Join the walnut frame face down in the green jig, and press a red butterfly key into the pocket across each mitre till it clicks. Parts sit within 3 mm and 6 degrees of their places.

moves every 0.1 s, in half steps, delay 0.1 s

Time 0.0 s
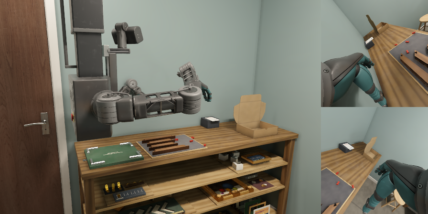C512 R559565601502600508585494552096t515488623i521606624m504606625r487607622e532544496 L473598685500600499409500459096t515512623i521394624m504394625r487393622e393610646

hold
R500498500 L500498500
R500492500e500492500 L500492500e500492500
R500482500e500482500 L500482500e500482500
R500472500e500472500 L500472500e499472498
R500464500e500464500 L500464500e499464498
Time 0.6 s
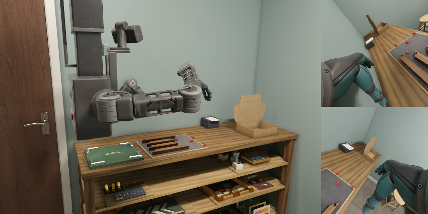C512 R559563600502600508585494552096t515488623i521606624m504606625r487607622e532542496 L473596685500600499409500459096t515512623i521394624m504394625r487393622e393608647

R500458500e500456500 L500458500e500458500
R500450500e498454501 L500452500e502454503
R500446500e498452501 L500446500e505452506
R500452500e498454501 L500450500e502454503
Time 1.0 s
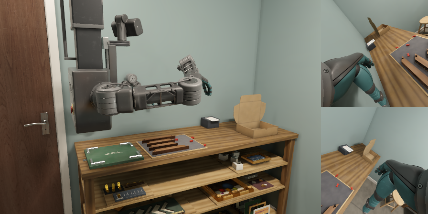C512 R559554600502600508585494552096t515488623i521606624m504606625r487607622e532534496 L473587685500600499409500459096t515512623i521394624m504394625r487393622e393599647

R500458500e500456500 L500458500e500456500
R500460500e500458500 L500460500e499458498
R500458500e500458500 L500458500e500456500
R500456500e500458500 L500456500e500456500
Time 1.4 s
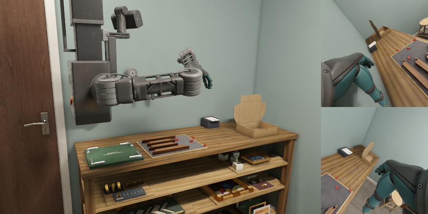C512 R559545600502600508585494552096t515488623i521606624m504606625r487607622e532524496 L473577685500600499409500459096t515512623i521394624m504394625r487393622e393590647

R500454500e500456500 L500454500e501456502
R500456500e500456500 L500456500e501458502
R500460500e500458500 L500460500e500460500
R500462500e500460500 L500462500e499460498
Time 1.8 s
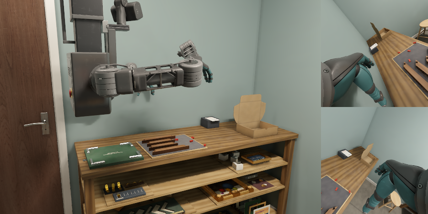C512 R559535600502600508585494552096t515488623i521606624m504606625r487607622e532515496 L473568685500600499409500459096t515512623i521394624m504394625r487393622e393581648

R500462500e500460500 L500460500e499458498
R500458500e500458500 L500456500e500456500
R500458500e500458500 L500458500e500458500
R500458500e500458500 L500460500e500460500
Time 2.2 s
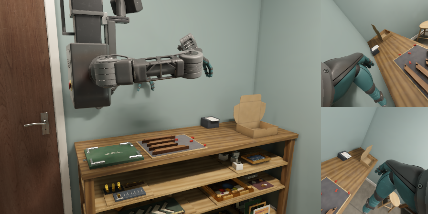C512 R559527600502600508585494552096t515488623i521606624m504606625r487607622e532506496 L473559685500600499409500459096t515512623i521394624m504394625r487393622e393572647

R500458500e500458500 L500460500e500460500
R500458500e500460500 L500460500e500458500
R500458500e500460500 L500458500e500458500
R500458503e500458500 L501456502e500458500
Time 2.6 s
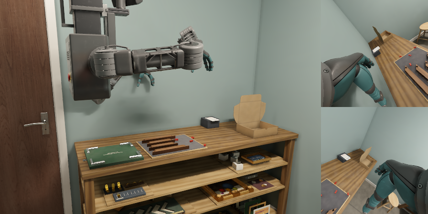C512 R559518600502600508585494552096t515488623i521606624m504606625r487607622e532498496 L473551685500600499409500459096t515512623i521394624m504394625r487393622e393564647

R501458502e500458500 L501456502e500458500
R501460502e500460500 L501460502e500458500
R500462500e500460500 L500460500e500460500
R500460500e500460500 L500460500e500460500
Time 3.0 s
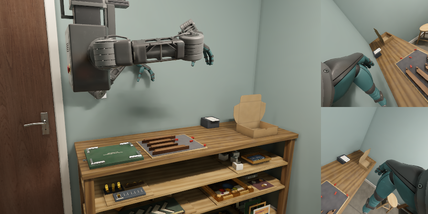C512 R559509600502600508585494552096t515488623i521606624m504606625r487607622e532489496 L473542685500600499409500459096t515512623i521394624m504394625r487393622e393555647

R500458500e500460500 L500460500e500460500
R500460500e500460500 L500460500e499460498
R500462500e502460499 L500462500e499460498
R500468500e500462497 L500466500e496462495
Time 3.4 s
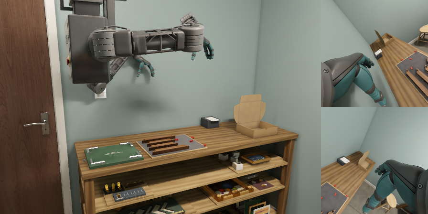C512 R559501601502600508585494552096t515488623i521606624m504606625r487607622e532480496 L473534685500600499409500459096t515512623i521394624m504394625r487393622e393546647

R500476500e500470497 L500476500e497470492
R500484500e502480499 L500484500e499480496
hold
hold
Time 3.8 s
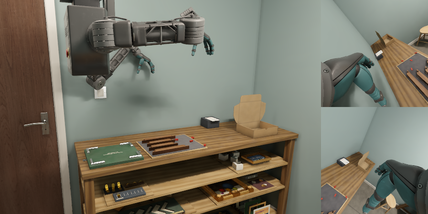C512 R559496601502600508585494552096t515488623i521606624m504606625r487607622e532474496 L473528685500600499409500459096t515512623i521394624m504394625r487393622e392540646

hold
hold
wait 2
B501500495
B503500487
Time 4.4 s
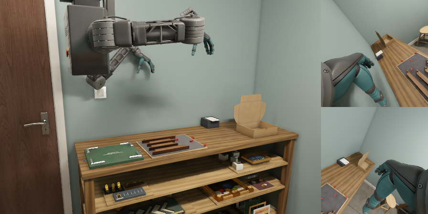C512 R559495601502600508585494552096t515488623i521606624m504606625r487607622e532474496 L473528685500600499409500459096t515512623i521394624m504394625r487393622e393540646

B506500477
B509500467
B511500458
B513501449
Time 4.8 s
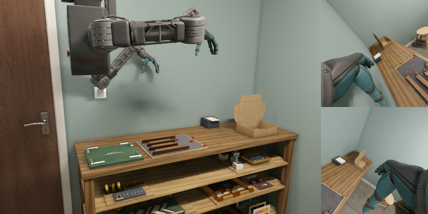C512 R565495593502600508588494547096t515488623i521606624m504606625r487607622e532474490 L485528682500600499406500465096t515512623i521394624m504394625r487393622e402540649

B515502442
B517502435
B519503429
B520505424
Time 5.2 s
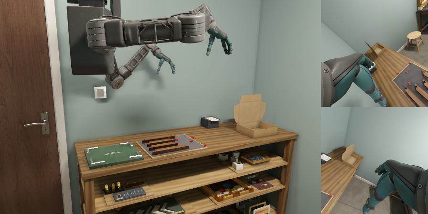C512 R579495571504600507595494531096t515488623i521606624m504606625r487607622e529474475 L514528672500600499402500481096t515512623i521394624m504394625r487393622e427540653

B521506420
B522507418
B522509416
B521511416
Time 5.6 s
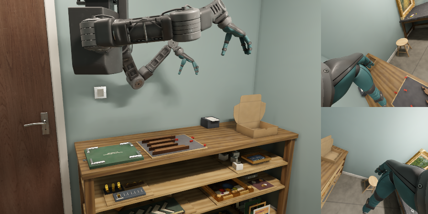C512 R592495538505600506599494509096t515488623i521606624m504606625r487607622e521474456 L552528652500600499400500504096t515512623i521394624m504394625r487393622e462540653

B520512416
B519512418
B517512422
B515513427
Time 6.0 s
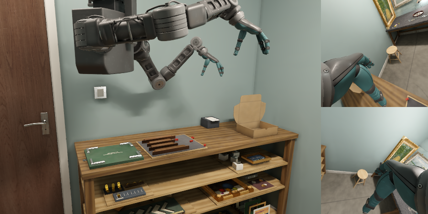C512 R596495504507600505599494485096t515488623i521606624m504606625r487607622e508474442 L585528624499600500404500528096t515512623i521394624m504394625r487393622e498540647

B513513432
B512512438
B510511445
B507509453
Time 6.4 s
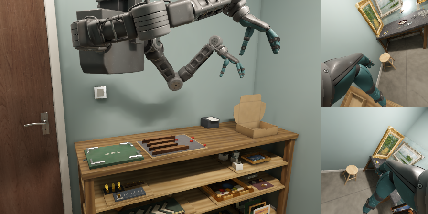C512 R593495478508600504594494465096t515488623i521606624m504606625r487607622e494474434 L606528597499600500411500546096t515512623i521394624m504394625r487393622e526540637

R498500501 B505508461
B504506471
B503504481
B502502491
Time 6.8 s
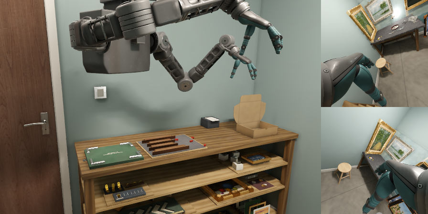C512 R588495463508600503589494454096t515488623i521606624m504606625r487607622e484474431 L615528580499600500418500557096t515512623i521394624m504394625r487393622e540540629

hold
hold
hold
hold
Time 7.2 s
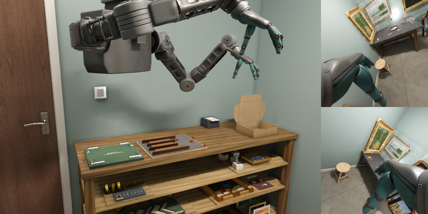C512 R587495461508600503588494453096t515488623i521606624m504606625r487607622e483474431 L616528578500600500418500558096t515512623i521394624m504394625r487393622e542540628

hold
hold
Li501500500r500513502
Li502500500m501500500r501546492
Li502500500m502500500r502560468
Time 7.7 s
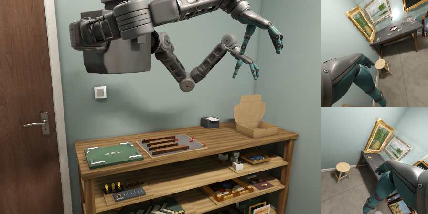C512 R587495461508600502588494453096t515488623i521606624m504606625r487607622e483474431 L616528578500600500418500558096t515512623i522395624m504394625r488403623e542540628

Lr502547450
Lr502519460
Lr501504480
Lr500501493
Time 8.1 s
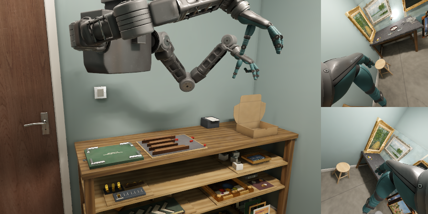C512 R587495461508600502588494453096t515488623i521606624m504606625r487607622e483474431 L616528578500600500418500558096t515512623i523394624m506394625r490460573e542540628

Lr500499495
hold
L501504494
L502508489497502500500e496498508
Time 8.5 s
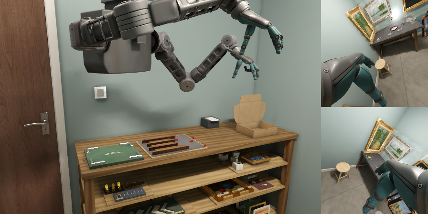C512 R587495461508600502588494453096t515488623i521606624m504606625r487607622e483474431 L616528578500600500418500558096t515512623i523394624m506394625r490460567e542540628

L503514480492502499500e492496516
L504520475489502498500e487496520
L502526466486504501500e487494522
L500530460484504502500e485490526
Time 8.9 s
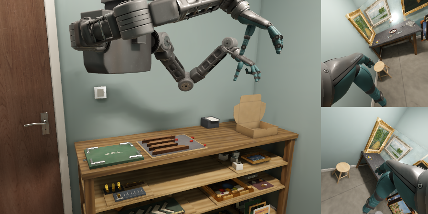C512 R587495461508600502588494453096t515488623i521606624m504606625r487607622e483474431 L617531573500600494419504559096t515512623i523394624m506394625r490460567e540539630

L496536455480504503500e481490532
L492542449476502505500e478488534
L486548448472500509500e478486537
L482550446468500511500e477482540
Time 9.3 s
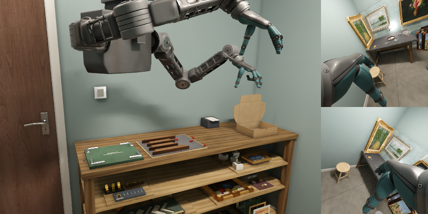C512 R587495461508600502588494453096t515488623i521606624m504606625r487607622e483474431 L615539563496598479420510560096t515512623i523394624m506394625r490460567e537537637

L476554448466498515500e477478540
L471556452464494519500e477474540
L469560458462488523500e476472541
L466562465460484527500e477470540
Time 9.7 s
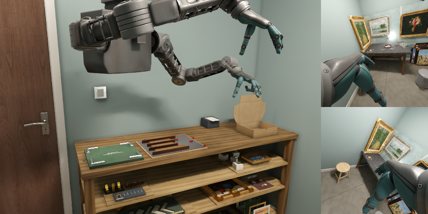C512 R587495461508600502588494453096t515488623i521606624m504606625r487607622e483474431 L609550551485588456417513554096t515512623i523394624m506394625r490460567e533532645

L466560475459480528500e480466540
L468560487461476532500e483464538
L470562500464472532500e485462534
L474562512467466532500e488460531
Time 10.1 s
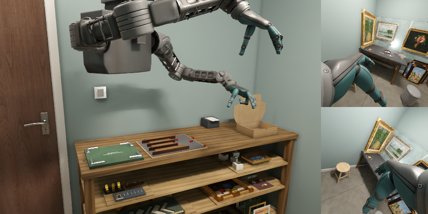C512 R587495461508600503588494453096t515488623i521606624m504606625r487607622e483474431 L602562546477568431407506537096t515512623i523394624m506394625r490460567e529525653

L478564527468462531500e490458530
L480564540471460532500e494460525
L483564550474458529500e496462521
L484562559479458526500e499464518
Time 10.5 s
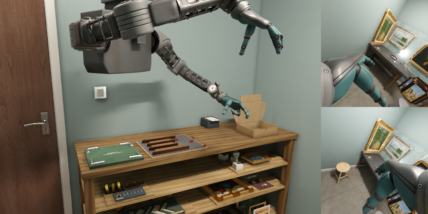C512 R587495461508600503588494453096t515488623i521606624m504606625r487607622e483474431 L597575552485546413401489511096t515512623i523394624m506394625r490460567e527517659

L486562568485458524500e502464516
L488556574487458520500e505464514
L486554578490460517500e506468511
L483548575495464514500e506472508
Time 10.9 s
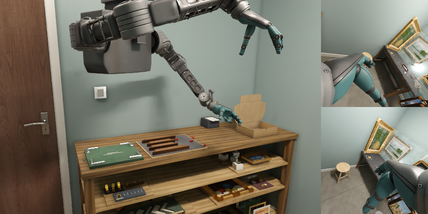C512 R587495461508600502588494453096t515488623i521606624m504606625r487607622e483474431 L595587566507536407405472482096t515512623i523394624m506394625r490460567e527510663

L485540571497468510500e506476505
L486534565498472507500e505482504
L487526557499476506500e505484504
L489520546499482506500e504488502
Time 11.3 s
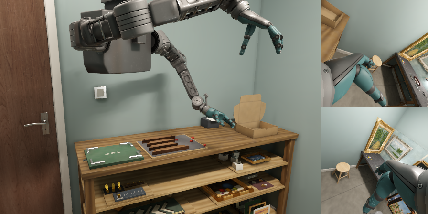C512 R587495461508600502588494453096t515488623i521606624m504606625r487607622e483474431 L593595581525535410414466463096t515512623i523394624m506394625r490460567e528504664

L491514532500488503500e504490502
L494508519501492502500
hold
hold
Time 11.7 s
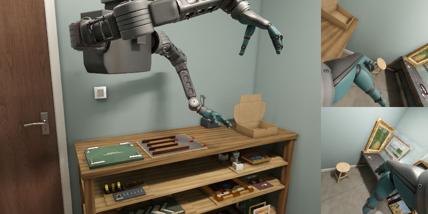C512 R587495461508600502588494453096t515488623i521606624m504606625r487607622e483474431 L592598588532536412418464455096t515512623i523394624m506394625r490460567e529502664

hold
hold
L493502500500496500500t500490501i500514501m500511500
L480506503503490500500t500488501i500515501m500512500
L459508506510480503500t500487501i500512500m500512500
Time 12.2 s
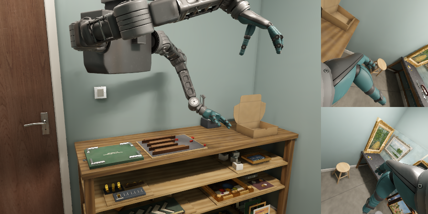C512 R587495461508600502588494453096t515488623i521606624m504606625r487607622e483474431 L591598588534536413419464454089t515506624i523404626m506400625r490460567e528502665

L439508508515470504500t500488500i501511500m500512500
L414510512521458504500t500489500i501505500m500512500
L395512516526448508500t500496500i500505500m500505500
L383512517527442512500i499500500
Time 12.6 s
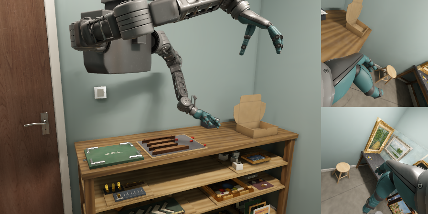C512 R587495461508600503588494453096t515488623i521606624m504606625r487607622e483474431 L577600591552547429434469431061t515491624i524415625m506416625r490460567e521506666

L380514517526438515500t500491500i499506500m500504500r500500498e393580480
L379518515526436518500t500497500i500501500m500502500r500500499e388586464
L382520513523438520500t501488499i500507500m500507499r500500499
L384524515521438522500t500502500i501499500m501500500r500500501
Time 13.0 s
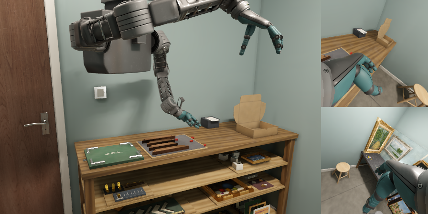C512 R587495461508600502588494453096t515488623i521606624m504606625r487607622e483474431 L552604596568566468475480405053t515487625i523419626m506418625r490459565e500521663

L388532517520438523500
L395540516516440525500m500497500e383554417
L405546516512446523500e385540413
L418554514510454520500e419528425
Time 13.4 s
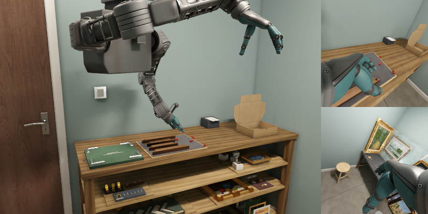C512 R587495461508600502588494453096t515488623i521606624m504606625r487607622e483474431 L529611601561579506519492402055t515488625i524418626m506418625r490459566e476535649

L438558511506466515500e458524444
L466556508503478510500e484522462
L481550504502488506500
L494536502
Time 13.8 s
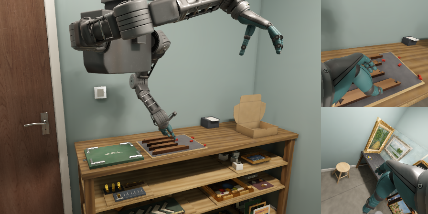C512 R587495461508600502588494453096t515488623i521606624m504606625r487607622e483474431 L517623603550584522541499409056t515488625i524418625m506418625r490459566e465540636

L498522501
L500510503
hold
L502500499
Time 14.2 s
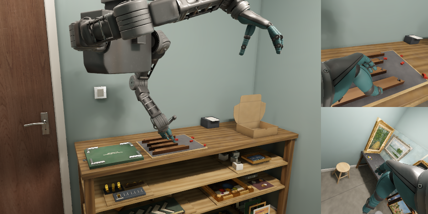C512 R587495461508600502588494453096t515488623i521606624m504606625r487607622e483474431 L517627604549584522542500409056t515488625i524418625m506418625r490459566e465542633

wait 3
L497510500
L493524500498498501500
L490542500
L490554500500498503500
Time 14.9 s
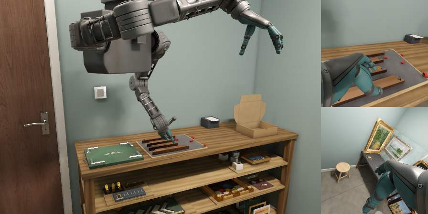C512 R587495461508600502588494453096t515488623i521606624m504606625r487607622e483474431 L516629603549584522542500409056t515488625i524418625m506418625r490459566e465543633

L494552499500498503500e513518480
L499542498t500494500i500505500m500505500e514514485
L501530502e510510490
L498520501i500505500m500505500
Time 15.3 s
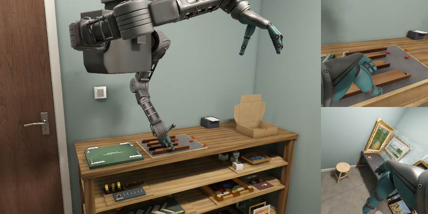C512 R587495461508600502588494453096t515488623i521606624m504606625r487607622e483474431 L515639603548585523543500410053t515487625i524419626m506419625r490459566e467546628

L498510501t500496500i500505500m500505500
Lt500496500i500505500m500504500
Lt500496500i500506500m500504501
Lt500496500i500506500m500504500
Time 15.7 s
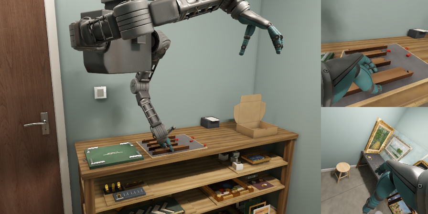C512 R587495461508600502588494453096t515488623i521606624m504606625r487607622e483474431 L515642604548585523543500410040t515481625i524427626m506425625r490459566e467547627

Lt500495500i500506500m500505500
Lt500500499i500506500m500501500
Li500506500
Lt500494499i499502499m500503499
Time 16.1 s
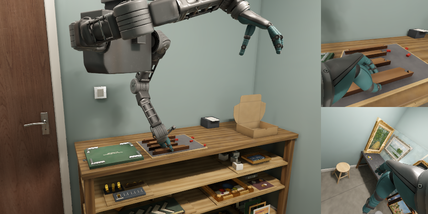C512 R587495461508600502588494453096t515488623i521606624m504606625r487607622e483474431 L515642604548585523543500410034t515479625i524433626m507426626r490459566e467547627

Lt501484497i499504498m499506498r500500498
Lt502476494i498508497m499510497r500500497
Lt502479495r500500497
Lt502479495i499511497m500510497r500500497
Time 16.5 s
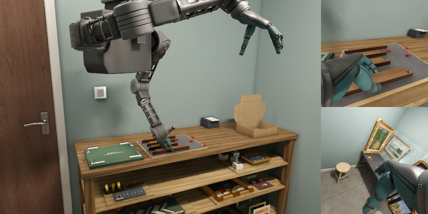C512 R587495461508600502588494453096t515488623i521606624m504606625r487607622e483474431 L515642604548585523543500410032t515477624i524433625m506427625r490459564e467547627

L499494498t502478495i499512497m500511497r500500497
L500486500r500500497
L500474500t501485497i498509498m499508498r500499497
L501468502r500499497
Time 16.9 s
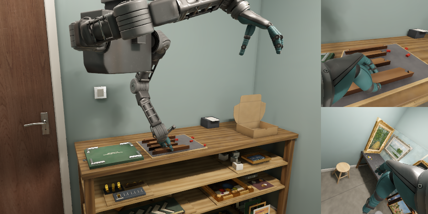C512 R587495461508600502588494453096t515488623i521606624m504606625r487607622e483474431 L515641603548585522543500410032t515477624i524434626m507427625r490459560e467547628

L500472500t501483496r500499497
L500482500t501481495i499510497m500509497
Lt502479495i499511497m500510497r500499498
Lt502478494i499512496m500511497
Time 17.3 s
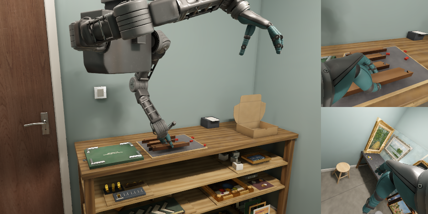C512 R587495461508600502588494453096t515488623i521606624m504606625r487607622e483474431 L515635603548585522543500410032t515477624i523433626m506427625r490458557e465545630

L500498500r500499499
hold
hold
L500496500
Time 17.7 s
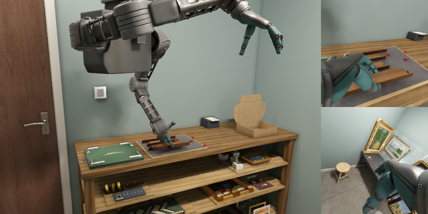C512 R587495461508600502588494453096t515488623i521606624m504606625r487607622e483474431 L515635603548585523543500410031t515477624i524434625m506427625r490457555e465544630

L500488500
L500480500
L500476500e501492512
L500480500
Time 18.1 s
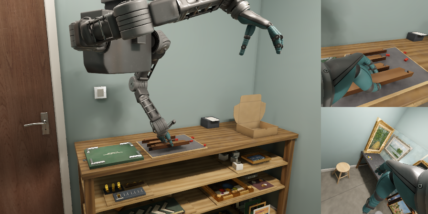C512 R587495461508600502588494453096t515488623i521606624m504606625r487607622e483474431 L515633603548585523543500410031t515477624i524434625m506427625r490457555e464544631

L500486500
hold
hold
hold
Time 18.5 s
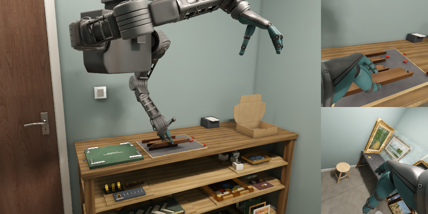C512 R587495461508600502588494453096t515488623i521606624m504606625r487607622e483474431 L515630603548585522543500410031t515477624i524434625m506427625r490457555e465542632

B497496500
L500498500 B491486500
B484472500
B478463500
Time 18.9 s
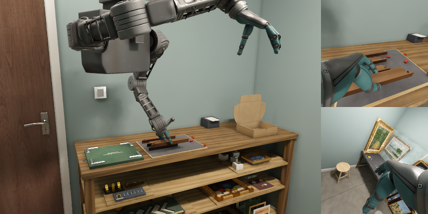C512 R583495460508600503588494453096t515488623i521606624m504606625r487607622e481474430 L512630602548585523543500410031t515477624i524434625m506427625r490457555e462543631

B477462500
B483471500
B492485500
hold
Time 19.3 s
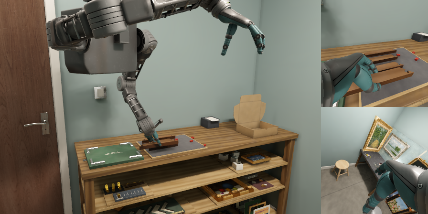C512 R568495452508600502588494453096t515488623i521606624m504606625r487607622e465474423 L496630595547585522543500410031t515477624i524434625m506427625r490457555e447542624

hold
L501500502
hold
hold
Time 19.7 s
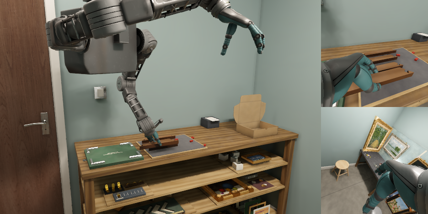C512 R569495453508600502588494453096t515488623i521606624m504606625r487607622e465474423 L497630595548585523543500410031t515477624i524434625m506427625r490457555e446542624

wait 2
L496492501500504500500
L491484502500510500500
L479478506500524500500
L468478507500538500500
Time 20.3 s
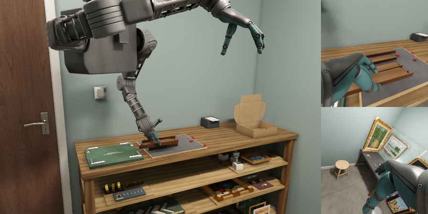C512 R569495453508600502588494453096t515488623i521606624m504606625r487607622e465474423 L496628595548585521540500408031t515477624i524434625m506427625r490457555e446541626

L452480513500552500500
L444484515502562499500e521444572
L439486515502570499500e534444572
L438488514500574500500e556452568
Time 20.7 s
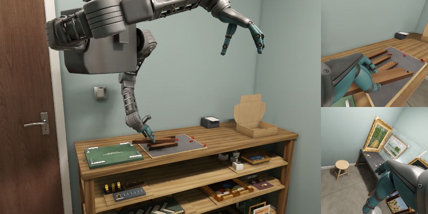C512 R569495453508600502588494453096t515488623i521606624m504606625r487607622e465474423 L487624597553585503506500400031t515477624i524434625m506427625r490457555e447531638

L436490515500574500500e584470559
L439492518500574500500e589480546
L442494519500574500500e578486531
L439496518500574500500e566490521
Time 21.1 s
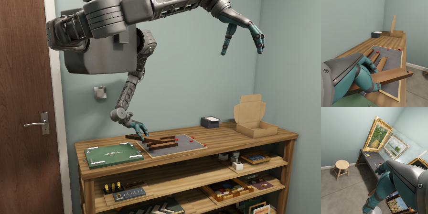C512 R569495453508600502588494453096t515488623i521606624m504606625r487607622e465474423 L474622599548585476454500411031t515477624i524434625m506427625r490457555e462524650

L442498516500574500500e551490514
L442498516500576500500e537488512
L441500514500576500500e533488510
L442500513500574500500
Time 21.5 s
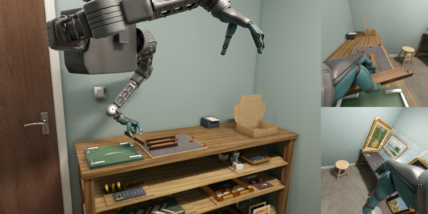C512 R569495453508600502588494453096t515488623i521606624m504606625r487607622e465474423 L461621602528584454415500448031t515477624i524434625m506427625r490457555e473522653

L444500512500574500500
L442502513500574500500
L442504513500574500500
L443504510500574500500
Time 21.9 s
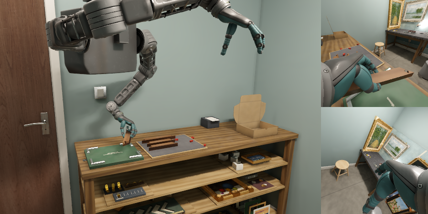C512 R569495453508600502588494453096t515488623i521606624m504606625r487607622e465474423 L447621605501584446400501499031t515477624i524434625m506427625r490457555e480520655

L444506509500574500500
L444508509500574500500
L446510508501574502500
L445510506501570502500
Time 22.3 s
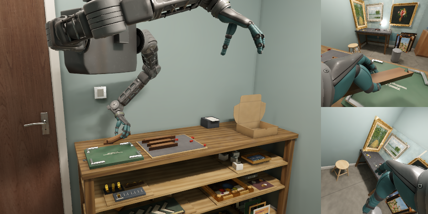C512 R569495453508600502588494453096t515488623i521606624m504606625r487607622e465474423 L434623607473584453414501551031t515477624i524434625m506427625r490457555e486519655

L451512504500562500500
L457514502500554500500
L468518504501544502500
L478522501501532502500
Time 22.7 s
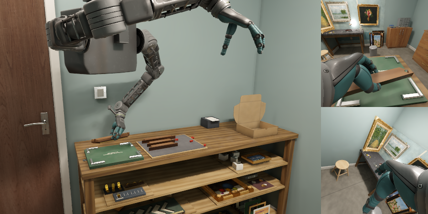C512 R569495453508600502588494453096t515488623i521606624m504606625r487607622e465474423 L423625609455584470446501584031t515477624i524434625m506427625r490457555e491520654

L487522500500518503500
L494518499
L500510500500502500500
hold
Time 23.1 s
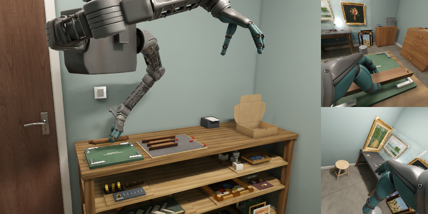C512 R569495453508600502588494453096t515488623i521606624m504606625r487607622e465474423 L419629609450584477460501592031t515477624i524434625m506427625r490457555e492523652

hold
hold
hold
L498510497500498500500
L496522495503496500500
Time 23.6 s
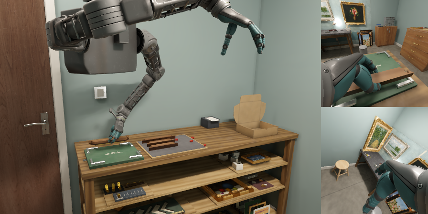C512 R569495453508600502588494453096t515488623i521606624m504606625r487607622e465474423 L419630610450584478460501592031t515477624i524434625m506427625r490457555e492523652

L498530494503496500500
L500532497503496500500
L500528497
L499520498
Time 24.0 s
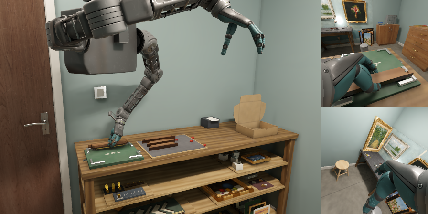C512 R569495453508600502588494453096t515488623i521606624m504606625r487607622e465474423 L419636609451584477457499590031t515477624i524434625m506427625r490457555e489527650

L500516500
L500514500t501483496i498508498m500509497
Lt500494499i499503499m500503499
Lt500501500i500499500m500499500
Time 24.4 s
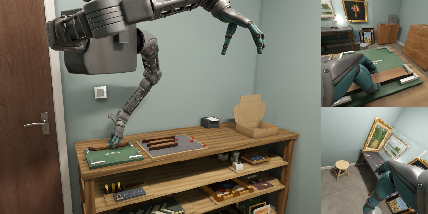C512 R569495453508600502588494453096t515488623i521606624m504606625r487607622e465474423 L419639608451584477457499590032t515478624i524435625m506428625r490457555e487529648

Lt500503500i500496500m500496500
Lt500504500i500494500m500494500
L500502500t500507500i500488500m500491500r500502504
Lt501505500m500490501r500501505
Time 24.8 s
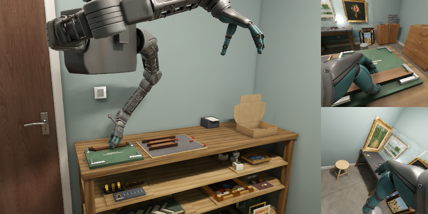C512 R569495453508600502588494453096t515488623i521606624m504606625r487607622e465474423 L418639608451584477457499590040t514482625i524429625m506424625r490457556e487530648

Lt501502500i500494500m500491501r500500506
Li500499500r500501506
hold
Lr500501503
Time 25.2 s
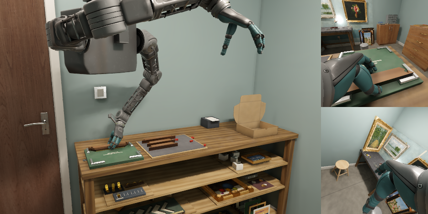C512 R569495453508600502588494453096t515488623i521606624m504606625r487607622e465474423 L418639609451584477457499590051t515485625i524422625m507417625r490459564e487529648

hold
hold
L500492500
L500480500m499498501
L501464502m500503500
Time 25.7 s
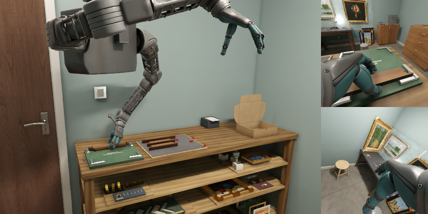C512 R569495453508600502588494453096t515488623i521606624m504606625r487607622e465474423 L418638608451584477457499590052t515485625i524422625m506415626r490459565e487529649

L506454501502500496500t500504500i500496500m500503500
L522452506509502488500
L538456511518502481500
L563460518529504468500e532434529
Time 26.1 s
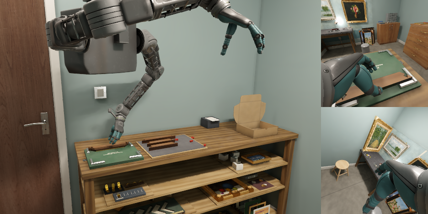C512 R569495453508600502588494453096t515488623i521606624m504606625r487607622e465474423 L422629609455588482458497591055t515488625i524418625m506417626r490459565e491522653

L581464522538504457500e531436524
L599470529539506448500
L607478533537506445500e529466506
L611486535532506446500e529482498
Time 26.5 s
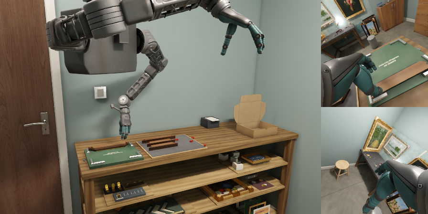C512 R569495453508600502588494453096t515488623i521606624m504606625r487607622e465474423 L441623615485599507458487590056t515489625i524418625m506417626r490459565e497509658

L614492535526504448500
L609498536518504451500
L604500535512504456500
L593502531508504464500
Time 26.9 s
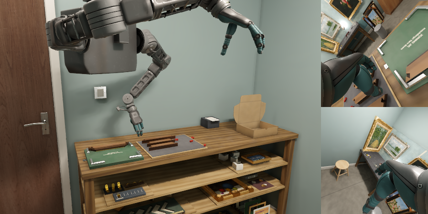C512 R569495453508600502588494453096t515488623i521606624m504606625r487607622e465474423 L465622623520595523456487589056t515489625i524418625m506417626r490459565e502505658

L582504526504504472500
L575508524497504482500
L575510527493502488500
L579514529495502486500
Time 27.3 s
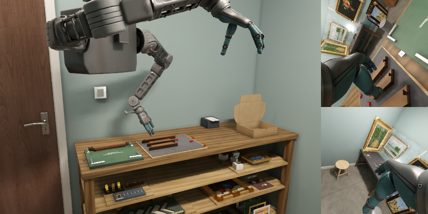C512 R569495453508600502588494453096t515488623i521606624m504606625r487607622e465474423 L483623629537590523457494590056t515489625i524418625m506417626r490459565e506504657

L575518527498502484500
L560524520501502484500
L542528513502502486500
L522528506503500490500
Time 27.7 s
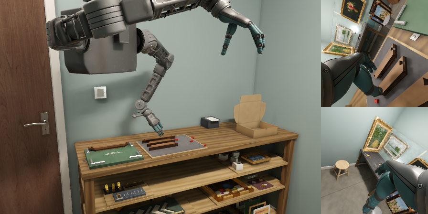C512 R569495453508600502588494453096t515488623i521606624m504606625r487607622e465474423 L498627634547586522458500591056t515489625i524418625m506417626r490459565e508504656

L507520502
L500510500
L498504501
hold
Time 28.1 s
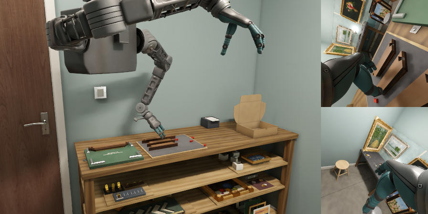C512 R569495453508600502588494453096t515488623i521606624m504606625r487607622e465474423 L500630634549584522458501591056t515489625i524418625m506417626r490459565e505508656

hold
hold
L498508501t500497499i500502500m500502499
L498518501501500502500t500490499i499505500m500505499r500500499
L497530502t500496500i500502500m500502500r500500501
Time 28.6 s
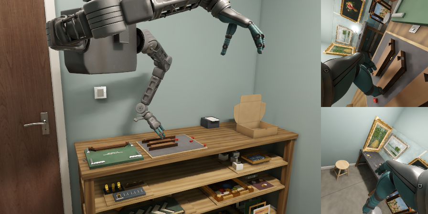C512 R569495453508600502588494453096t515488623i521606624m504606625r487607622e465474423 L499631635549584523458500591053t515487624i524419625m506419625r490459565e504508656

L498540504500498503500t500489499i500506499m500506499r500500499
L497540502t500504500i500499500m500500501r500500501
L500532500t500497500i500504500m500504500
L500522500i500504501m500504501
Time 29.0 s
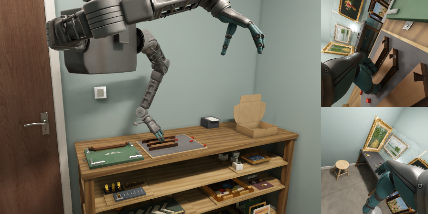C512 R569495453508600502588494453096t515488623i521606624m504606625r487607622e465474423 L499639635548585523457500590044t515481624i524423625m506423625r490459566e501513655

L500516500m500505500
Lt500497500i500504500m500505500
L500502500t500497501i500506500m500505500
Lt500497500m500505500
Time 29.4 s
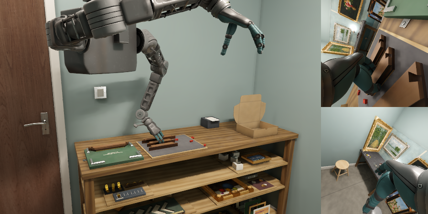C512 R569495453508600502588494453096t515488623i521606624m504606625r487607622e465474423 L499642635548585523457500590035t515478624i524428625m506429625r490459566e499516654

Lt500496500i500500499m500500499
Lt500494500i500499500
Li500499500m500499500
Lt501499500
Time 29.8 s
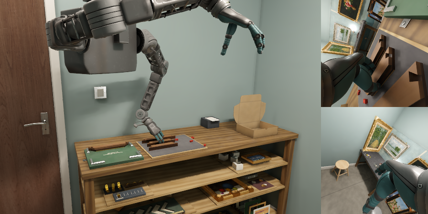C512 R569495453508600502588494453096t515488623i521606624m504606625r487607622e465474423 L499642635548585523457500590032t514475625i524429626m506429625r490459566e499516654

Lt502493498i499505499m500505499r500500499
Lt502484496i499509498m500509497r500500497
Lt503479493i499511497m500511496
L500494500t502486497i499507499m500507498r500500497
L500486500r500500497
L500474500i499507498
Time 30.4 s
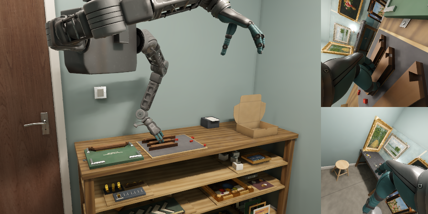C512 R569495453508600502588494453096t515488623i521606624m504606625r487607622e465474423 L499641635548585523457500590028t515473624i524430625m507430625r490459563e499516655

L500468500t501487496r500500497
L502472499t501485496
L500482500t501483495i499508498m499508497r500499497
L500492500t502481494i499509498m499509497
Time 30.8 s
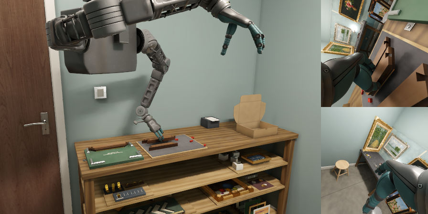C512 R569495453508600502588494453096t515488623i521606624m504606625r487607622e465474423 L499636635548585523457500590028t515474624i523430625m507430625r490459559e502511656

Lt502480494i499510498r500499498
Lr500499498
hold
L500498500
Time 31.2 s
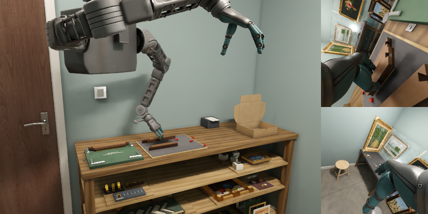C512 R569495453508600502588494453096t515488623i521606624m504606625r487607622e465474423 L499635635548585523457500590028t515473624i523430625m506430625r490458556e502510656

L498490497500498500500
L494480495500494500500
L481470484502482499500
L467464472502468499500
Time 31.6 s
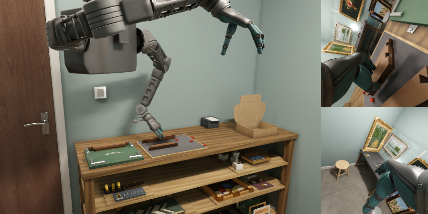C512 R569495453508600502588494453096t515488623i521606624m504606625r487607622e465474423 L498633634547585524455500590028t515473624i523430625m506430625r490457556e503509656

L446466455500450500500
L435472446500436500500t501481495r500499500
L427480439500428500500
L426486438500426500500e419554488
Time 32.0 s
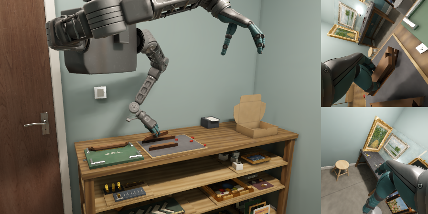C512 R569495453508600502588494453096t515488623i521606624m504606625r487607622e465474423 L488626627537585539428499570028t515473624i523430625m506430625r490457556e497511657

L426492438500424500500
L426496438501424502500
L427502439501424502500
L430506443501428502500
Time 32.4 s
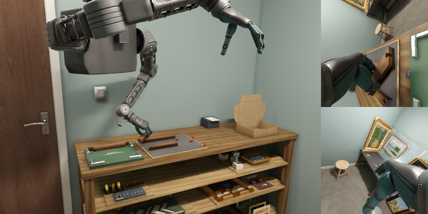C512 R569495453508600502588494453096t515488623i521606624m504606625r487607622e465474423 L471624615510584553402498522028t514473624i523430625m506430625r490457556e478522654

L437510449500436500500
L447514459500446500500
L460520470500458500500
L472522476498468501500
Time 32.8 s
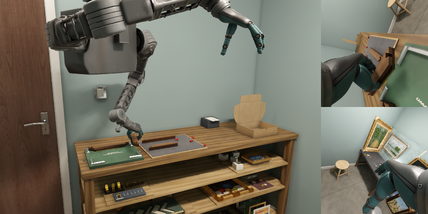C512 R569495453508600502588494453096t515488623i521606624m504606625r487607622e465474423 L457626604484584552403497475028t514473624i523430625m506430625r490457556e459531644

L485522486498482501500
L495518496
L500512500t500481494
hold
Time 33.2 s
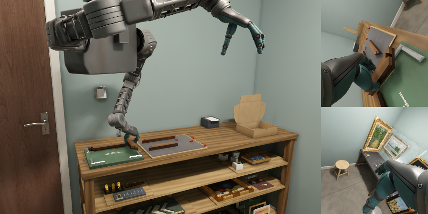C512 R569495453508600502588494453096t515488623i521606624m504606625r487607622e465474423 L453630601476584549408497461028t514473624i523430625m506430625r490457556e454534639

hold
hold
hold
L506504501500498500500
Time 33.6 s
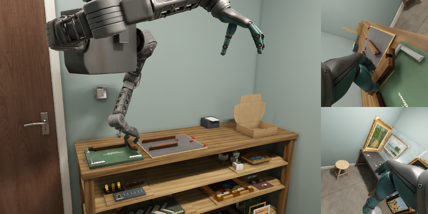C512 R569495453508600502588494453096t515488623i521606624m504606625r487607622e465474423 L453631601476584548408497461028t513473624i523430625m506430625r490457556e454534639

L511512502499496498500
L511518502
L503522500
L496518498
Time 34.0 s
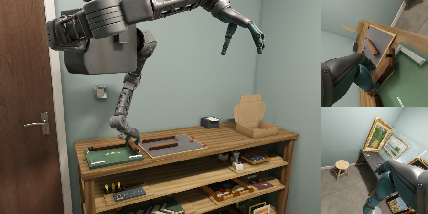C512 R569495453508600502588494453096t515488623i521606624m504606625r487607622e465474423 L454634601476585548409497459028t513473624i523430625m506430625r490457556e454535638

L492514496
L493514498t503481494e503510490
L497516500
L500516500
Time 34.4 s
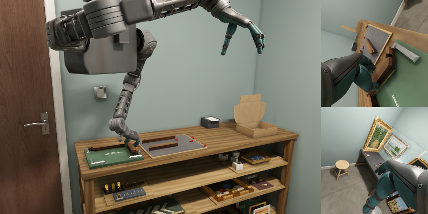C512 R569495453508600502588494453096t515488623i521606624m504606625r487607622e465474423 L453637600476585548409497459028t514473624i523430625m506430625r490457556e454537636

L500514500t501485496i500507498m500507498
Lt500495499i500502499m500502499
Lt500501500i500499500m500499500
Lt500503500i500497500m500497500
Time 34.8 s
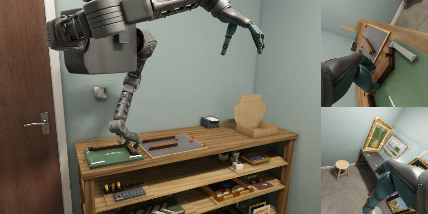C512 R569495453508600502588494453096t515488623i521606624m504606625r487607622e465474423 L453639600476585548409497459030t514474624i524430625m506430625r490457556e454538635

Lt500504500i500495500m500495500
Lt501511500i500491500m500491500r500502504
Lt501511500i500495500m500495500r500503506
Lt501507500r500503507
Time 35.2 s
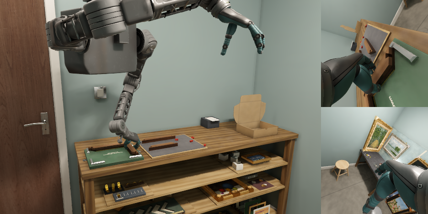C512 R569495453508600502588494453096t515488623i521606624m504606625r487607622e465474423 L453639600476585548409497459045t514482624i524422625m506422625r490458558e454538635

Lt501501500r500501506
hold
hold
L500490500t500499500r500500501
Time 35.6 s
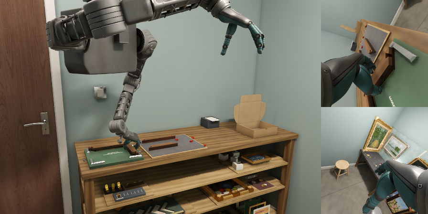C512 R569495453508600502588494453096t515488623i521606624m504606625r487607622e465474423 L453639600476585548409497459049t515486624i524422625m506422625r490460565e454538635

L500478500
L501464502
L504456502496504498500t500504500i500496500m500496500
L515458506490516493500
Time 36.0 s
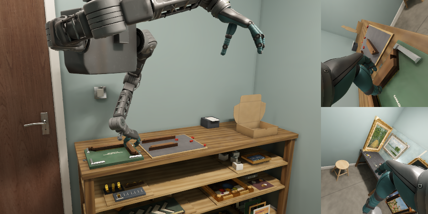C512 R569495453508600502588494453096t515488623i521606624m504606625r487607622e465474423 L453634600476585547409497460049t515485624i524422625m506422625r490460566e454536637

L525464514483528488500t500503500
L540470520477542482500
L550474523472554479500
L556480525474562475500
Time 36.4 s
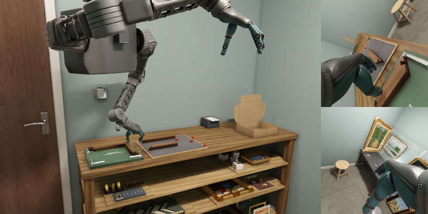C512 R569495453508600502588494453096t515488623i521606624m504606625r487607622e465474423 L460627603495592538402502482056t515488624i524418625m506418625r490460566e461529647

L560484527481568474500e586464535
L568490527495570476500e584474522
L573494528509570478500
L569498526520564483500
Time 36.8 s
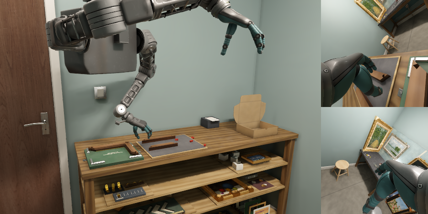C512 R569495453508600502588494453096t515488623i521606624m504606625r487607622e465474423 L475624608527593523406519530056t515488624i524418625m506418625r490460566e479521654

L562500523526556488500
L563504521529552496500
L564506522532550503500
L565508524529548506500
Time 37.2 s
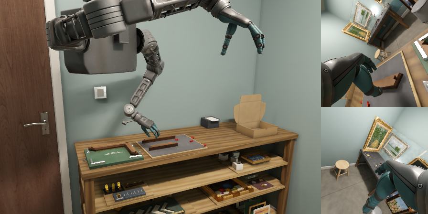C512 R569495453508600502588494453096t515488623i521606624m504606625r487607622e465474423 L489624613543587526429515568056t515488624i524418625m506418625r490460566e492516656

L560512520524546505500
L549518518516540505500
L536522515510530503500
L522522509504518502500
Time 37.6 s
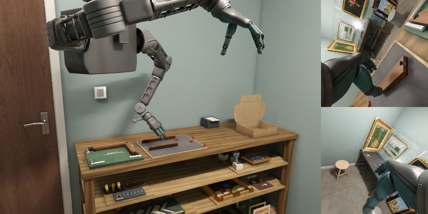C512 R569495453508600502588494453096t515488623i521606624m504606625r487607622e465474423 L501627617548584525453501588056t515488624i524418625m506418625r490460566e505509656

L507520502
hold
hold
hold
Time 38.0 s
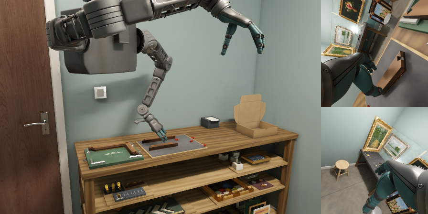C512 R569495453508600502588494453096t515488623i521606624m504606625r487607622e465474423 L503630618549584523458500591056t515488624i524418625m506418625r490460566e505509655

L500500500
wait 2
L500508500t500496500i500501500m500501500
L501518502t500489499i500505500m500504499r500500499
L501530502500498500500t500495500i500502500m500502500r500500501
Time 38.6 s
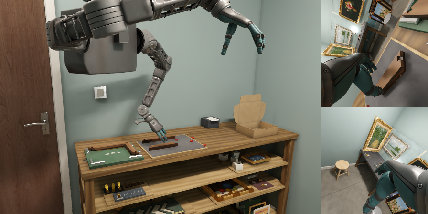C512 R569495453508600502588494453096t515488623i521606624m504606625r487607622e465474423 L503631618549584523458500591053t515486624i524418625m506419625r490460566e505510655

L501538502t501489499i500506500m500506500r500500498
L498538501t500505501i500500501m500500501r500500501
L498532501t500498500i500505500m500504500
L500524500t499498500i500505500m500504500r500500501
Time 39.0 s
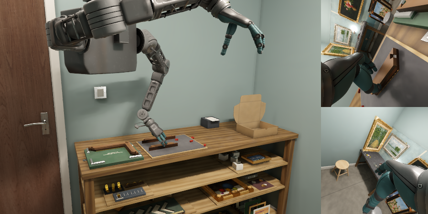C512 R569495453508600502588494453096t515488623i521606624m504606625r487607622e465474423 L503639618549584523457500590043t515481624i524422626m506423625r490460566e501515654

L500516500i500506500m500505500
L500508500t500496500i500505500m500504500
Lt500497500i500505500m500504500
Lt500497500i500506500m500504500
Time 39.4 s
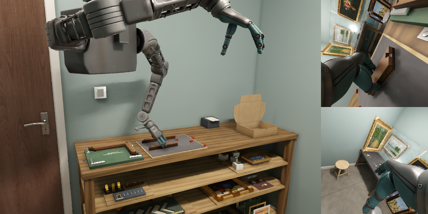C512 R569495453508600502588494453096t515488623i521606624m504606625r487607622e465474423 L503642618549584523457500590033t515476624i524429626m506428625r490460566e499518653

Lt500496500i500500499m500504500
Lt501499500i500502499m501500500
Lt502491498i499506499m500503499r500500499
L500500500498500501500t502484496i499510498m500507497r500500497
Lt502479494i498512497m499510496
Lr500500497
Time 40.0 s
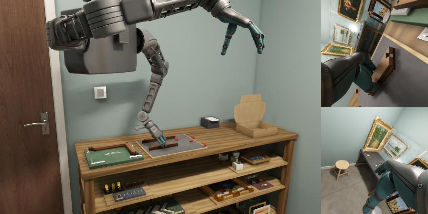C512 R569495453508600502588494453096t515488623i521606624m504606625r487607622e465474423 L503642618548585523457500590029t514475624i524431625m506431625r490460564e499518653

Li499512497r500500497
L500494500t502486496i499509498m500506498r500500497
L500484500r500500497
L501474502r500499497
L501468502t502486497r500499497
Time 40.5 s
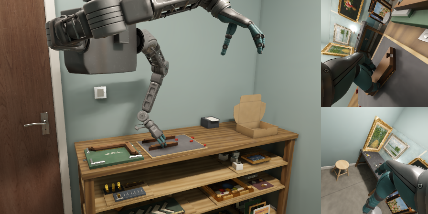C512 R569495453508600502588494453096t515488623i521606624m504606625r487607622e465474423 L503640618548585523457500590028t514475624i524431625m506431625r490460560e500517654

L500472500t502485496i499510498m500507498
L500482500t502482496i499511498m500508498r500499498
L499492498t502480494i499512497
Lt502479494m500509497r500498499
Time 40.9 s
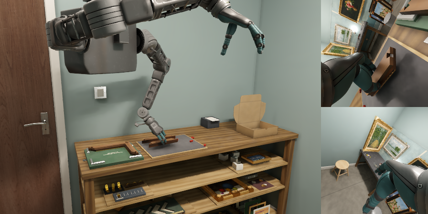C512 R569495453508600502588494453096t515488623i521606624m504606625r487607622e465474423 L503635618548585523457500590028t515475624i524432626m506432625r490459557e503512655

hold
hold
L497490500
L493480498500504500500
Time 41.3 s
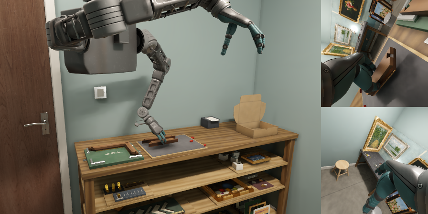C512 R569495453508600502588494453096t515488623i521606624m504606625r487607622e465474423 L503635618548585523457500590028t514475624i524432626m507432625r490457556e503512655

L476468491500512500500
L455462484500520500500
L426462475501532502500
L406466468501542502500
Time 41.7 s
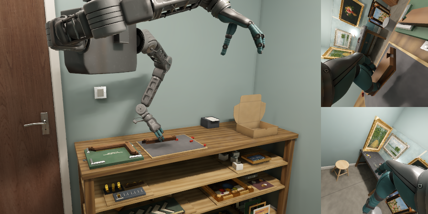C512 R569495453508600502588494453096t515488623i521606624m504606625r487607622e465474423 L498629616550585519464500593028t514475624i524432626m507432625r490457556e505509656

L391472461500548500500
L384478459500552500500
L383484457501552502500
L383488457501554502500e479518498
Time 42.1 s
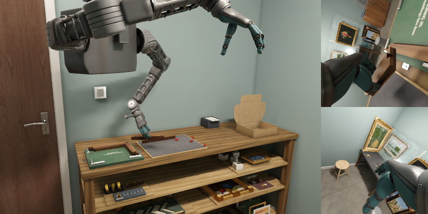C512 R569495453508600502588494453096t515488623i521606624m504606625r487607622e465474423 L476622608553585502497500600028t514475624i524432626m507432625r490457556e501509657

L383492457501554502500e476524495
L383496457501554502500e474526495
L383498457501554502500
L383502457501554502500
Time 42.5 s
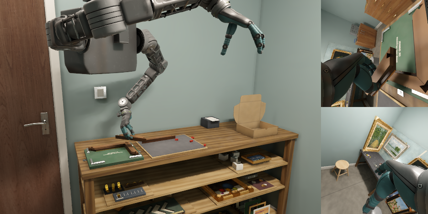C512 R569495453508600502588494453096t515488623i521606624m504606625r487607622e465474423 L452620598550585483535499594028t514475624i524432626m507432625r490457556e496513656

L386504458501552502500
L388508457501552502500
L389512458501552502500
L393516460501550502500
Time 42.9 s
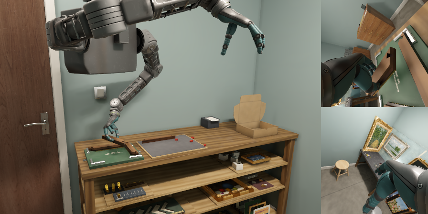C512 R569495453508600502588494453096t515488623i521606624m504606625r487607622e465474423 L427621589540585466567498574028t514475624i524432626m507432625r490457556e487520655

L405520463501544502500e453532480
L422522469501538502500
L442528476501528502500
L461530484501520502500t504479494m499509497
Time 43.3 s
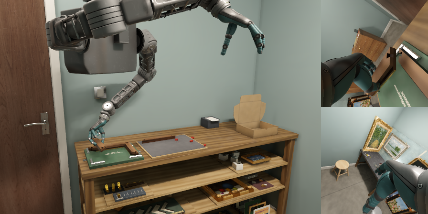C512 R569495453508600502588494453096t515488623i521606624m504606625r487607622e465474423 L407625581527585455587498548028t514475624i524432626m507432625r490457556e477526651

L480528493
L494520499
L500512500
hold
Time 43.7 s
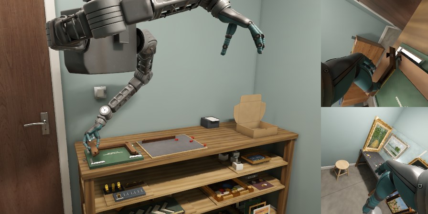C512 R569495453508600502588494453096t515488623i521606624m504606625r487607622e465474423 L401630578522585453591498540028t516475624i524432626m506432625r490457556e472530647

L500500500
hold
hold
Lt501479494
hold
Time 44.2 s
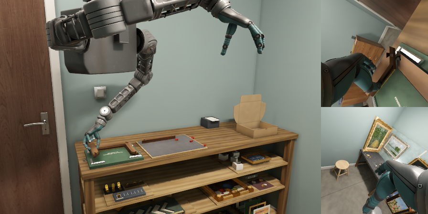C512 R569495453508600502588494453096t515488623i521606624m504606625r487607622e465474423 L401631578522586453591499541028t516475624i524432626m506432625r490457556e472531647

hold
L496504495500502500500
L493510490
L494518492499502498500
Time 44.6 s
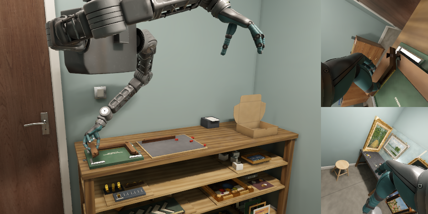C512 R569495453508600502588494453096t515488623i521606624m504606625r487607622e465474423 L401631578522586453592499540028t515475624i524432626m506432625r490457556e472531647

L499520498
L506518501
L507514502
L505514504
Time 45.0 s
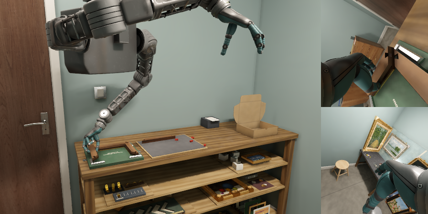C512 R569495453508600502588494453096t515488623i521606624m504606625r487607622e465474423 L400634577522585452592498539028t515475624i524432626m506432625r490457556e471533645

L507520502
L506522501
L504522499t503484496i499509498m500505498
L504520499t501494499i500503499m500501500
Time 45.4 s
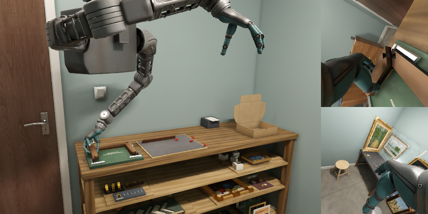C512 R569495453508600502588494453096t515488623i521606624m504606625r487607622e465474423 L400636578522585452592499539029t513476624i524431626m506433624r490457556e472535644

Lt501500500i500500499m500498501
Lt500502500i500498500m500497501
L498498501t500503500i500496500m500495500
Lt501508500i500491500m500491500r500502504
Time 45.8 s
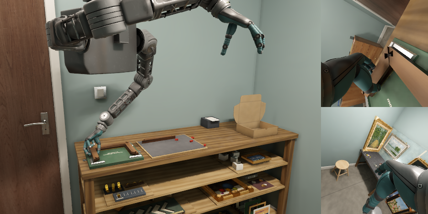C512 R569495453508600502588494453096t515488623i521606624m504606625r487607622e465474423 L401639577522585452592498539035t514479624i524429626m506430625r490457556e472536642

Lt501508500i500493500r500503506
Lt501505500r500503507
Lt501500500r500501506
Lt500499500
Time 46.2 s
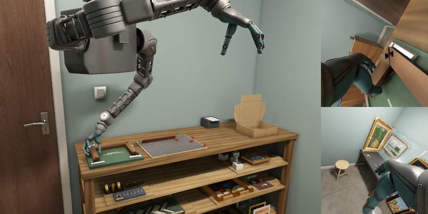C512 R569495453508600502588494453096t515488623i521606624m504606625r487607622e465474423 L401639577522585452592498539050t515486624i524421626m506422625r490460563e472536642

Lt500499500i500501500
Lr500500501
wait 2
L502500499498500504500
L504498499496500511500
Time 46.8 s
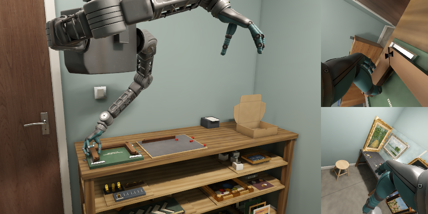C512 R569495453508600502588494453096t515488623i521606624m504606625r487607622e465474423 L401639577522585452592499539048t515485624i524422626m506422625r490460566e472536642

L507498500492500516500
L508496501490500520500
L507496502490500517500
L506498501494500512500
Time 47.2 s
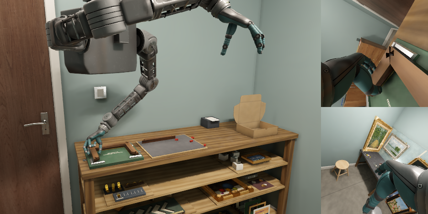C512 R569495453508600502588494453096t515488623i521606624m504606625r487607622e465474423 L402638577512584447591512539048t515485624i524422626m506422625r490460566e481540639

hold
hold
hold
Lt500495500i500506500m500505500
hold
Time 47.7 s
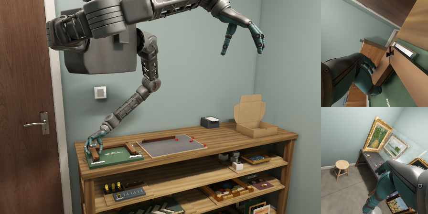C512 R569495453508600502588494453096t515488623i521606624m504606625r487607622e465474423 L402638577509584446591516539048t515485624i524422626m506422625r490460566e486542637

Lt500495500i500506500m500505500
Lt500496500i500506500m500504500
Lt500496500i500506500m500504500
Lt500496500i500502500m500504500
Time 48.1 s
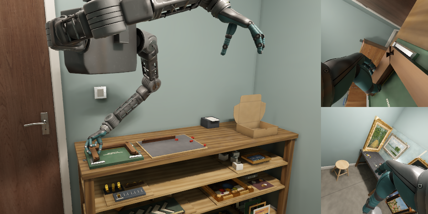C512 R569495453508600502588494453096t515488623i521606624m504606625r487607622e465474423 L402638577509584446591516539035t515479624i524430626m506429625r490460566e486542637

Lt500495500m500504500
Lt500495500m500504500
Lt500496499i499505499m500502499
Lt501488497i499510498m500505498r500499498
Lt502480494i498513496m500509496r500500497
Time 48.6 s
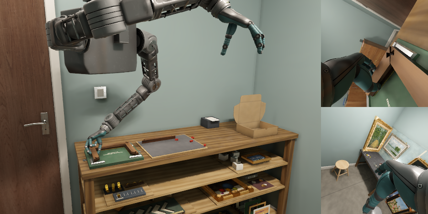C512 R569495453508600502588494453096t515488623i521606624m504606625r487607622e465474423 L402637577509584446591516539030t515476625i524431626m506432625r490460566e486542637

Lt502479494m500509497r500500497
Lt502479494i498514497m500510497r500500497
Lr500500497
Lr500500497
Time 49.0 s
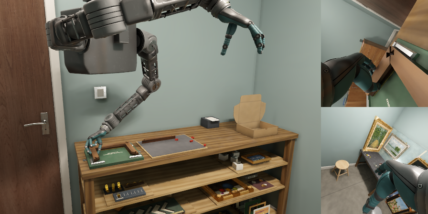C512 R569495453508600502588494453096t515488623i521606624m504606625r487607622e465474423 L402638577509584446591516539028t515475624i524432626m506432625r490460562e486542637

Li498513496r500499497
hold
Lm499510496r500499498
hold
Li499513496r500499498
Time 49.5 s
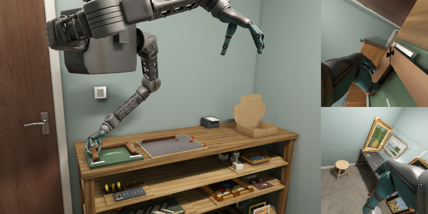C512 R569495453508600502588494453096t515488623i521606624m504606625r487607622e465474423 L402638577509584446591516539028t514475624i524432626m506433625r490458558e486542637

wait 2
L501498502
L501490502
L500480503
L497472502502500499500
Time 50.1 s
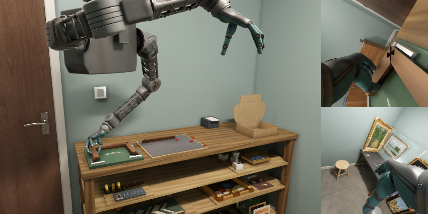C512 R569495453508600502588494453096t515488623i521606624m504606625r487607622e465474423 L402637577509584446591516539028t515475624i524433626m506433625r490457556e486541637

L497468500504500495500
L493472498506500485500e456462538
L492480499512500479500e430454540
L492486499511500482500e433460530
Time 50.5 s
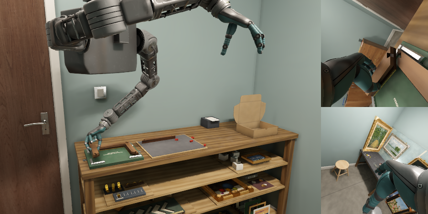C512 R569495453508600502588494453096t515488623i521606624m504606625r487607622e465474423 L402631577513585448591510539028t515476624i524433626m506433625r490457556e482536643

L496492501506502488500e454470519
L502498499501500492500
L500498500500500497500
hold
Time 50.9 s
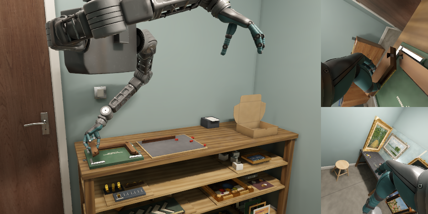C512 R569495453508600503588494453096t515488623i521606624m504606625r487607622e465474423 L401630577521586453592499539028t515476624i524433626m506433625r490457556e471529648

hold
hold
L492506496502498496500
L488514494504498492500
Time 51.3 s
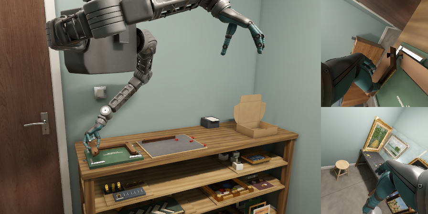C512 R569495453508600502588494453096t515488623i521606624m504606625r487607622e465474423 L401629577521586453592499539028t515476624i524433626m506433625r490457556e471529648

L486520495505498494500
L499524498
L507520502
L508516504
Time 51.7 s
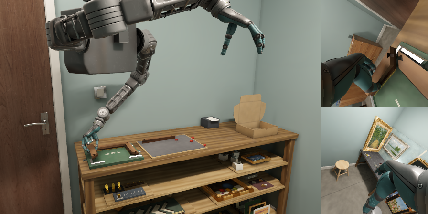C512 R569495453508600502588494453096t515488623i521606624m504606625r487607622e465474423 L400633577525586455591494540028t515475624i524433626m506433625r490457556e466530646

L505514504
L502516503
L503516500
L502514499t502483496i498509498m500507498
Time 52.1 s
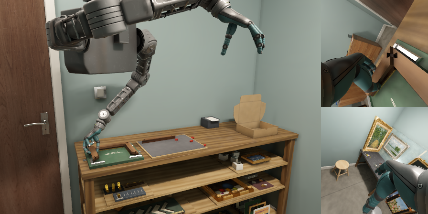C512 R569495453508600502588494453096t515488623i521606624m504606625r487607622e465474423 L401637577525586455591494540028t515475624i524433626m506433625r490457556e467533645

L498508501t501494499i499503499m500502499
L498504501t500501500i500499500m500499500
Lt500503500i501497500m500497500
Lt500504500i501495500m500495500
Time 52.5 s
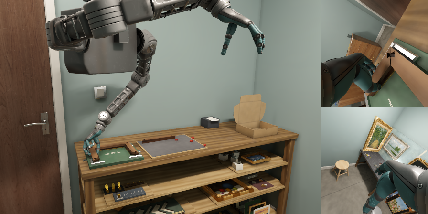C512 R569495453508600502588494453096t515488623i521606624m504606625r487607622e465474423 L401639577525586455591494540030t515477625i524432626m506432625r490457556e468534644

Lt500509499i500488499m500490500r500501504
Lt500507499i499488499m500492500r500501505
Lt500503500i499490499r500501505
Li500498500r500501505
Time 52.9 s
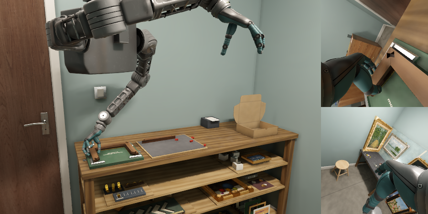C512 R569495453508600502588494453096t515488623i521606624m504606625r487607622e465474423 L401639577525586455591494540048t515485624i524421625m506423625r490458559e468534644

Li500502501r500501505
Li500504501
hold
Li500503500
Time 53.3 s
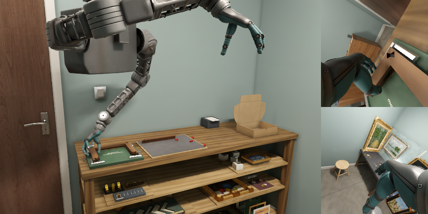C512 R569495453508600502588494453096t515488623i521606624m504606625r487607622e465474423 L401639577525586455591494540049t514485624i524420625m506422625r490460565e468534644

L500498500
L500492500
L500482500
L500470500i500499500
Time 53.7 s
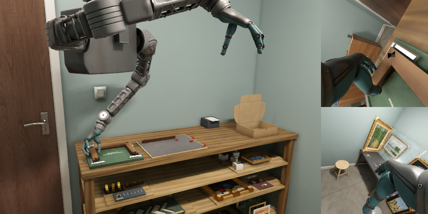C512 R569495453508600502588494453096t515488623i521606624m504606625r487607622e465474423 L401638577525586455591494540048t514485624i523423625m506422625r490460566e468534644

L498462501
L498468501
L500480500
L502490499
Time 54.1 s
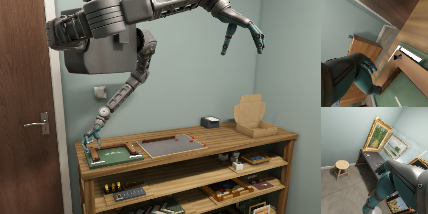C512 R569495453508600503588494453096t515488623i521606624m504606625r487607622e465474423 L401631577525586456591494540048t514485624i524422625m506422625r490460566e466528648

hold
hold
hold
Le515512494
L499500498e532524489
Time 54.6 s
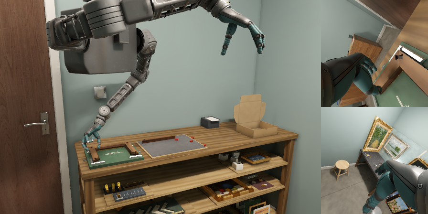C512 R569495453508600502588494453096t515488623i521606624m504606625r487607622e465474423 L401630577525586455591494540048t514485624i524422625m506422625r490460566e466527649

Le541530484
Le543532480
L500500500e543532478
Le541532474
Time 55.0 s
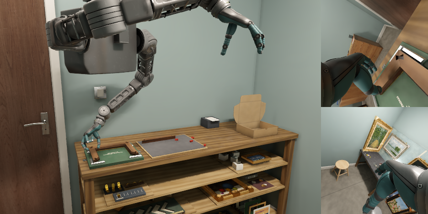C512 R569495453508600502588494453096t515488623i521606624m504606625r487607622e465474423 L401630577525586455591494540048t514485624i524422625m506422625r490460566e474533645

Le540530473
Le537530470
Le538532467
L500500497e535530464
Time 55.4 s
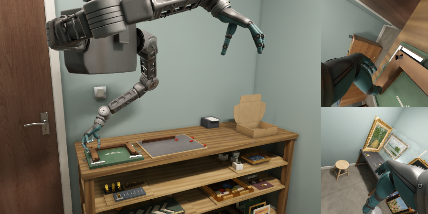C512 R569495453508600502588494453096t515488623i521606624m504606625r487607622e465474423 L401630577525586455591494540048t514485624i524422625m506422625r490460566e482539640

Le533530460
Le524522469
hold
hold
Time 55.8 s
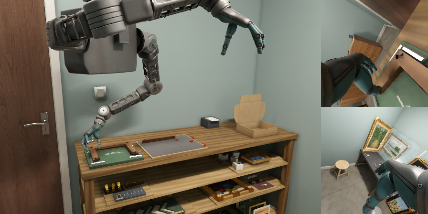C512 R569495453508600502588494453096t515488623i521606624m504606625r487607622e465474423 L401630577525586455591494540048t514485624i524422625m506422625r490460566e489545632

L498500501
hold
Lt501502500i500497500m500498500
L503492500498498501500t501504500i500496500m500496500
L505484504501498504500
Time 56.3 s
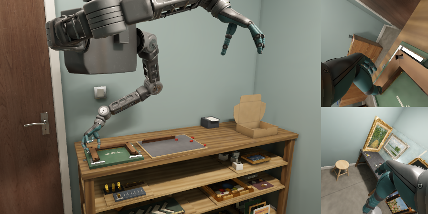C512 R569495453508600502588494453096t515488623i521606624m504606625r487607622e465474423 L401630577525586455591494540051t515486624i524420625m506420625r490460566e489545632

L520474517504494515500t500502500
L540468527506488525500
L560468540510482537500
L568472547515478546500
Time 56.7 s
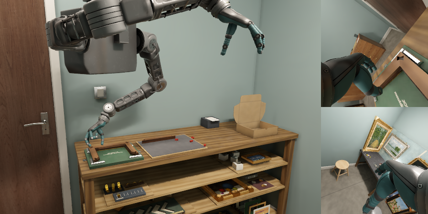C512 R569495453508600502588494453096t515488623i521606624m504606625r487607622e465474423 L406625581516590460589505546056t515488624i524418625m506418625r490460566e495541636

L572478549519476546500
L569484549522474539500
L575486554527470532500e564438515
L587486563536462528500e559428519
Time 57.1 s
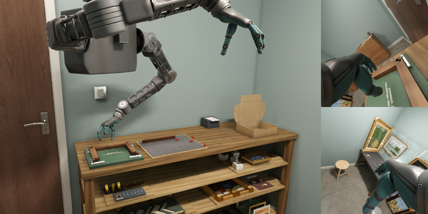C512 R569495453508600502588494453096t515488623i521606624m504606625r487607622e465474423 L420621592493596474575522563056t515488624i524418625m506418625r490460566e511528642

L597488570544456515500e545418526
L597490573546452501500
L595494574541452484500
L595496577537452470500
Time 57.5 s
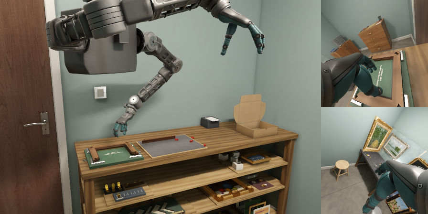C512 R569495453508600502588494453096t515488623i521606624m504606625r487607622e465474423 L440618607490599502549504587056t515488624i524418625m506418625r490460566e521512647

L593500578531452454500
L593502578524454445500
L587504573513460443500
L576506565505466446500
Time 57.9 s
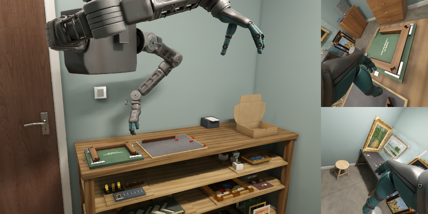C512 R569495453508600502588494453096t515488623i521606624m504606625r487607622e465474423 L461618624518596523514475596056t515488624i524418625m506418625r490460566e521502651

L565508557498470454500
L557508550491476464500
L561510552484476472500
L571514559478472474500
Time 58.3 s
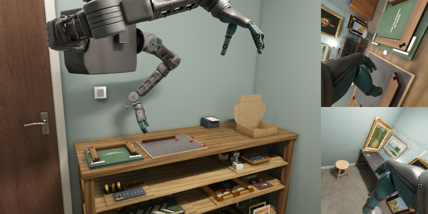C512 R569495453508600502588494453096t515488623i521606624m504606625r487607622e465474423 L475620636540588526486478597056t515488624i524418625m506418625r490460566e518506651

L574518562478470477500
L571524559480472480500
L559528549486476485500e491528492
L542532533491482492500
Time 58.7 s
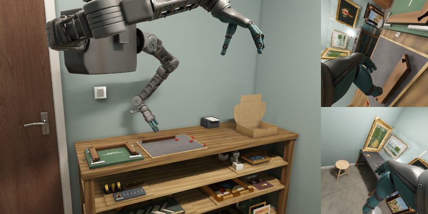C512 R569495453508600503588494453096t515488623i521606624m504606625r487607622e465474423 L491624648548585522464496593056t515488624i524418625m506418625r490460566e515509651

L526530518495490496500
L509524508499496498500
L501514502
hold
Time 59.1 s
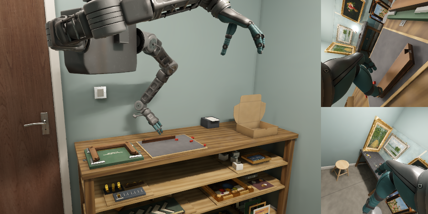C512 R569495453508600502588494453096t515488623i521606624m504606625r487607622e465474423 L496629652549584522458501591056t515488624i524418625m506418625r490460566e513515650

hold
L500500500
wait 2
L498508501t500498500i500501500
L497518502500498500500t500492500i500503500m500503500r500500499
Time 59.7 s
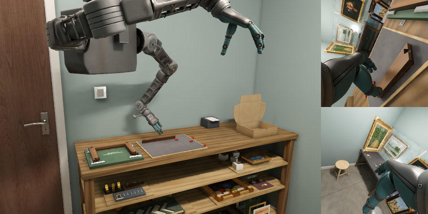C512 R569495453508600502588494453096t515488623i521606624m504606625r487607622e465474423 L496630652549584522458500591056t515488624i524418625m506418625r490460566e513515649

L496532501t500498500r500500501
L496542501502498499500t500493500i500504500m500504500r500500499
L497540502t500502500i500501500m500501500r500500501
L498532501t500496500i500505500m500504500
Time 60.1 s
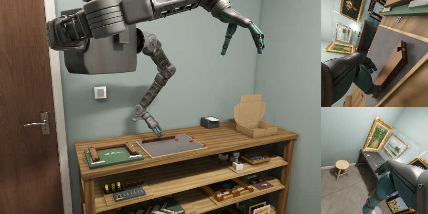C512 R569495453508600502588494453096t515488623i521606624m504606625r487607622e465474423 L495637652549584523457500590046t515482624i523422625m506421625r490460565e510520648

L501522502t500496500i500505500m500504500
L502516499t500496500i500505500m500504500
L500510500t500496500i500505500m500504500
L500504500t500496500i500505500m500504500
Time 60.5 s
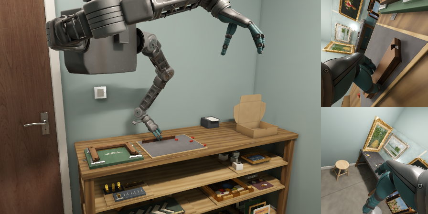C512 R569495453508600502588494453096t515488623i521606624m504606625r487607622e465474423 L495641652549584523457500590038t515479624i523427626m506426625r490460566e508524647

Lt500496500i500505500m500504500
Lt500495500i500501500m500504501
Lt500495500m500504501
Lt501499500i500502500m500501500
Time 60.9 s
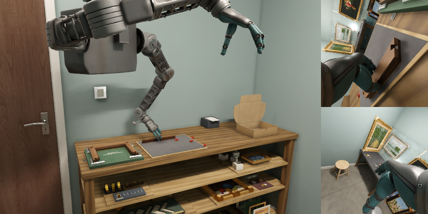C512 R569495453508600502588494453096t515488623i521606624m504606625r487607622e465474423 L495642652549584523457500590031t514476625i524430626m506430626r490460566e507525646

Lt501492498i499507499m500504498r500500499
Lt502484495i499511497m500508496r500500497
Lt503478493i499513496m500511495
L500498500t502482495i499510497m500508497r500500497
L500492500t502485496i499508498m500506498r500500497
L500486500r500500497
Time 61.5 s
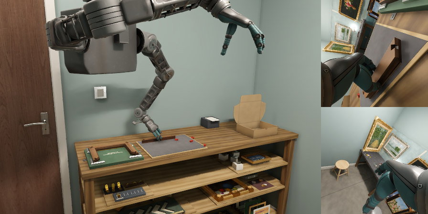C512 R569495453508600502588494453096t515488623i521606624m504606625r487607622e465474423 L495642652549584523457500590028t515474624i524432625m506431625r490460563e507525646

L500476500r500500497
L500468500r500499497
L501472502t501484496r500499497
L500482500t502482495i499510498m499507498
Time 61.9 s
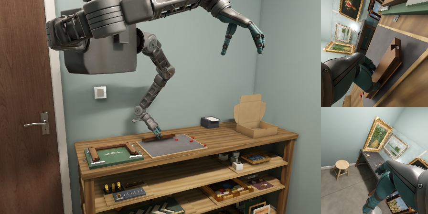C512 R569495453508600502588494453096t515488623i521606624m504606625r487607622e465474423 L495637652549584523457500590028t515475624i524432625m507431625r490459559e509521648

L499492498t502480494i499511497m499508497r500499498
Lt502479494m499509497
Lr500499499
Lm500509497
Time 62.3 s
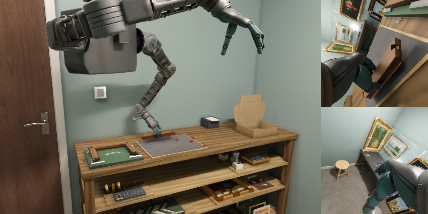C512 R569495453508600502588494453096t515488623i521606624m504606625r487607622e465474423 L495635652549584523457500590028t515474624i524432625m506431625r490458556e510519649

L500498500
L499490498
L495478494
L483466478e514484502
L469460458
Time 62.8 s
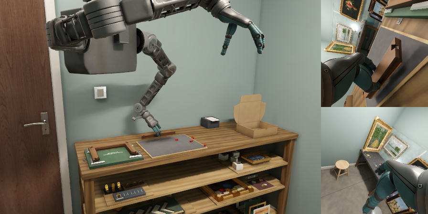C512 R569495453508600502588494453096t515488623i521606624m504606625r487607622e465474423 L494633652549584523457500590028t515474624i524432625m506431625r490457556e511518649

L453462433
L439464415
L429472398
L425478393500502500500
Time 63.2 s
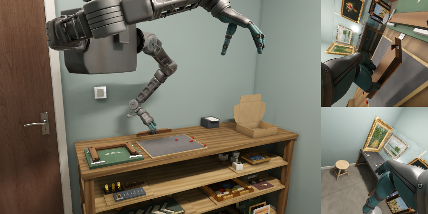C512 R569495453508600502588494453096t515488623i521606624m504606625r487607622e465474423 L485624639549584524457499590028t515474624i524432625m506431625r490457556e512516650

L425484393e475546484
L425488393
L426494391
L424498392501500502500
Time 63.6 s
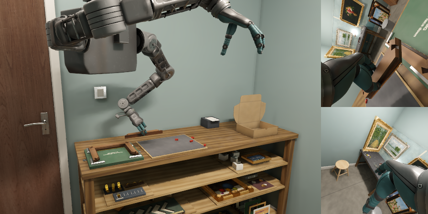C512 R569495453508600502588494453096t515488623i521606624m504606625r487607622e465474423 L470621617549584524458499591028t515474624i524432625m506431625r490457556e507525647

L424500395e447564462
L425504393e442566453
L425508393498502501500e436564448
L428512397e432558446
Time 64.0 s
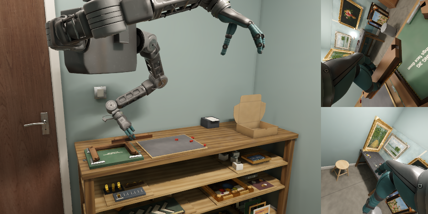C512 R569495453508600502588494453096t515488623i521606624m504606625r487607622e465474423 L454621595549584524458498591028t515474624i524432625m506431625r490457556e495538639

L435516406e435550446
L445520419501500502500e441542447
L457526440
L470530457
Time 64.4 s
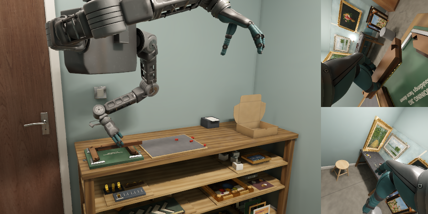C512 R569495453508600502588494453096t515488623i521606624m504606625r487607622e465474423 L440624575549584524458498591028t515474624i524432625m506431625r490457556e481549628

L484528479
L495522494
hold
hold
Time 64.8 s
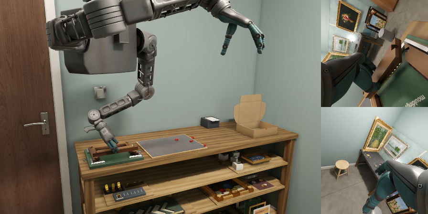C512 R569495453508600502588494453096t515488623i521606624m504606625r487607622e465474423 L436629569548584524459498591028t515474624i524432625m506431625r490457556e476552623

L500500500
hold
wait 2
L505506494504498502500
L507512490505498504500
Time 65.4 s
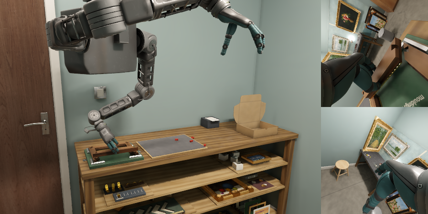C512 R569495453508600502588494453096t515488623i521606624m504606625r487607622e465474423 L436630569548584524458498591028t515474624i524432625m506431625r490457556e476552623

L507518490504498502500
L502522499
L498520504
L495516506
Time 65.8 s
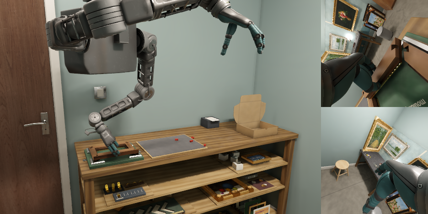C512 R569495453508600502588494453096t515488623i521606624m504606625r487607622e465474423 L437634568547584527457495590028t515474624i524432625m506431625r490457556e475553621

L496514505
L498516504
L501516502
L500514500t502484496i498509498m500507498
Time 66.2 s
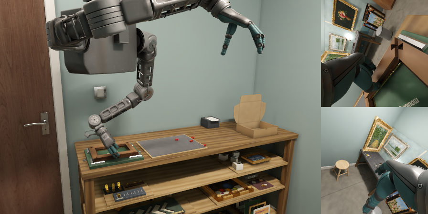C512 R569495453508600502588494453096t515488623i521606624m504606625r487607622e465474423 L436637569547584527457495590028t515474624i524432625m506431625r490457556e474553620

L500508500t501495499i499503499m500502499
Lt500501500i500499500m500499500
Lt500503500i501497500m500497500
Lt500504500i501495500m500495500
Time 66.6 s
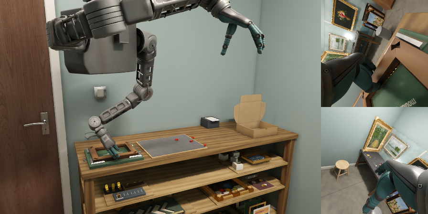C512 R569495453508600502588494453096t515488623i521606624m504606625r487607622e465474423 L436639569547584527457495590030t515476624i524431625m507431625r490457556e473553620

Lt500509500i500491500m500491500r500502504
Lt500507500m500494500r500501505
Li499496500r500501505
Lr500501506
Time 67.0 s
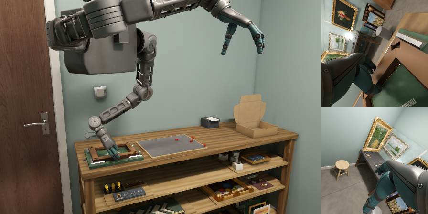C512 R569495453508600502588494453096t515488623i521606624m504606625r487607622e465474423 L436639569547584527457495590046t515484624i524422625m507422625r490459559e473553620

hold
hold
Lr500500501
Lr500500501
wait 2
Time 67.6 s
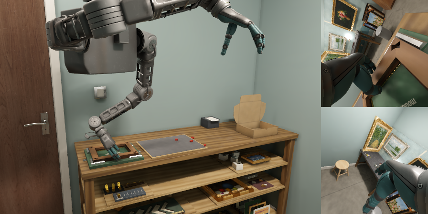C512 R569495453508600502588494453096t515488623i521606624m504606625r487607622e465474423 L436639569547584527457495590048t515485624i524421625m507422625r490460566e473553620

L500492500
L500482500e510500503
L500470500e512498506
L500464500
L498468501
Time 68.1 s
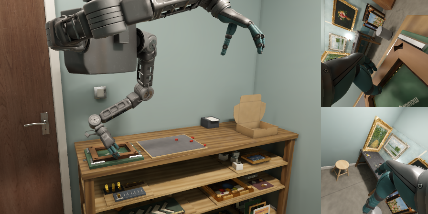C512 R569495453508600502588494453096t515488623i521606624m504606625r487607622e465474423 L436636569547584527457495590048t515485624i524421625m507422625r490460566e475553620

L500478500
hold
hold
hold
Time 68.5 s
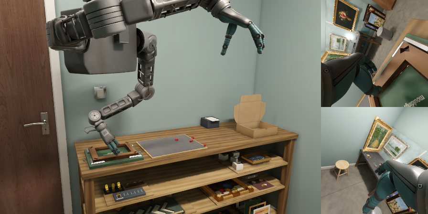C512 R569495453508600502588494453096t515488623i521606624m504606625r487607622e465474423 L436631569547584527457495590048t515485624i524421625m507422625r490460566e476552622

Lt500501500i500499500
Lt500506501i498492501m499509497
Lt500516501i495482501m498525481
Lt500522499i494479499m499531462
Lt500520498i494483497m501521458
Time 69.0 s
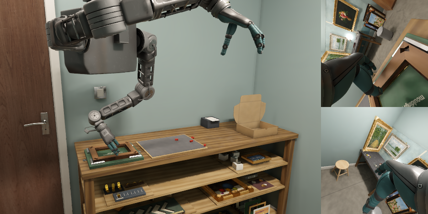C512 R569495453508600502588494453096t515488623i521606624m504606625r487607622e465474423 L436631569547584527457495590054t515492625i521411627m505435618r490460566e476552622

Lm501508472
Lm501501489
Lm500500496
hold
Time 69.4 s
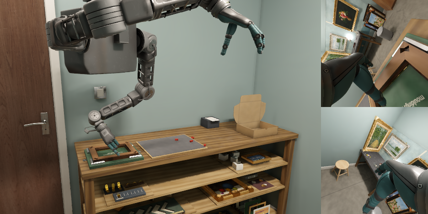C512 R569495453508600502588494453096t515488623i521606624m504606625r487607622e465474423 L436631569547584527457495590072t515512623i516394624m506456576r490460566e476552622

L502494503498500501500t500485501i499511501
L506484505496502505500t500484500
L519478518488504511500t500486497i500513499
L537472532477508522500t500490492i500513489
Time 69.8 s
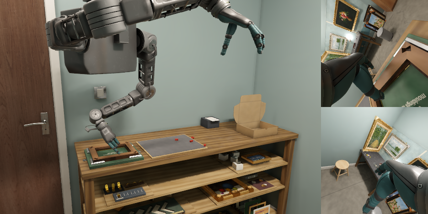C512 R569495453508600502588494453096t515488623i521606624m504606625r487607622e465474423 L437629570545586525458496591052t515498624i515405625m506456574r490460566e477551624

L557470553467510530500t501488484i501515483e616442565
L574472569464514532500t501490486i501511486e633420568
L583478578468514527500t501490491i502510493e623406561
L585482581476514518500t501490497i502510499
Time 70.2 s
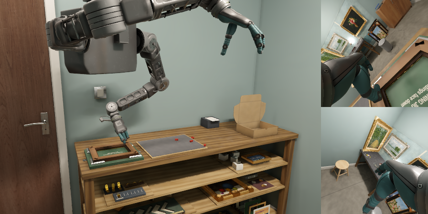C512 R569495453508600502588494453096t515488623i521606624m504606625r487607622e465474423 L449623580527596501465508593029t516483608i516424608m506456574r490460566e499540636

L587488580488512504500t501490499i501505500
L589492583502512489500i500505500
L589494583513510478500t499504500i500502499
L587498580523508470500t500501499i501507498m500500498r500500498
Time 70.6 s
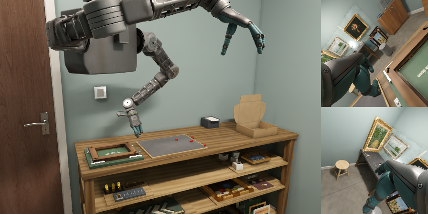C512 R569495453508600502588494453096t515488623i521606624m504606625r487607622e465474423 L467621597526596494474513596014t517473606i517432608m506456574r490460566e515521645

L580500570526504468500t500499500i500502500m500501500r500500501
L567502560526504471500m500500501r500500501
L557502553523504480500t500499500i500500501r500500501
L553504548520502490500t501495498i501505498m500500498r500500498
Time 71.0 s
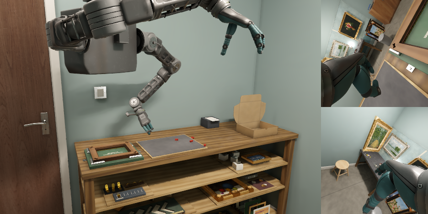C512 R569495453508600502588494453096t515488623i521606624m504606625r487607622e465474423 L484621612546589509479501598013t517473606i517435608m506457574r490460566e518512648

L563504555516502501500t501498500i500499500m500500501r500500499
L577506567514506509500m500500501
L593508581510508517500t500501501r500500501
L601512585504508525500
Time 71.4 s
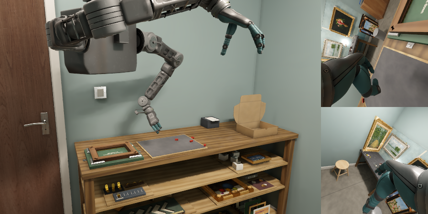C512 R569495453508600502588494453096t515488623i521606624m504606625r487607622e465474423 L498622625544588517483490598011t518471606i518434608m506457574r490460565e522502650

L601514585498508531500
L594518582494510535500
L585522577490510537500
L577530570488508537500
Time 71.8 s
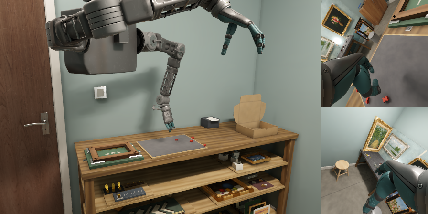C512 R569495453508600502588494453096t515488623i521606624m504606625r487607622e465474423 L518626641525596512493489599011t518471606i518434608m506457574r490460566e525490651

L569536563488506537500
L551542544488504531500e508574477
L533542530492502523500
L517536512
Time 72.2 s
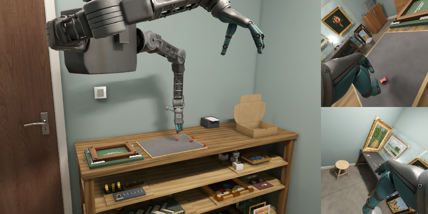C512 R569495453508600502588494453096t515488623i521606624m504606625r487607622e465474423 L530634652502600503499497600011t518471606i518434608m506457574r490460566e526499648

L504526505
L498512501500500500500
L500504500
hold
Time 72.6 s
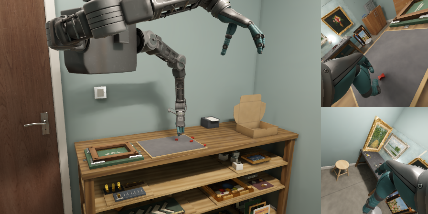C512 R569495453508600502588494453096t515488623i521606624m504606625r487607622e465474423 L531638653499600502499498600011t518471606i518434608m506457574r490460566e526508645

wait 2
L496506498
L490512493497500500500
L483522490496500501500
L484526492496500501500
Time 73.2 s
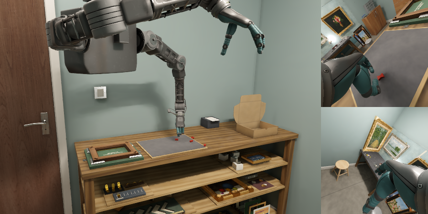C512 R569495453508600502588494453096t515488623i521606624m504606625r487607622e465474423 L530640653499600501499499600011t518471606i518434608m506457574r490460566e526509644

L490526493
L498520497t500495500i501505500
L500516500
L498512501i500505500
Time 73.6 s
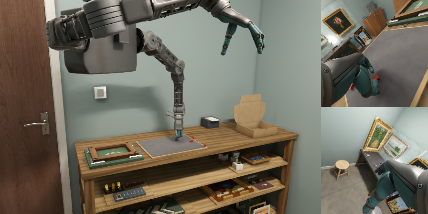C512 R569495453508600502588494453096t515488623i521606624m504606625r487607622e465474423 L528645651499600499499501600010t518470606i518435608m506457574r490460566e524516643

L500508500i500505500
Lt500499500i500505500
Lt500499500i501505500
Lt500497500i501505500
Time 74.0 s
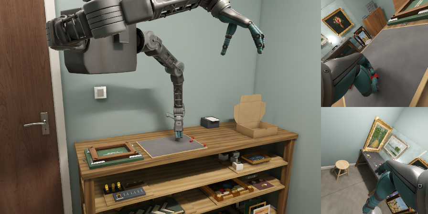C512 R569495453508600502588494453096t515488623i521606624m504606625r487607622e465474423 L528646651499600499499501600002t518466606i518442608m506457574r490460566e523518642

Lt500497500i501505500
Lt500501499i500501499
Lt500499498i500503497m500500499r500500499
Lt501496497i501504497m500500497r500500497
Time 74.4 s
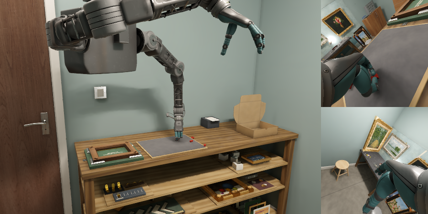C512 R569495453508600502588494453096t515488623i521606624m504606625r487607622e465474423 L528646651499600499499501600000t518465607i519445609m506457574r490460566e523518642

L500494500t501494497i501505497
L500488500m500500497r500500497
L500480500t500493498i500506497m500500497r500500497
L500476500i501506497m500500497r500500497
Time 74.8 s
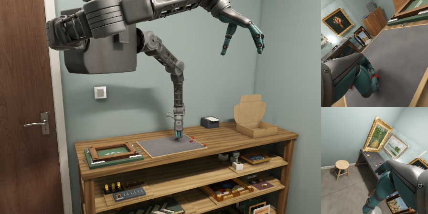C512 R569495453508600502588494453096t515488623i521606624m504606625r487607622e465474423 L528645652499600499499501600000t518465606i519445608m506457571r490460563e524516642

L500478500t500495498m500500497r500500497
L500486500t501497498i501504498m500500497r500499497
Lt500498498i500503498m500500497
Lm500499498r500498500
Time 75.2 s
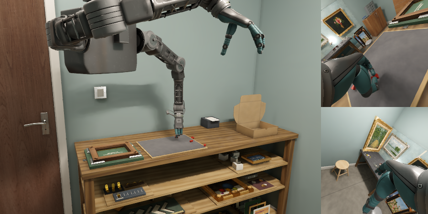C512 R569495453508600502588494453096t515488623i521606624m504606625r487607622e465474423 L528641651499600499499501600000t518465606i519445608m506456567r490459559e525511644

Lt500497499m500499500r500499501
Lm500500501
L498498501
L497488500500502497500
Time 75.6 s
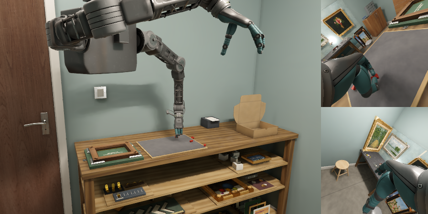C512 R569495453508600502588494453096t515488623i521606624m504606625r487607622e465474423 L528641651499600499499501600000t518465606i519445608m506456566r490458559e525511644

L492478499504502495500
L473466490509502486500
L453460480515504476500
L432462473518508471500
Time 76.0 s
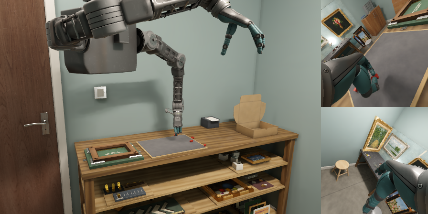C512 R569495453508600502588494453096t515488623i521606624m504606625r487607622e465474423 L526637651504600502500498600000t518465606i519445608m506456566r490458559e526504647

L424470469522510469500
L416476465524510469500
L407482462526510471500m500500501
L397486459526510475500
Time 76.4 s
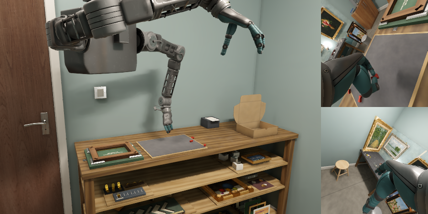C512 R569495453508600503588494453096t515488623i521606624m504606625r487607622e465474423 L512630645526595517504482598000t518465606i519445608m506456566r490458559e525493650

L389488458527512482500
L387490459525512494500
L396494461518510504500
L412498466510508513500e494534495
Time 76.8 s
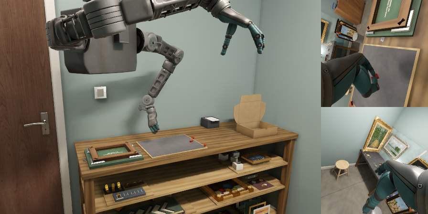C512 R569495453508600502588494453096t515488623i521606624m504606625r487607622e465474423 L490626638539587531508463593000t518465606i519445608m506456567r490458559e522498651

L427500472501506522500
L436500475492506529500
L426502475482506536500
L413506470473508540500
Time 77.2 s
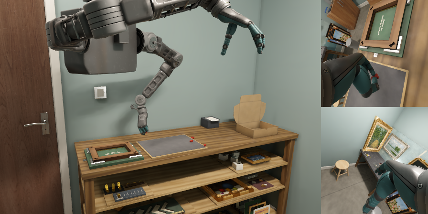C512 R569495453508600502588494453096t515488623i521606624m504606625r487607622e465474423 L472626631528591531517463591000t518465606i519445608m506456567r490458559e522503650

L404512469469512536500
L407516472474512525500
L419522475480510513500
L439528478486508501500
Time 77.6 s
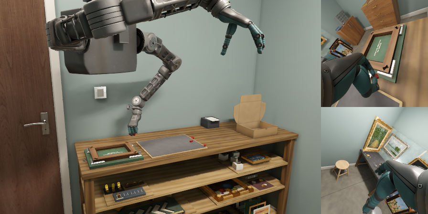C512 R569495453508600502588494453096t515488623i521606624m504606625r487607622e465474423 L453628625507599511530487594000t518465606i519445608m506456567r490458559e519510649

L463528488490504497500
L485526494
L500516500
L503508500
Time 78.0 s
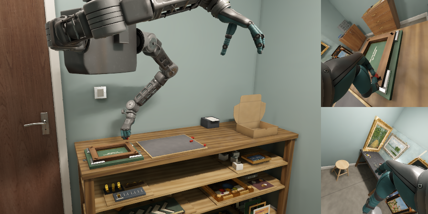C512 R569495453508600502588494453096t515488623i521606624m504606625r487607622e465474423 L444634621507600503534495594000t518465606i519445608m506456567r490458559e514519647

hold
hold
hold
L500504500
L500508500503500500500
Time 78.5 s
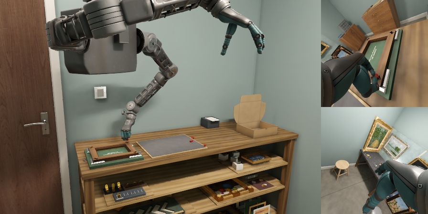C512 R569495453508600502588494453096t515488623i521606624m504606625r487607622e465474423 L444635621507600503534495594000t518465606i519445608m506456567r490458559e513520647

L500510500
L500508500501500502500
L502508499
L502508499
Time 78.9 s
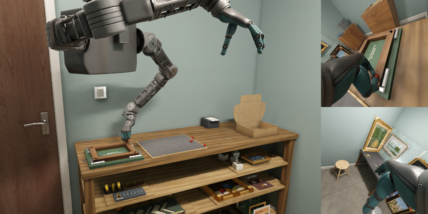C512 R569495453508600502588494453096t515488623i521606624m504606625r487607622e465474423 L444637621506600504534494594000t518465606i519445608m506456567r490458559e513521646

L500506497
L500506497
L502506499
L502506499
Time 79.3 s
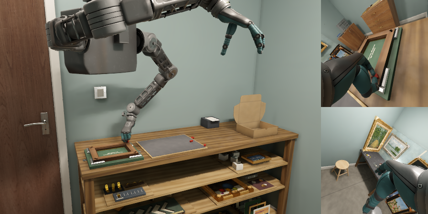C512 R569495453508600502588494453096t515488623i521606624m504606625r487607622e465474423 L444638621506600504534494594000t518465606i519445608m506456567r490458559e513522646

L500504500
L500504500
hold
hold
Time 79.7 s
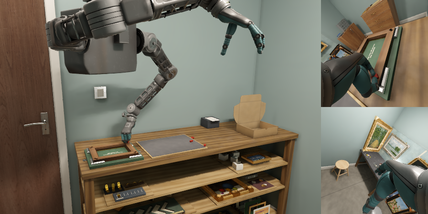C512 R569495453508600502588494453096t515488623i521606624m504606625r487607622e465474423 L444639621506600504534494594000t518465606i519445608m506456567r490458559e513523645

hold
Lt500499499i500501499
Lt500501500i500501500
Lt500502500i500498500
Lt500505501i499495500
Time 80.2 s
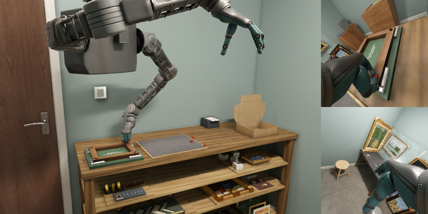C512 R569495453508600502588494453096t515488623i521606624m504606625r487607622e465474423 L444639621506600504534494594000t517466606i519445608m506456567r490458559e513523645

Lt500508501i499489500m500500502r500501502
Lt500504500r500501504
Lm500499503r500501505
Lm500500505r500501504
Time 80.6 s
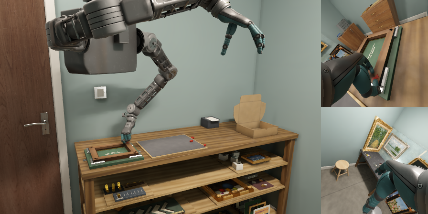C512 R569495453508600502588494453096t515488623i521606624m504606625r487607622e465474423 L444639621506600504534494594012t517472607i518435608m506456569r490459562e513523645

Lr500501503
hold
L500500503m500500501r500500501
L501496504498500501500m500500501
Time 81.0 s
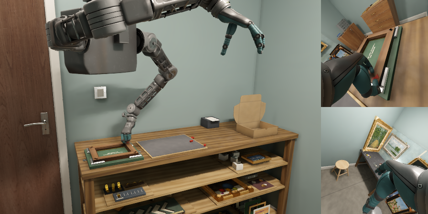C512 R569495453508600502588494453096t515488623i521606624m504606625r487607622e465474423 L444639621506600504534494594012t517472606i518434608m506456573r490460566e513523645

L504494509495500504500e509498496
L508496514492500506500
L512500519489500508500
L508500521490500510500
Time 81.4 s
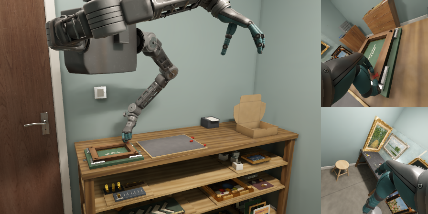C512 R569495453508600502588494453096t515488623i521606624m504606625r487607622e465474423 L445638623503600500534499594012t517472606i518434608m506456574r490460566e514522645

L508504517493500508500
L503510508
L500514500498500501500
L499514498
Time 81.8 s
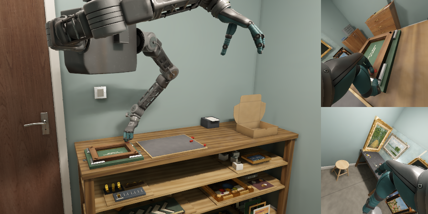C512 R569495453508600502588494453096t515488623i521606624m504606625r487607622e465474423 L446640626498600496534504594012t517472606i518434608m506456574r490460566e515523644

L500516500
L501520502
L501524502i499499503
L502528503
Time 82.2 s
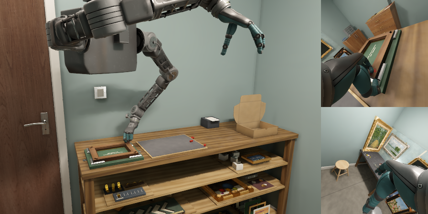C512 R569495453508600502588494453096t515488623i521606624m504606625r487607622e465474423 L446641625497600495533506594011t517472606i518435604m506456574r490460566e514525643

L502528503i499498506
Li498497508
L504520505
L504512505i498496509
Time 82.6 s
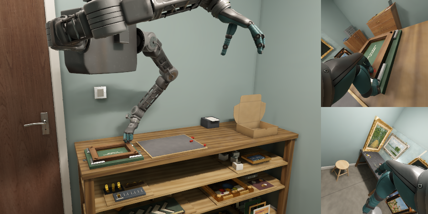C512 R569495453508600503588494453096t515488623i521606624m504606625r487607622e465474423 L446641625496600494533507594010t517472606i518436603m506456574r490460566e514525643

L502500503i498496510
L501488502
L503480500i498495507
L502482499
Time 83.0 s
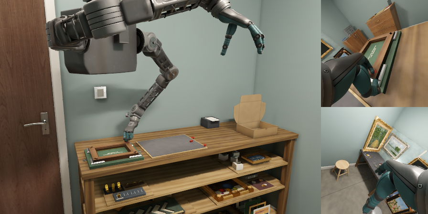C512 R569495453508600503588494453096t515488623i521606624m504606625r487607622e465474423 L446639626498600495534505594012t517472606i517434612m506456574r490460566e514523644

L500486500i500500498
Li501503495
Li501503495
hold
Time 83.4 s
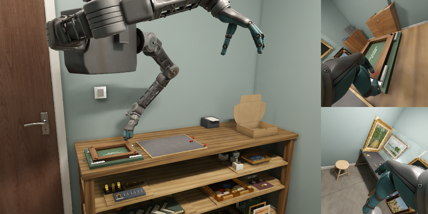C512 R569495453508600502588494453096t515488623i521606624m504606625r487607622e465474423 L446637626498600496534505594012t517472606i517434609m506456574r490460566e515521645

hold
Li500500499
hold
L503494500
L507486500503498500500
L525478504509492498500
L549472508514484495500
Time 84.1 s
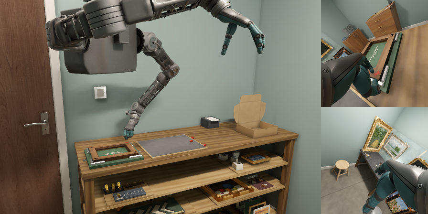C512 R569495453508600502588494453096t515488623i521606624m504606625r487607622e465474423 L447635626498600497533503594011t517471606i517434608m506456574r490460566e516519646

L577472513522476486500
L596476515528470474500
L599482516528468461500
L588488514525472456500
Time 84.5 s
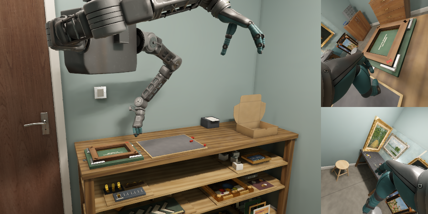C512 R569495453508600502588494453096t515488623i521606624m504606625r487607622e465474423 L465629629511598515514484598011t517472606i517434608m506456574r490460566e520508649

L581492515516476458500
L582494516507478460500
L594496522497476462500
L611498525489472466500
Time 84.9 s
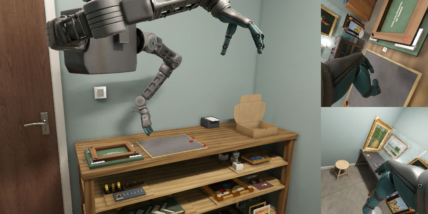C512 R569495453508600502588494453096t515488623i521606624m504606625r487607622e465474423 L483627633534590528490474596011t517472606i517434608m506456574r490460566e520505650

L626498528481468472500
L633500528473466480500
L634502529470466493500
L634504529466466505500
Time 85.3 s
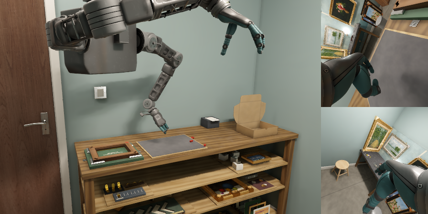C512 R569495453508600502588494453096t515488623i521606624m504606625r487607622e465474423 L510627638543587524464492593011t517472606i517434608m506456574r490460566e521502650

L636506531466464518500
L633510531466464531500
L626514528468464537500
L612520526473466538500
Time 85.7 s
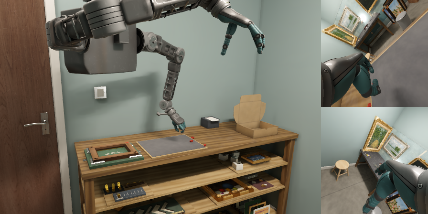C512 R569495453508600502588494453096t515488623i521606624m504606625r487607622e465474423 L537630643524596511442505581011t517472606i517434608m506456574r490460566e525497650

L588524521481472534500
L564528515488478527500e512530483
L540530507493486518500
L518526501
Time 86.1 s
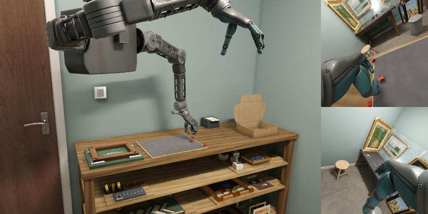C512 R569495453508600502588494453096t515488623i521606624m504606625r487607622e465474423 L553635647501600501427500569011t517472606i517434608m506456574r490460566e527500648

L501518502
hold
hold
hold
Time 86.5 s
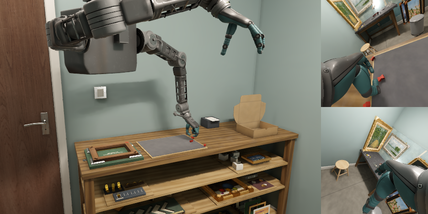C512 R569495453508600502588494453096t515488623i521606624m504606625r487607622e465474423 L555638647499600500427499568011t517472606i517434608m506456574r490460566e527504646

L500500500
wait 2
L498508494498500501500
L497516490
L496524488497498500500
L497528490
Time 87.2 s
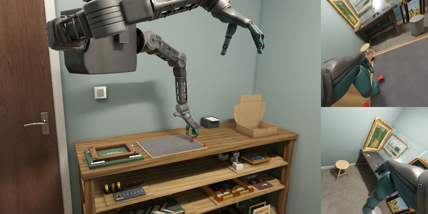C512 R569495453508600502588494453096t515488623i521606624m504606625r487607622e465474423 L554640646499600500427499568011t517472606i517434608m506456574r490460566e527506645

L497526492
L498520497t500495500i501505500
L498516501
L501512502i500505500
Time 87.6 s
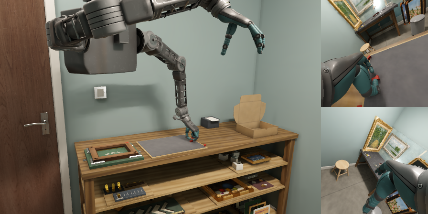C512 R569495453508600502588494453096t515488623i521606624m504606625r487607622e465474423 L554645644499600499426500567010t517470607i518435608m506456574r490460566e526511643

L500508500i500505500
Lt500499500i500505500
Lt500498500i501505500
Lt500497500i501505500
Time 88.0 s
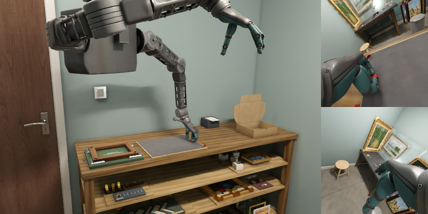C512 R569495453508600502588494453096t515488623i521606624m504606625r487607622e465474423 L554647644499600499426500567002t517466607i518442608m506456574r490460566e526514642

Lt500499500i500503500
Lt500499498i500502498
Lt501497497i501503497m500500497r500500497
Lt501495497i501504497
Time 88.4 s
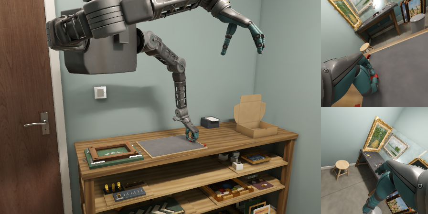C512 R569495453508600502588494453096t515488623i521606624m504606625r487607622e465474423 L554647644499600499426500567000t517466607i519445608m506456574r490460566e526513642

L500494500t501494498i501505498m500500497r500500497
L500488500m500500497r500500497
L503480500i501506497m500500497r500500497
L502476499t500494497i501507497m500500497r500500497
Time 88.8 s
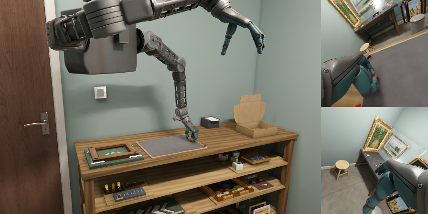C512 R569495453508600502588494453096t515488623i521606624m504606625r487607622e465474423 L554646644499600499426500567000t518465606i519445608m506456570r490460562e526512643

L500478500m500500497r500499497
L498486501m500500497r500499497
L500494500t501493497m500500497
hold
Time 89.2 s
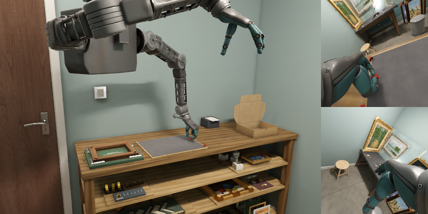C512 R569495453508600502588494453096t515488623i521606624m504606625r487607622e465474423 L554642645499600499426500567000t517465606i519445608m506456566r490459558e527507645

Li501506496m500499498r500499499
hold
hold
L500494500t501494497r500499499
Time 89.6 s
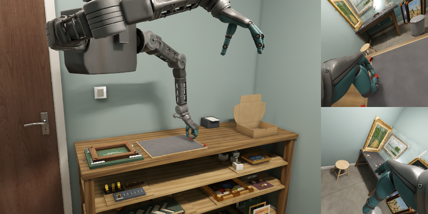C512 R569495453508600502588494453096t515488623i521606624m504606625r487607622e465474423 L554641644499600499426500567000t517465607i519445608m506455563r490458556e527507645

L500486500t501496498i501504498r500499500
L500476500t501497498i501503498m500500501r500500501
L500470500m500501502r500501502
L500474500t500497499m500501503r500501502
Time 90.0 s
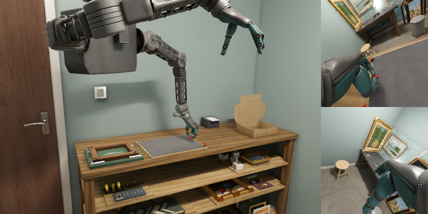C512 R569495453508600502588494453096t515488623i521606624m504606625r487607622e465474423 L554639644499600499426500567000t518465606i519445608m506455563r490457556e527504646

L500484500
hold
L497498500
hold
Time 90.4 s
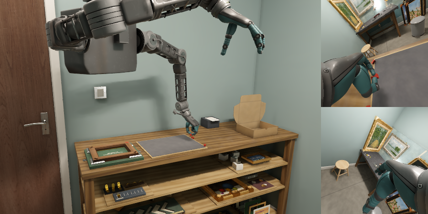C512 R569495453508600502588494453096t515488623i521606624m504606625r487607622e465474423 L554635644499600499426500567000t518465607i519445608m506456566r490458558e527500647

hold
Lt501496498 B500501500
B505509500
L501500502 B513522500
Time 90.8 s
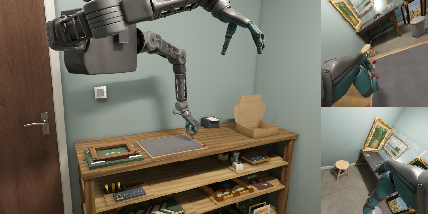C512 R569495453508600502588494453096t515488623i521606624m504606625r487607622e465474423 L554635645499600499426500567000t518465606i519445608m506456566r490458558e527500647

B520534500
Li500504498m500500499 B523538501
B520534501
B513522500
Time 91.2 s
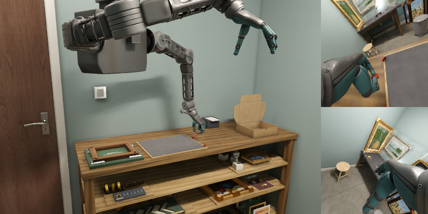C512 R584495460508600503588494453096t515488623i521606624m504606625r487607622e477474428 L569635651499600499426500567000t518465606i519445608m506456566r490458558e540500653

Lt500497499i500503498
Lm500500501
Li501503498r500500501
hold
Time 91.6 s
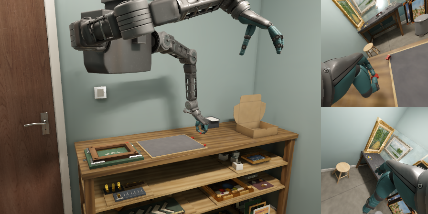C512 R587495461508600502588494453096t515488623i521606624m504606625r487607622e484474431 L572635653499600499426500567000t518465607i519445608m507456566r490458558e546500656

hold
hold
hold
L496490498
L488482494502502496500
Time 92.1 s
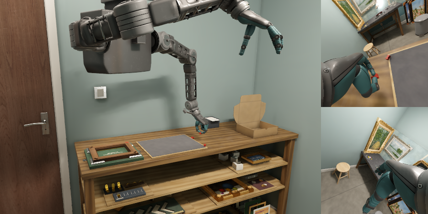C512 R587495461508600502588494453096t515488623i521606624m504606625r487607622e483474431 L572635653499600499426500567000t518465607i519445608m506456566r490458559e545500655

L470474483504506489500
L446470468506512485500
L421470451509516478500
L403474440512520473500
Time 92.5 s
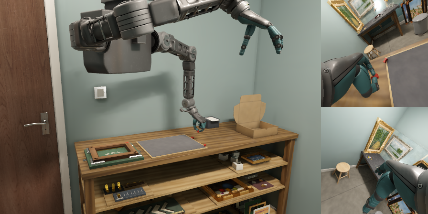C512 R587495461508600502588494453096t515488623i521606624m504606625r487607622e483474431 L566630649505600502429503570000t518465607i519445608m506456566r490458559e545494657

L387480432513522470500
L384484432513524470500t501496498
L383488433512524473500i500504498m500500499r500500499
L384492432511524474500t501495498m500499498r500499498
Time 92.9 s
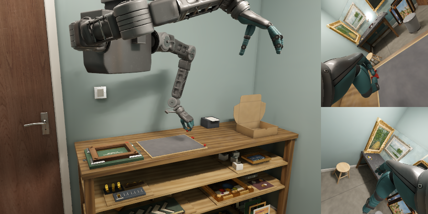C512 R587495461508600503588494453096t515488623i521606624m504606625r487607622e483474431 L545625637526596508441509580000t518465607i519445608m506456566r490458559e544494658

L384494432509524478500i501505498
L388496434506524481500t501497499i501503499
L396496441502524486500i501503498m500500501r500501501e476566488
L409498448499520488500
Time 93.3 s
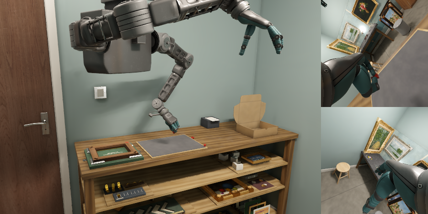C512 R587495461508600502588494453096t515488623i521606624m504606625r487607622e483474431 L521622623543590508457512590000t518465607i519445608m507455564r490457557e539506658

L428498457496518495500m500501502
L436498465494516502500
L437498462491516514500
L428498457489520526500
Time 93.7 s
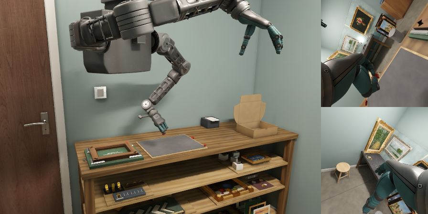C512 R587495461508600502588494453096t515488623i521606624m504606625r487607622e483474431 L505622613547588500470516594000t518465607i519445608m507456566r490458558e535516656

L413498447486524535500
L403500443483528540500t500496498i500504498r500500501
L395502436481528542500m500499499r499500500e502526483
L395502436483530540500t501495497i501505497m500499498r500499499e502536476
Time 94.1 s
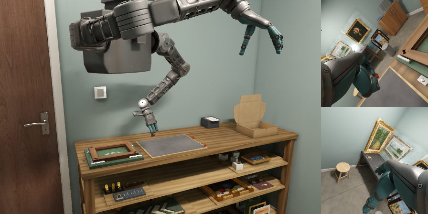C512 R587495461508600502588494453096t515488623i521606624m504606625r487607622e483474431 L486622602525596485482520596000t518465607i519445608m507456567r490458559e534518655

L395504433483530538500t501494497m500499498r500499498
L398506437484528532500i501506496m500500498r500499498
L405506443488524524500t500493497i501507496
L417506449493520518500m500500499
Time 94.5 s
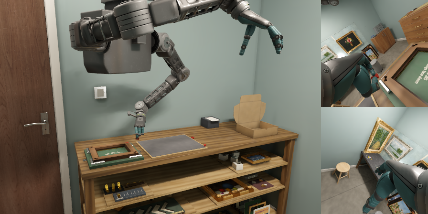C512 R587495461508600502588494453096t515488623i521606624m504606625r487607622e483474431 L463622589495596471496529596000t518465607i519445608m507455564r490457557e533527649

L426506455502518509500r500500499e478542471
L429506455506516501500e472542473
L419508448512516493500t500496498i501504497e454548472
L405510439519518486500t500497499i501503498m500500501r500500501e432556466
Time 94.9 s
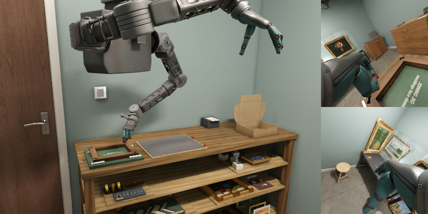C512 R587495461508600502588494453096t515488623i521606624m504606625r487607622e483474431 L446623579485595472506529595000t518465607i519445608m507455563r490457556e528537643

L393512433523522480500i501504498m500500502r500501502e415562453
L391516431523522478500t500496498e403564440
L400522440520520477500t501495497i501505497
L413524447517518480500m500500499r500499499
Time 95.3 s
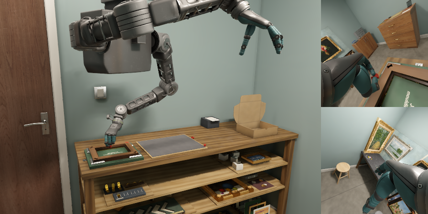C512 R587495461508600503588494453096t515488623i521606624m504606625r487607622e483474431 L425626566494599487523514596000t518465607i519445608m507455565r490458557e511549634

L437528462512514483500t501494497i501506496m500500498
L455530474510508487500i501507496
L479528488505504494500i500506497r500500499
L492522496502502499500t500495498i500505497
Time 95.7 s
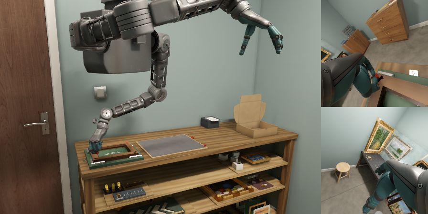C512 R587495461508600502588494453096t515488623i521606624m504606625r487607622e483474431 L411632558506600497533501594000t518465607i519445608m507455563r490457557e494556623

L503514500t500497499i501503498
L500504500500500500500m500500502r500501502
hold
Lm500501503r500501502
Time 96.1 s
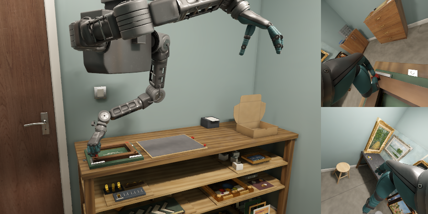C512 R587495461508600502588494453096t515488623i521606624m504606625r487607622e483474431 L410635557507600498534500594000t518465607i519445608m507455564r490457556e493557621

hold
hold
L502502499502500499500
L503506500503502500500
L503508500504502499500
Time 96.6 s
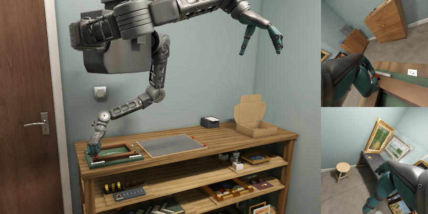C512 R587495461508600502588494453096t515488623i521606624m504606625r487607622e483474431 L410635558508600498534499594000t518465607i519445608m507456567r490458558e493557621

L503508500
L502506499
L502506499
L503506498
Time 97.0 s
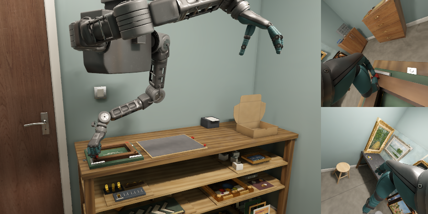C512 R587495461508600502588494453096t515488623i521606624m504606625r487607622e483474431 L410637558508600500535497594000t518465607i519445608m507456567r490458558e493557620

L502506496
L502506496
L500506497
hold
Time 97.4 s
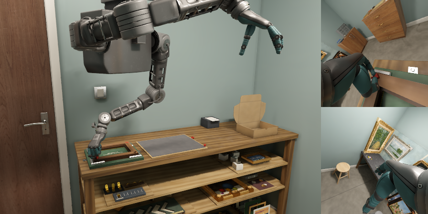C512 R587495461508600502588494453096t515488623i521606624m504606625r487607622e483474431 L411638557508600500535497594000t518465607i519445608m507456567r490458558e492557620

L498504501
hold
hold
hold
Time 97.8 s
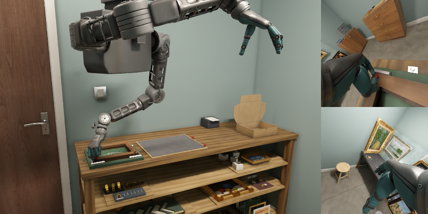C512 R587495461508600502588494453096t515488623i521606624m504606625r487607622e483474431 L411639557508600500535497594000t518465607i519445608m507456567r490458558e492557619

Lt500498499i500502499
Lt501500500i500501500
Lt500502500i500498500
Lt500505500i500495500
Lt499508501i499489500m500500502r500501502
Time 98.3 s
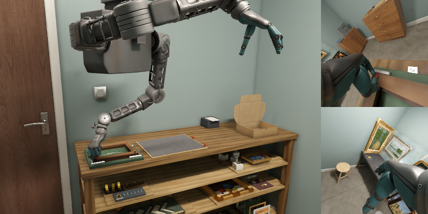C512 R587495461508600502588494453096t515488623i521606624m504606625r487607622e483474431 L411639557508600500535497594000t518466607i519445608m507456567r490458558e492557619

Lt500505500m500500505r500501505
Lt500502500m500500505r500501505
Lm500500504r500500505
Li499500500m500500503
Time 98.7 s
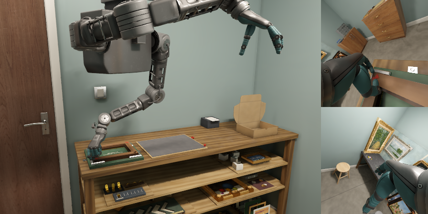C512 R587495461508600502588494453096t515488623i521606624m504606625r487607622e483474431 L411639557508600500535497594012t518472607i518435608m507456571r490460563e492557619

Lr500500502
L501498502
L502496506500500503500
L504496509498500507500t499500499
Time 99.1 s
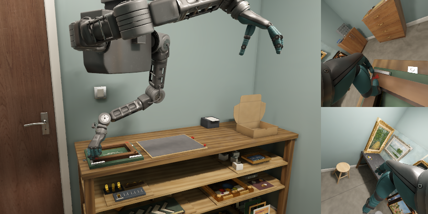C512 R587495461508600502588494453096t515488623i521606624m504606625r487607622e483474431 L411638557508600500535497594012t518472607i517434608m507457574r490460566e492557619

L509498516496500508500
L512500519494500509500
L510500520494500512500
L506504515496500511500
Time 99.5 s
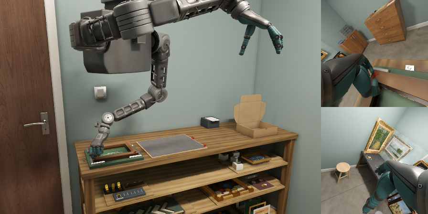C512 R587495461508600502588494453096t515488623i521606624m504606625r487607622e483474431 L412638560501600497535502594012t517472606i517434608m507457574r490460566e496556622

L503510508
L498514501
L500514500
L501516502
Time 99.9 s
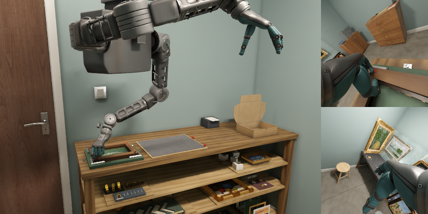C512 R587495461508600502588494453096t515488623i521606624m504606625r487607622e483474431 L412640562498600495535505594011t517472606i518436607m507457574r490460566e498556623

L500520503
L501524504i499498502
L500528507
L502528509i499496505
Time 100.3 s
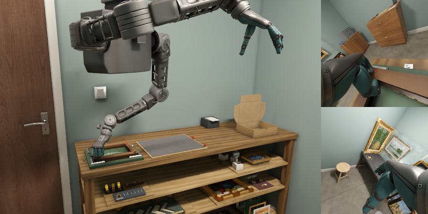C512 R587495461508600502588494453096t515488623i521606624m504606625r487607622e483474431 L412641561497600494534507594011t517472606i518437604m507457574r490460566e498556623

Li498495507
L503520510i498494508
L503510510t500499501i498493509
L502498509i498493509e503502498
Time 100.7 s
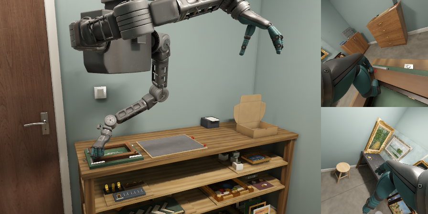C512 R587495461508600502588494453096t515488623i521606624m504606625r487607622e483474431 L412641561496600494534507594011t517472606i518437604m507457574r490460566e498556623

L502486506i498493508
L501480502
L500480500
L499484498i501503497
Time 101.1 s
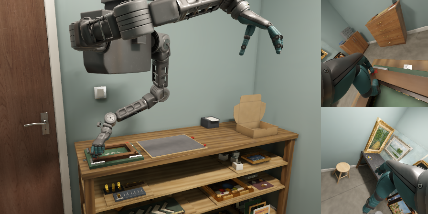C512 R587495461508600502588494453096t515488623i521606624m504606625r487607622e483474431 L412637562497600495535505594014t517471607i516430613m507456574r490460566e499556624

Lt500500499i501505495
hold
hold
hold
L504492502498498501500
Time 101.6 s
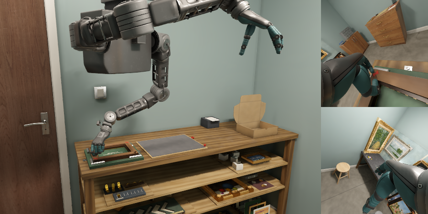C512 R587495461508600502588494453096t515488623i521606624m504606625r487607622e483474431 L412636562498600496535505594011t517472606i517434608m507456574r490460566e500556624

L512482506497496502500
L534474515495492506500
L555472524491486512500
L585474537486478515500
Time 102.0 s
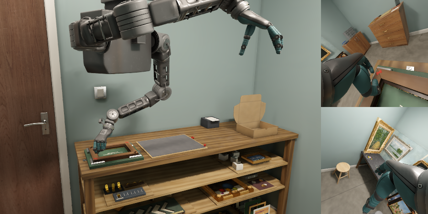C512 R587495461508600502588494453096t515488623i521606624m504606625r487607622e483474431 L417632564495600493531509595011t517472606i517434608m507456574r490460566e503554627

L602476546482472519500
L611480552480468520500e581442555
L613484551478468517500e576444541
L603488548478470511500e558452531
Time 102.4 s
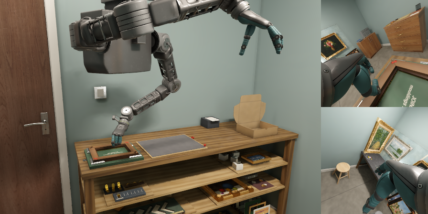C512 R587495461508600502588494453096t515488623i521606624m504606625r487607622e483474431 L438627572484596479509523597011t517471606i517434608m507456574r490460566e518544640

L591490545482472506500e541460524
L582492539489474498500
L582494536494474489500
L590496540500468480500
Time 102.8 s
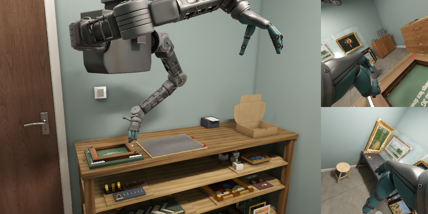C512 R587495461508600502588494453096t515488623i521606624m504606625r487607622e483474431 L457625580488593466489533594011t517471606i517434608m507456574r490460566e528534645

L602494546504464475500
L609496549506460468500
L612498546507458462500e499482516
L604500545507460462500e496492508
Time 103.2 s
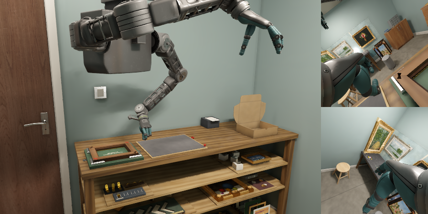C512 R587495461508600503588494453096t515488623i521606624m504606625r487607622e483474431 L480624590515594468471535589011t517471606i517434608m507456574r490460566e530527651

L598500541506464465500e495496506
L586500538506468471500e495498504
L576502531506472478500
L574502529507474490500
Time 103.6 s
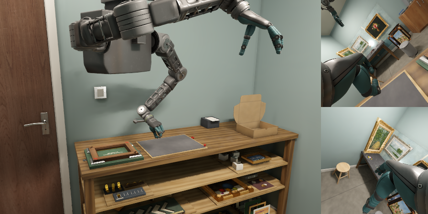C512 R587495461508600502588494453096t515488623i521606624m504606625r487607622e483474431 L500624598542588479458539582011t517471606i517434608m507456574r490460566e529526653

L582504533509474498500
L599502539506470508500
L612504543504468515500
L622504546500466520500
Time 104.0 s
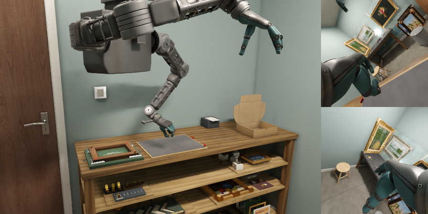C512 R587495461508600502588494453096t515488623i521606624m504606625r487607622e483474431 L519625606544590493442535574011t517471606i517434608m507456574r490460566e533520654

L623506548496466525500
L622508549496466531500
L623510551494468535500
L622514549490468537500
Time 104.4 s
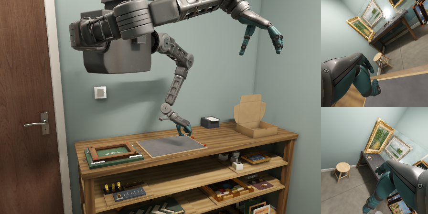C512 R587495461508600502588494453096t515488623i521606624m504606625r487607622e483474431 L544627616526596500420522556011t517471606i517434608m507456574r490460566e541506657

L619518549490468537500
L605520544491472534500
L589524536493476530500
L563530528494482525500
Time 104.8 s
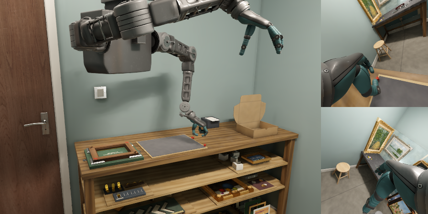C512 R587495461508600502588494453096t515488623i521606624m504606625r487607622e483474431 L567631626501600496407503537011t517471606i517434608m507456574r490460566e545496657

L543534518496488518500
L522530509499494508500
L507522502
L498512501
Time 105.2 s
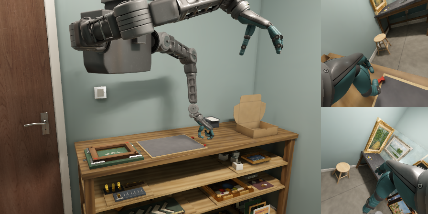C512 R587495461508600502588494453096t515488623i521606624m504606625r487607622e483474431 L575637628491599493405493530011t517471606i517434608m507456574r490460566e546500655

hold
hold
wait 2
L499506496502498496500
L498514491507496492500
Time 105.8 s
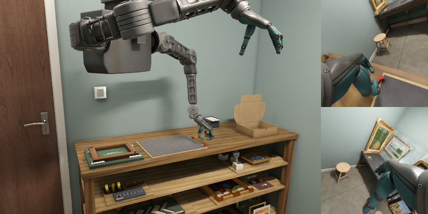C512 R587495461508600502588494453096t515488623i521606624m504606625r487607622e483474431 L574638629491599493405494530011t517471606i517434608m507456574r490460566e546501655

L496524488510494490500
L497528490509494488500
L498528494507496492500
L498522497t500497500i501506499
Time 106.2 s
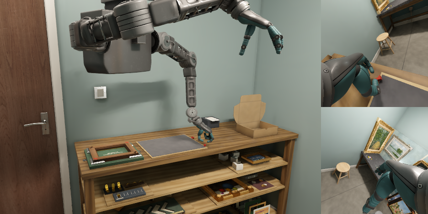C512 R587495461508600502588494453096t515488623i521606624m504606625r487607622e483474431 L574643627498600498403499526011t517471606i517434608m507456574r490460566e545507653

L502516499
L501512502i501505500
L500508500t500498500i500505500e505506494
Lt500498500i500505500
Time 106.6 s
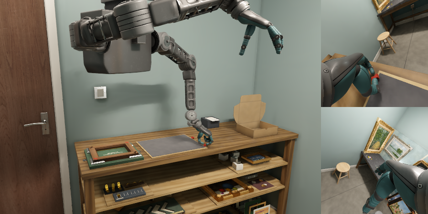C512 R587495461508600502588494453096t515488623i521606624m504606625r487607622e483474431 L574646627499600500403499525006t517469606i518440608m507456574r490460566e545510652

L502500499499500498500t500497500i500505500
Lt500496500i501505500
Li501505500
Lt500500499i500501499
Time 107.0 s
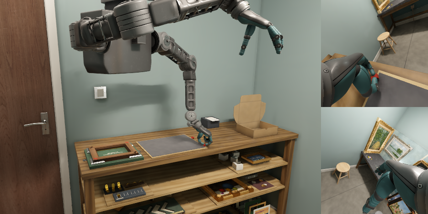C512 R587495461508600502588494453096t515488623i521606624m504606625r487607622e483474431 L574647627500600499403500525000t517466606i519445608m507456574r490460566e545511652

Lt500498498i500503497m500500499r500500499
L500500500t501495497i501505496m500500497r500500497
L500494500t501494497
L500484500t501496498i501504498m500500497r500500497
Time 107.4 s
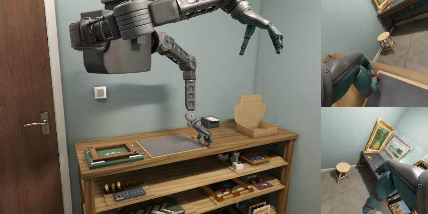C512 R587495461508600502588494453096t515488623i521606624m504606625r487607622e483474431 L574647626500600499403500525000t517466606i519446608m507456573r490460565e545511652

L500470500t500498499i500503499m500500497r500500497
L502458499t500499499i500502499m500500497
L502454499m500500497r500499498
L500460500
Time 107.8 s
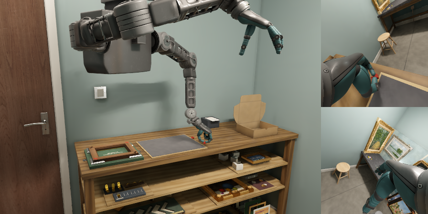C512 R587495461508600502588494453096t515488623i521606624m504606625r487607622e483474431 L574641626500600499403500525000t518466606i519446608m507456569r490460561e546505653

L500472500r500499499
L500482500
hold
hold
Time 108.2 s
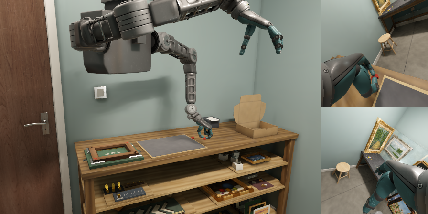C512 R587495461508600502588494453096t515488623i521606624m504606625r487607622e483474431 L574635626500600499403500525000t518466606i519446608m507456567r490458559e546499655

L500500500
hold
L500498500
L496490498500500497500
L489482496501502494500
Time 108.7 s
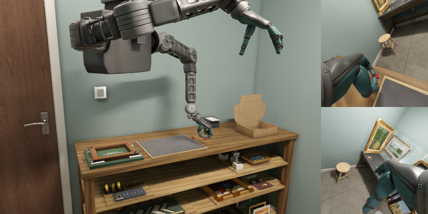C512 R587495461508600502588494453096t515488623i521606624m504606625r487607622e483474431 L574634626500600499403500525000t518466606i519446608m507456567r490458559e546499655

L465476486502502486500
L440472477504502475500
L409472465504502465500t500498499
L390476457503502458500i501503498
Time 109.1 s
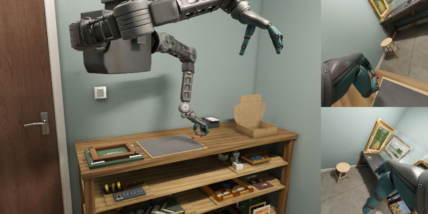C512 R587495461508600502588494453096t515488623i521606624m504606625r487607622e483474431 L566628623513599501404512527000t518465606i519446608m507456567r490458559e546498656

L376484451499502456500t501497498i501504497m500499498r500499499
L370490450497504460500t501496498r500499498
L370492450495506466500i501505497m500499498r500499497
L373496450491506472500t500495498m500500498e444594475
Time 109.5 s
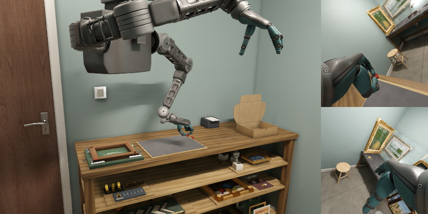C512 R587495461508600503588494453096t515488623i521606624m504606625r487607622e483474431 L542624614541591500413539529000t518465606i519446608m507455565r490457558e539513655

L374498452487506482500
L377500452484506495500t501494497i501507497
L386502458484508505500
L400502460484508512500
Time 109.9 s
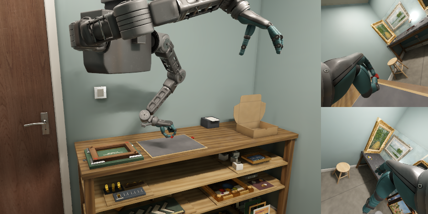C512 R587495461508600503588494453096t515488623i521606624m504606625r487607622e483474431 L516623603549586489418550528000t518465606i519446608m507455563r490457556e527530650

L416502465487506520500i501506497
L427502469492506526500t500496499i500504498e491510494
L423504467498508537500t500497499m500500501r500500501e499504496
L413508460504508545500m500500502r500501502e499504496
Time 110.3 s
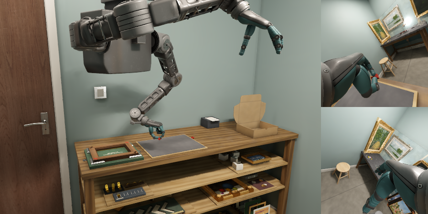C512 R587495461508600502588494453096t515488623i521606624m504606625r487607622e483474431 L498624596535592481413540528000t517466607i519446608m507455563r490457556e521535649

L401512454510506547500e488514491
L396516451517504542500t501496498i501504497e474528482
L400520453520502530500t501495498i501505497e460540473
L413524460523502518500t501494497m500500499r500499499
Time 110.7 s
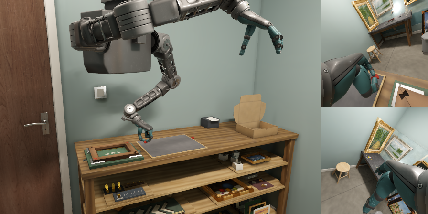C512 R587495461508600502588494453096t515488623i521606624m504606625r487607622e483474431 L476627587505599488406508533000t518466607i519446608m507456565r490458558e518538646

L433528470522502509500i501506497m500500498r500499498
L453530478518502504500t501496498i501504498
L477528490t501497498i501503498m500500501r500501500
L493522498r500501502
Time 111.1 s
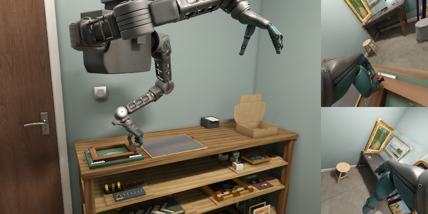C512 R587495461508600502588494453096t515488623i521606624m504606625r487607622e483474431 L463633582499600502406498535000t518466607i519446609m507455563r490457556e508546640

L501512502m500500502
L502504499t500497499m500500502r500500502
hold
hold
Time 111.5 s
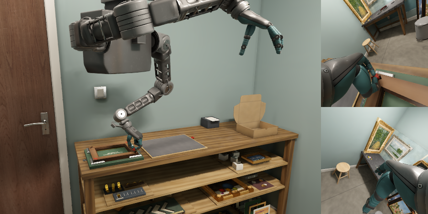C512 R587495461508600502588494453096t515488623i521606624m504606625r487607622e483474431 L462635582499600502406498535000t518466607i519446608m507456566r490458559e506547638

hold
hold
L500504500
L500508497
L500508497497498500500
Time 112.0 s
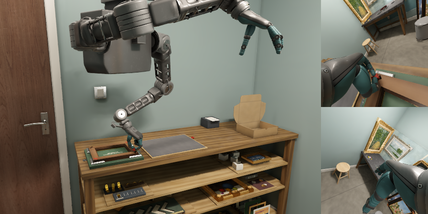C512 R587495461508600502588494453096t515488623i521606624m504606625r487607622e483474431 L463635582499600502406498535000t518466607i519446608m507456566r490458559e506547638

L500506497
L500506500
L502508499
L503508500
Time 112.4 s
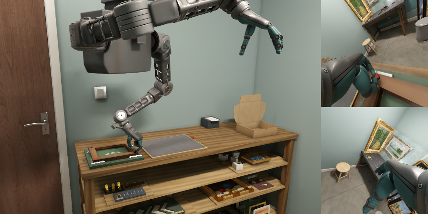C512 R587495461508600502588494453096t515488623i521606624m504606625r487607622e483474431 L463637581499600501406499534000t518466607i519446608m507456566r490458559e505548638

L504506502
L504506502
hold
L500504500
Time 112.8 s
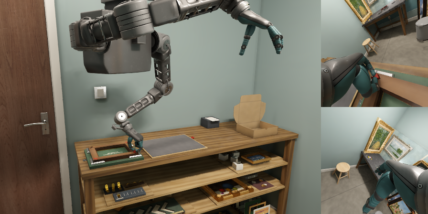C512 R587495461508600502588494453096t515488623i521606624m504606625r487607622e483474431 L463638581499600501406499534000t518466607i519446608m507456566r490458559e506548637

L499504498
hold
L500502500
hold
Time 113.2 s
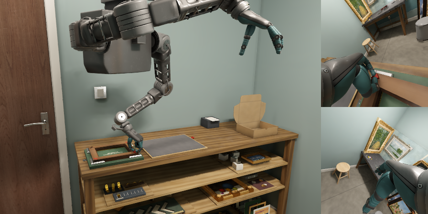C512 R587495461508600502588494453096t515488623i521606624m504606625r487607622e483474431 L463639581499600501406499534000t518466607i519446608m507456566r490458559e505548637

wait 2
L500502500
L500504500t500498499
Lt500499500i500501500
Lt500501500i500499500
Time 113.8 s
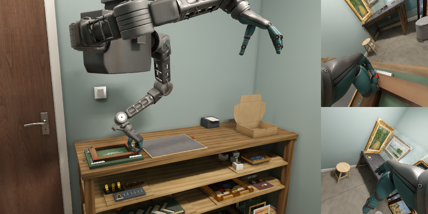C512 R587495461508600502588494453096t515488623i521606624m504606625r487607622e483474431 L463640581499600501406499534000t518466607i519446608m507456566r490458559e505548637

Lt500504501i500497500
Lt500506501i499494500
Lt500506500i499489500m500501503r500501503
Lt500503499m500501505r500501505
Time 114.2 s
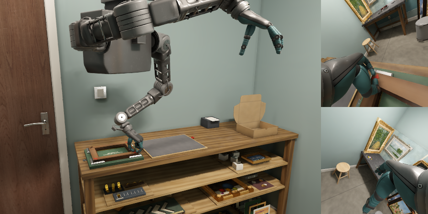C512 R587495461508600502588494453096t515488623i521606624m504606625r487607622e483474431 L463639581499600501406499534007t518471608i519441608m507456567r490458559e505548637

Li499495499m499500506r500501505
hold
Lm500500503r500501502
Lt500499500
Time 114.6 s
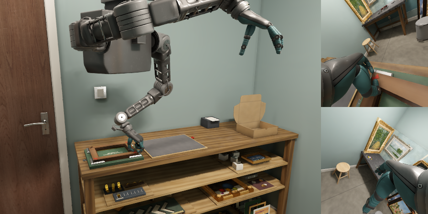C512 R587495461508600502588494453096t515488623i521606624m504606625r487607622e483474431 L463639581499600501406499534012t518472607i518434607m506456573r490460565e505548637

L497496502m500500501
L492494503499500498500
L486494505498500497500
L482496506498500494500
L480498507497500492500
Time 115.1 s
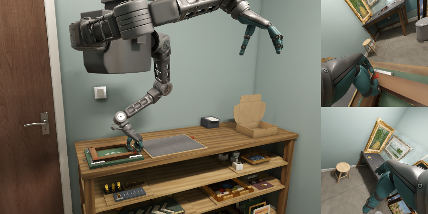C512 R587495461508600502588494453096t515488623i521606624m504606625r487607622e483474431 L462639582500600500406500534012t518472607i517434607m506456574r490460566e504548637

L480500507497500492500e483506490
L486506505e490506490
L497514502
L500516500
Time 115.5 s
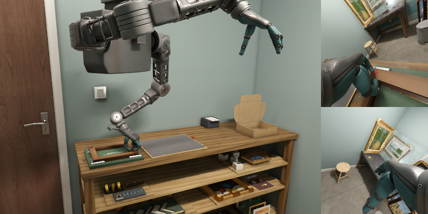C512 R587495461508600502588494453096t515488623i521606624m504606625r487607622e483474431 L458639583505600499406505534012t518472607i517434607m506456574r490460566e501549635

L500516500
L500518500
L500520500i499499503
L498524501501500502500i499499504
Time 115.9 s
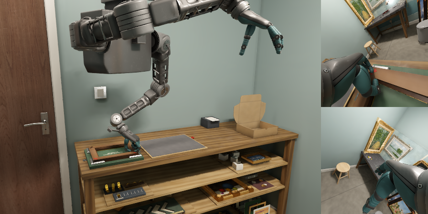C512 R587495461508600503588494453096t515488623i521606624m504606625r487607622e483474431 L459641583505600498406506534011t518472607i518435605m506456574r490460566e500550635

L497528500i499497505
Lt499497499i499499504m500500499
L496524501t500495498i500501504m500500497r500500497
L497514500t500494498i500502504
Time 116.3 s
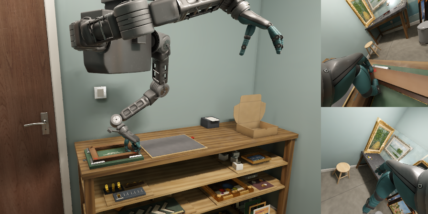C512 R587495461508600503588494453096t515488623i521606624m504606625r487607622e483474431 L459642583507600497406507533011t518471606i518435602m506456574r490460566e499550634

L497502500t500494498m500500497r500500497
L497488500m500500497r500500497
L497478500i500503502m500500497
L502474499t500496498i500503500m500500497r500499497
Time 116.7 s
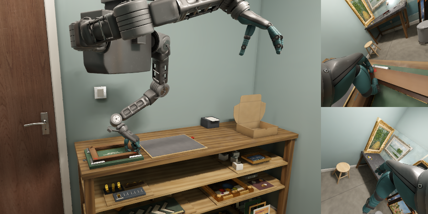C512 R587495461508600502588494453096t515488623i521606624m504606625r487607622e483474431 L458641583505600498406506534007t518468606i518436605m506456570r490460562e499550635

L503478500t499506502i499498502m500500505r500500505
L500488500i499497502
Lt500506502m500500502r500500505e505502496
Lm500500502
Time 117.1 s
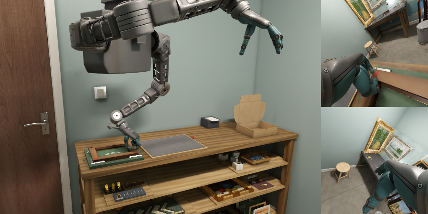C512 R587495461508600502588494453096t515488623i521606624m504606625r487607622e483474431 L459636583505600499406505534009t517470606i518435607m506457572r490460564e501549637

hold
hold
B500501499
B504507492
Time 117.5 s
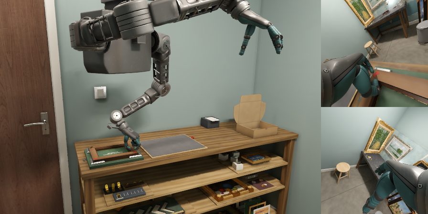C512 R587495461508600502588494453096t515488623i521606624m504606625r487607622e483474431 L459636583505600499406505534011t517472607i517435608m506457574r490460566e501549636

B511519479
B519533465
B525544453
B527550447
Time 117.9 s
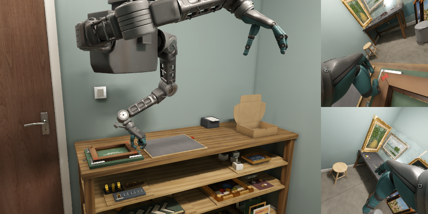C512 R590495456508600502584494447096t515488623i521606624m504606625r487607622e484474433 L471636587505600498409505541011t518472607i517435608m506457574r490460566e513549637

B525553445
B521550450
B516541458
B510529471
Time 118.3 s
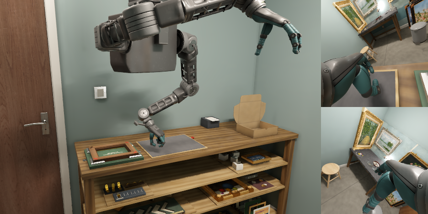C512 R596495448508600501575494435096t515488623i521606624m504606625r487607622e488474441 L498636596505600498416505554011t518472607i517435608m506457574r490460566e548549638

B504514485
hold
hold
hold
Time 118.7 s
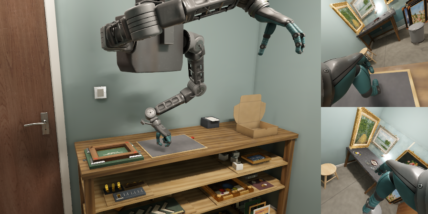C512 R597495446508600500573494432096t515488623i521606624m504606625r487607622e489474444 L504636597504600497418505557011t518472607i517435608m506457574r490460566e560549638

hold
hold
hold
L504492505498502501500t499504500i499495500
L508482511497508502500
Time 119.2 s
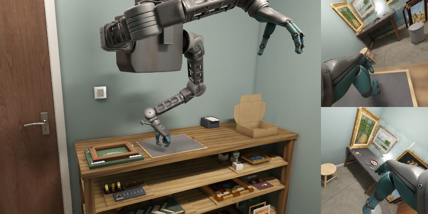C512 R597495446508600500573494432096t515488623i521606624m504606625r487607622e488474444 L504636597504600497418505557012t517472607i517434608m506457574r490460566e559549638

L523476528492520503500
L538476544488534504500
L558480564484550505500
L571482579485562506500e610430517
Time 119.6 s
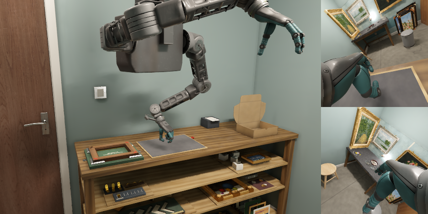C512 R597495446508600500573494432096t515488623i521606624m504606625r487607622e489474444 L510631604500600491430507571018t517476607i517430608m506457574r490460566e568544641

L580486590491570504500e611420512
L582490593495574504500e599412509
L582494593500574503500e585410507
L584498592504574505500e567404513
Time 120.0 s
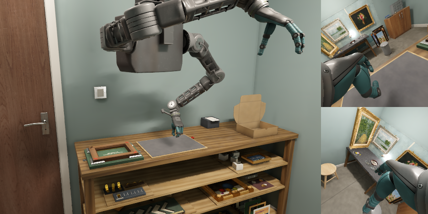C512 R597495446508600500573494432096t515488623i521606624m504606625r487607622e489474444 L526629622491599486473511596018t517476607i517430608m506457574r490460566e590528644

L584504589506574508500
L581506589508574514500
L577510580507568520500
L573512575505562524500
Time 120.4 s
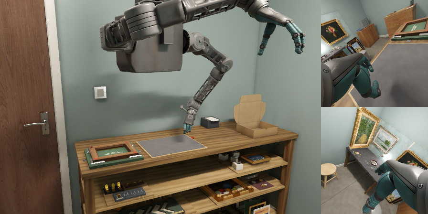C512 R597495446508600500573494432096t515488623i521606624m504606625r487607622e489474444 L543629641479598498525507597018t517476607i517430608m506457574r490460566e602510645

L570518570501558532500e513508480
L567524567500556537500e502536476
L558528561503550538500e493560470
L548528554504544535500e483572468
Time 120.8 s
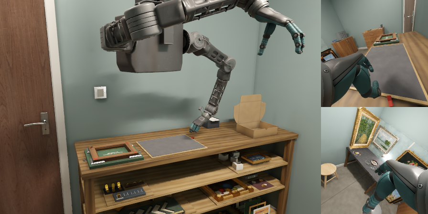C512 R597495446508600500573494432096t515488623i521606624m504606625r487607622e489474444 L557633656460591511559517579018t517476607i517430608m506457574r490460566e605510642

L536532541503532528500
L523536528503522518500
L512532513502512509500
L504524505
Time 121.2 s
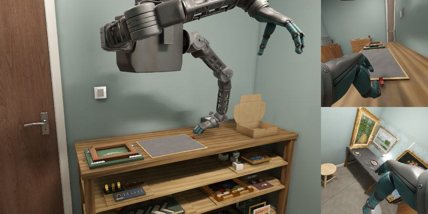C512 R597495446508600500573494432096t515488623i521606624m504606625r487607622e489474444 L564640664448583522570527566018t517476607i517430608m506457574r490460566e601525635

L498512501
L499504498
hold
hold
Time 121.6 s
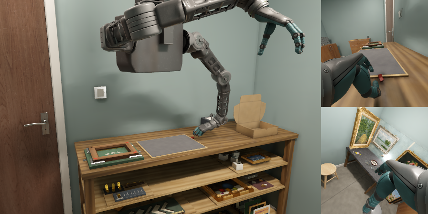C512 R597495446508600500573494432096t515488623i521606624m504606625r487607622e489474444 L564642664448582523571527565018t517476607i517430608m506457574r490460566e598530633

hold
L494506502498500504500
L486512505498498507500
L476520508498498507500
L476524511496498505500
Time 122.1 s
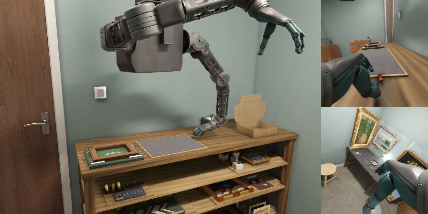C512 R597495446508600500573494432096t515488623i521606624m504606625r487607622e489474444 L563643665446581522570529565018t517476607i517430608m506457574r490460566e595533633

L479522508
L483516508t501495500i501505500
L492512506
L491510504i501505500
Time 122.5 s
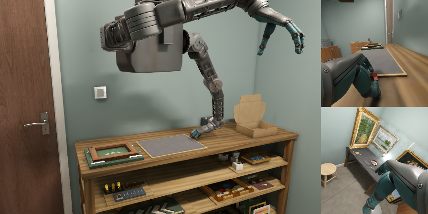C512 R597495446508600500573494432096t515488623i521606624m504606625r487607622e489474444 L559647666444580520568532566016t517475607i517431608m506457574r490460566e584542633

Lt500499500i500505500
Li499500500
Lt498504500i500502499
Lt499501500i501504498m500500497r500500498
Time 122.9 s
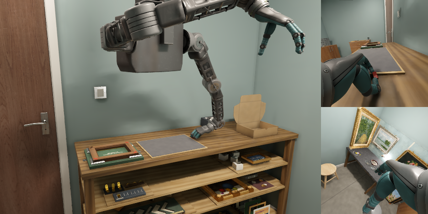C512 R597495446508600500573494432096t515488623i521606624m504606625r487607622e489474444 L559648668445581521569530565008t519469605i517435608m506457574r490460566e582543633

Lt499499499i501506497r500500497
Lt499499500m500500497r500500497
L486498495t499497500i501508498m500500497r500500497
L486492495m500500497r500500497
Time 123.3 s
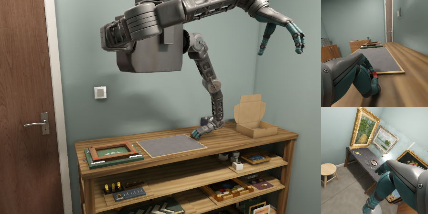C512 R597495446508600500573494432096t515488623i521606624m504606625r487607622e489474444 L559648668445581521569530565008t519469604i518435607m506457571r490460563e582543633

L488488497m500500497r500500497
L496484498i501505498m500500497r500499497
L500484500t500498499i501503499m500500497r500499497
L502486499t500499499i500502499m500499498
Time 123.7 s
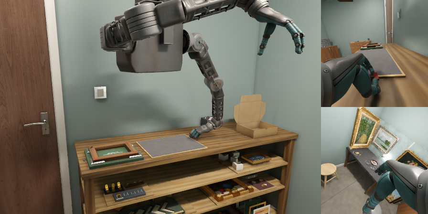C512 R597495446508600500573494432096t515488623i521606624m504606625r487607622e489474444 L557646667444580520569532565008t518470606i518437608m506457567r490459559e587539634

L499492498r500499500
Lt500497499i500503499m500500501
Lr500500502
hold
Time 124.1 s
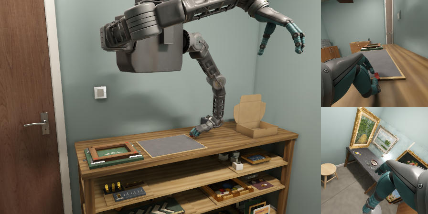C512 R597495446508600500573494432096t515488623i521606624m504606625r487607622e489474444 L557644667444580520569532566008t518469606i518437608m506456566r490458558e590537634

hold
L499500498496498498500
L496498495491494492500
L492494493484488482500
L490492487478482474500
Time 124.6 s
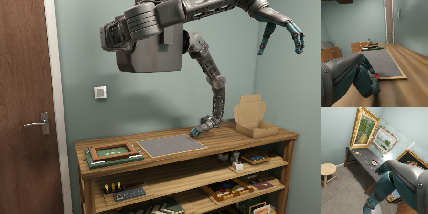C512 R597495446508600500573494432096t515488623i521606624m504606625r487607622e489474444 L557644666445582517568532566007t518469606i518437608m506456566r490458559e591536635

L485490484472476466500
L484490479466472458500
L482490479464470452500
L482494476466468448500t501496498i501504499r500500499
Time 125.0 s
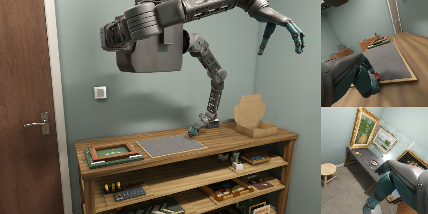C512 R597495446508600500573494432096t515488623i521606624m504606625r487607622e489474444 L555643662465593492564530571007t518469606i518437608m506456566r490458559e593526644

L478496474468466447500m500499499r500499498
L478498474468466444500t501495498i501505498m500499498e446512531
L478500474470466440500i501506497m500499497r500499498e432526526
L480502473473466438500t501494497i501507497e416534521
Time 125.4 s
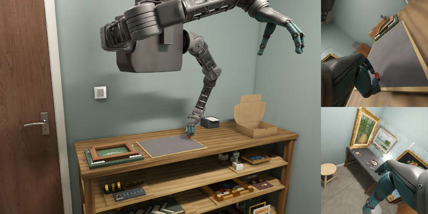C512 R597495446508600500573494432096t515488623i521606624m504606625r487607622e489474444 L553642656507594466556524579008t518469606i518437609m506455565r490458558e584524652

L478502477479468441500
L479504478482472449500t500493497m500500499
L484504482488476457500t500494497r500500499
L488504484491482464500t500496498i500505498
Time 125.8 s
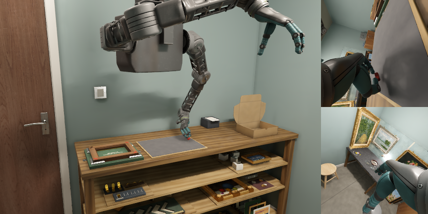C512 R597495446508600500573494432096t515488623i521606624m504606625r487607622e489474444 L550642651551575459545517588008t519469606i518437609m506455563r490457556e567531655

L493506490494488475500t500497499i500504499m500500502r500500501
L494508492496492485500m500501503r500501502
L498508497498496494500i501504498r500501503
L500506500m500500502
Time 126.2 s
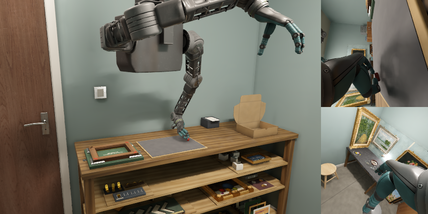C512 R597495446508600500573494432096t515488623i521606624m504606625r487607622e489474444 L549642648569562462539513591008t518469606i518437609m506455565r490458557e555537653

hold
L500502500t500498499i500503499m500500501
Lt500499500i500501500m500501500
Lt500501500i500499500m500500499
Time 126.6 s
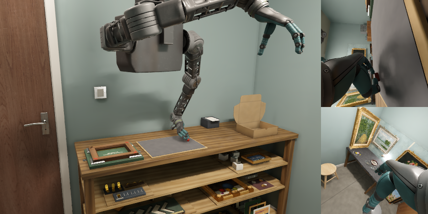C512 R597495446508600500573494432096t515488623i521606624m504606625r487607622e489474444 L549643648569561461539513591008t518469606i518437609m506456566r490458559e553538652

Lt500504500i500497500m500500499
Li500496500
Lt500501500m500501503r500501502
Li500499499m500501505r500501504
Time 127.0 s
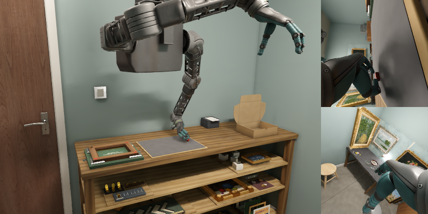C512 R597495446508600500573494432096t515488623i521606624m504606625r487607622e489474444 L549643648569561462539513591012t518472606i518435609m506456566r490458559e553538652

Lm500500506r500501505
Li500501499m500500505r500501504
Lr500500503
hold
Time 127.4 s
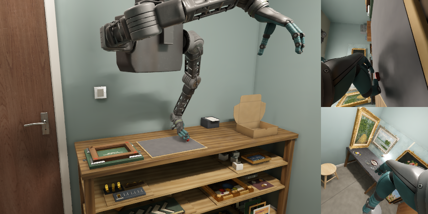C512 R597495446508600500573494432096t515488623i521606624m504606625r487607622e489474444 L549643648569561462539513591011t518471606i518434608m506457572r490460564e553538652

Lr500500501
Lm500500501
L500498500
L500490500
L500482500
L500474500501496502500
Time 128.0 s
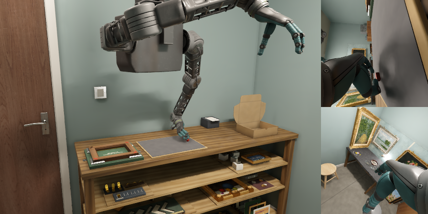C512 R597495446508600500573494432096t515488623i521606624m504606625r487607622e489474444 L549642648569561462539513591011t518471606i518434608m506457574r490460566e554537653

L499470498502492503500
L499474498504482509500
L499482498505470516500
L500488497506456525500
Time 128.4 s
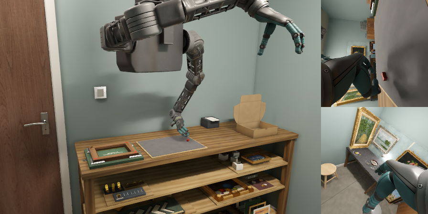C512 R597495446508600500573494432096t515488623i521606624m504606625r487607622e489474444 L549637649570564468532512594011t518471606i518434608m506457574r490460566e560531658

L500490497506448531500e532468516
L502490499504442535500e534470512
L500492500502440536500
L501494502498438537500
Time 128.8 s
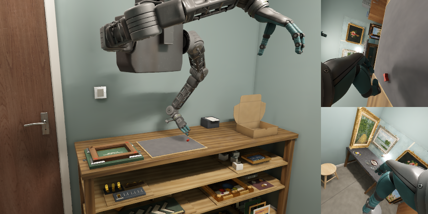C512 R597495446508600500573494432096t515488623i521606624m504606625r487607622e489474444 L549635649561579495494511599011t518471606i518434608m506457574r490460566e567524661

L504496502492438536500
L504498502486438535500
L504498505485440534500
L504500505481440532500
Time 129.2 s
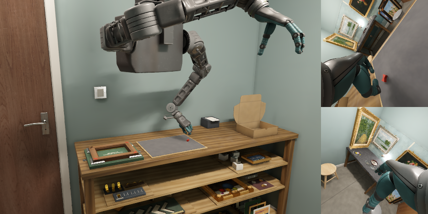C512 R597495446508600500573494432096t515488623i521606624m504606625r487607622e489474444 L548635650535593514449507586011t518471606i518434608m506457574r490460566e572518663

L505500506479442528500
L503504508478448524500
L503504508480454520500
L502506506484464515500
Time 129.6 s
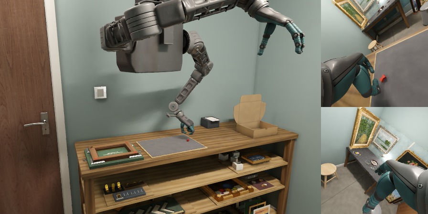C512 R597495446508600500573494432096t515488623i521606624m504606625r487607622e489474444 L548635652510599509418503557011t518471606i518434608m506457574r490460566e574515663

L499508506486472511500
L500514503491484504500
L500514500497494502500
L500510497
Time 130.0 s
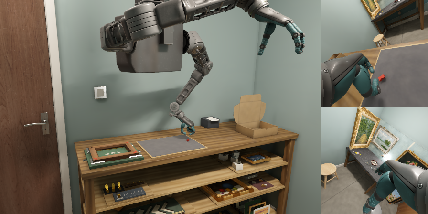C512 R597495446508600500573494432096t515488623i521606624m504606625r487607622e489474444 L548637652501600500407500538011t518471606i518434608m506457574r490460566e574515663

L500504500500500500500
hold
L500500500
hold
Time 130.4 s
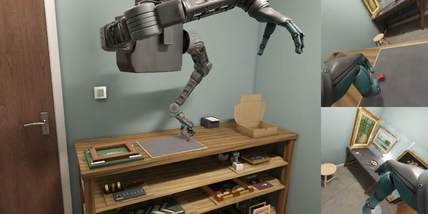C512 R597495446508600500573494432096t515488623i521606624m504606625r487607622e489474444 L548639652500600500407500537011t518471606i518434608m506457574r490460566e573516663

hold
L501506494
L503512490500502500500
L505520486
L505524486500502500500
L503522490
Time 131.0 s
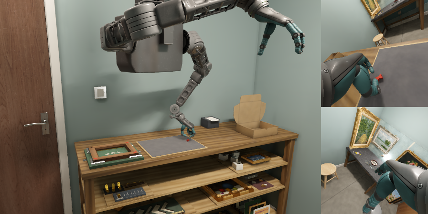C512 R597495446508600500573494432096t515488623i521606624m504606625r487607622e489474444 L548641651500600500408500538011t518471606i518434608m506457574r490460566e572517663

L500516497t500495500i501505500
L498514501
L500512500i500505500e500512493
L500508500i500505500
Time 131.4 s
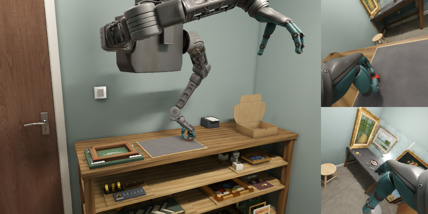C512 R597495446508600500573494432096t515488623i521606624m504606625r487607622e489474444 L548645649500600500408500539005t518468606i518438608m506457574r490460566e570520662

Li500505500
Lt500498500i501505500
Lt500497500i501505500
Lt500497500i501505500
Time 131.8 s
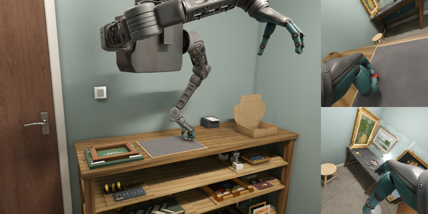C512 R597495446508600500573494432096t515488623i521606624m504606625r487607622e489474444 L548646649500600500408500539000t518466606i519444608m506457574r490460566e571521661

Lt500500499i500501499
Lt500498498i500503497m500500498r500500499
L500500500t501495497i501505496m500500497r500500497
L500494500t501494497m500500497
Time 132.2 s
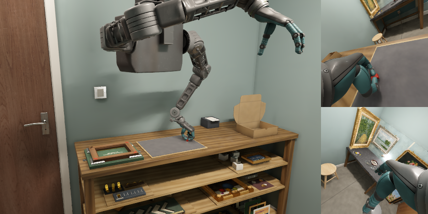C512 R597495446508600500573494432096t515488623i521606624m504606625r487607622e489474444 L548646649500600500408500539000t518466606i519445608m506457574r490460566e571521661

L500484500m500500497r500500497
L500470500t500495498i500505498m500500497r500500497
L500458500m500500497
L500456500m500500497r500500497
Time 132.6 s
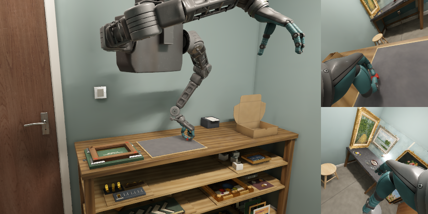C512 R597495446508600500573494432096t515488623i521606624m504606625r487607622e489474444 L548643649500600500408500539000t518465606i519446608m507457570r490460562e572519662

L500460500t500497498i501503498m500500497
L500470500m500499498r500499498
L500482500t500497499
L500492500r500499500
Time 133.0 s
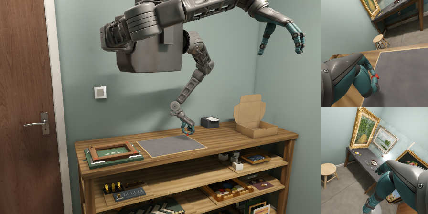C512 R597495446508600500573494432096t515488623i521606624m504606625r487607622e489474444 L548634649500600500408500539000t518465606i519446608m507456566r490459559e577513663

hold
hold
hold
hold
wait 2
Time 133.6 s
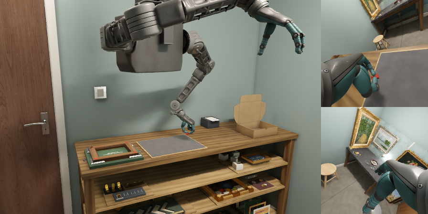C512 R597495446508600500573494432096t515488623i521606624m504606625r487607622e489474444 L548633649500600500408500539000t518465606i519446608m507456566r490458559e577513663

L499500498
hold
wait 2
B499498501
B498493502
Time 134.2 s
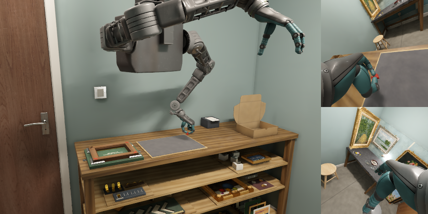C512 R597495446508600500573494432096t515488623i521606624m504606625r487607622e489474444 L548633649500600500408500539000t518465606i519446608m507456566r490458559e577513663

B496485504
L497502500 B494478506
L496502501 B491470508
B489463510
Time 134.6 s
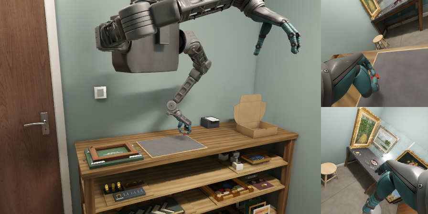C512 R592495445508600500574494433096t515488623i521606624m504606625r487607622e485474442 L541633647500600500407500537000t518465606i519446608m507456566r490458559e571513662

B487456511
B485451513
B483446515
B481441516
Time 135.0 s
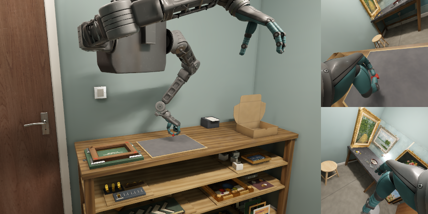C512 R578495440508600501576494435096t515488623i521606624m504606625r487607622e472474434 L520633641500600500406500534000t518465606i519446608m507456566r490458559e551513657

B479438517
B477435518
B475433519
B474431519
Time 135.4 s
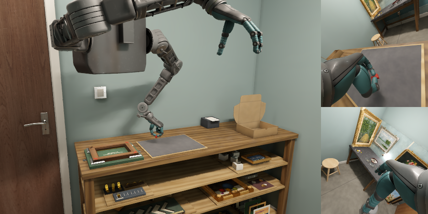C512 R558495435508600501579494439096t515488623i521606624m504606625r487607622e453474424 L490633632500600500404500529000t518465606i519446608m507456566r490458559e521513650

B473431519
B471432519
B471433518
B472435518
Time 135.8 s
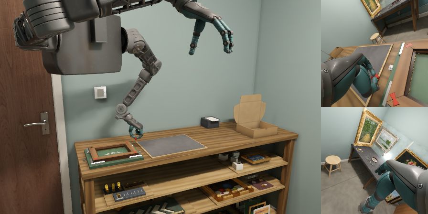C512 R535495429508600502582494444096t515488623i521606624m504606625r487607622e431474412 L456633622500600500403500524000t518465606i519446608m507456566r490458559e487513641

B472439517
B472443517
B473447515
B475452514
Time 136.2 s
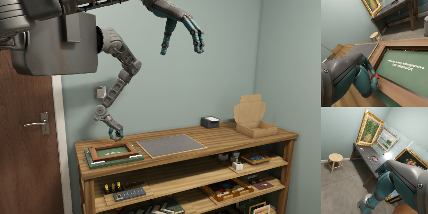C512 R514495423508600502585494448096t515488623i521606624m504606625r487607622e411474401 L426633613500600500402500519000t518465606i519446608m507456566r490458559e455513633

B478457512
B481463511
B484470509
B487477507
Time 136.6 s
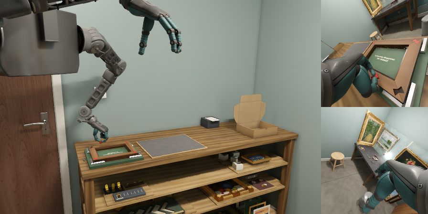C512 R500495420508600502587494451096t515488623i521606624m504606625r487607622e397474393 L404634605500600500401500516000t518465606i519446608m507456566r490458559e431513626

B491484505
B494491503
hold
hold
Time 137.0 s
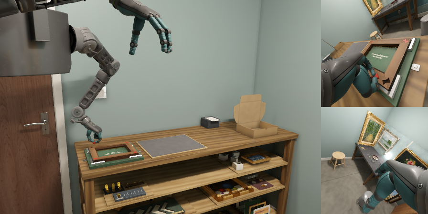C512 R494495419508600502588494452096t515488623i521606624m504606625r487607622e391474390 L397634603500600500401500514000t518465606i519446608m507456566r490458559e422513624

hold
hold
hold
hold
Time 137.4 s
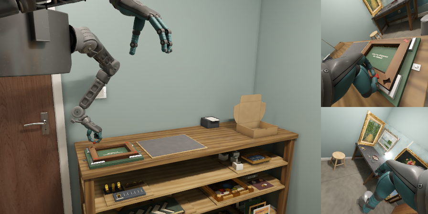C512 R495495419508600502588494452096t515488623i521606624m504606625r487607622e391474390 L397634604500600500401500514000t518465606i519446608m507456566r490458559e422513624

L499492498500502500500t501496498m500500501
L495486496498506501500
L486486491498516504500
L480490483496524505500
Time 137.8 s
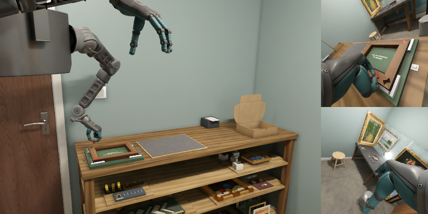C512 R495495419508600502588494452096t515488623i521606624m504606625r487607622e391474390 L396632603500600500402500517000t518465606i519446608m507456566r490458559e422512624

L480502483496524505500
L485514486496520505500
L490518493
L498516497500504503500
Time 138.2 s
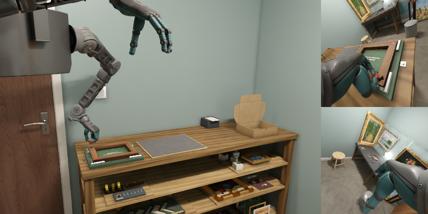C512 R495495419508600502588494452096t515488623i521606624m504606625r487607622e391474390 L392633600496600498406497533000t518465606i519446608m507456567r490458559e423512624

L500510500
L502504499
hold
hold
hold
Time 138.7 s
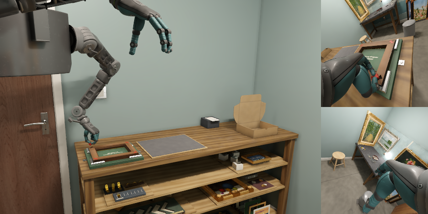C512 R495495419508600502588494452096t515488623i521606624m504606625r487607622e391474390 L392634599495600498406496533000t518465606i519446608m507456567r490458559e422513624

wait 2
L501500502
hold
L503498500
hold
L500500500
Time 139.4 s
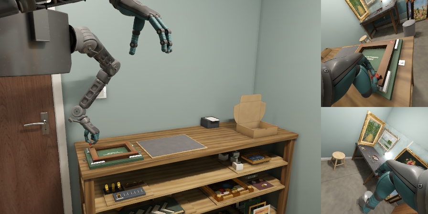C512 R495495419508600502588494452096t515488623i521606624m504606625r487607622e391474390 L392634600495600498406496533000t518465606i519446608m507456567r490458559e422513624

hold
L499506498
L501510494
L500512493
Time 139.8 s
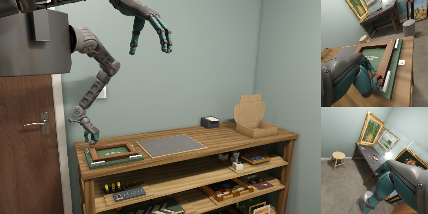C512 R495495419508600502588494452096t515488623i521606624m504606625r487607622e391474390 L392635599495600498406496533000t518465606i519446608m507456567r490458559e422513624

L499510496
L500508497
L503508500
L503508500
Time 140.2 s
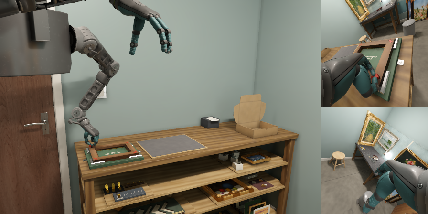C512 R495495419508600502588494452096t515488623i521606624m504606625r487607622e391474390 L392637598495600498406496533000t518465606i519446608m507456567r490458559e421515623

L503506500
L503504500
L503504500
L500506500
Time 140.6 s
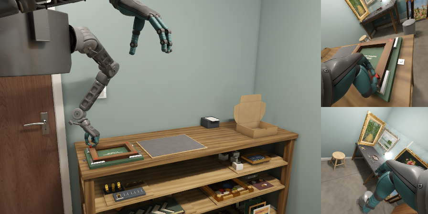C512 R495495419508600502588494452096t515488623i521606624m504606625r487607622e391474390 L393638599495600498406496533000t518465606i519446608m507456567r490458559e421516623

hold
L500502500
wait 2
Lm500500499
hold
Li500504498
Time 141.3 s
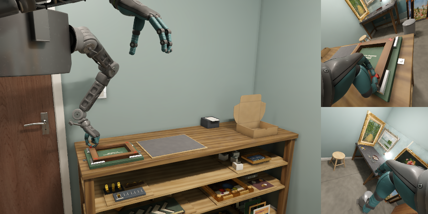C512 R495495419508600502588494452096t515488623i521606624m504606625r487607622e391474390 L393639599495600498406496533000t518465606i519446608m507456566r490458559e420516623

Lr500499499
L500502500m500500499
Li501503498
L500502500t500499500i500501500r500501500
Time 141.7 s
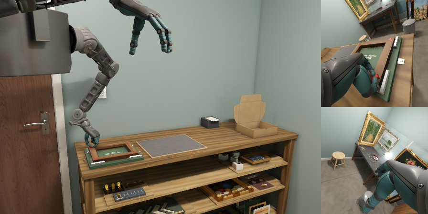C512 R495495419508600502588494452096t515488623i521606624m504606625r487607622e391474390 L393639598495600498406496533000t518465606i519446608m507456565r490458558e420516623

Lt500501500i500499500m500500501r500501501
Lt500504501i499497500
Lt500506501i499494500
Lt500507501i499490500m500500502r500501503
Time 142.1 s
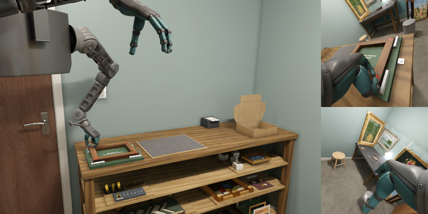C512 R495495419508600502588494452096t515488623i521606624m504606625r487607622e391474390 L393639598495600498406496533003t518468607i518444608m507456566r490458559e420516623

Lt499503499r500501505
Lm500500506r500501505
Li500499499m500500506r500500504
Lm500500505
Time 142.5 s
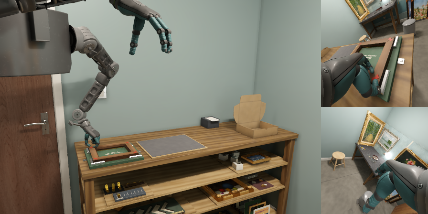C512 R495495419508600502588494452096t515488623i521606624m504606625r487607622e391474390 L393639598495600498406496533012t518472606i518435608m507456570r490460564e420516623

hold
L496496501499500498500r500500501
L492494503499500496500
L486496505500500493500
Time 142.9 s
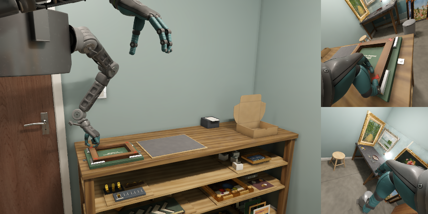C512 R495495419508600502588494452096t515488623i521606624m504606625r487607622e391474390 L392639599495600497406497533012t517472606i518435607m507456574r490460566e420516623

L483498508502500489500
L480500507502500489500
L480500507502500489500
L488506504
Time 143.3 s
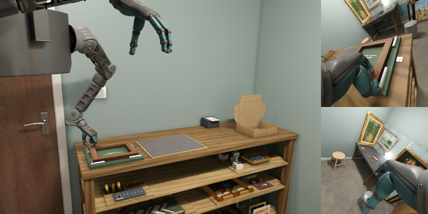C512 R495495419508600502588494452096t515488623i521606624m504606625r487607622e391474390 L389639600503600498406503533012t517472606i518435607m507456574r490460566e416518622

L494512502
L502516499
L502516499
L500516500
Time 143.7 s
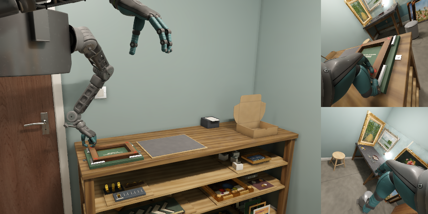C512 R495495419508600502588494452096t515488623i521606624m504606625r487607622e391474390 L388641600505600498406505534011t517472606i518436606m507456574r490460566e412520621

L498520501i499498503
L498524501
L498526501i499497506
L497526500i498497507
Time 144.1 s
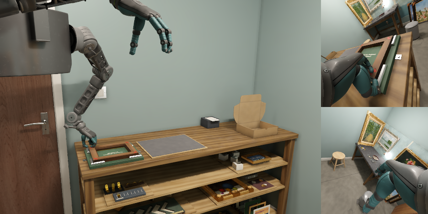C512 R495495419508600502588494452096t515488623i521606624m504606625r487607622e391474390 L389642600506600497406507533011t517472606i518436602m507456574r490460566e411521621

L496522501i498496508
L496514501i498496509
L496504501i498495510
L498490501i498495510
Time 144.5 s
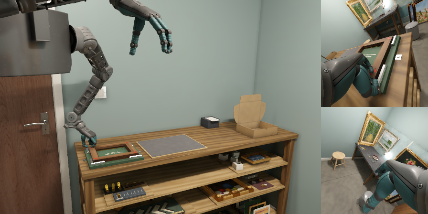C512 R495495419508600502588494452096t515488623i521606624m504606625r487607622e391474390 L388641600506600497406507533011t517472606i518436605m507456574r490460566e411522621

L500480500i498495508
L501480502i498495505
L503482500i500498500
Li501503495
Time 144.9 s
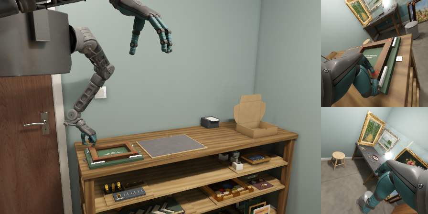C512 R495495419508600502588494452096t515488623i521606624m504606625r487607622e391474390 L388637601505600498406505533014t517472606i516431614m507456574r490460566e413519622

L500496500
Li501502496
hold
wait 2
L500492500
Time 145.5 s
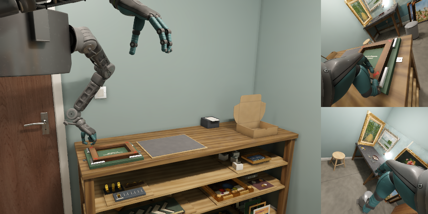C512 R495495419508600502588494452096t515488623i521606624m504606625r487607622e391474390 L388636600505600498406505533012t517472606i518434608m507456574r490460566e414518623

L500480497502500499500t499507500i499494500
L502462493507500502500t498513503i498487502
L507446482512500506500t498511502e543466510
L515432466523500510500t499507501i499493501e559458509
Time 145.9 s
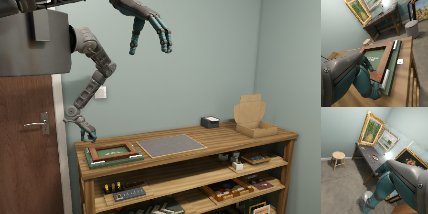C512 R495495419508600502588494452096t515488623i521606624m504606625r487607622e391474390 L388631600504600502406503533026t516481608i516425609m507456574r490460566e416515624

L520424453534498515500e571460502
L521430444542498519500e564472495
L523442443542498519500
L517456450536500518500
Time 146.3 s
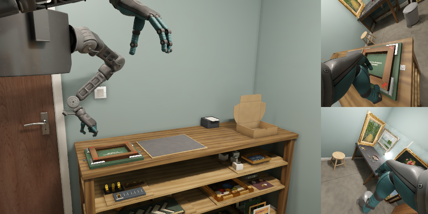C512 R495495419508600502588494452096t515488623i521606624m504606625r487607622e391474390 L392616591492596526406484531032t515486608i516421609m507456574r490460566e429507624

L513468460528500514500
L510480473520500510500
L505488484512500506500
L502496493505500504500
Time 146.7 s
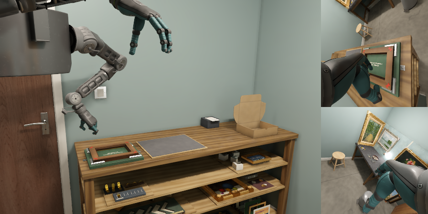C512 R495495419508600502588494452096t515488623i521606624m504606625r487607622e391474390 L394609584484588544408470527033t515486608i516420609m507456574r490460566e433507623

hold
hold
L500500500
hold
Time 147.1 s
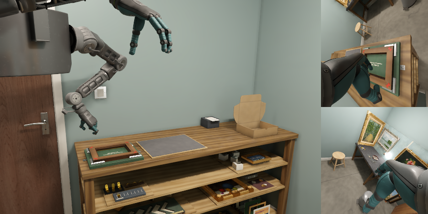C512 R495495419508600502588494452096t515488623i521606624m504606625r487607622e391474390 L395609584483588545409469526033t515486608i516420609m507456574r490460566e433507623

hold
hold
hold
hold
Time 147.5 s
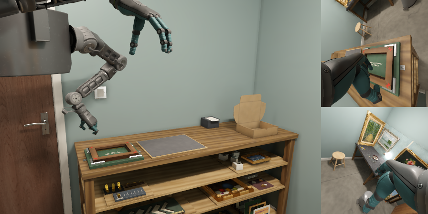C512 R495495419508600502588494452096t515488623i521606624m504606625r487607622e391474390 L395609584483588545409469526033t515486608i516420609m507456574r490460566e433507623

hold
hold
hold
hold
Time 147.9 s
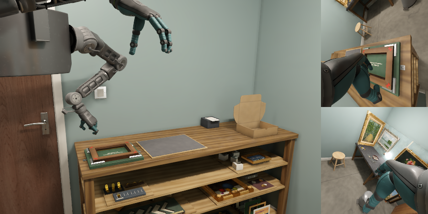C512 R495495419508600502588494452096t515488623i521606624m504606625r487607622e391474390 L395609584483588545409469526033t515486608i516420609m507456574r490460566e433507623

done
